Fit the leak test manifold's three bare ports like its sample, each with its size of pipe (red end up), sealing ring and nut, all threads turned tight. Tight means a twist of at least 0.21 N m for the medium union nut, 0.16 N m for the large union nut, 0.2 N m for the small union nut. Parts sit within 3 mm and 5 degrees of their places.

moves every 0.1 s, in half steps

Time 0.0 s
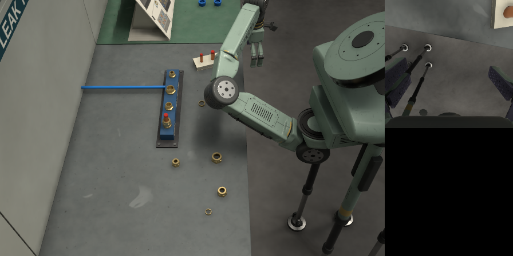C551 R549788573500600500487500599120e515757495

hold
R500494500
R500482500e500482500
R500464500e500464500
R500450500e500452500
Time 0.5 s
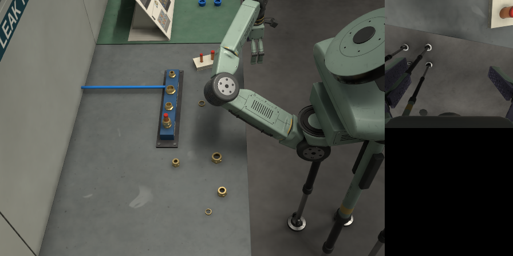C551 R549783573500600500487500599120e515754495

R500446500e503452501
R500450500e503454501
R500458500e500458500
R500462500e498458501
R500472500e496462500
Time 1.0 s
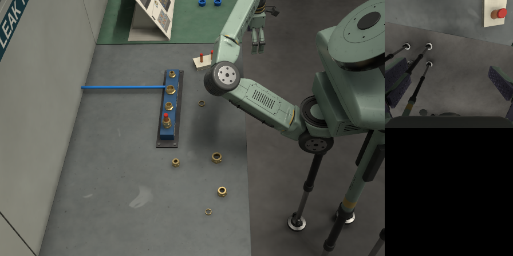C551 R549771573500600500487500599120e516742495

R500486500
R500498500
hold
hold
hold
B500500499
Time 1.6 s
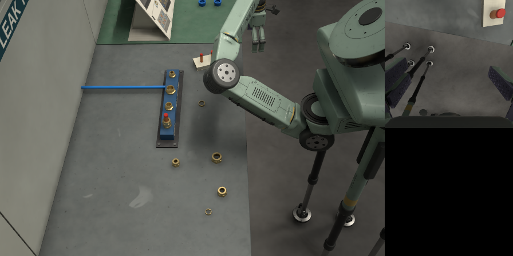C551 R549770573500600500487500599120e515739495

B500499491
B499497476
B498495459
B497493446
B497491436
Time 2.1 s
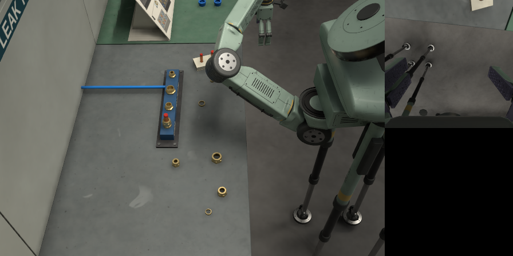C551 R559770585500600500497500600120e518739511

B497491433
B497492433
B497493439
B498494451
B499496467
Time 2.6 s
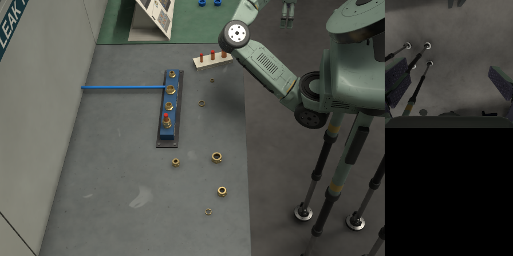C551 R586770606500600500519500598120e529739543

B499498484
hold
hold
hold
hold
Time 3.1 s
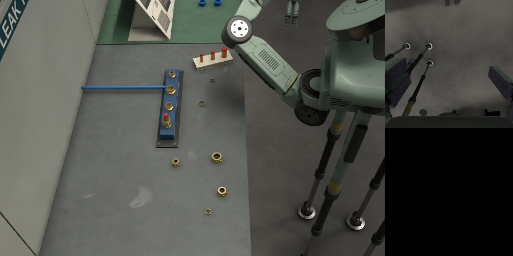C551 R589770608500600500522500598120e530739547

hold
R474496496500500500460
R444494493500500500460
R414498491499500498460
R401502490500500500460
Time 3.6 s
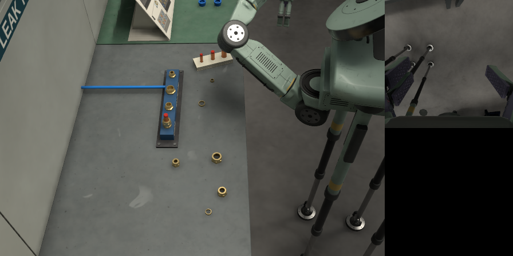C551 R579769607500600500522500597110e526741542

R392506490500500500460
R395508487500500500460
R393512487498500501460
R394514489499500503460e479498444
R391518488499500503460e482496442
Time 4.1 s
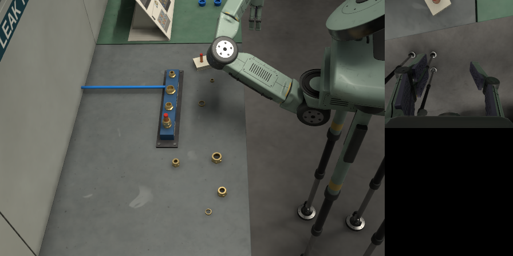C551 R551772604501600500522500597065e517746529

R393520487501500502463e481508449
R398528488
R401534490e484512461
R403544490e490502458
R407552490
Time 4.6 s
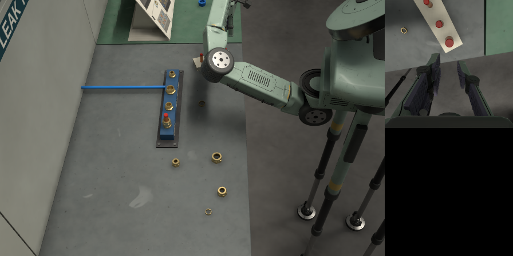C551 R525780601500600500523500597028e513749517

R423562491
R443568495
R468560497
R488544499
R497524499
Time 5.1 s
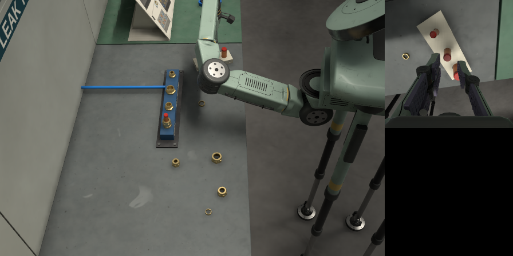C551 R512795600500600500523500597028e509757513

hold
hold
hold
R497522499
R497544497
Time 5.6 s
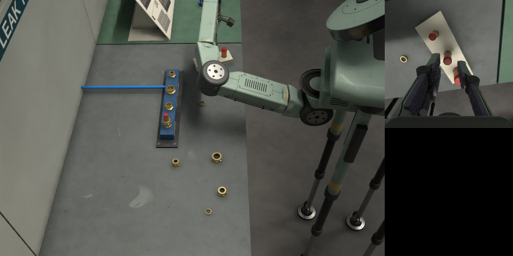C551 R511799600500600500522500597028e509758512

R497554497
R499542498
R500526500
R500510500
hold
hold
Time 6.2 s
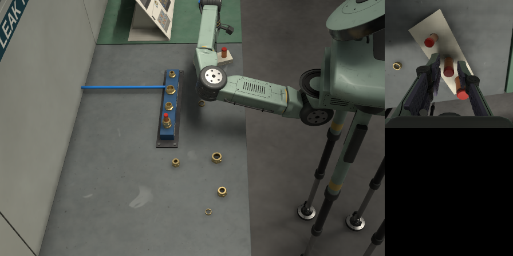C551 R511806599500600500522500597028e507762511

R500500500500500500472
hold
hold
hold
hold
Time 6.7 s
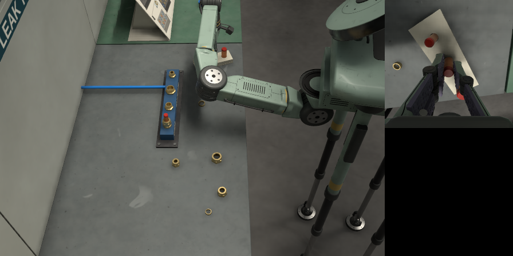C551 R511806599500600500522500597014e507762511

hold
hold
hold
R500486500
R500462500
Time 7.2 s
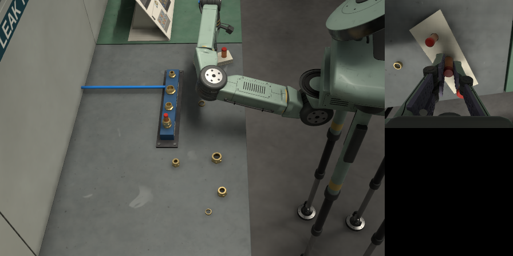C551 R511806599500600500522500597014e507762511

R495438489
R485426472
R469430451
R457442430
R451460417e512464424
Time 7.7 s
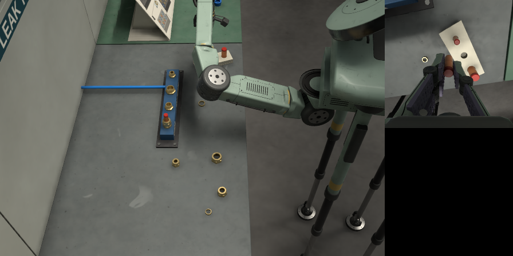C551 R504788588500600501522499597013e509755504

R448468410e515464418
R448476410
R448482410
R445488409
R444490407
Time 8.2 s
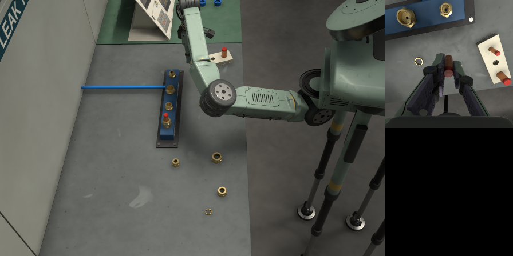C551 R490783564500600500523500597013e512751483

R444494407e520492434
R447498408e527482435
R447502408e527488439
R448506410
R446510410
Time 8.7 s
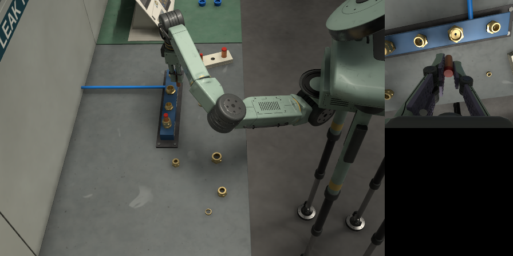C551 R476783540500600500522500597013e518750467

R451514417
R461520434
R473524455
R485520476
R494510492
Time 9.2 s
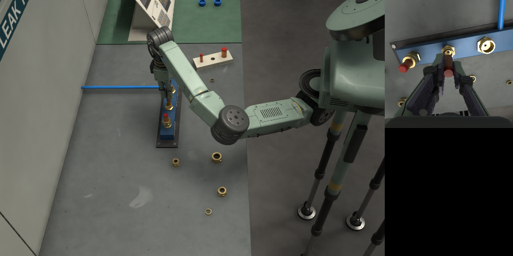C551 R468788527500600500522500597013e520755459

hold
hold
R499512503
R496524502e503498497
R496528502e506490495
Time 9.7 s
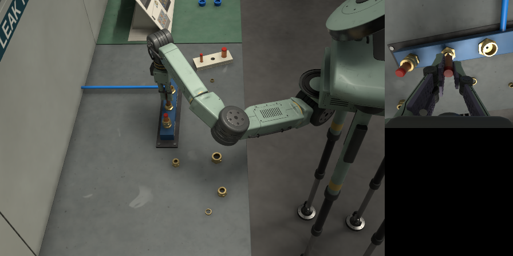C551 R467791527500600500522500597013e520755458

R500524500e507492492
R502522499e504498494
R500522500
hold
R500504500
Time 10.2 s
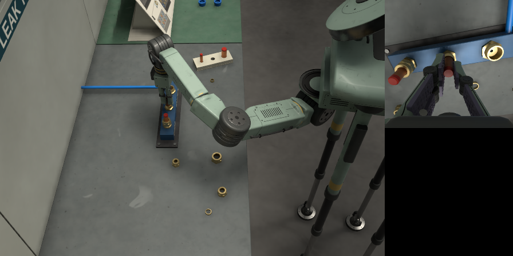C551 R467796527500600500522500597013e521755457

hold
hold
R500502500500500500521
hold
hold
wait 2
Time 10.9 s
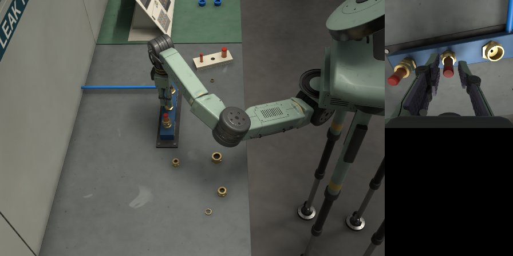C551 R467796527500600500522500597035e521755457

hold
R500484500
R500460500
R505442506
R513442518
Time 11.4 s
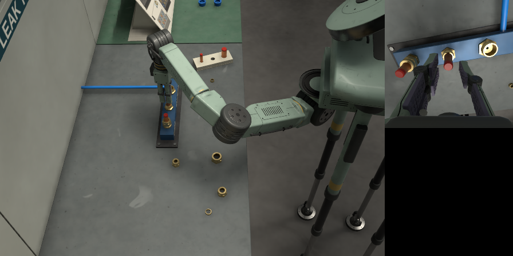C551 R468789527500600500522500597035e521752459

R530450541
R548466566
R561478584
R564488587
R564492587
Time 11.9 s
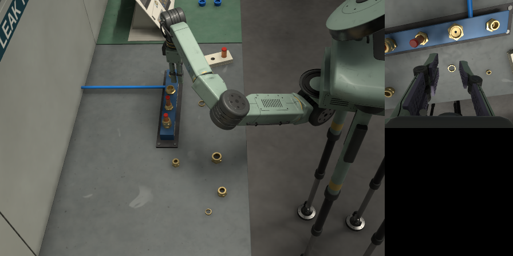C551 R480781544499600500522501597035e520745467

R566496591
R567500593
R566502591e492482559
R565506589e493482561
R567508588e489490567
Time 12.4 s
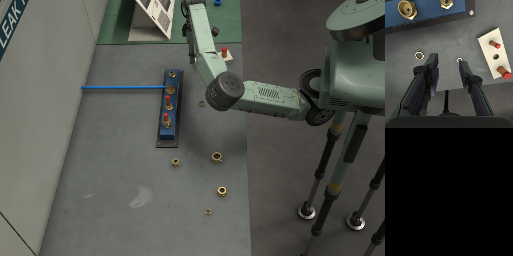C551 R497781568499600499522501597035e517741483

R565512589e478518572
R565516589e480522577
R565522589
R564526587
R559534581
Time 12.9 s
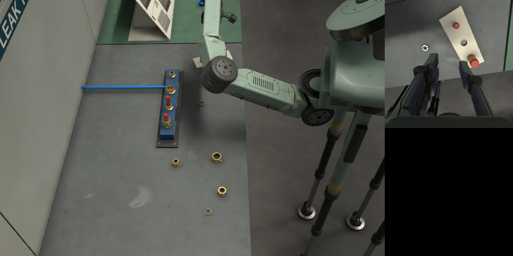C551 R514785591499600499522501597035e514743503

R550544572
R539548552
R523544531
R510532513
hold
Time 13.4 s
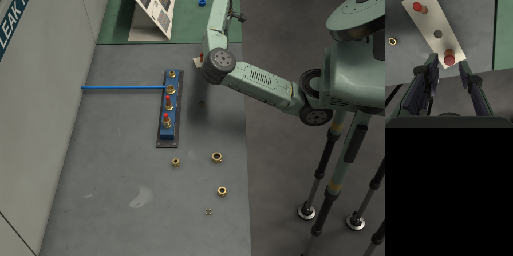C551 R523796603500600500522500597035e513747514

R500504500
hold
hold
hold
R500522500
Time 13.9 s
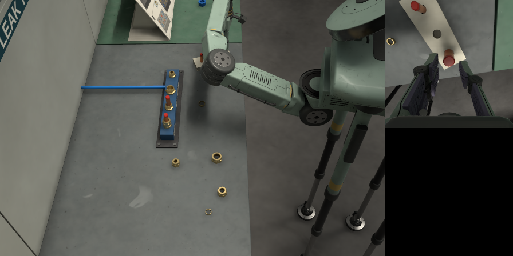C551 R523797603500600500522500597035e513747514

R498542501
R498548501
R500540500
R500524500
hold
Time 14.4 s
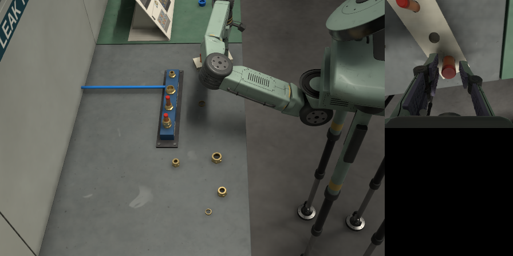C551 R523806603500600500522500597035e511751514

hold
hold
R500500500500500500466
hold
hold
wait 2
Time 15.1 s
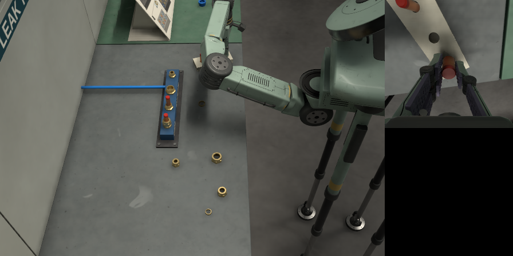C551 R523806603500600500522500597021e511751514

hold
hold
hold
R500486500
R500460500
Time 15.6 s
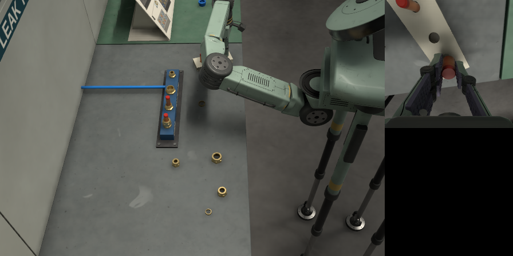C551 R523806603500600500522500597020e511751514

R491434491
R475422474
R455426455
R439442438
R427458428
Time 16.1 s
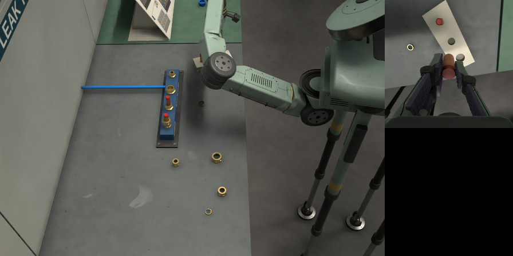C551 R514788595500600500522500597020e513745506

R423470423
R421478424
R419484420e505500438
R419490420e505502443
R422494421e504506447
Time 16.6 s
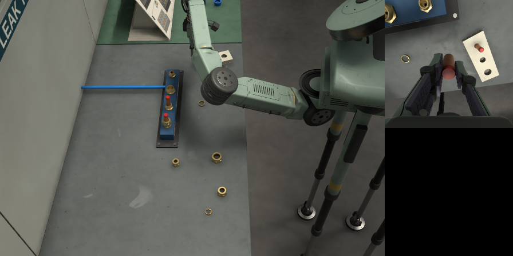C551 R494783574500600500523500597020e513745489

R423498423
R419502420
R423508423
R427516428
R443522443
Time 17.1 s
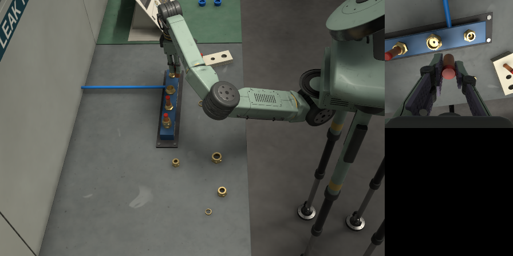C551 R474784554500600500523500597020e514749478

R460524461
R479522479
hold
hold
R501498502
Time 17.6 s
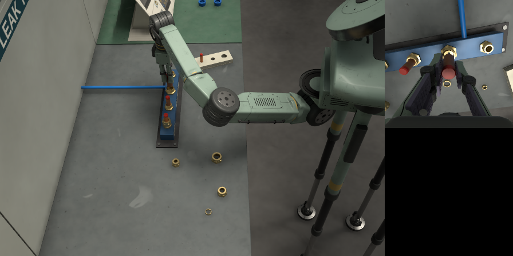C551 R468788548500600500522500597020e514752475

hold
R498506501
R498518501
R500528500
R500528500
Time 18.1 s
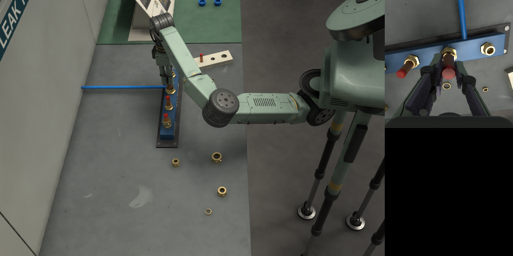C551 R468790549500600500522500597020e514753474

R500522500
R500522500
R500516500
R500508500
hold
hold
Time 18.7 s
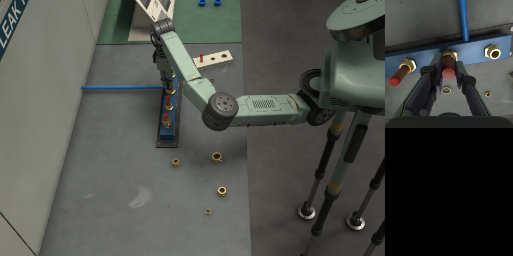C551 R468796549500600500523500597020e513756473

R500502500500498500512
hold
hold
hold
hold
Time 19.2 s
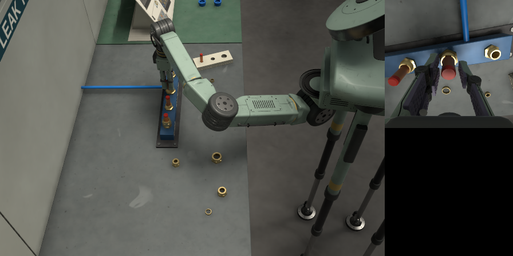C551 R468796549500600500522500598032e513756473

hold
R500486500
R500462500
R503446507
R510444517
R525456539
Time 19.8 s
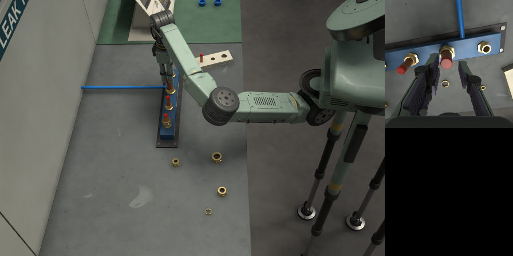C551 R469787550500600500522500598032e514751476

R543472564
R555488582
R558496588
R559504590
R558510588
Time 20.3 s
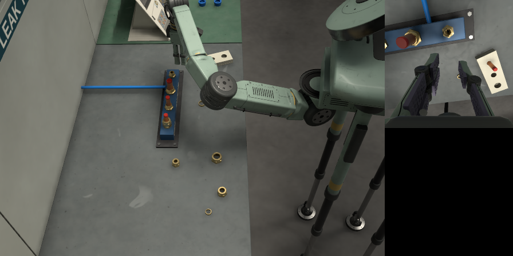C551 R482783570499600499522501598032e512748489

R558516588
R557522586
R554532583
R547542573
R535546552
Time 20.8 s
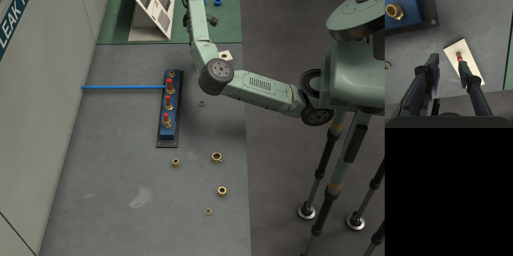C551 R496790592499600499522501598032e511749505

R520544528e497512517
R508530512502502499500
R502514504
hold
hold
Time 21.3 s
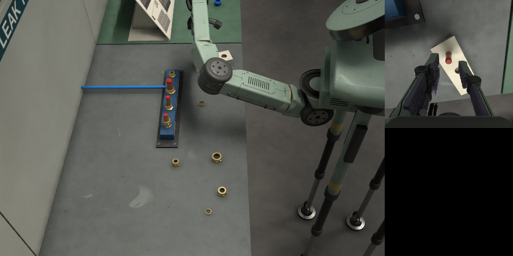C551 R499797596500600500522500597032e511751508

hold
hold
R500522500500500500492
R500542500
R500550500
R500540500
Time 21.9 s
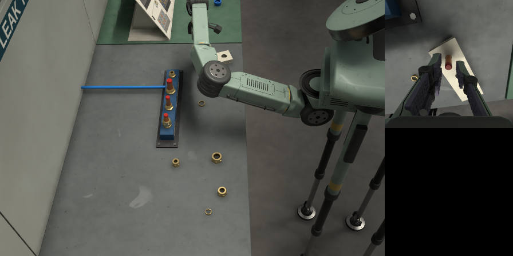C551 R499803596500600500522500597024e509754507

R500524500
hold
hold
hold
R500498500500500500476
hold
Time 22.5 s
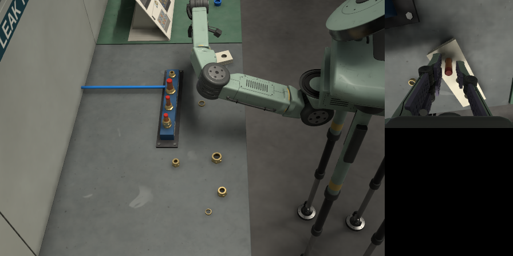C551 R499806596500600500522500597022e509756507

R500500500
hold
hold
hold
hold
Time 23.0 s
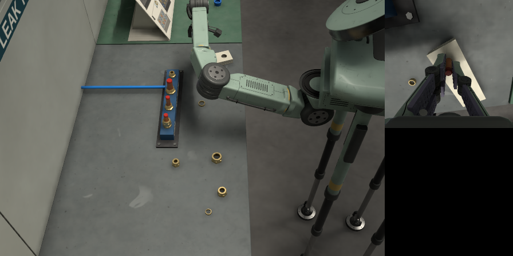C551 R499806596500600500522500597009e509756507

hold
R500488500
R500464500
R490440493
R476428480
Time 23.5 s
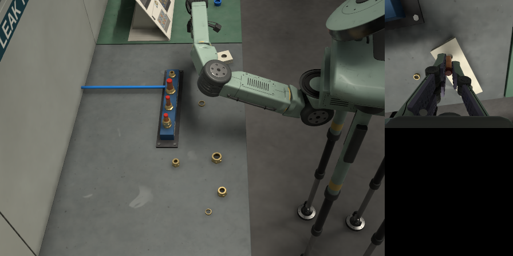C551 R498798595500600500522500597009e510753507

R456432461
R440446446
R430464438
R421474433
R424486434
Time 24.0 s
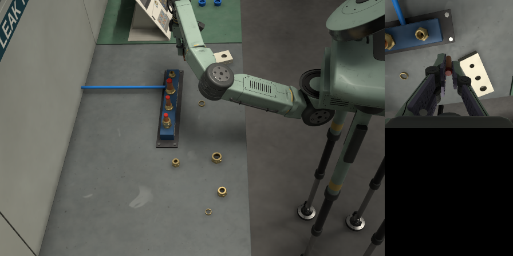C551 R481786580500600500522500597009e511749499

R430496439
R442504450
R459510464
R477512480
hold
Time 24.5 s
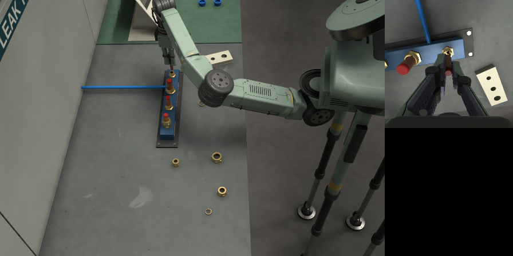C551 R469788570500600500522500597009e511751494

hold
hold
R497512499
R497526497
R497530499
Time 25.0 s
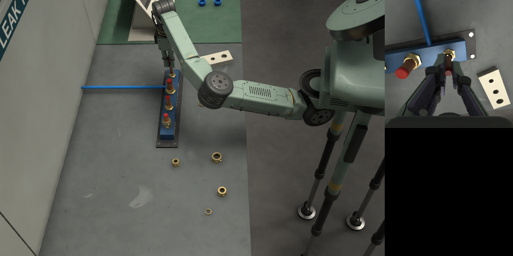C551 R469791570500600500522500597009e510752493

R500524500
R500522500
R499522498
R497514499
hold
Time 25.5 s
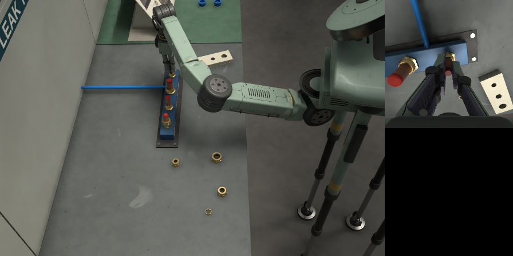C551 R469795570500600500523500597009e510755492

hold
R499504498500500500524
hold
hold
hold
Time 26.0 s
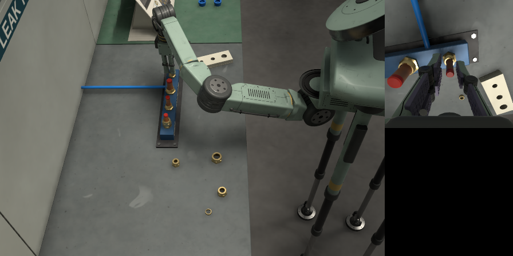C551 R469796570500600500522500597029e509755491

hold
hold
R498486501
R500460500
R503444492500498500500
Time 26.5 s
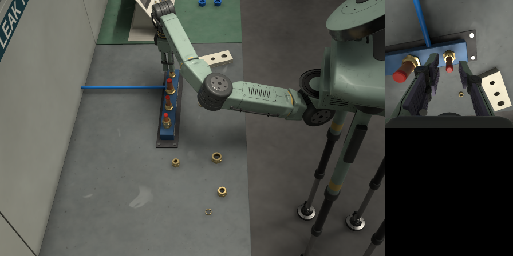C551 R469791570500600500522500597033e510753492

R508446474
R511460447500494500500
R516476416500492500500
R521488398500490500500
R524494390499488498500
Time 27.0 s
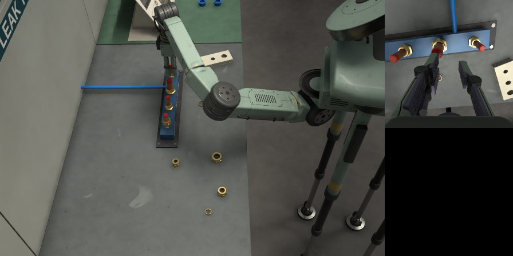C551 R473783551499600500516500599033e514749478

R523496393499488498500e537494404
R523498391499490498500
R524500390499490498500
R524502390499490498500
R523504391499488498500
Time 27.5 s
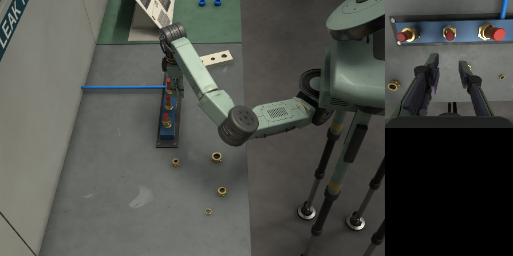C551 R479783523499600500506500600033e526749453

R524506390499488498500
R525506392499490498500
R524506390499490498500e567510430
R523508391499490498500e583488436
R522508393500490500500e582486445
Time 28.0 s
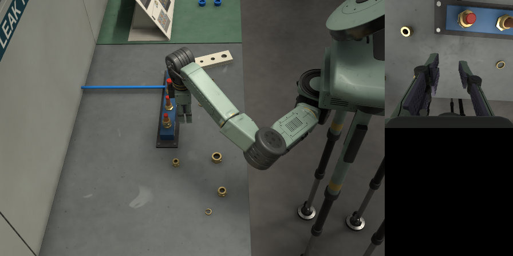C551 R485785494500600500497500600033e543751434

R523510391500488500500e577502447
R523512393499488498500
R524514390499490498500e577502461
R523514393497490499500e582492467
R523514393498488501500e575498472
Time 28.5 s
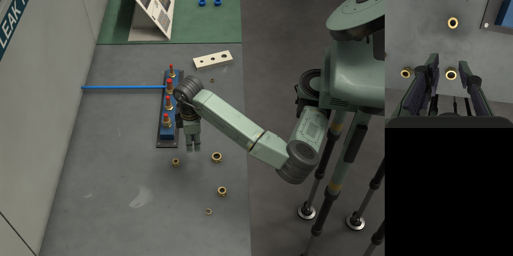C551 R491788466500600500487500599033e564752422

R523518393500488500500e566514472
R522522393500490500500
R523524393499490498500
R522530395497488499500
R523534397498488501500e554510488
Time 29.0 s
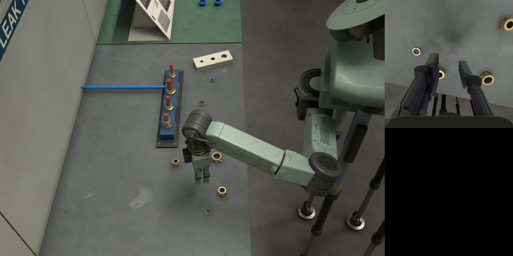C551 R497795439500600500477500597033e579757415

R521542402498490501500e555494495
R518548415500490500500e544502495
R514550439500492500500
R508546464
R502532486
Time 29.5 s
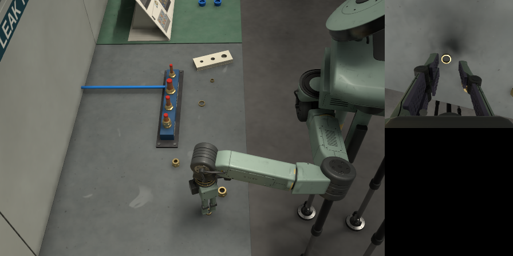C551 R501806422500600501471499596033e589760413

R500516496
hold
hold
R504518500
R508536498
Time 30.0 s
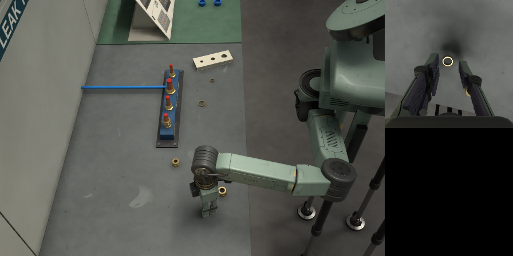C551 R501810422500600500471500596033e590762413

R506542499
R502534499
R500520500
hold
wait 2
R500500500500500500467
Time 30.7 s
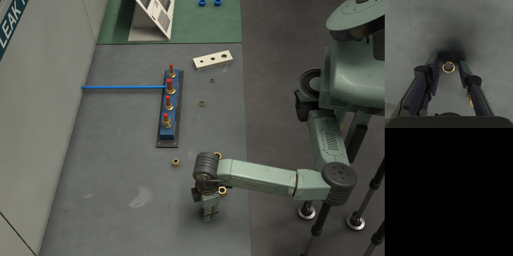C551 R502816421500600500471500596033e591766412

hold
hold
hold
hold
hold
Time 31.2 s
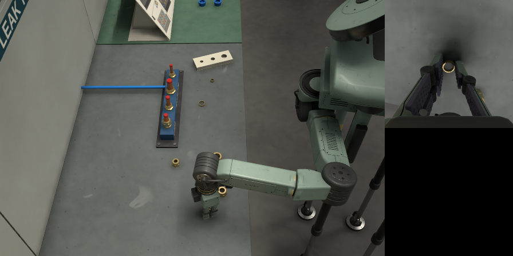C551 R502816421500600500471500596020e591766412

hold
hold
R499484503
R497460508
R492438526
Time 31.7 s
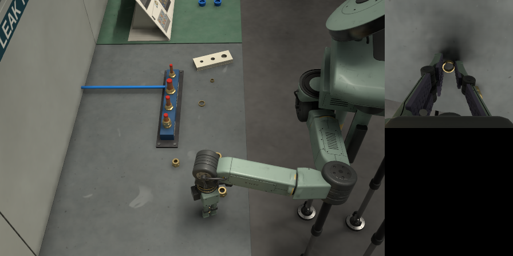C551 R501812422500600500471500596019e590764412

R484426551
R477430570
R472440583
R469450591
R468458598500500500500
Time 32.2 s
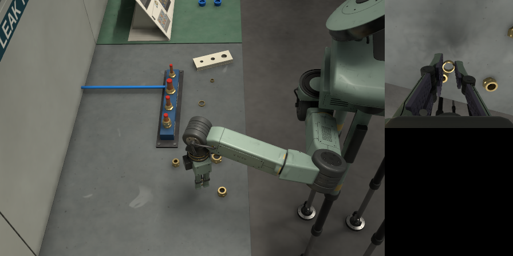C551 R495795440500600500471500596019e580754416

R468464598
R468470598
R468472598e440466532
R466476599e431484532
R465478602e422502531
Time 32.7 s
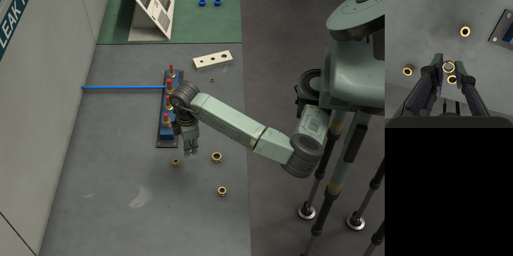C551 R487787466500600499470501596019e564746424

R466482604e422502536
R466484604e429486546
R466486604
R465490602
R466492604
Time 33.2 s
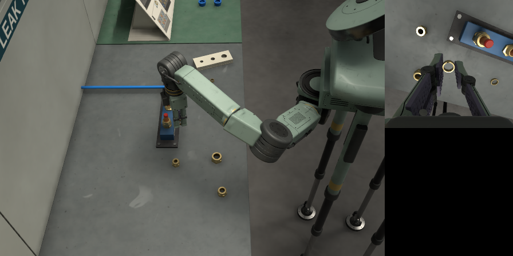C551 R478783493500600500470501596019e545744436

R467494605
R466496604
R467500601
R468506594
R474512573
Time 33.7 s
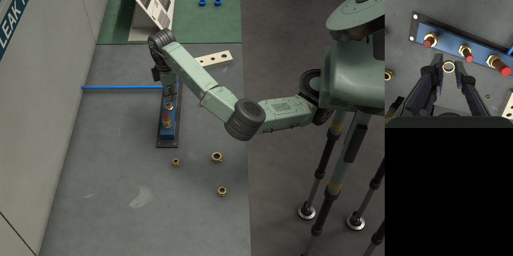C551 R470783519500600500471501596019e529742455

R482518552
R491516528
R497508512
R499502503
hold
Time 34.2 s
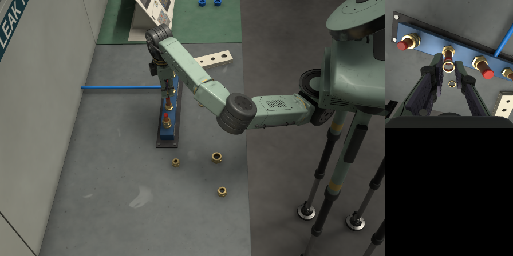C551 R467786527500600500470500596019e525743460

hold
hold
R500512500
R500526500e498504496
R500534500
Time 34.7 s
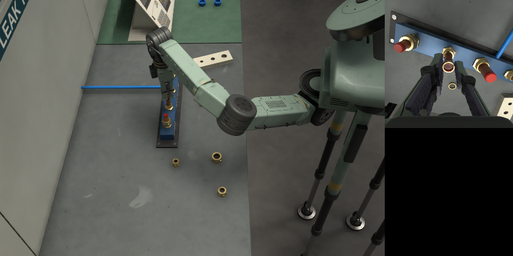C551 R467789527500600500471500596019e525744459

R500534500
R500538500
R500540500
R500536500
R500526500
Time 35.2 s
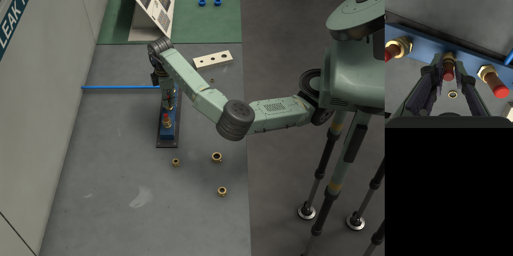C551 R467799527500600500471500596019e524748457

R500514500
hold
hold
R500502500499500498520
hold
R500502500500500500500
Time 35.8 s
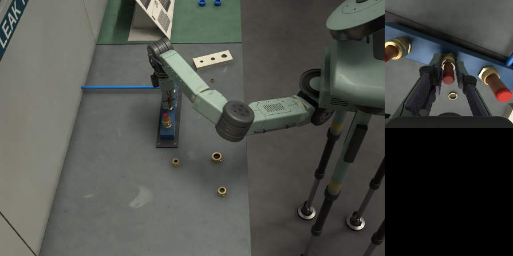C551 R467800527500600500471500596025e523748457

hold
hold
hold
R500486500
R500462500
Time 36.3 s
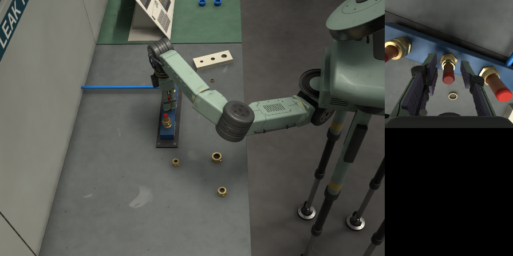C551 R467799527500600500471500596039e524748457

R500442500
R503432501
R521444508
R552466522e506496495
R576494531e504510485
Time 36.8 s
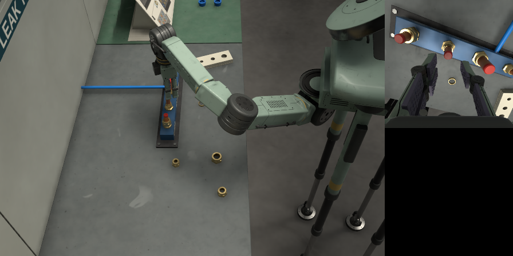C551 R470786528500600500470500596039e525743459

R590514538
R590534538
R587552535
R568566528e492530488
R551576521e480554489
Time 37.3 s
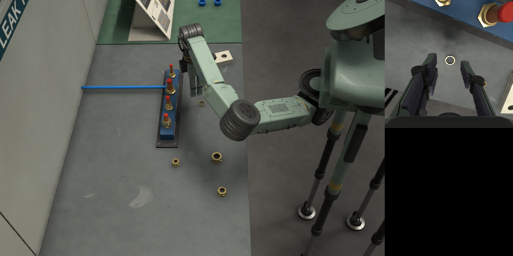C551 R493795538499600500470500596039e526746455

R533572514e479556492
R514556507
R505534502
R500516500
hold
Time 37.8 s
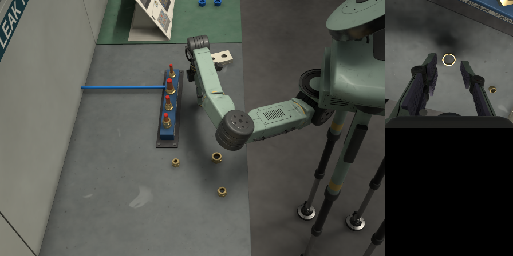C551 R498808540500600500470500596039e523754454

hold
hold
R503518501
R505536502
R503540501
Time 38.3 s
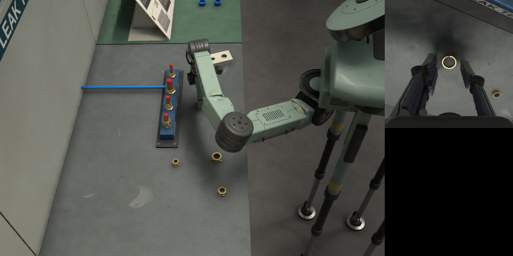C551 R498812540500600500471500596039e523756453

R500532500
R500520500
hold
hold
hold
R500500500500500500461
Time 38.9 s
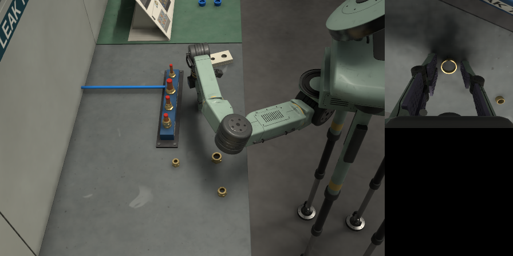C551 R498816540500600500471500596039e522758453

hold
hold
hold
hold
hold
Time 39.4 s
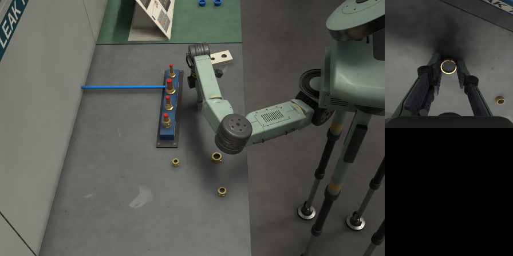C551 R498816540500600500471500596026e522758453

hold
hold
R500486500
R498462501
R490434502
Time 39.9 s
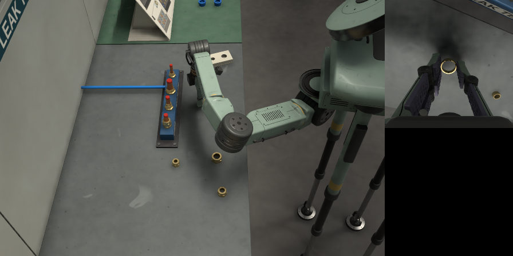C551 R498811540500600500471500596025e523757453

R478416506
R463410510
R450414516
R437424520
R425436523
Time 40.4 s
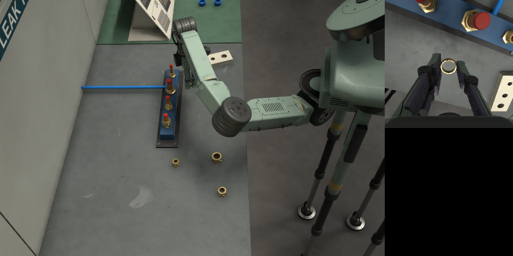C551 R486789544501600500471500596025e521748461

R418454522
R416472523
R431492518
R453510513
R475516507
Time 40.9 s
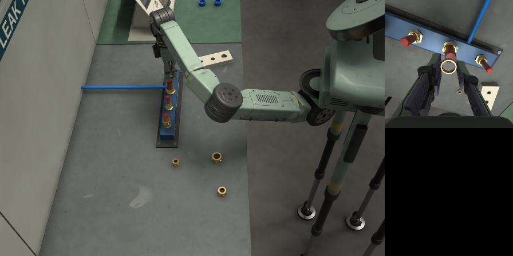C551 R469785548501600500471500596025e516747475

R488512503
hold
hold
hold
R500514500
R500526500
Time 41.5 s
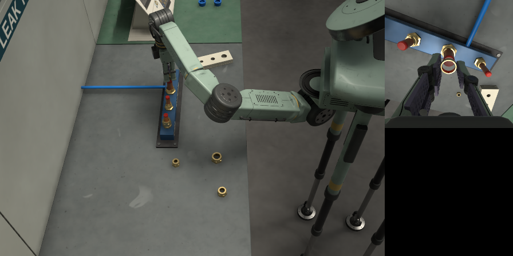C551 R468786549500600500471500596025e515748475

R498534501
R500534500
R500540500
R500542500
R500536500
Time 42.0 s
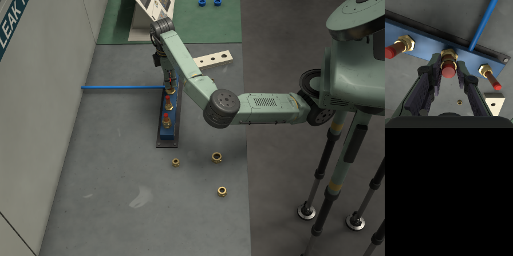C551 R468796549500600500471500596025e514753473

R500526500
R499514498
hold
hold
hold
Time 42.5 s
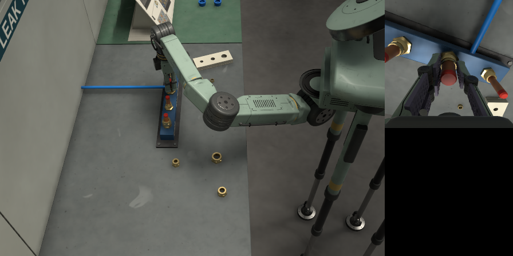C551 R468800549500600500471500596025e514754472

R500502500500500500512
hold
R500502500
hold
hold
hold
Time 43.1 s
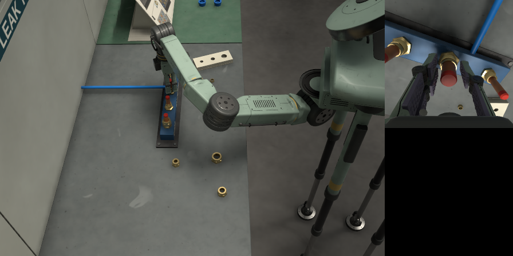C551 R468800549500600500470500596037e514755472

R500486500
R500462500
R501442502
R503432501
R520442511
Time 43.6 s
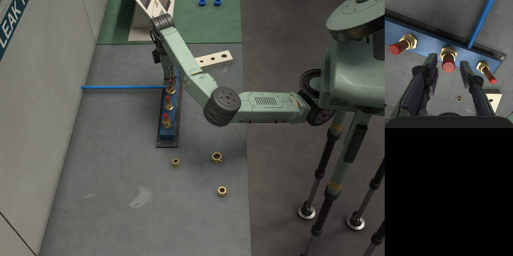C551 R468789549500600500471500596037e515750474

R547466527
R575488543e509478505
R588504548
R594514552
R589524550
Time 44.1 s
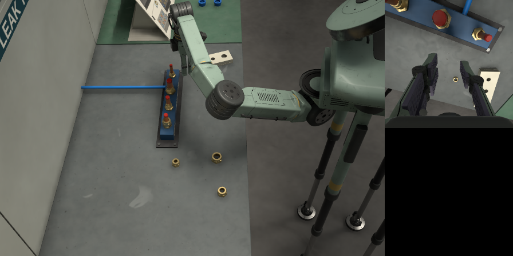C551 R487786559499600500470500596037e517745476

R589536550
R584548545
R573560539e484524518
R556570531e473548519
R536568521e475550513
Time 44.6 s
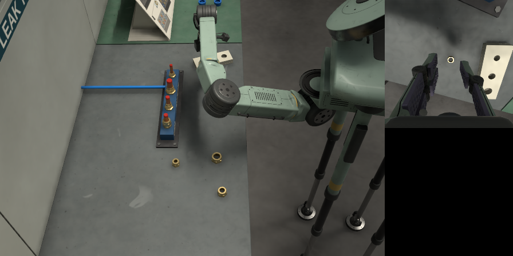C551 R506799570499600500470500596037e513749480

R520556511
R508534503
R503516501
hold
hold
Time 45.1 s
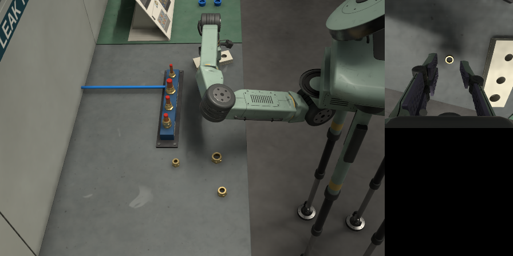C551 R509808571500600500471500596037e511754481

hold
hold
R501518502500500500492
R502536504
R502542504
R501534502
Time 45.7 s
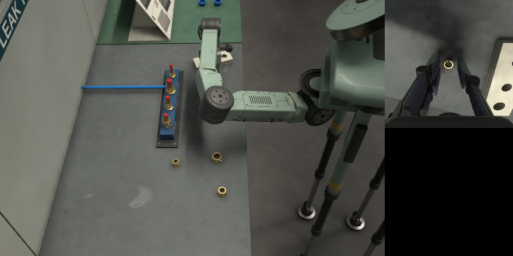C551 R509814572500600500470500596029e511757481

R500520500
hold
hold
hold
R500500500500500500471
hold
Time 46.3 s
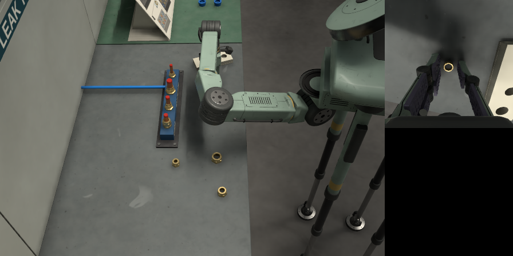C551 R509816572500600500471500596026e510758481

hold
hold
hold
hold
hold
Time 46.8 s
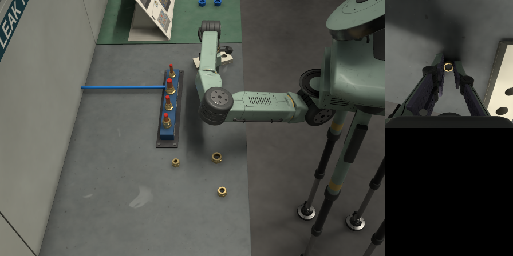C551 R509816572500600500471500596015e510758481

hold
R497484499
R496456500
R482428499
R464414499
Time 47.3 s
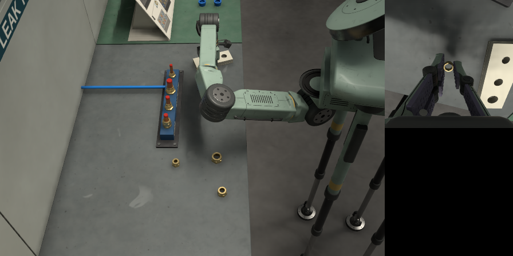C551 R507805571500600500471500596015e511754481

R442412498
R426420497
R412436496
R403448496
R399460496
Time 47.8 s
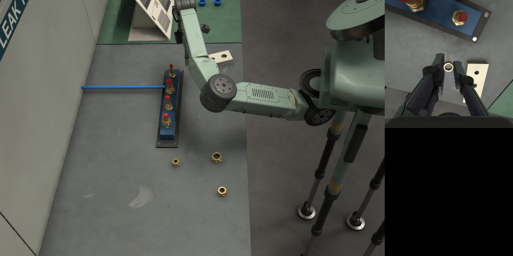C551 R485787571501600500471500596015e512749486

R401474495
R416490494
R437504496
R462510500
R483508501
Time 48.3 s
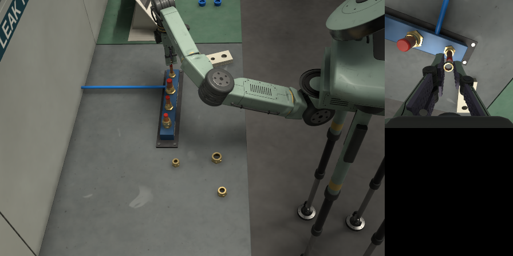C551 R469786570501600500471500596015e511750494

R496502500
hold
hold
R501514502
R501526502
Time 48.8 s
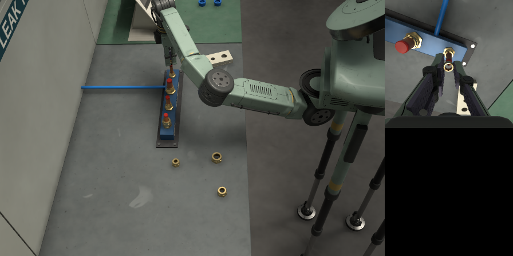C551 R469788570500600500471500596015e511750494

R501534502
R500534500
R500538500
R500542500
R500538500
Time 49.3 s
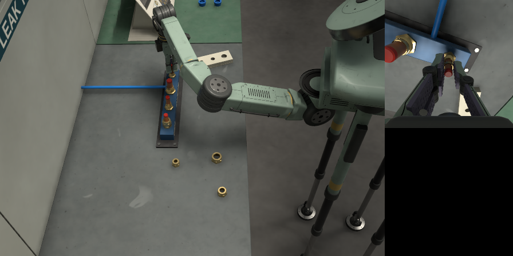C551 R469797570500600500471500596015e509755492

R500526500
R500512500
R500504500
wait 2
R500502500500500500528
hold
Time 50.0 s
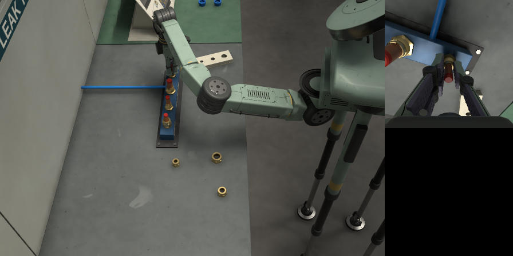C551 R469800570500600500471500596015e509756491

hold
hold
hold
hold
hold
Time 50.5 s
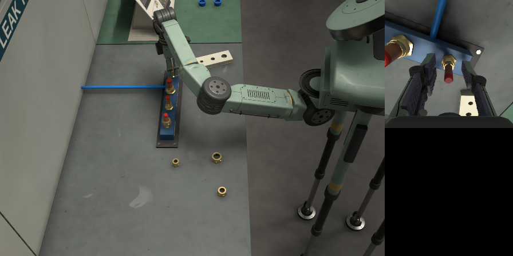C551 R469800570500600500471500596043e509756491

hold
R500486500
R500460500
R501438497
R502430495500498500500
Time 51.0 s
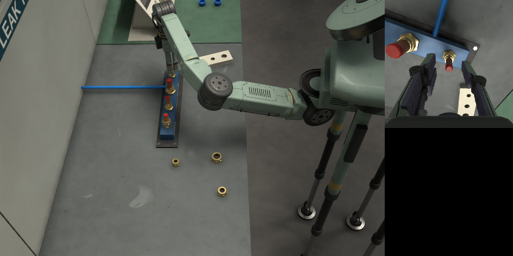C551 R469791570500600500470500596043e510753492

R508442474500486500500
R521460440500466500500
R530478407500450500500
R535488394499444498500
R536494396499444498500
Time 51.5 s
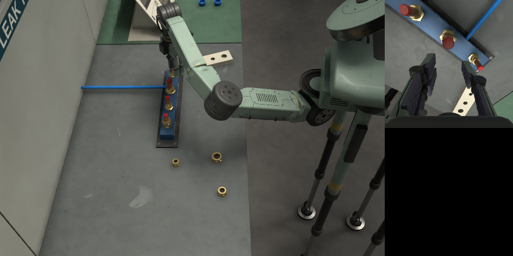C551 R474783553499600500443499582043e516747476

R537496393499440498500
R536498391499440498500
R537500388499440498500
R537502393499442498500e570484413
R536504391499440498500e578484416
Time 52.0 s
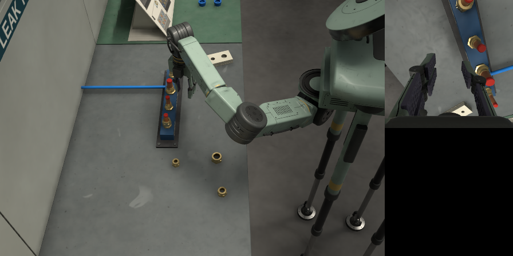C551 R485783523499600500407499537043e531743451

R536504391499442498500
R536506391499442498500
R537508393499442498500
R537510393499440498500e580516435
R535510394499442498500e575532437
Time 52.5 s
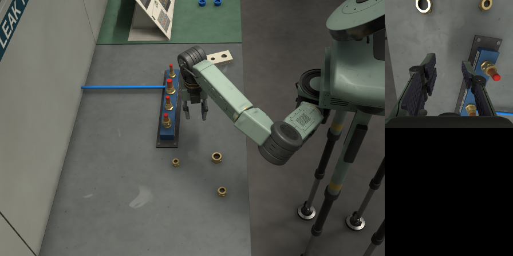C551 R494785495499600500401499485043e552743432

R534512392499442498500e580528444
R536514391499440498500
R537516393499440498500
R537520393500442500500
R535524394500442500500
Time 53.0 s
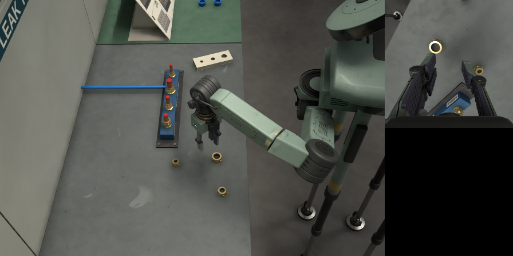C551 R504789467499600501423500437043e576748420

R534526396499442498500
R533530399499442498500
R533540404499444498500
R529548414497448499500
R522548437498460501500
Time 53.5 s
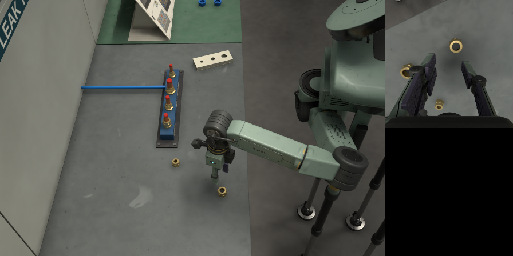C551 R512799442500600500462500407043e595752416

R513546461498474501500
R506534484
hold
R500502500500500500500
R500498500
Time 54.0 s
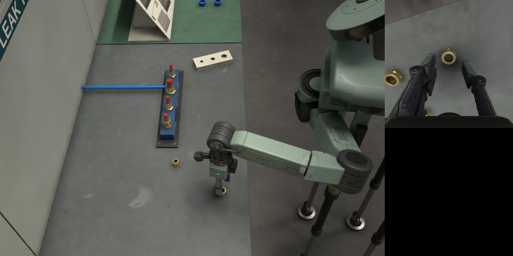C551 R513804439500600500469500405043e599755415

hold
R502508499500498500500
R504524498500496500500
R504536500500494500500
R503540501500492500500
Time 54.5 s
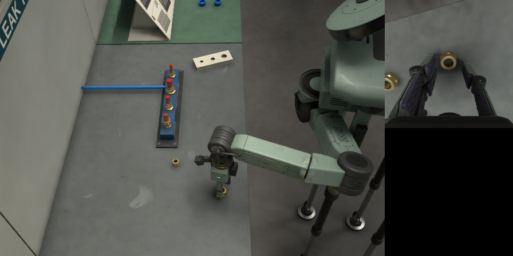C551 R513810439500600500473500404043e600756414

R503536501
R502530499
R500522500500498500500
hold
hold
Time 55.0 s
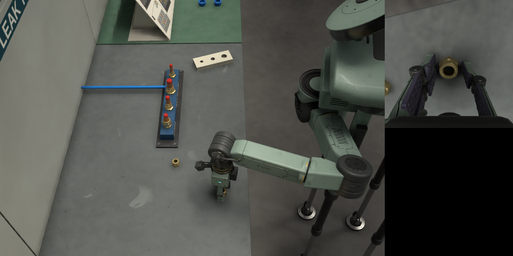C551 R514815439500600500475500403043e600759414

hold
R500500500500500500460
R500500500500500500460
R500500500500500500460
R500500500500500500463
hold
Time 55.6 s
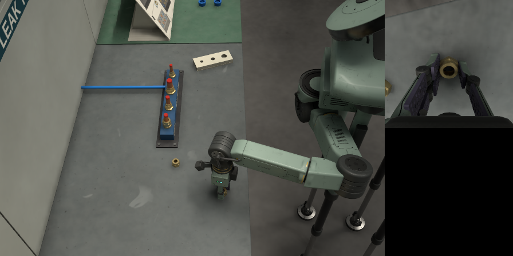C551 R514815439500600500475500403029e600759414

hold
hold
hold
R499486503500494500500
R497460508500484500500
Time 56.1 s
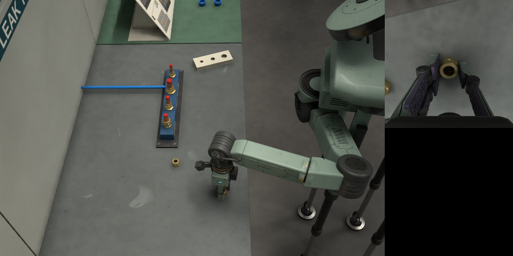C551 R514815439500600500477500403029e600758414

R488436523500468500500
R474422545500450500500
R464428565500440500500e444454517
R457436579500436500500e425480510
R457450584500438500500e421490510
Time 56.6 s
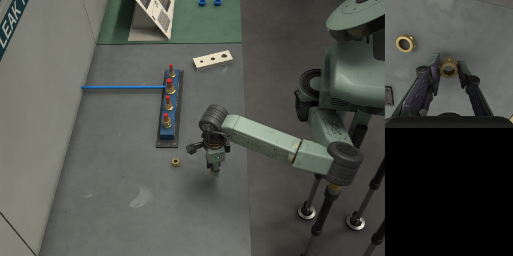C551 R507797452500600500520500402029e589748417

R454458587502438499500e413490516
R452462592500436500500e406494521
R451468595500436500500e404496526
R449472596500436500500e402498532
R448476594500436500500e409486542
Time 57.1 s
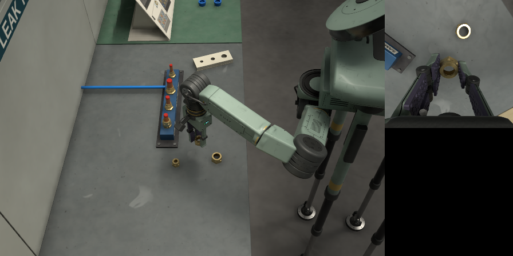C551 R494788475500600500569499428029e565746424

R449480596500436500500e412488547
R451484595501438502500e421484554
R451486595501436502500e421488558
R451488595501436502500e423490562
R447492597501436502500e429484570
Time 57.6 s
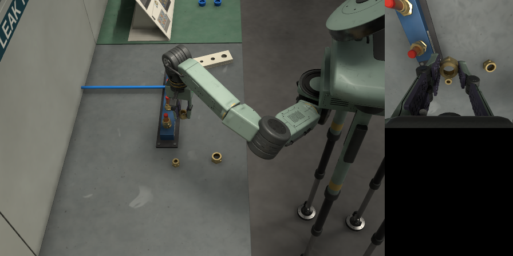C551 R481783501501600500597499478029e543742439

R449496596501438502500e437480575
R452500592501438502500e435498574
R453504590501442502500e438506572
R460514571500454500500e452508559
R473518547501474502500
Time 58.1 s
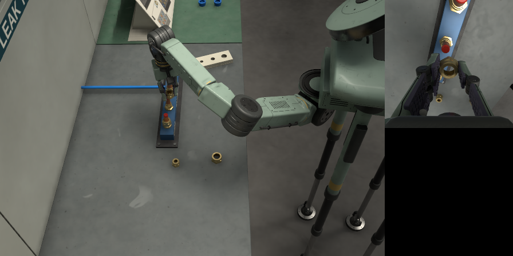C551 R469784524501600500596499528029e527741458

R485516525501490502500
R493508510501496502500
hold
hold
hold
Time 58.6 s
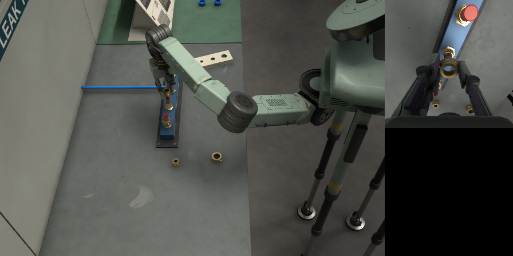C551 R467786527500600500594500533029e525742460

hold
R499518498
R501536497
R501542497
R499536498
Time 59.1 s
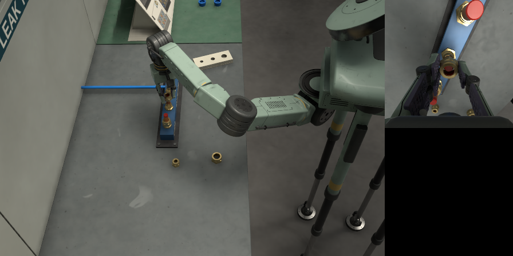C551 R467793527500600500594500533029e525744459

R500534500
R500536500
R500534500
R500526500
R500516500
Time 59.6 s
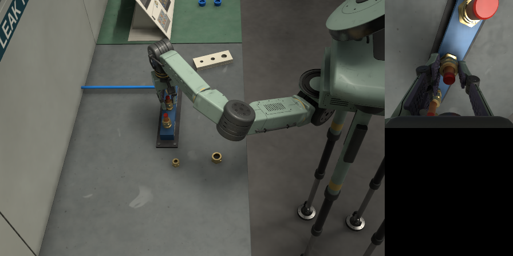C551 R467800527500600500594500533029e524747457

hold
hold
R500506500500546500500
R502506499500594500500
R502506499500616500500
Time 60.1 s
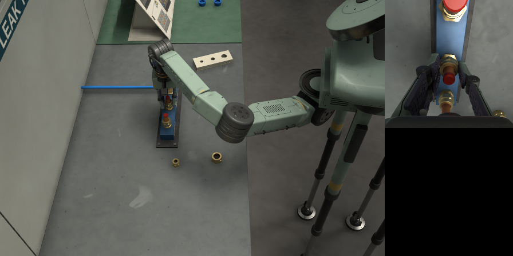C551 R467800527500600500600500492029e523749457

R502506499500616500500
R502506499500618500500
R502506499500618500500e489534496
R502506499500618500500
R502506499500616500500
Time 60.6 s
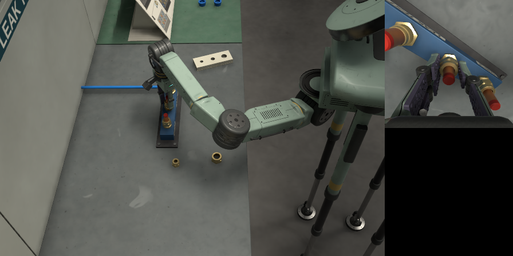C551 R467800527500600500544500410029e521757456

R502506499500620500500
R502506499500618500500e501502497
R502506499500618500500
R502506499502618499500
R501506497502616499500e499504498
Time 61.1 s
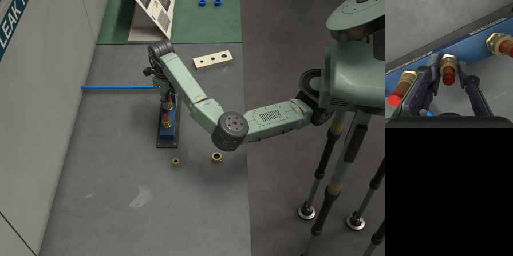C551 R467800527500600500444500417029e520759456

R501506497500620500500e504492498
R501506497500618500500
R499506498500618500500e497510499
R499506498500616500500e502494499
R499506498500618500500
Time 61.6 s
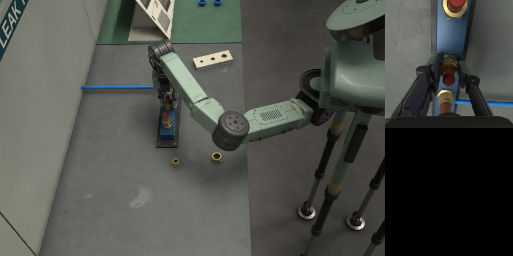C551 R467800527500600500400500508029e520758456

R499506498500618500500
R499506498500616500500e500498500
R500506500500618500500
R500506500500618500500e499506498
R500506500500618500500e499508498
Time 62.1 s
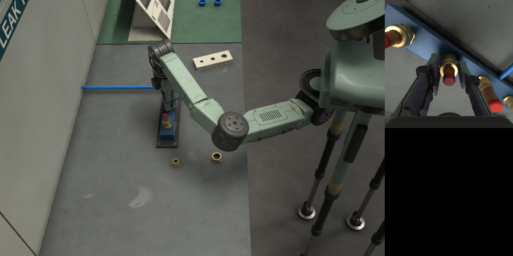C551 R467801527500600500456500590029e520759456

R500506500500618500500e503490501
R500506500500618500500
R500506500500616500500
R500506500500618500500
R500506500500610500500
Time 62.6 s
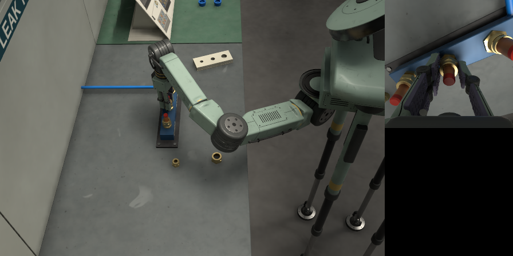C551 R467801527500600500555500583029e519761456

R500506500500572500500
R500504500500530500500
hold
hold
R500506500500500500514
hold
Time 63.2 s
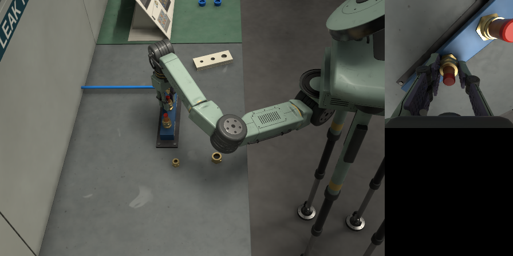C551 R467801527500600500572500569030e519762456

R500504500
hold
hold
hold
R500500500500492500500
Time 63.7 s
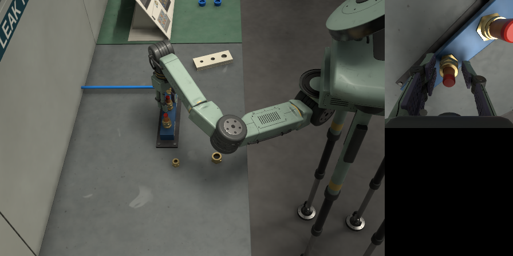C551 R467801527500600500572500569043e519763456

R500498500500452500500
R501496502500406500500
R501496502500382500500
R500498500500378500500
R499500498500376500500
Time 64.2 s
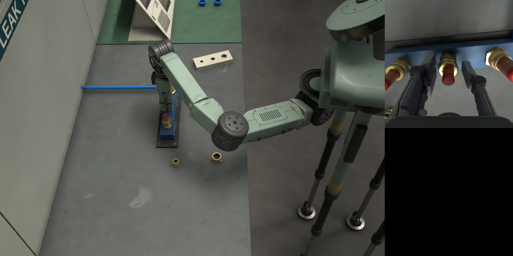C551 R467801527500600500503500600043e520758456

R500500500500378500500
R498500501500378500500
R500500500500378500500e512468501
R499500498500378500500
R499500498500376500500
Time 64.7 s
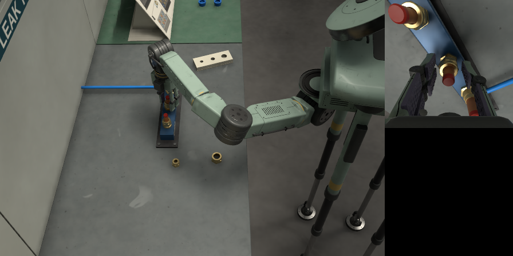C551 R467801527500600499412500547043e523751457

R499500498500378500500e506490499
R499500498500380500500e502498499
R499500498500378500500e501502497
R500500500500376500500e501502497
R502500499500378500500
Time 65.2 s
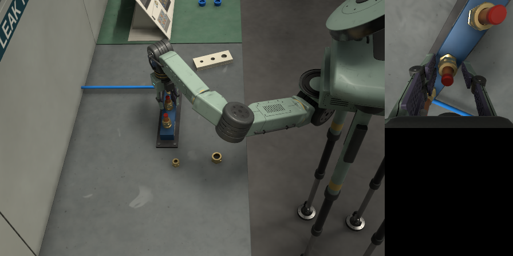C551 R467801527500600500419500442043e523749457

R502500499500378500500e501502497
R502500499500376500500
R502502499500378500500e499504498
R500500500498378501500e497504499
R501500502500378500500e498502501
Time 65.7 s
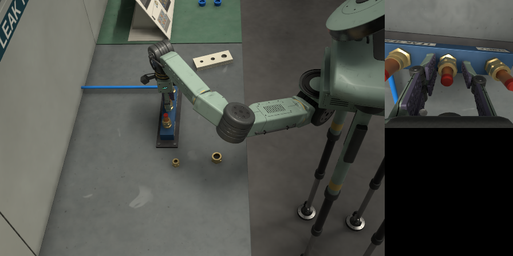C551 R467801526500600500515500401043e524749456

R501500502500376500500e496504502
R502500499500378500500
R501500502500380500500e500500500
R501498502500376500500e500500500
R501500502499376498500
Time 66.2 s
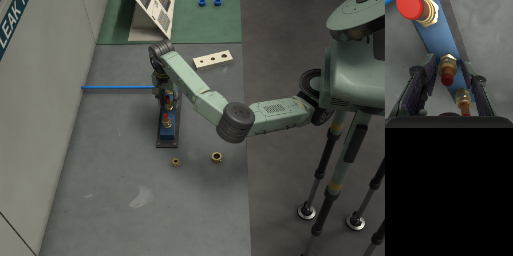C551 R468801527500600500595500469043e524749457

R500500500500384500500
R500500500500426500500
hold
R500500500500496500500
hold
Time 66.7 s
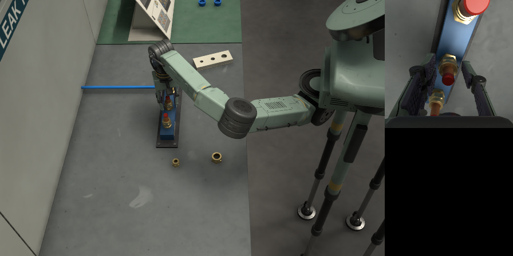C551 R468801527500600500597500524043e525745457

hold
R498500501500500500460
R498500501500500500460
R500500500500500500460
R502500499500500500463
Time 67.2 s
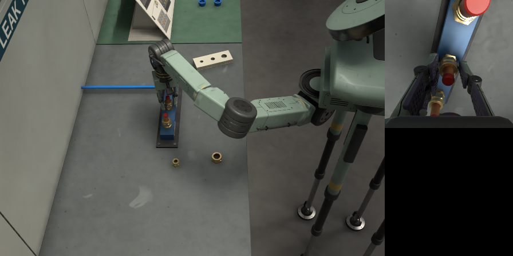C551 R467801527500600500597500524032e525745458

hold
hold
hold
hold
R500500500500508500500
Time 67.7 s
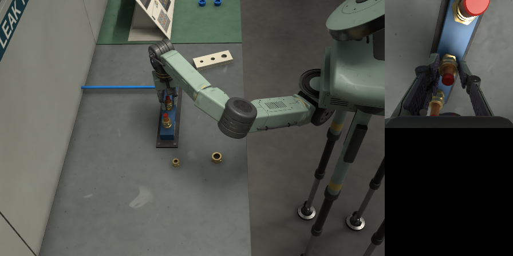C551 R467801527500600500597500524031e525745457

R500500500500550500500
R499500498500594500500
R499500498500616500500
R499500498500620500500e488538492
R499500498500624500500
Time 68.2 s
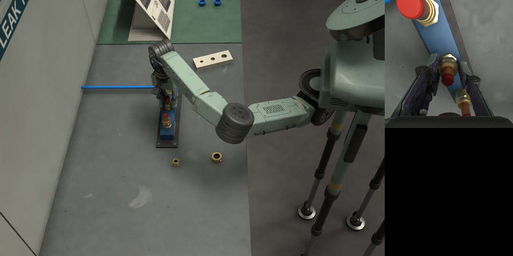C551 R467801527500600500586500449031e523751456

R499500498500624500500
R499500498500622500500
R500500500500624500500
R500500500500624500500
R500500500500622500500e495510502
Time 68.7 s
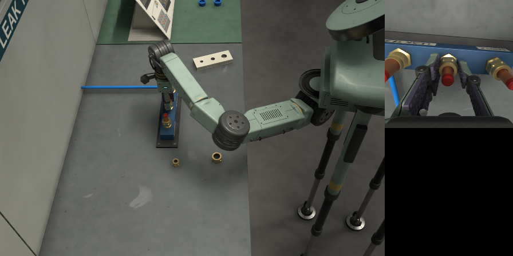C551 R467801527500600500492500400031e520758456

R500500500500622500500e500498500
R500500500500622500500
R500500500500622500500
R500500500500622500500e501496502
R500500500500624500500
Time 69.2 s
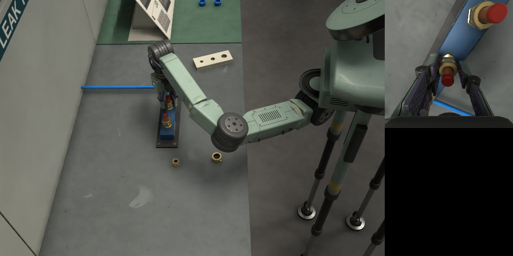C551 R467801527500600500407500463031e520759456

R500500500500622500500
R500500500500624500500e501492502
R502500499500624500500
R502500499500620500500
R502500499500624500500e500500500
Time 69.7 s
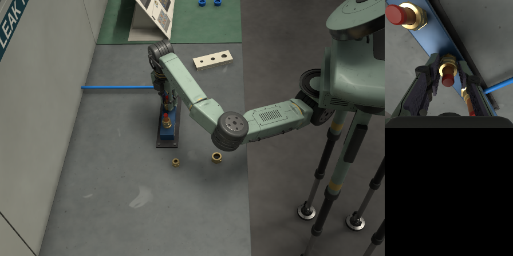C551 R467801527500600500425500566031e520760456

R502500499500624500500e504486500
R502500499500626500500
R502500499500624500500e499506498
R502500499500622500500e502494499
R502500499500624500500
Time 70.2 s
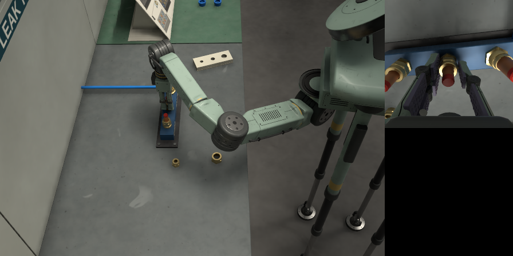C551 R467801527500600500526500597031e520759456

R501500497500614500500
R501500497500574500500
R502500499500530500500
R500500500
hold
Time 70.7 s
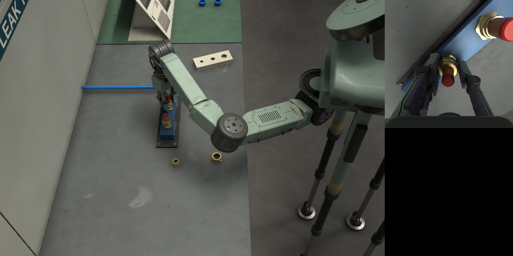C551 R467801527500600500573500568031e519761456

R500500500500498500512
hold
hold
hold
hold
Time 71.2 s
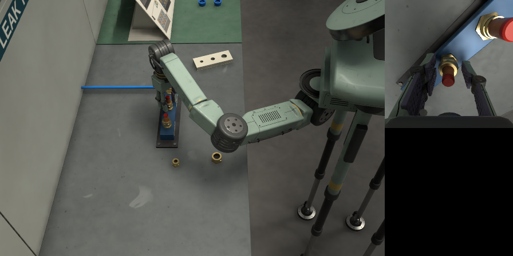C551 R467801527500600500573500569043e519761456

hold
R500500500500492500500
R499500498500452500500
R499500498500406500500
R499500498500384500500
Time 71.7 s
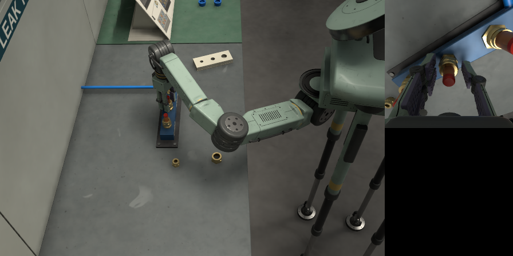C551 R467801527500600500547500589043e520759456

R500500500500376500500
R500500500500376500500e512468501
R500498500500378500500
R500498500500376500500
R500500500500378500500
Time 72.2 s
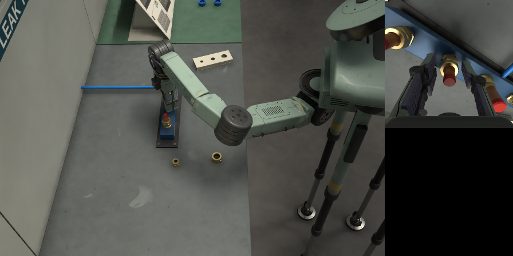C551 R467801527500600500441500581043e522752457

R499500498500376500500e507482501
R499500498500376500500e502496499
R500500500500376500500
R500500500500378500500e499502498
R500500500500376500500
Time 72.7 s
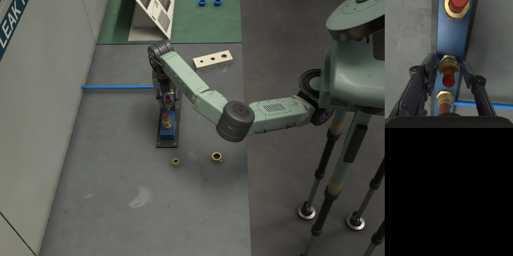C551 R467801527500600500401500484043e523749457

R500502500500376500500e499506498
R500500500498376501500e500504500
R501500502500376500500e500502500
R500498500500378500500e499502498
R500500500500376500500
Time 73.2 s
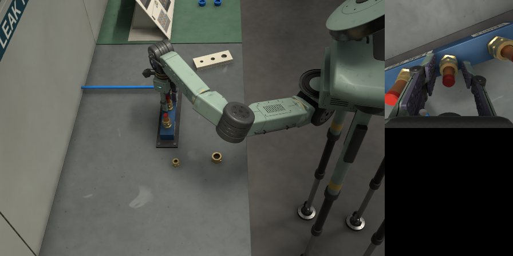C551 R467801527500600500470500405043e523749457

R500500500500376500500e498502501
R500500500500376500500e498502501
R500500500500374500500e498504501
R500500500500376500500e498502501
R500500500500376500500
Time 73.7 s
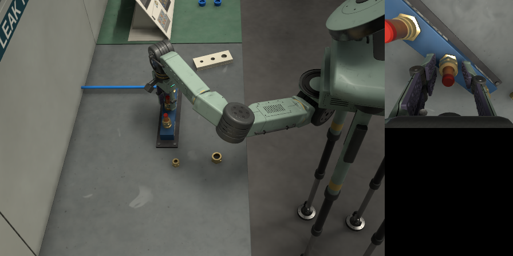C551 R467801527500600500572500431043e523749457

R500500500499378498500e500500500
R500500500499378498500e499500503
R500500500500384500500
R500500500500426500500
R502498499500470500500
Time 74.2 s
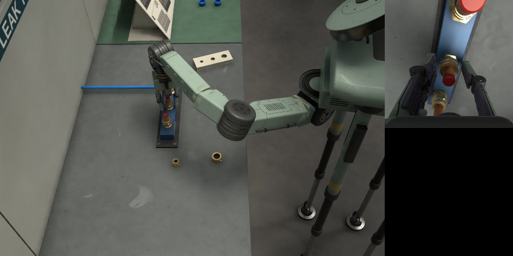C551 R467801527500600500598500518043e524747457

hold
hold
R500500500500502500460
R500500500500500500460
R498500501500500500460
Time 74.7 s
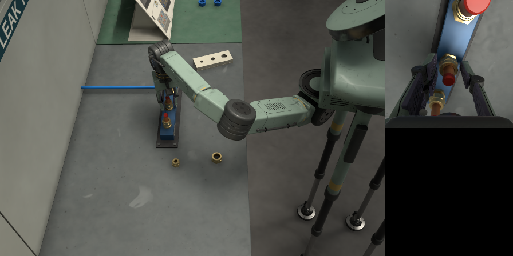C551 R467801527500600500597500523035e525746457

R500500500500500500461
hold
hold
hold
hold
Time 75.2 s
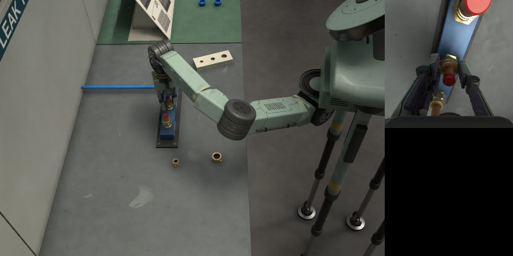C551 R467801527500600500597500523029e525746457

R500500500500508500500
R500500500500550500500
R500502500500594500500
R500502500500618500500
R500502500500622500500e487538495
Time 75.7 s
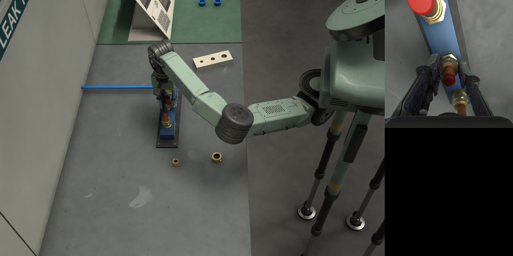C551 R467801527500600500591500458029e523750457

R502502499500622500500
R502502499500624500500
R502502499500624500500
R502502499500622500500
R502502499500624500500
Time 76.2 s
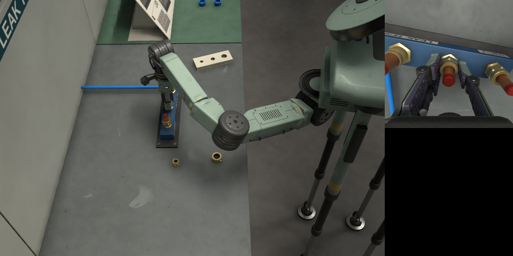C551 R467801527500600500503500400029e520758456

R502502499502622499500e501500497
R502502499500620500500
R502502499500622500500
R502502499500624500500e500500500
R502502499500624500500e504492498
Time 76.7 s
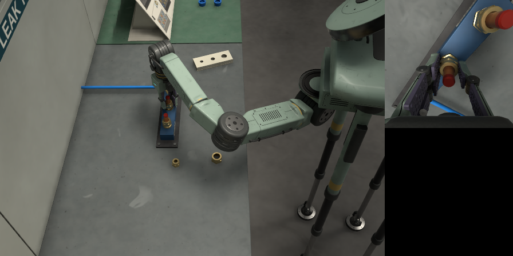C551 R467801527500600500412500453029e520759456

R501502497500622500500
R501502497500620500500e498502501
R501502497500622500500e502494499
R501502497500622500500
R499502498500624500500e500500500
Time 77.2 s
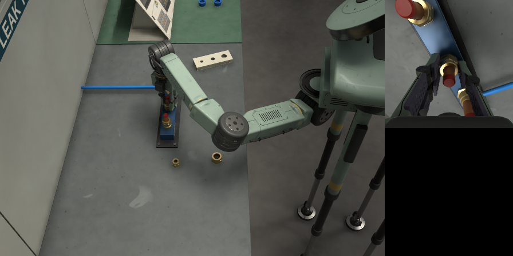C551 R467801527500600500418500557029e520759456

R499502498500624500500e503490501
R499502498500620500500
R499502498500622500500
R500502500500624500500e500498500
R500502500500624500500
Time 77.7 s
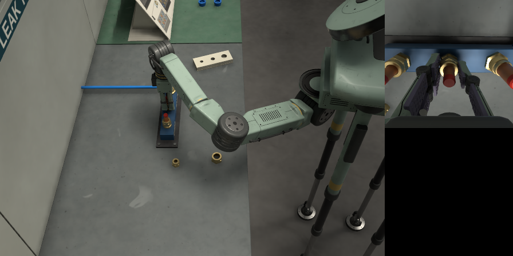C551 R467801527500600500514500599029e520759456

R500502500500622500500
R500502500500614500500
R500502500500574500500
R500500500500528500500
hold
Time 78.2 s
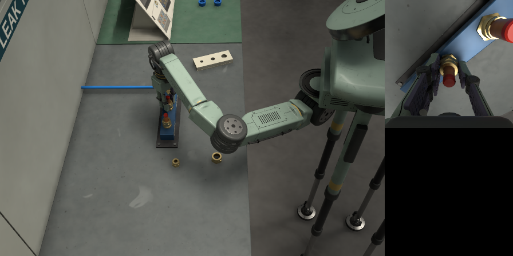C551 R467801527500600500572500569029e519762456

hold
R500500500500500500514
hold
hold
hold
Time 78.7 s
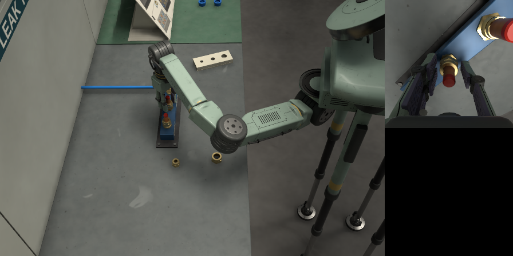C551 R467801527500600500572500569043e519762456

hold
hold
R500500500500492500500
R500500500500452500500
R500500500500408500500e508478498
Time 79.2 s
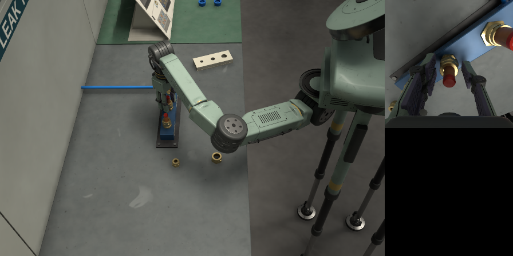C551 R467802527500600500555500584043e519761456

R500500500500386500500
R500500500500378500500
R500500500500376500500
R500500500500378500500
R500500500500380500500
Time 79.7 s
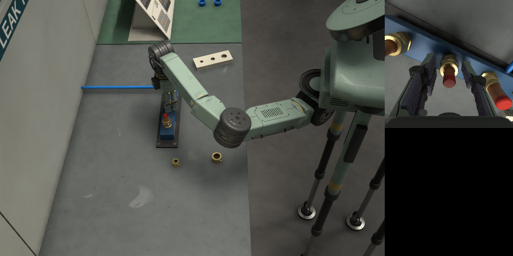C551 R467802527500600500451500587043e521755456

R500500500500380500500
R500500500500378500500
R499500498500378500500e507482501
R499500498500378500500e504494498
R500500500500380500500
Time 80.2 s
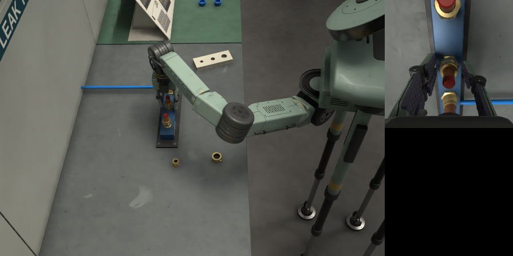C551 R467802527500600500400500497043e523750457

R500500500500382500500e501502497
R500498500500378500500
R500500500500378500500e497508499
R500500500500380500500e499504498
R501502502500380500500e502498499
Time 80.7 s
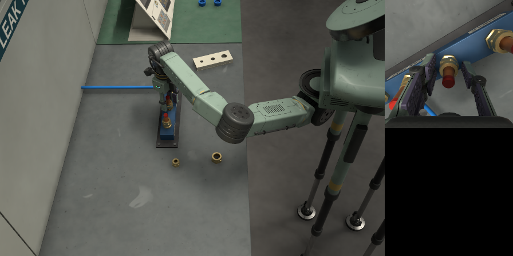C551 R467802527500600500457500410043e523750457

R500500500500378500500e500500500
R502500499500380500500
R500500500500378500500e497506499
R500498500499382498500e496506502
R500500500499378498500e500500500
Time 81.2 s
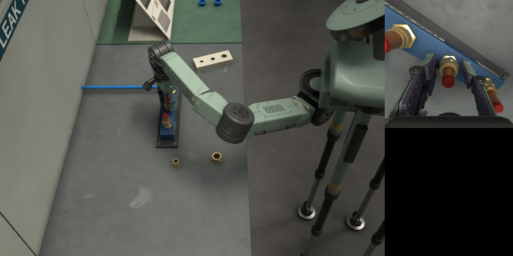C551 R467802527500600500560500420043e523750457

R499500498500378500500e500500500
R500500500500388500500
R500502500500426500500
R500500500500472500500
hold
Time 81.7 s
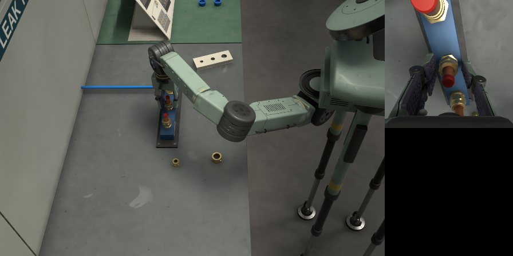C551 R467802527500600500596500473043e524748457

hold
R500500500500502500460
R500500500500502500460
R500500500500500500460
R500500500500500500460
hold
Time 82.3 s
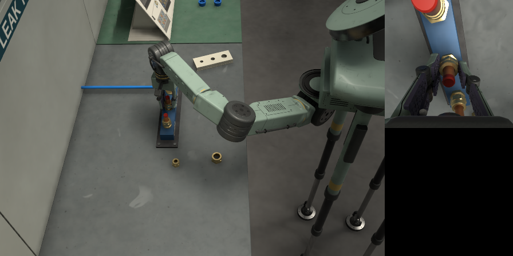C551 R467802527500600500596500472029e524748457

hold
hold
hold
R501500502500508500500
R501500502500550500500
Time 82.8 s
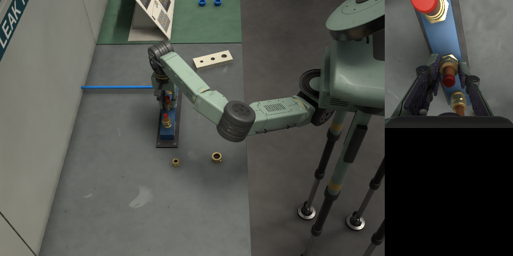C551 R467802527500600500596500471029e524748457

R501500502500594500500
R502500499500616500500e487534495
R502500499500624500500
R502500499500624500500
R503500501500624500500
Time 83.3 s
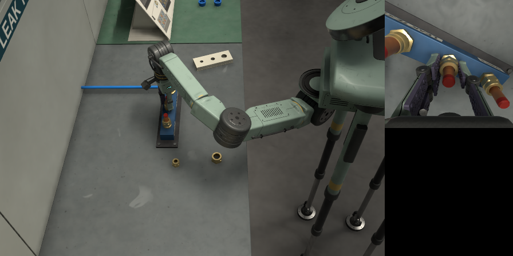C551 R467802527500600500530500404029e521755456

R502500499500626500500
R502500499500626500500
R502500499500624500500e499508498
R502500499500626500500e503500497
R502500499500622500500
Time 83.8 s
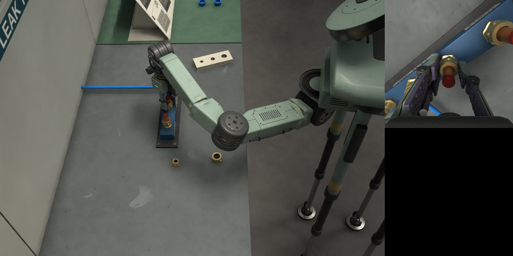C551 R467802527500600500427500432029e520759456

R501500497502624499500e503500497
R501500497502622499500e505494496
R501500497500622500500
R501500497500624500500
R501500497500624500500e502496499
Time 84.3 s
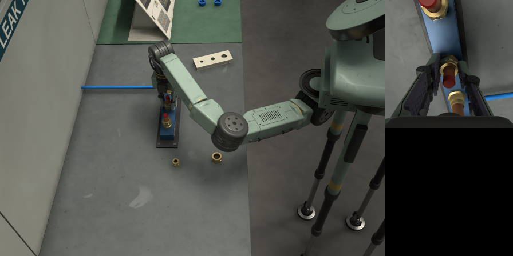C551 R467802527500600500406500535029e520760456

R499500498500624500500
R499500498500624500500
R499500498502622499500e504494498
R499500498502622499500
R499500498500624500500
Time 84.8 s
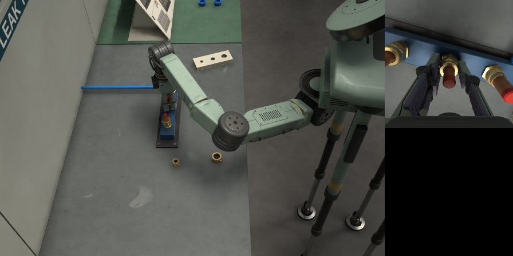C551 R467802527500600500489500599029e520759456

R499500498500616500500
R500498500500572500500
R500498500500532500500
hold
hold
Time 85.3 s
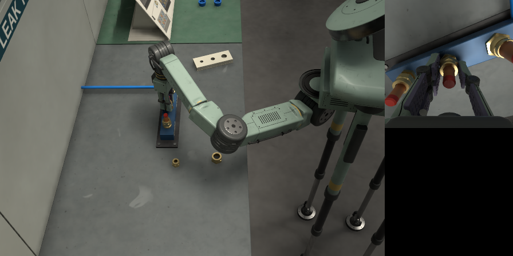C551 R467802527500600500542500591029e519762456

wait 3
R499498498
hold
hold
R499496498500504500520
hold
R500498500
hold
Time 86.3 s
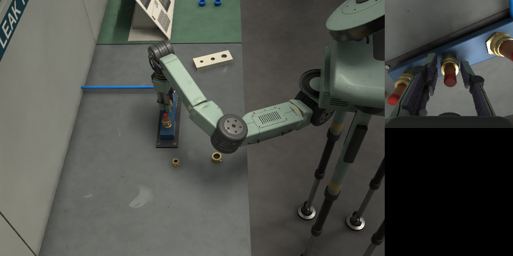C551 R467801527500600500543500590043e519762456

hold
hold
R500486500
R500462500
R500440500
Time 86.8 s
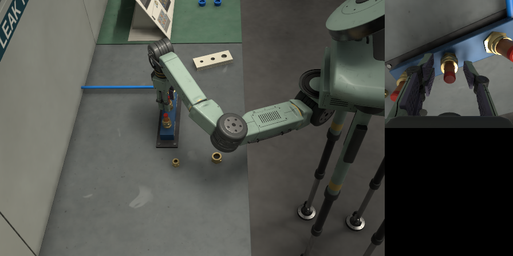C551 R467798527500600500544500590049e519760457

R500430500
R508434490500488500500
R523450469500466500500
R541470446500442500500e545470449
R555484428500424500500e561472430
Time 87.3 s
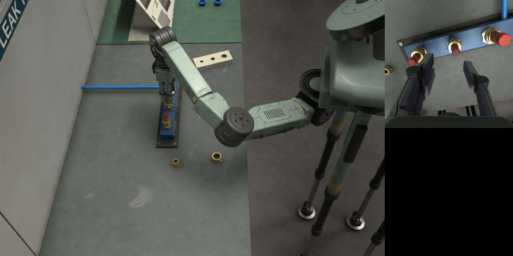C551 R472784521500600500523500597049e524752453

R565494417500412500500e575476419
R566502415500408500500e584480420
R566508415501408497500e589482426
R567512416501406497500
R565518417501408497500
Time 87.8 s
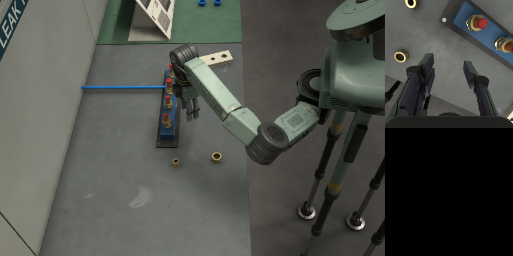C551 R489785499499600500444499583049e547746433

R564524418499410498500
R565532417499408498500e597510447
R563538423499408498500e592522451
R554548431502412499500e588520462
R546560442501416497500
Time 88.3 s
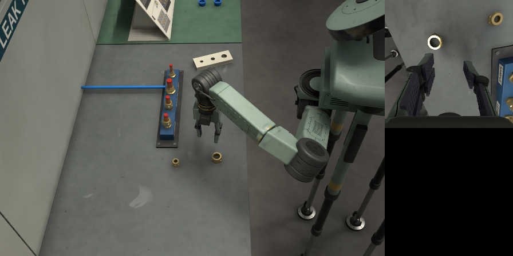C551 R505793479499600500401499516049e572749420

R532560459499434498500
R517550479499462498500
R507532490500486500500
R503514497
R500504500500500500500
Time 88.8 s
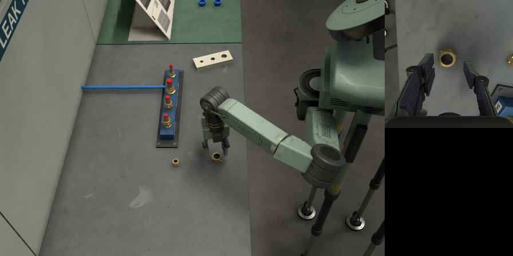C551 R510804473500600500401500484049e580751417

hold
hold
hold
R503514501500516500500
R505530502500532500500
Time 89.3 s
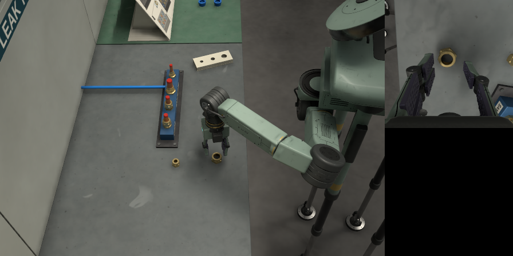C551 R510805473500600500401500488049e580752417

R504540500500538500500
R503540501500536500500
R503534501500526500500
R501528502500516500500
R500516500
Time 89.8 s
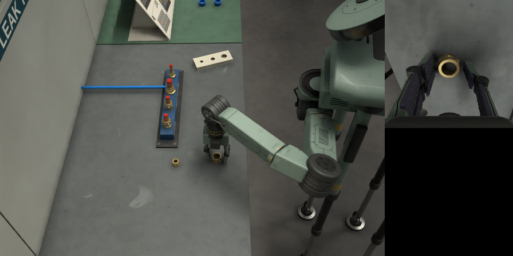C551 R510815474500600500401500515049e579759415

hold
hold
hold
R500498500500500500460
R500498500500500500460
R500500500500500500460
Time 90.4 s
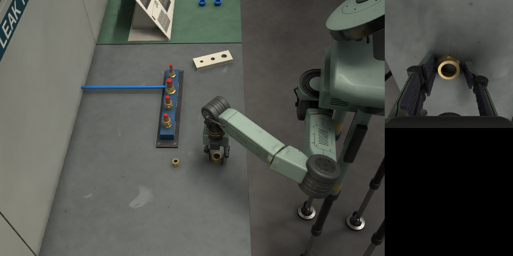C551 R510815473500600500401500515044e579760415

R500500500500500500460
R500500500500500500463
hold
hold
hold
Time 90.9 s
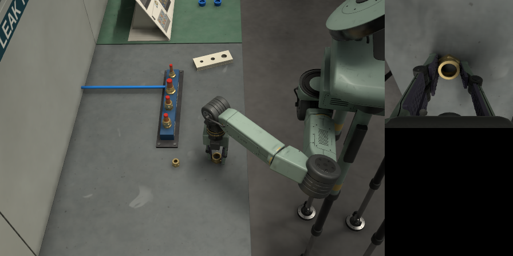C551 R510815473500600500401500515035e579760415

R499486503500488500500
R496458506500466500500
R488434521500438500500
R477424541500410500500e465440529
R466426560500394500500e442452533
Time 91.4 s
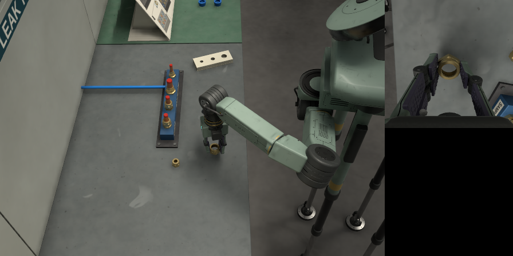C551 R508803478500600500404500473035e576750419

R458434572500388500500e422470536
R455444580500386500500e409482542
R454456583500386500500e406492545
R451462586500384500500e410488552
R450468589500386500500e411488561
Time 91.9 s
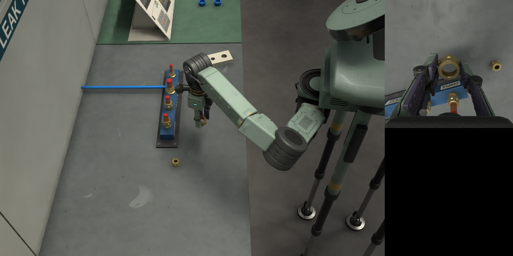C551 R496789498501600500472500404035e553744430

R449472591500384500500e414492566
R448476592499384503500e418496571
R447480590499386503500e424496574
R449484591501386502500e433492579
R448488592501386502500e436498582
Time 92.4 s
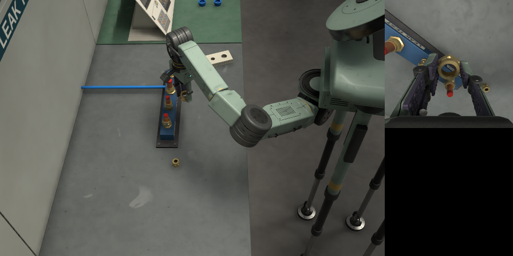C551 R483783522501600500568499427035e532742450

R447492590501386502500e444494585
R448498592500386500500e456482591
R450504587501392502500e468476589
R460512571499414503500
R471520551501448502500
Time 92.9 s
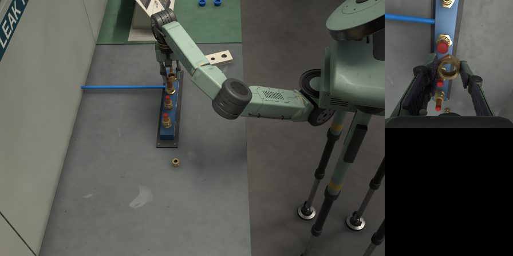C551 R470783545501600499599499512035e521739473

R482518528501476502500
hold
hold
hold
R499502498
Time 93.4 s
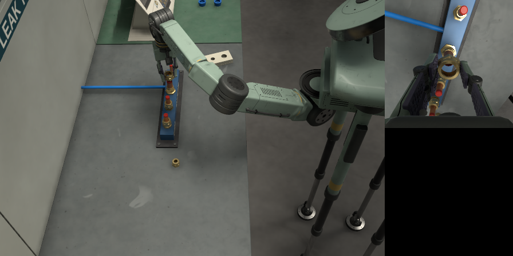C551 R468785549500600500598500522035e520739476

hold
R499504498
R499504498
hold
hold
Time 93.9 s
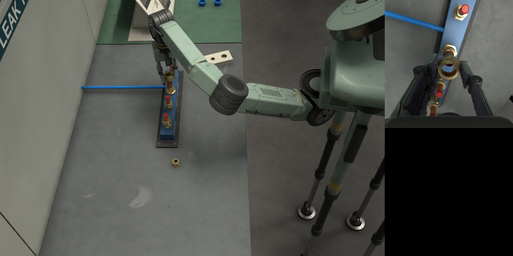C551 R468786548500600500598500522035e520739476

hold
R501516502
R501534502
R500540500
R500534500
R500534500
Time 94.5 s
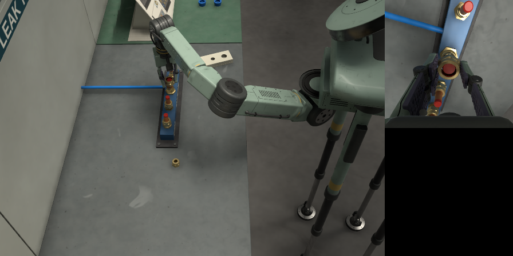C551 R468793548500600500598500522035e519742474

R500536500
R500532500
R501524502
R501514502
hold
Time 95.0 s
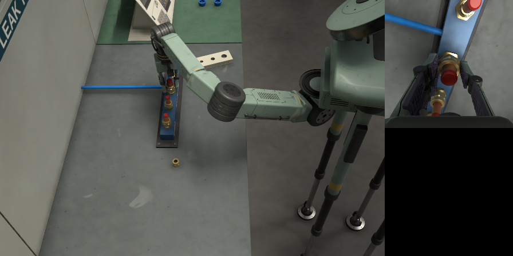C551 R468800548500600500598500522035e518744473

R500506500
hold
R500506500500508500500
R500506500500546500500
R500506500500588500500
R500506500500612500500
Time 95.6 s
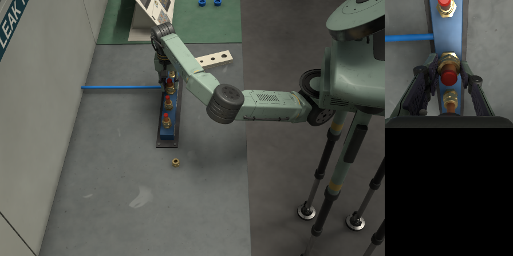C551 R468800548500600500598500480035e517746473

R502506499500616500500
R502506499502616499500
R502506499500616500500
R501506497500620500500e489534494
R501506497500618500500
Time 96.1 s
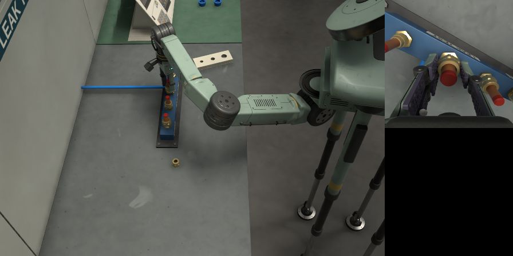C551 R468800548500600500532500405035e514753472

R501506497500618500500
R501506497500616500500
R501506497500618500500
R501506497500618500500
R500506496500618500500e500504496
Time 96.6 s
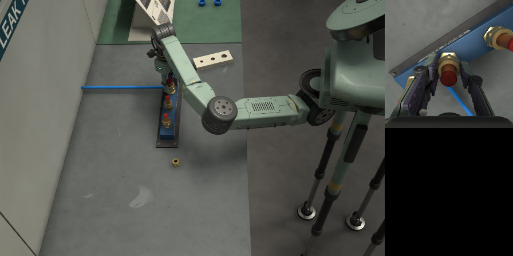C551 R468800548500600500435500424035e513759472

R500506496500616500500
R500506496500616500500
R498506496499616498500
R498506496500618500500e502494499
R498506496500618500500e504488498
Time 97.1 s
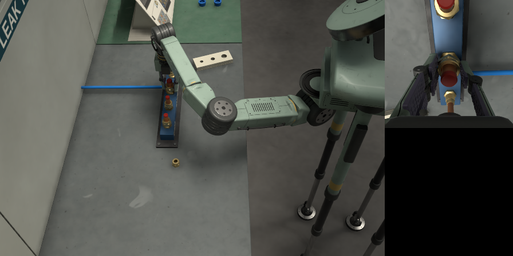C551 R468800548500600500402500519035e512759472

R498506496500616500500
R498506496500616500500e497508499
R498506496500616500500e502492499
R498506496500618500500
R497506499500618500500
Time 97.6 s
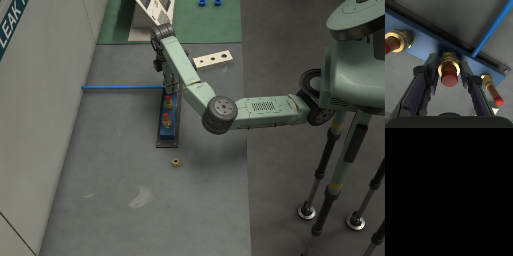C551 R468800548500600500466500594035e513759472

R497506499500616500500e496512502
R497506499500616500500e504492498
R499506498500618500500
R499506498500616500500
R499506498500610500500
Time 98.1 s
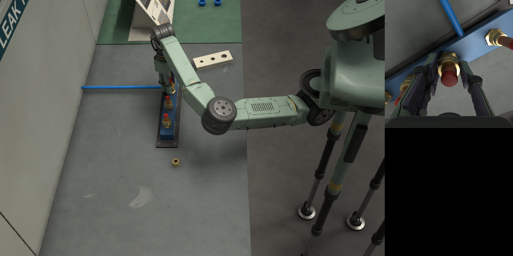C551 R468800548500600500563500577035e512760473

R499506498500572500500
hold
hold
hold
R499506498500502500515
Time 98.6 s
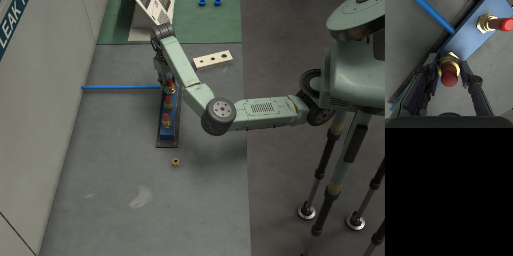C551 R468800548500600500578500562035e512761473

hold
hold
R500500500
hold
hold
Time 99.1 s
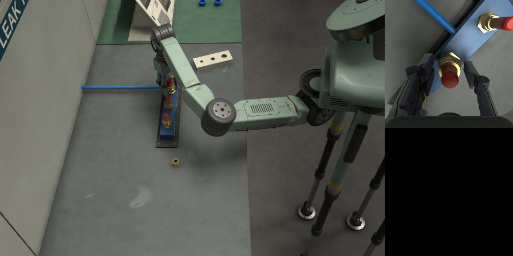C551 R468801548500600500579500562050e512762472

R500500500500472500500
R501498502500426500500
R501496502500392500500
R500498500500378500500
R500498500500376500500
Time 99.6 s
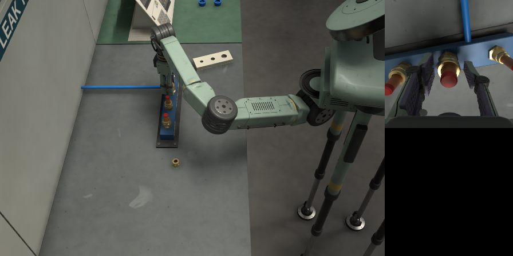C551 R468801548500600500512500599050e513758472

R499500498500376500500e510470498
R497500499500380500500
R497500499500376500500
R500500500500378500500
R500500500500378500500
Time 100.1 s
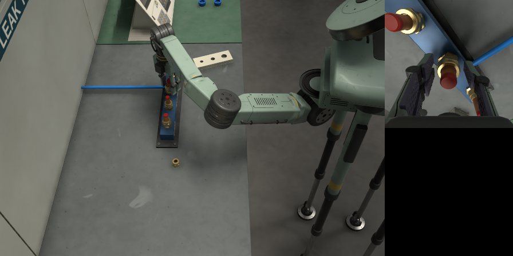C551 R468801548500600500424500564050e515751472

R500500500500378500500
R499500498500378500500e502496499
R499500498500376500500
R502500499500376500500e499504498
R502498499500376500500e499504498
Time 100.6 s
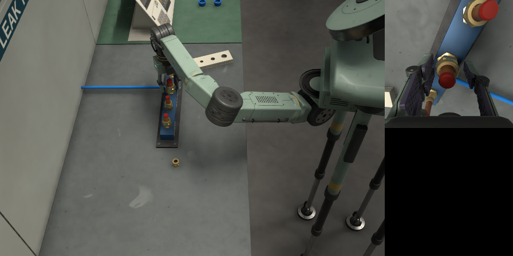C551 R468801548500600500413500450050e516749472

R502500499500376500500
R499500498500378500500e499502498
R502500499500378500500
R500502500500376500500e497508499
R500500500499376498500e498504501
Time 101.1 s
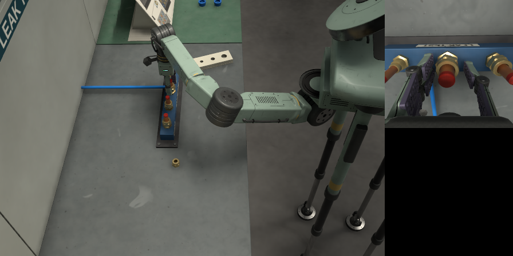C551 R468801548500600500506500400050e516749472

R502500499499376498500e500500500
R500500500500378500500e498502501
R501500502498376501500
R501500502500378500500e498502501
R501498502500378500500e498502501
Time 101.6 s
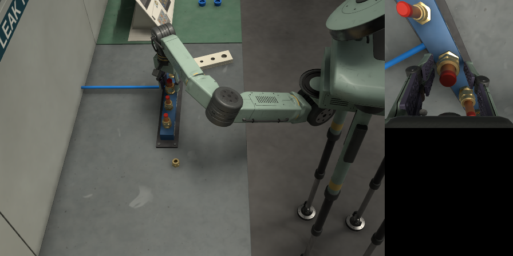C551 R468801548500600500591500460050e516749472

R500500500500378500500
R500500500500402500500
R503500501500450500500
R500500500500486500500
hold
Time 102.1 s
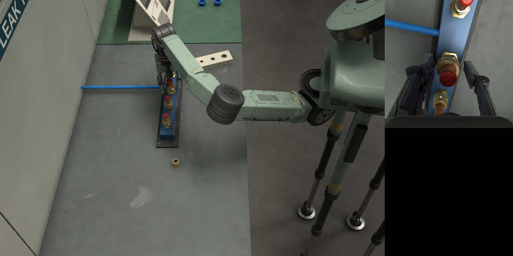C551 R468801548500600500599500515050e517746472

hold
R500500500500500500460
R500500500500500500460
R500500500500500500460
R500500500500502500460
R500500500500500500461
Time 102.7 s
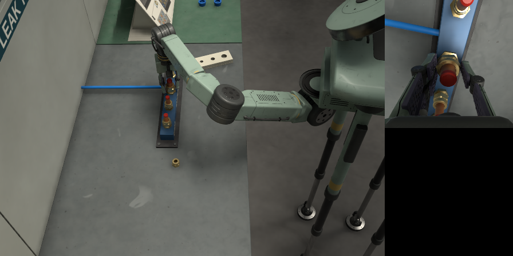C551 R468801548500600500599500514039e517746472

hold
R500500500500500500500
hold
R499500498500526500500
R499500498500574500500
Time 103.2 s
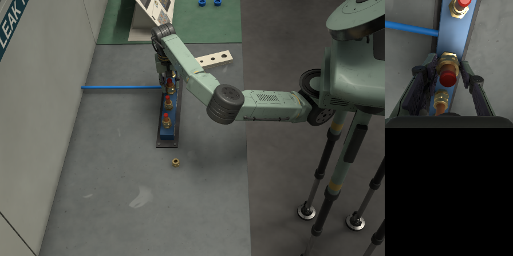C551 R468801548500600500600500508038e517747472

R499500498500608500500
R499500498500624500500
R499500498500622500500e488534497
R499500498500622500500
R499500498500624500500
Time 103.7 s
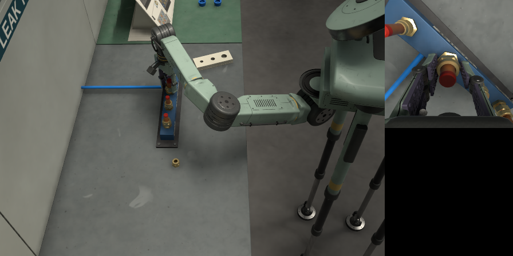C551 R468801548500600500557500417038e514754472

R499500498500624500500
R499500498500624500500
R499500498500624500500
R499500498500624500500
R499500498500624500500e500500500
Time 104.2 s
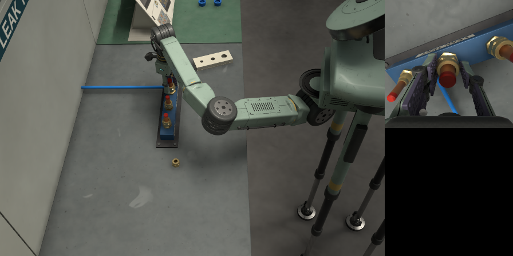C551 R468801548500600500450500413038e512760472

R499500498500622500500
R499500498500622500500
R499500498500624500500e500500500
R499500498500626500500e503488501
R499500498500624500500
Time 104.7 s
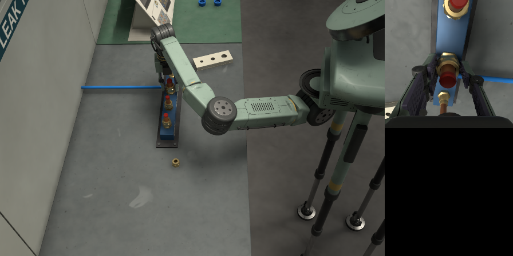C551 R468801549500600500400500505038e512759472

R501500497500624500500
R501500497500622500500e502494499
R501500497500626500500e504488498
R499500498500626500500
R499500498500624500500e498506501
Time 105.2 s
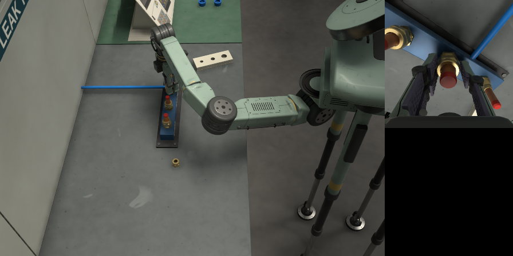C551 R468801549500600500461500592037e512760472

R501500497500622500500e504490498
R501500497500622500500
R501500497500622500500
R499500498501622502500
R499500498500596500500
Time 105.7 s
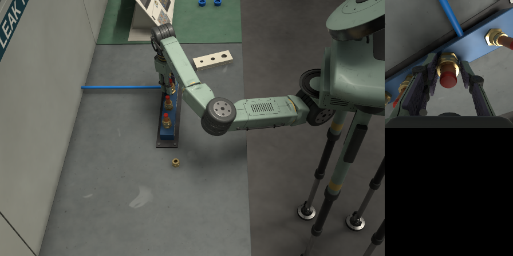C551 R468801549500600500564500577037e512761472

R499500498500552500500
hold
hold
R499500498500498500512
hold
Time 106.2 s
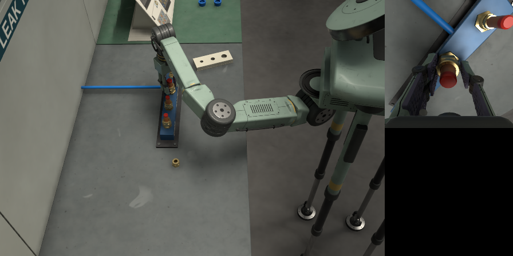C551 R468801548500600500580500560038e512762473

hold
hold
R501500502500492500500
R500500500500452500500
R497500499500406500500
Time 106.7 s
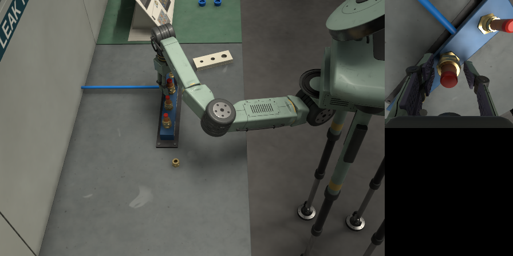C551 R468801548500600500571500570050e512761472

R497500499500382500500
R500500500500376500500
R500500500500378500500
R500500500500376500500
R500500500500376500500
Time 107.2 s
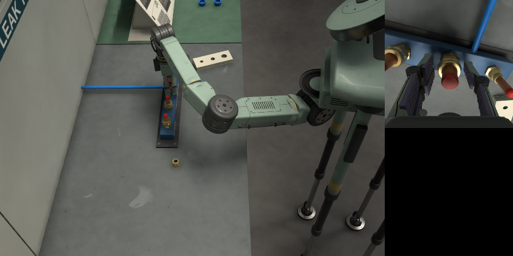C551 R468801548500600500471500596050e513757472

R500500500500378500500e511470499
R500500500500376500500
R500498500500378500500
R500500500500378500500
R500500500500378500500e502494499
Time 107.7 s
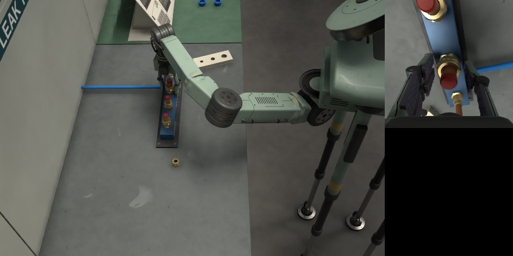C551 R468801548500600500401500516050e516749472

R500500500500378500500
R500500500500378500500e502496499
R500500500498376501500e500504500
R500500500500378500500
R500500500500378500500e499504498
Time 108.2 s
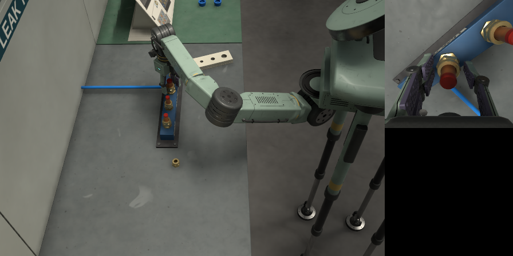C551 R468801548500600500442500419050e516749472

R499498498500378500500e499502498
R500500500500376500500e498504501
R500502500500376500500e498504501
R500500500500378500500
R500500500500378500500e498502501
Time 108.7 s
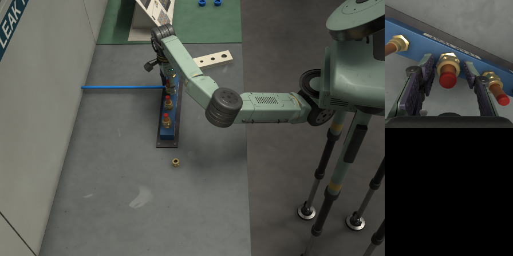C551 R468801548500600500546500411050e516749472

R500500500500376500500
R500502500499378498500e503490503
R500498500500374500500e500498500
R501498502500388500500e499504498
R500500500500426500500
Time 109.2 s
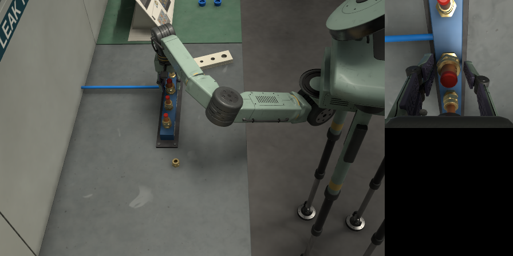C551 R468801548500600500600500490050e516748472

R500502500500472500500
hold
hold
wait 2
R500498500
R500496500
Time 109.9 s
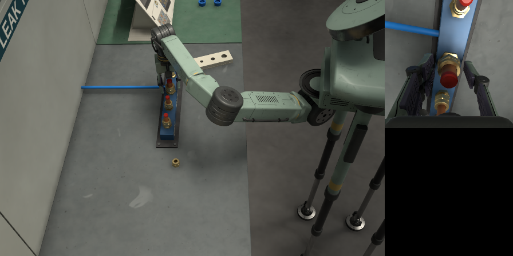C551 R468801548500600500599500512050e516748472

hold
hold
hold
R500500500500500500460
R502500499500500500460
R502500499500500500460
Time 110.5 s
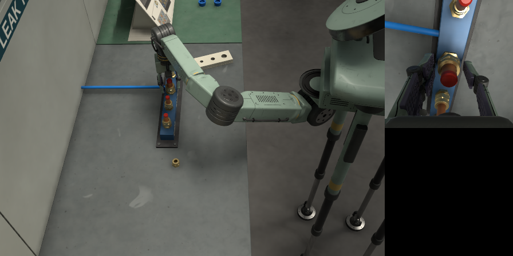C551 R468801548500600500599500512046e517748472

R500500500500500500460
R500500500500500500461
R501500502
hold
hold
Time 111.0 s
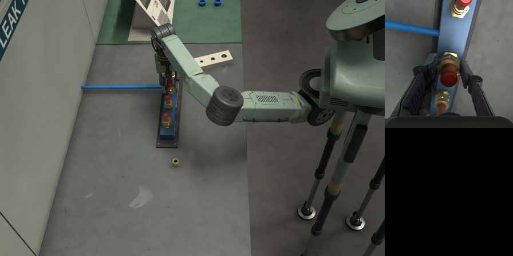C551 R468801548500600500599500512035e517748472

R501500502500526500500
R501500502500572500500
R501500502500610500500
R501500502500622500500
R503500501500626500500
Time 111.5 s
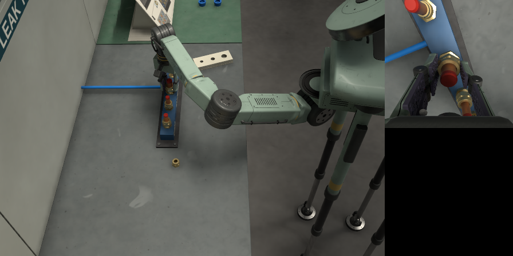C551 R468801548500600500586500449035e515752472

R503500501500626500500e488532499
R503500501500624500500
R503500501500622500500
R503500501500626500500
R502500499500626500500
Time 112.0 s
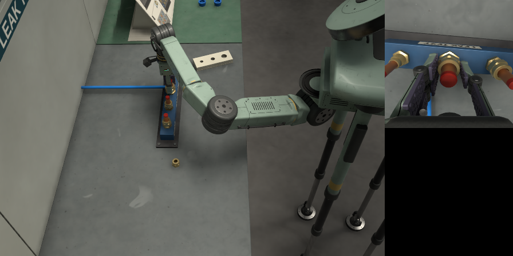C551 R468801548500600500492500400035e513758472

R504500498500624500500e500500500
R504500498500622500500
R504500498500622500500
R502500499500624500500e499504498
R501500497500624500500e504488498
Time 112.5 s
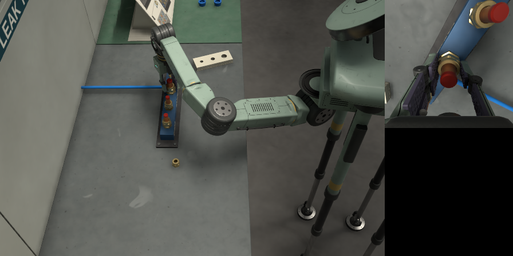C551 R468801549500600500407500462035e512760472

R501500497500624500500
R501500497500622500500
R501500497500624500500e501500497
R501500497500624500500e504490498
R499500498500624500500
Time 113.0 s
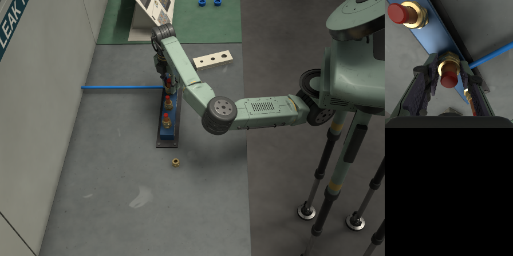C551 R468801549500600500425500566035e513759472

R499500498500624500500
R499500498500622500500e500498500
R499500498500624500500e504488498
R499500498500624500500
R500500500500622500500
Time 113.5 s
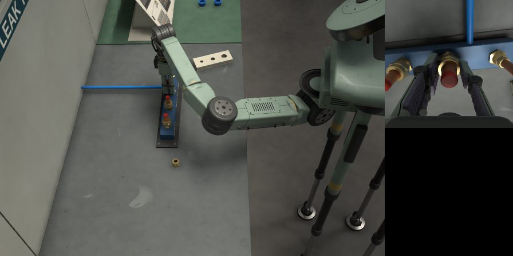C551 R468801548500600500526500597035e512759472

R500500500500622500500
R500500500500596500500
R500500500500548500500
hold
hold
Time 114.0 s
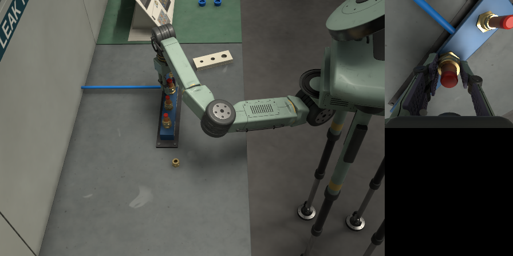C551 R468801548500600500579500561035e512762472

hold
R500500500500500500515
hold
hold
hold
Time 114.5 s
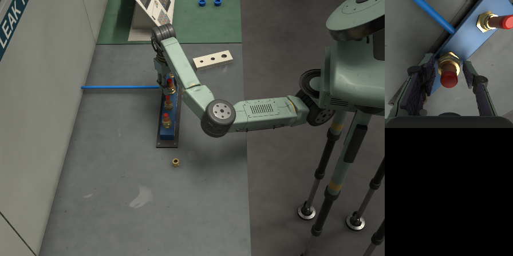C551 R468801548500600500579500561050e512762472

hold
hold
R500500500500474500500
R500500500500428500500
R500500500500392500500
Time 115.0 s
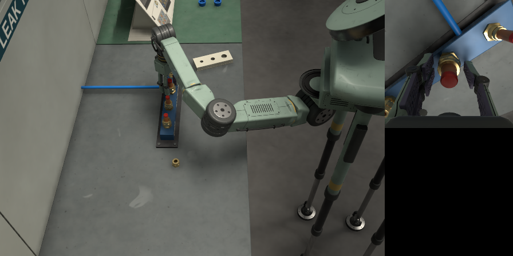C551 R468801548500600500556500583050e512761472

R500500500500380500500
R500500500500378500500
R500500500500378500500
R500500500500378500500
R500500500500378500500
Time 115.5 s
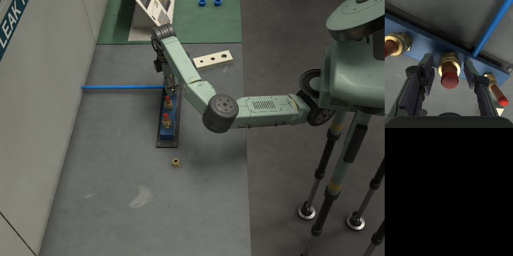C551 R468801548500600500453500588050e513756472

R500500500500380500500
R500500500500378500500
R500500500500378500500
R500500500500380500500
R498500501500378500500e507482501
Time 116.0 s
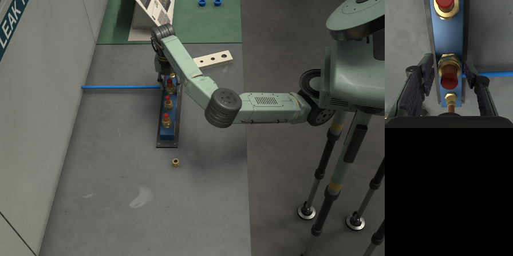C551 R468801548500600500400500498050e515750472

R500498500500378500500e502494499
R500500500500378500500
R500500500500380500500e499504498
R500500500500378500500
R500500500500380500500e500500500
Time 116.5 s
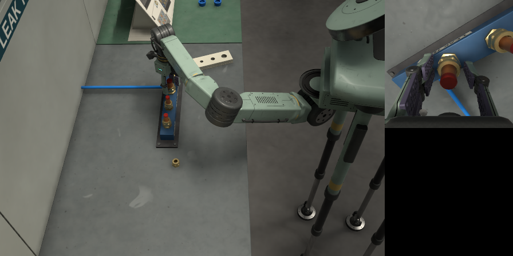C551 R468801548500600500455500410050e516749472

R500500500498378501500e498504501
R500500500500378500500
R500500500500382500500e499504498
R500498500500380500500e499502498
R500502500500380500500e499498503
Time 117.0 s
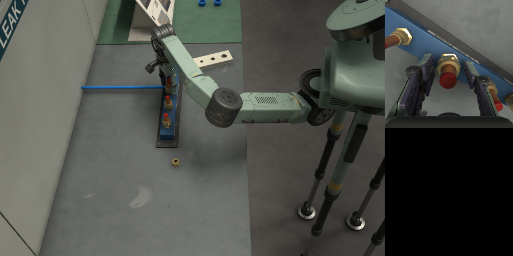C551 R468801548500600500559500419050e516750472

R500500500500378500500e498502501
R502500499499404498500
R500500500499450498500
hold
hold
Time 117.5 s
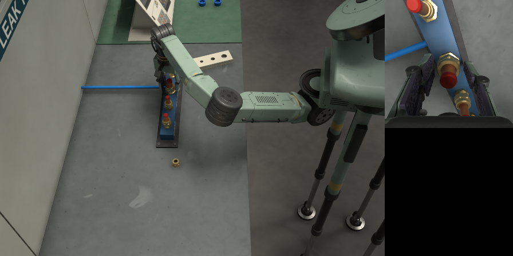C551 R468801548500600500592500462050e516749472

hold
R500500500500500500460
R500500500500500500460
R500500500500500500460
R500500500500500500460
R500500500500500500464
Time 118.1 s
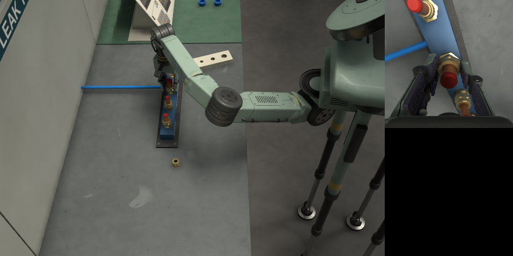C551 R468801548500600500592500462035e516749472

hold
hold
hold
R502500499500526500500
R502500499500572500500
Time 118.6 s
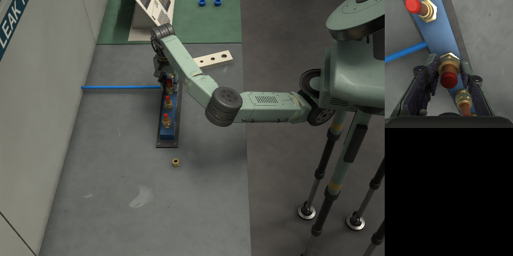C551 R468801548500600500592500460035e516749472

R502500499500606500500
R502500499500620500500
R502500499500618500500
R502500499502622499500
R502500499502622499500
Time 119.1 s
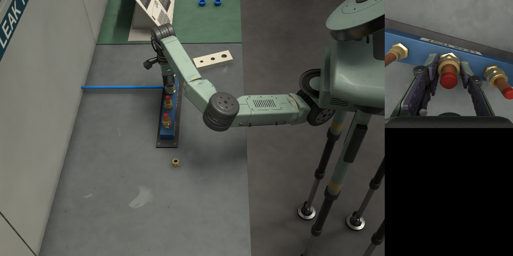C551 R468801548500600500510500400035e514755472

R502500499502620499500e492530497
R500500500502622499500
R500500500502620499500e497512499
R500500500502622499500e503496497
R500500500502620499500
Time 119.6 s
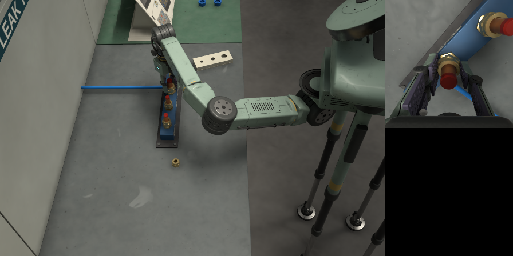C551 R468801548500600499417499444035e513759472

R500500500502620499500
R500500500502618499500e501500497
R500500500502620499500e504490498
R500500500501620497500
R500500500499620498500
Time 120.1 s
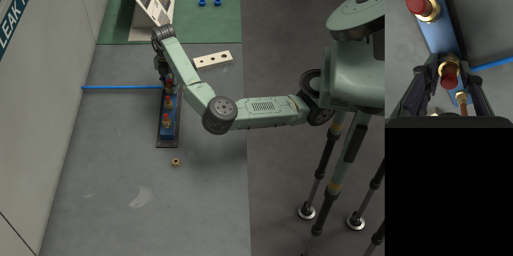C551 R468801548499600500411500546035e513759472

R500500500499622498500e502496499
R500500500499620498500
R502500499500618500500
R502500499500622500500
R502500499499618498500e503490501
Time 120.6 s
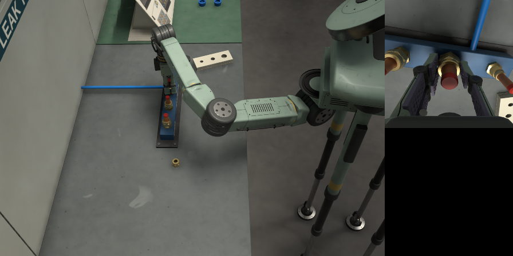C551 R468801548500600500500500600035e512761472

R502500499500592500500
R502500499500550500500
Re501494502
hold
hold
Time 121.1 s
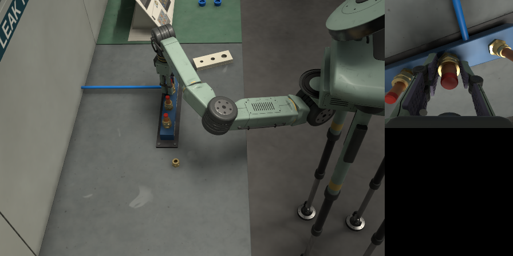C551 R468801548500600500538500593036e513758472

hold
R502500499500508500512
hold
hold
hold
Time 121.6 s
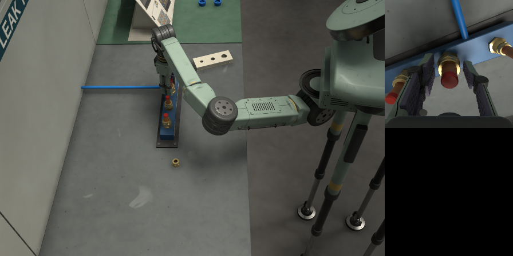C551 R468801548500600500540500592048e513759471

hold
hold
R500486500
R500462500
R500440500
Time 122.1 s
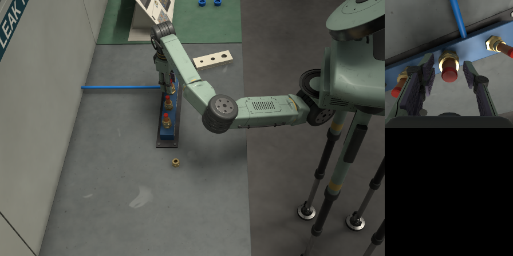C551 R468796548500600500541500591048e513757472

R500428500
R500434485499490498500
R503448459499470498500
R504464428498448501500
R506478407500432500500
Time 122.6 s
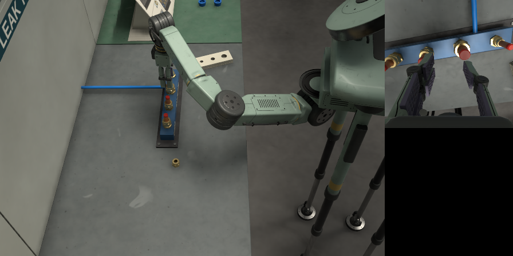C551 R469783538500600500516500599048e517749469

R507488396500422500500
R508496393500420500500
R506500394499422498500
R505504392499422498500
R507508391499420498500
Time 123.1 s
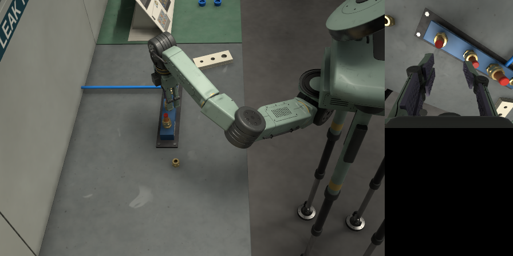C551 R471782510500600500447500585048e530746449

R508514393499422498500
R506518394500422500500e561490446
R507524396500420500500
R508532397499420498500
R508544402499422498500
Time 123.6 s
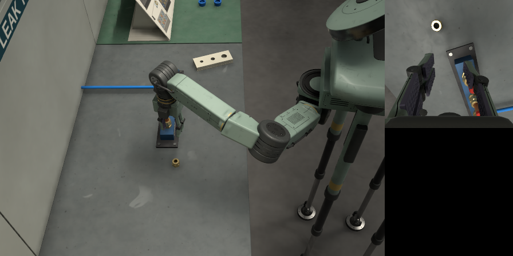C551 R473789483500600500404500529048e545745435

R504556412500424500500
R503562430498430501500
R503560454497446499500e516536473
R503552477499468498500e503542479
R500536491500486500500e500530487
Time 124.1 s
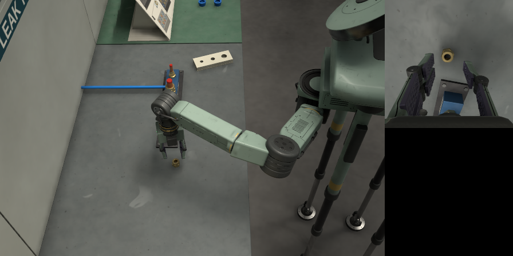C551 R473804469501600500402501482048e552752427

R501516497
hold
hold
hold
R503516501500518500491
R504532500500534500500
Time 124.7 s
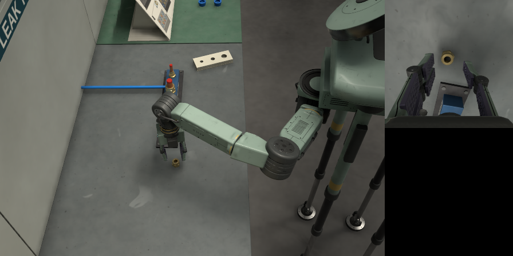C551 R474805469500600500401500485048e552754426

R504542500500542500500
R502538499500542500500
R503534501500530500500
R500526500500514500500
R500516500
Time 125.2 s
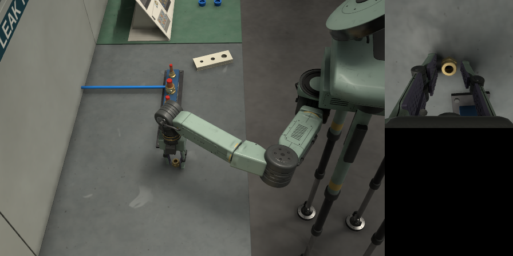C551 R474815469500600500401500514039e552760424

R500506500500502500500
hold
hold
R500500500500500500461
hold
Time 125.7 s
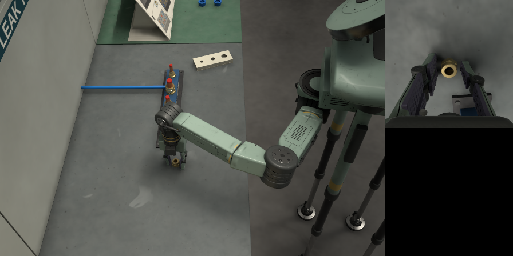C551 R474816469500600500401500515038e552760424

hold
hold
hold
hold
hold
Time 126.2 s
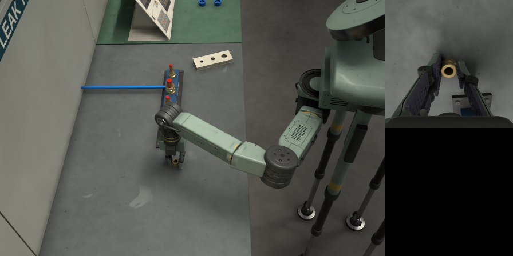C551 R474816469500600500401500515025e552760424

hold
R498494501500498500500
R499468503500490500500
R500438504500476500500
R499414522500446500500
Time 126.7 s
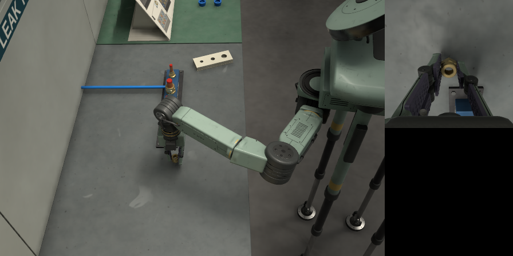C551 R474807470500600500400500503025e552757425

R498406543500416500500
R496410568500400500500e475440542
R494424584500396500500e466454546
R494440597500396500500e454476548
R496450605500396500500e449480552
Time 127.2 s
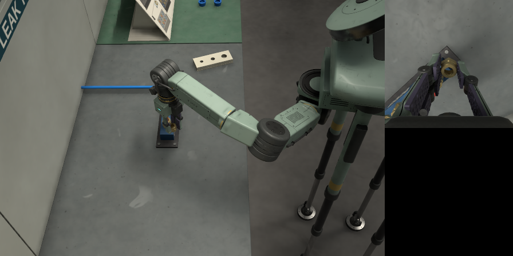C551 R473787490500600500435500424025e545744436

R495462610500396500500e446486555
R494470613500396500500e444488561
R493478615500396500500e447488566
R492482612500398500500e448494568
R493488613501396502500e449496572
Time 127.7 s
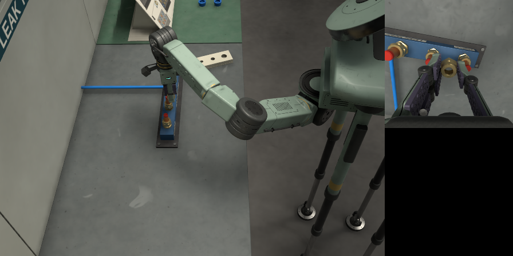C551 R472780520501600499522499402025e531741453

R493494615501396502500e451502575
R494496617501396502500e456498582
R494500617500396500500e458504585
R495504614500396500500e466498588
R493510615501396502500e464510589
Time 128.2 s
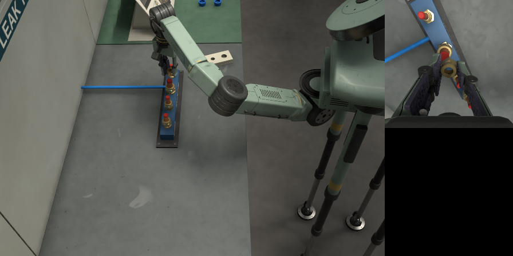C551 R470780550501600499592499460025e519740475

R494514606501404502500e470512584
R495520599501412502500
R496526572501438502500
R497526547501466502500
R498516521503486501500
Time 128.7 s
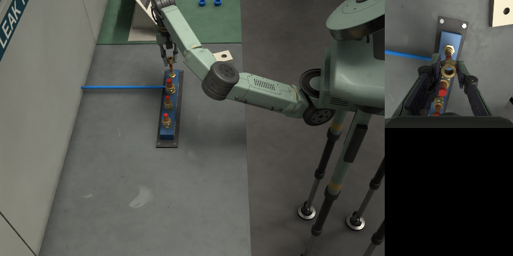C551 R469786570500600499599500515025e514742493

hold
R500500500500500500500
hold
hold
R501516497
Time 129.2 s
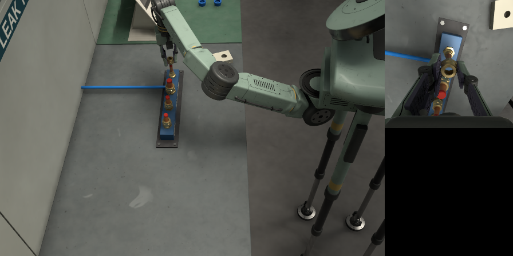C551 R469786570500600500599500516025e514743494

R501534497
R499540498
R500536500
R502536499
R501536497
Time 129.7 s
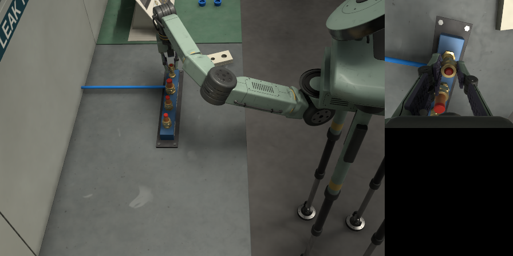C551 R469796570500600500599500516025e513746492

R499532498
R500526500
R501516502
hold
hold
R500496500
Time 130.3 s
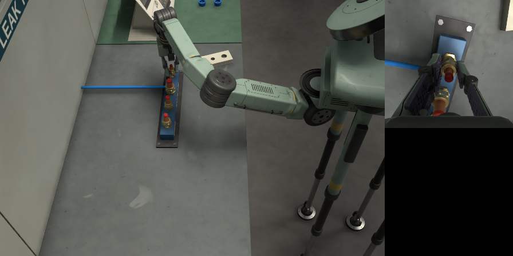C551 R469799569500600500599500516025e512748490

R500482500
R499468503
R501460502
R500460500
R500462500
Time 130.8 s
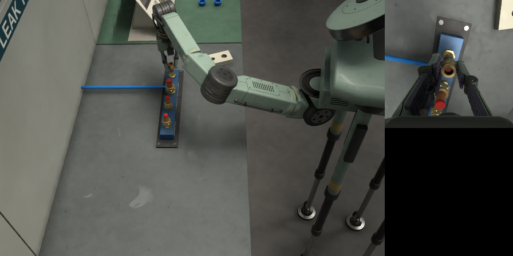C551 R469792570500600500599500516025e513745492

R500464500
R500470500
R500482500
R500494500
hold
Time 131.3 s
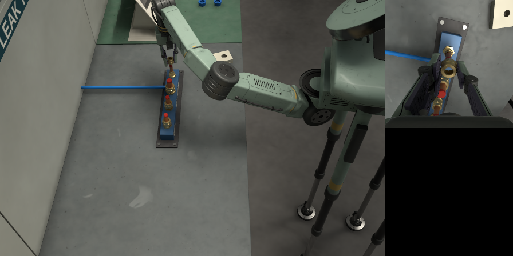C551 R469786570500600500599500516025e514742494

hold
R500518500
R500534500
R498540501
R498536501
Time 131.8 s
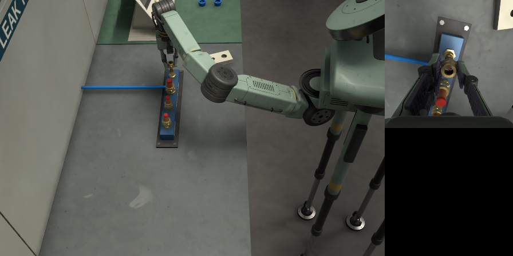C551 R469792570500600500599500516025e513744493

R500536500
R500536500
R500532500
R502526499
R500516500
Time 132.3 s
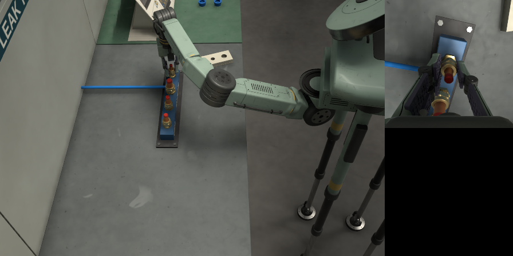C551 R469800570500600500599500516025e512748491

hold
hold
R500504500500546500500
R500504500500592500500e491526495
R500504500500614500500
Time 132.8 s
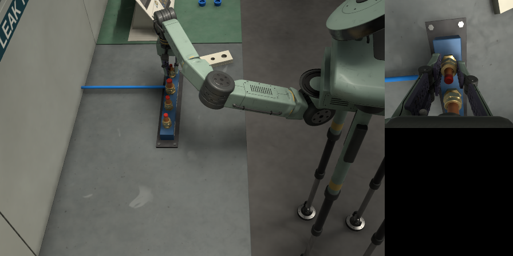C551 R469800570500600500597500475025e511750491

R500504500502620499500
R500504500500620500500
R500504500500616500500
R500504500500616500500
R500504500500618500500
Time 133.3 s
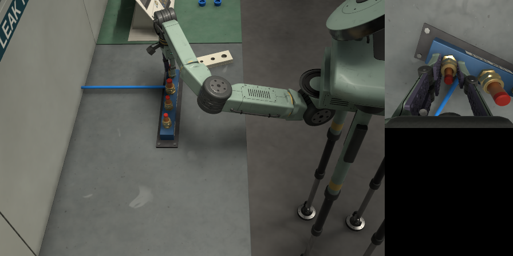C551 R469800570500600500537500407025e509755491

R500504500500618500500
R500504500500616500500
R500504500500618500500
R500504500500620500500
R500504500500620500500
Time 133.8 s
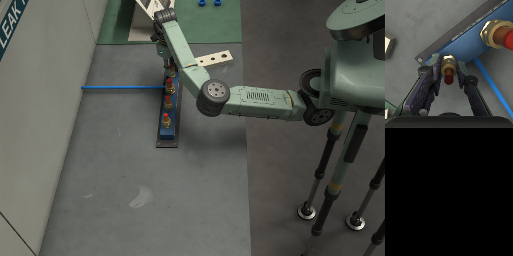C551 R469801570500600500429500429025e508759491

R500504500500616500500e498506501
R500504500500618500500e502496499
R499504498500616500500
R499504498500616500500
R500504500500616500500
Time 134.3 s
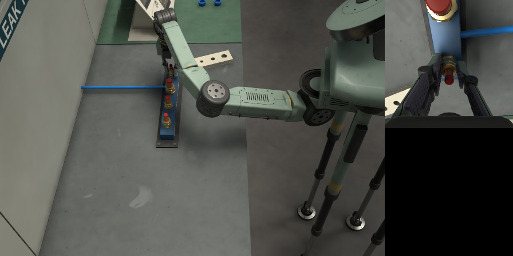C551 R469801570500600500403500526025e508760491

R500504500500618500500e498502501
R500504500500616500500e502490499
R500504500500616500500
R500504500500618500500
R500504500500620500500
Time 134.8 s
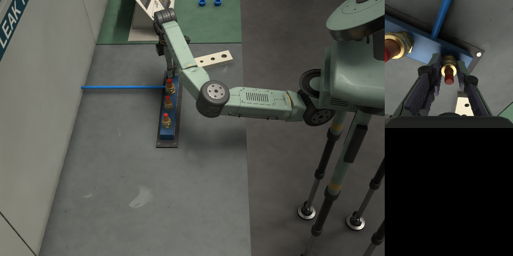C551 R469801570500600500474500597025e508760491

R500504500500618500500e502492499
R500504500500616500500
R500504500500618500500
R500504500500620500500
R500504500500610500500
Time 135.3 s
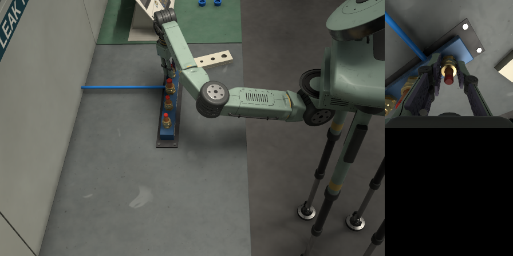C551 R469801570500600500562500578025e508761491

R500504500500572500500
R500504500500528500500
hold
hold
R500504500500500500513
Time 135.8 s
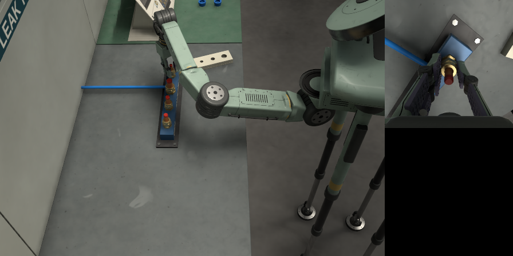C551 R469801570500600500584500555025e507762491

hold
hold
hold
R500498500500492500500
R501498502500452500500
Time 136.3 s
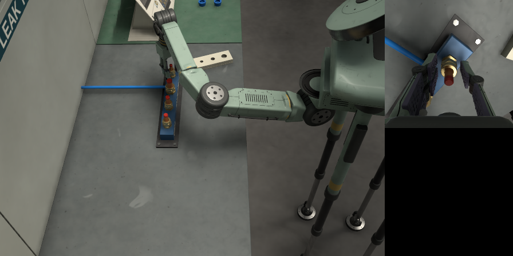C551 R469801570500600500581500559038e507762491

R501498502500406500500
R501498502500382500500
R500498500500376500500
R499498498500378500500
R497500499500378500500e507478497
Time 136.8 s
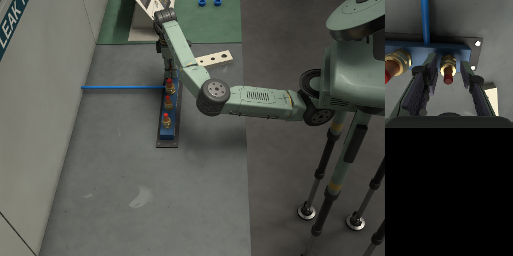C551 R469801570500600500488500599038e508758491

R497500499500378500500
R500500500500378500500
R500500500500376500500
R499500498500378500500
R499500498500376500500
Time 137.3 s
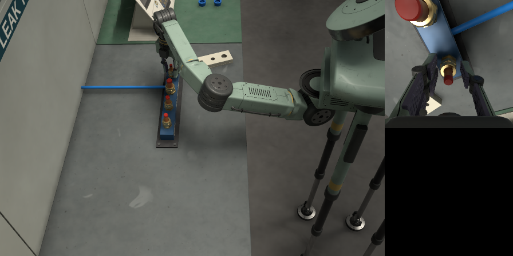C551 R469801570500600500406500534038e510753491

R499500498500378500500
R500500500500376500500
R500500500500378500500
R502498499500378500500e501496497
R501500497500376500500
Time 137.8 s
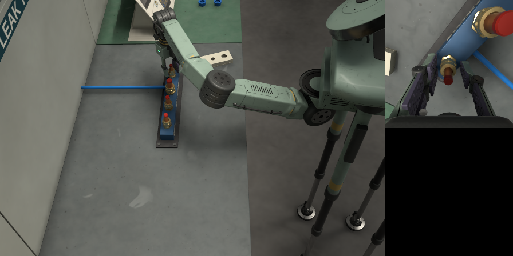C551 R469801570500600500428500431038e512749491

R500500500500378500500e501500497
R500500500500378500500e498504501
R503500501500376500500
R502500499500376500500e499504498
R502500499500378500500
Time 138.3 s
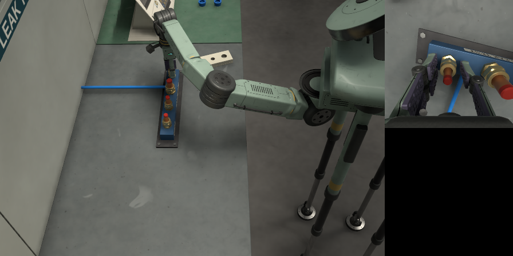C551 R469801570500600500529500404038e512749490

R500502500499378498500e500500500
R501500502499376498500e496506502
R501500502500380500500
R501500502498378501500
R500498500498386501500
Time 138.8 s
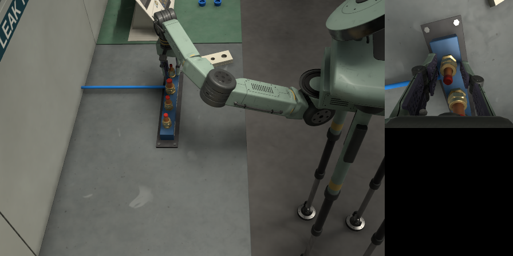C551 R469801570500600500599500483038e512747491

R501498502500428500500
R500500500500472500500
hold
R500500500500500500500
R500500500500500500462
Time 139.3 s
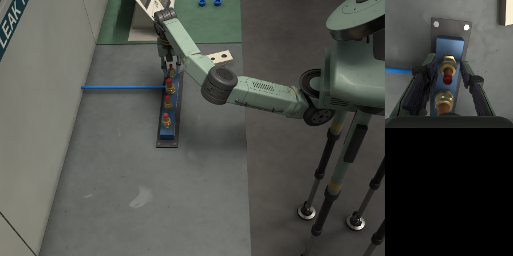C551 R469801570500600500600500505038e513745491

hold
hold
hold
hold
hold
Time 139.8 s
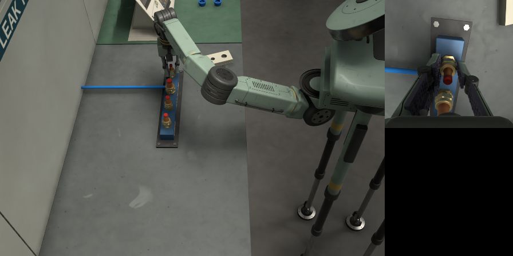C551 R469801570500600500600500505026e513745491

hold
hold
R500500500500508500500
R499500498502550499500
R499502498502594499500
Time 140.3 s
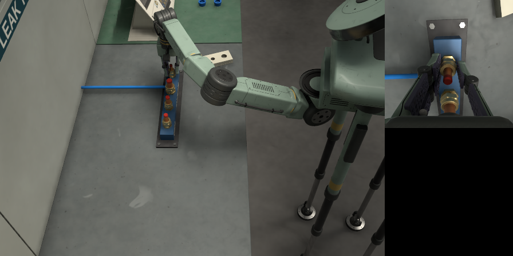C551 R469801570500600500598500482026e513746491

R499502498500618500500
R499502498500620500500e488530497
R499502498500624500500
R499502498500622500500
R500502500500620500500
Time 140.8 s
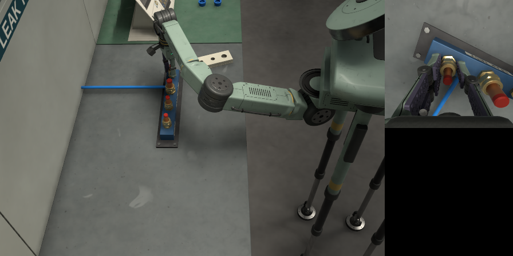C551 R469801570500600500529500404026e510753490

R500502500500622500500
R498502501500624500500
R498502501500622500500
R500502500500622500500
R500502500500624500500
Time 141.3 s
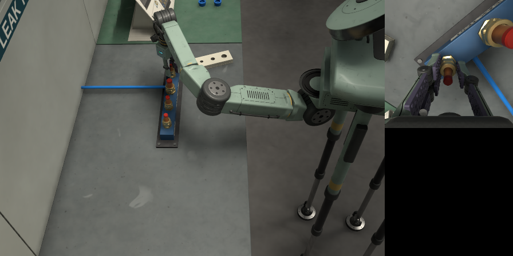C551 R469801570500600500427500431026e509757491

R500502500500622500500
R500502500500622500500
R500502500500622500500
R500502500500622500500e499500503
R500502500500622500500
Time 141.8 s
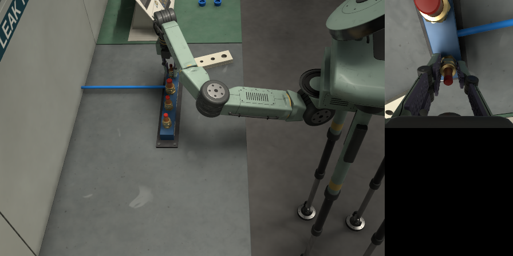C551 R469801570500600500406500534026e508760491

R500502500500622500500
R500502500499624498500
R500502500500624500500e502492499
R502502499500622500500e504484498
R502502499500622500500
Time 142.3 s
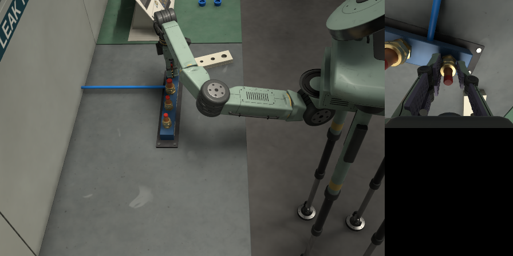C551 R469801570500600500477500597026e508759491

R502502499500624500500
R502502499500624500500
R502502499500622500500
R502502499500616500500
R500502500500574500500
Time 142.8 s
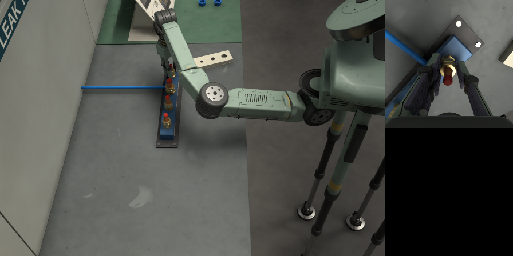C551 R469801570500600500581500559026e507762491

hold
R500500500500504500500
hold
R500500500500500500512
hold
hold
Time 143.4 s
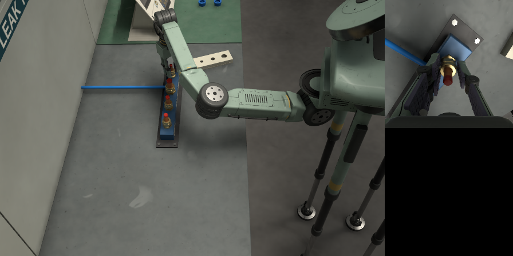C551 R469801570500600500584500555031e507763491

hold
R500500500500492500500
R499500498500452500500
R499500498500406500500
R499500498500380500500
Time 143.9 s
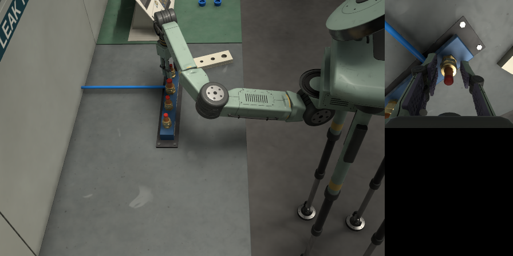C551 R469801570500600500561500579038e508762491

R498500501500376500500
R498500501500378500500
R500500500500376500500
R500500500500376500500
R500500500500376500500
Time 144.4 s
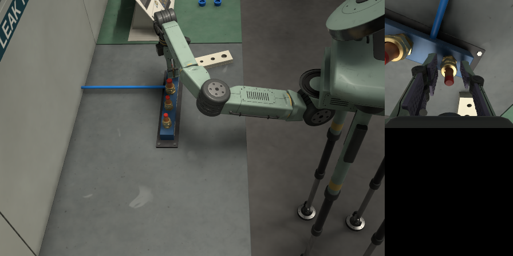C551 R469801570500600500457500590038e509758491

R500500500500376500500
R500500500500376500500
R500500500500376500500
R500498500500376500500
R500500500500376500500
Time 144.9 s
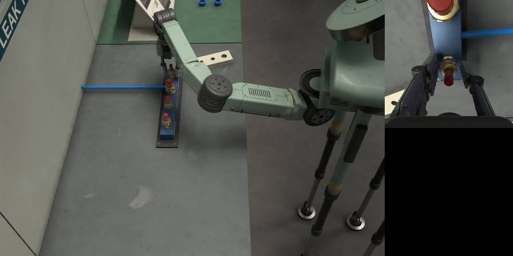C551 R469801570500600500400500502038e510753491

R499500498500376500500
R500500500500378500500
R500500500500380500500
R501500502500380500500e502498499
R500500500500376500500
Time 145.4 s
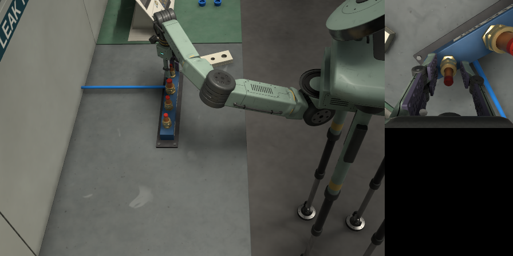C551 R469801570500600500454500411038e512749491

R500500500500376500500e497506499
R500498500500374500500e497504499
R502500499500376500500
R500502500500376500500e500500500
R500500500499378498500e499504503
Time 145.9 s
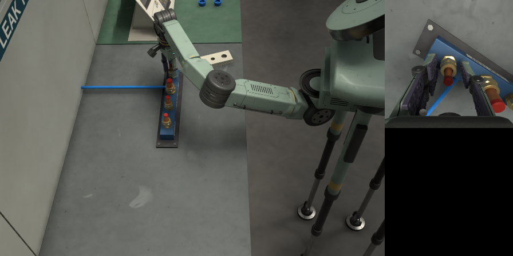C551 R469801570500600500559500419038e512749490

R500500500499376498500
R500500500498378501500
R500498500498386501500
R500500500500428500500
R500500500502470499500
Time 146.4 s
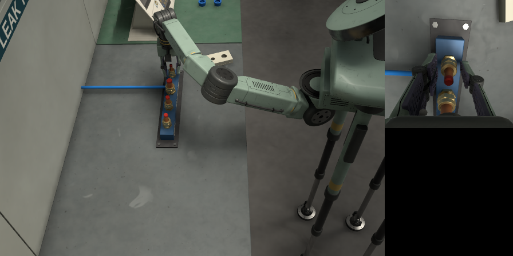C551 R469801570500600499600500500038e513745492

hold
R500500500500500500500
hold
R500500500500500500462
hold
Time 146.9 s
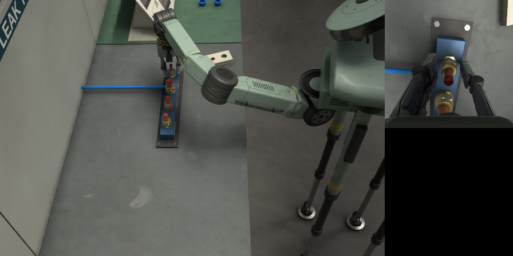C551 R469801570500600500600500506038e513745491

hold
hold
hold
hold
hold
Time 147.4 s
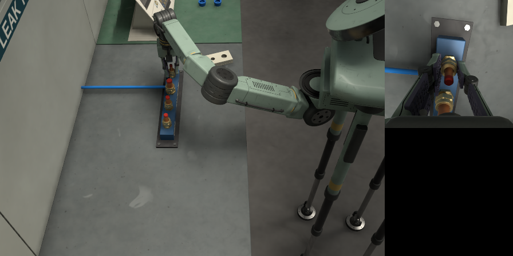C551 R469801570500600500600500506025e513745491

hold
R500500500500508500500
R500500500500550500500
R500500500500594500500
R500500500500618500500
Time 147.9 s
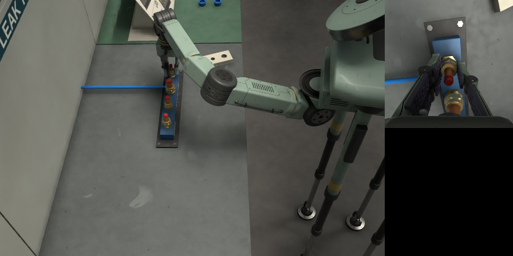C551 R469801570500600500596500473025e513747491

R500500500500624500500
R500500500500622500500
R500500500500624500500
R500500500502624499500
R500500500502624499500
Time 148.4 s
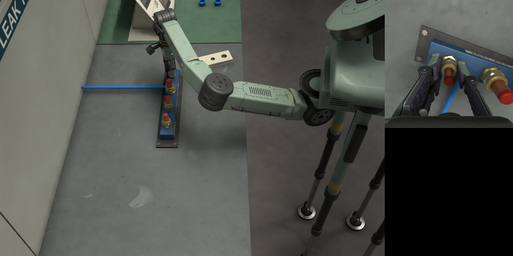C551 R469801570500600500518500402025e510753491

R502500499500622500500
R502500499500624500500
R502500499502622499500
R502500499502622499500
R500500500500624500500
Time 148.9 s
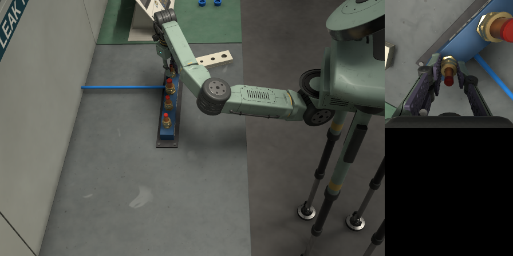C551 R469801570500600500420500440025e509757491

R500500500500622500500
R500500500502622499500
R499500498500622500500
R499500498500626500500e500496500
R499500498500624500500
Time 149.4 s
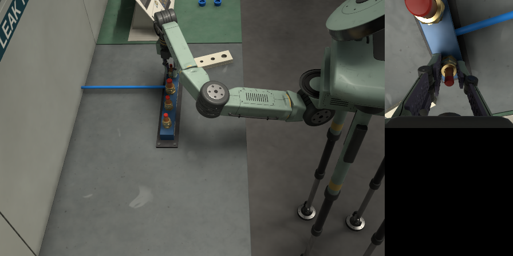C551 R469802570500600500410500544025e508760491

R499500498500624500500
R500500500500622500500
R500500500500622500500e501494502
R500500500500622500500e503486501
R499500498500624500500
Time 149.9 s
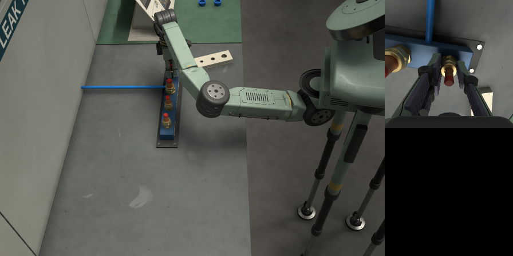C551 R469802570500600500489500599025e508760491

R500500500500624500500
R500500500500622500500
R500500500500614500500
R500500500500572500500
R500500500500530500500
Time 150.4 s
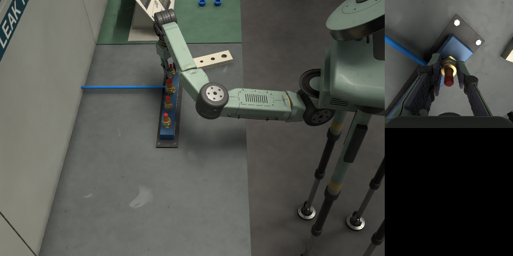C551 R469802570500600500583500556025e507762491

hold
hold
R500500500500500500513
hold
hold
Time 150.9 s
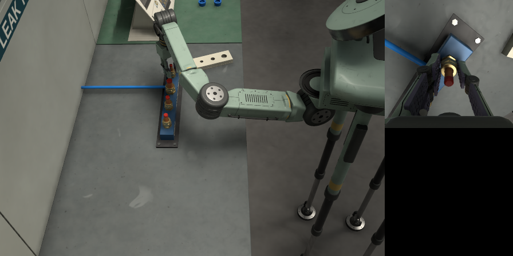C551 R469802570500600500584500554031e507762491

hold
R500500500500490500500
R500500500500450500500
R500500500500408500500
R500500500500386500500
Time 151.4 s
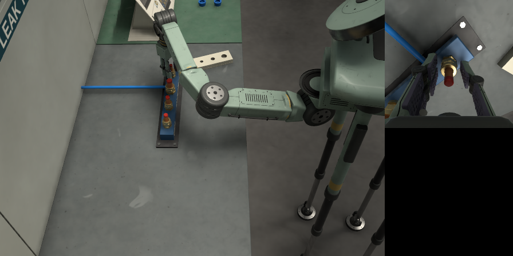C551 R469802570500600500562500578038e508761491

R500500500500378500500
R500500500500378500500
R500500500500380500500
R500500500500378500500
R500500500500380500500
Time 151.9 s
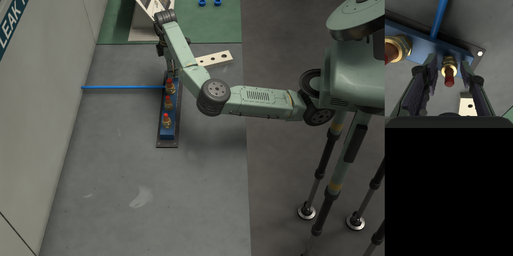C551 R469802570500600500458500591038e509758490

R500498500500382500500
R499500498500380500500
R500500500500380500500
R500500500500376500500
R501500502500380500500
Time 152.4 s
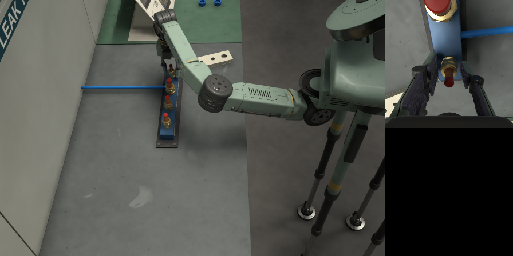C551 R469802570500600500400500505038e510753491

R500500500500380500500
R500500500500380500500
R499500498500378500500e504492498
R500498500500378500500
R500500500500378500500e503494501
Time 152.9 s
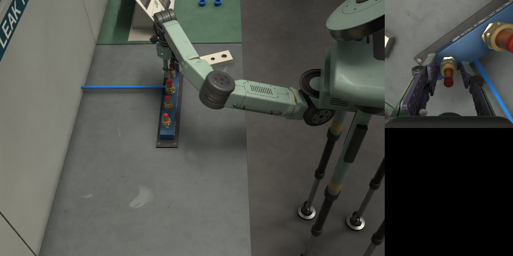C551 R469802570500600500449500414038e512749491

R500500500500378500500e497506499
R500500500500378500500
R500500500500378500500e501494502
R500500500498378501500e498504501
R501500502500380500500
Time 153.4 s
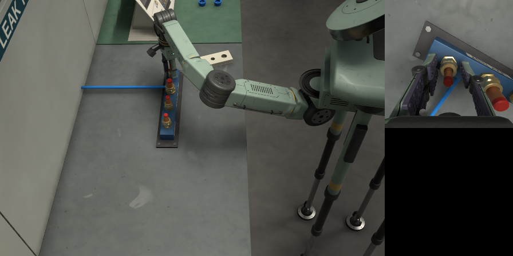C551 R469802570500600500553500415038e512749491

R500500500500388500500e500500500
R500500500500426500500
R500500500
R500500500500494500500
hold
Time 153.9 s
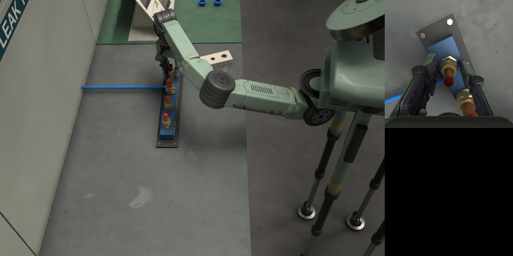C551 R469802570500600500589500455038e512749491

R500500500
R500500500500502500462
hold
R500500500
hold
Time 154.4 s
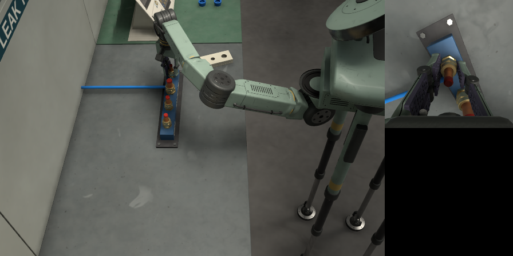C551 R469802570500600500589500454025e512749491

hold
hold
hold
hold
R500500500500508500500
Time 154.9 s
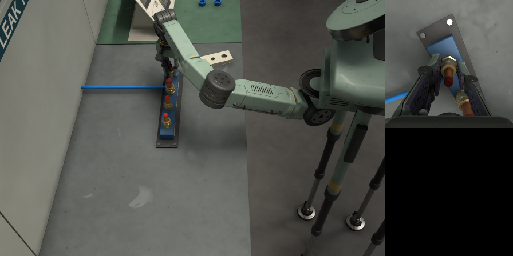C551 R469802570500600500589500454025e512749491

R500500500500548500500
R500502500500594500500
R500502500500618500500
R500502500500622500500
R500502500500622500500
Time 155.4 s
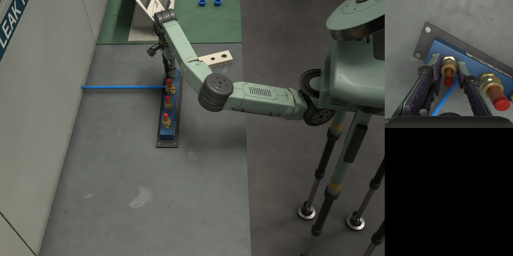C551 R469802570500600500532500405025e510753490

R500502500500624500500
R500502500500624500500
R500502500500622500500
R500502500500620500500
R500502500500622500500
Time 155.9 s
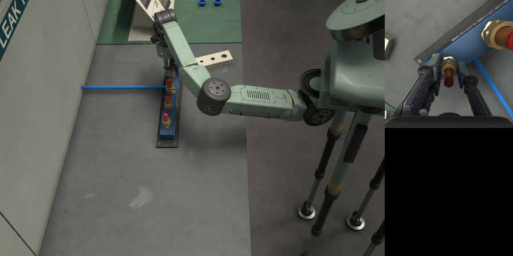C551 R469802570500600500429500430025e509757491

R500502500500622500500
R500502500500622500500
R500500500500624500500
R500500500500624500500e500498500
R500502500500624500500
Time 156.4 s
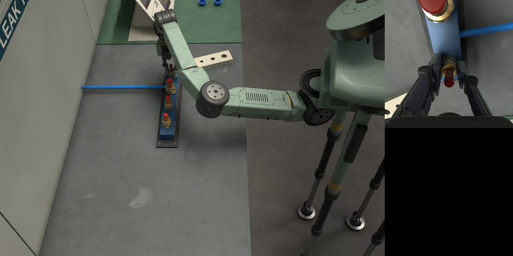C551 R469802570500600500405500531025e508760491

R500502500500624500500
R500502500500624500500
R500502500500622500500e500502500
R500502500500624500500e504488498
R500502500500624500500
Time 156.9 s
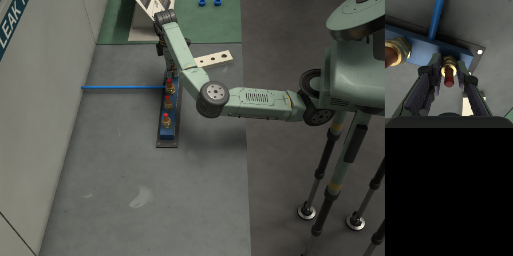C551 R469802570500600500485500599025e508760491

R500502500500624500500
R500500500500614500500
R500500500500576500500
hold
R500500500500508500500
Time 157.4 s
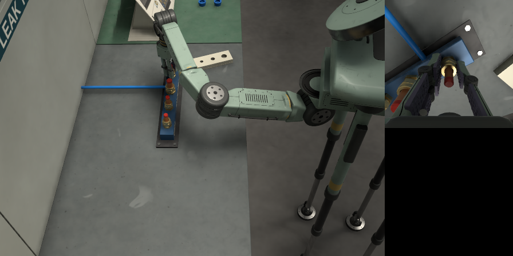C551 R469802570500600500557500582025e508762491

hold
hold
R500500500500504500521
hold
hold
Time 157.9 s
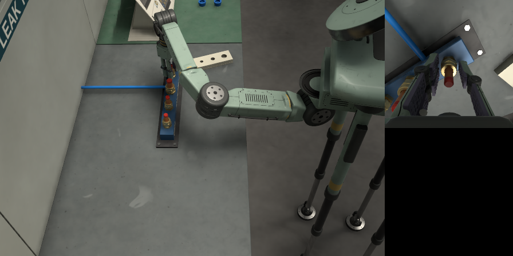C551 R469802570500600500559500581037e508762491

hold
hold
hold
R500496500
R500472500
R500444500
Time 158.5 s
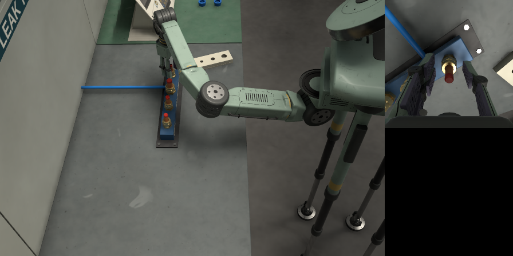C551 R469798570500600500559500581046e508761491

R502422499
R505412498
R526418486
R553434471
R571450459
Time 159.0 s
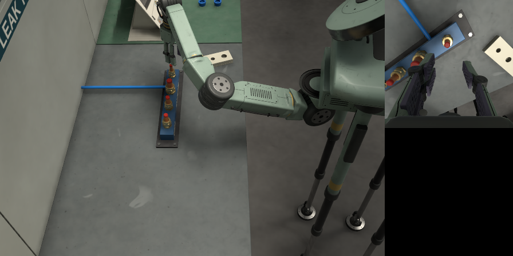C551 R477778566499600500559500581046e511751490

R576466459
R563480465
R546488475
R525494487
R509500496
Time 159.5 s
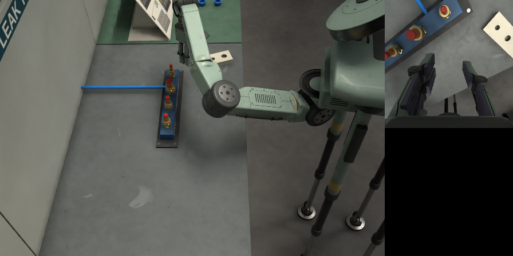C551 R489774559499600500559500581046e514748480

hold
R500502500499500498500
hold
hold
hold
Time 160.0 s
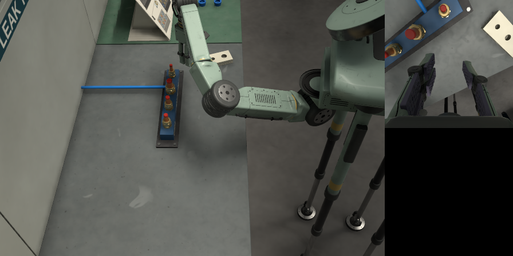C551 R489774559500600500559500581046e514748480

hold
hold
hold
hold
hold
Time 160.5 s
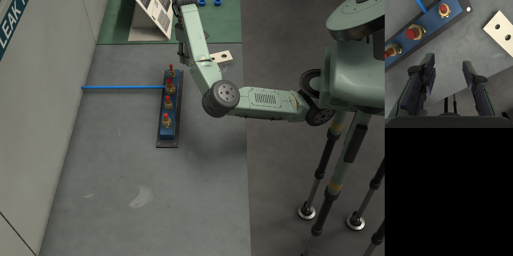C551 R489774559500600500559500581046e514748480

done
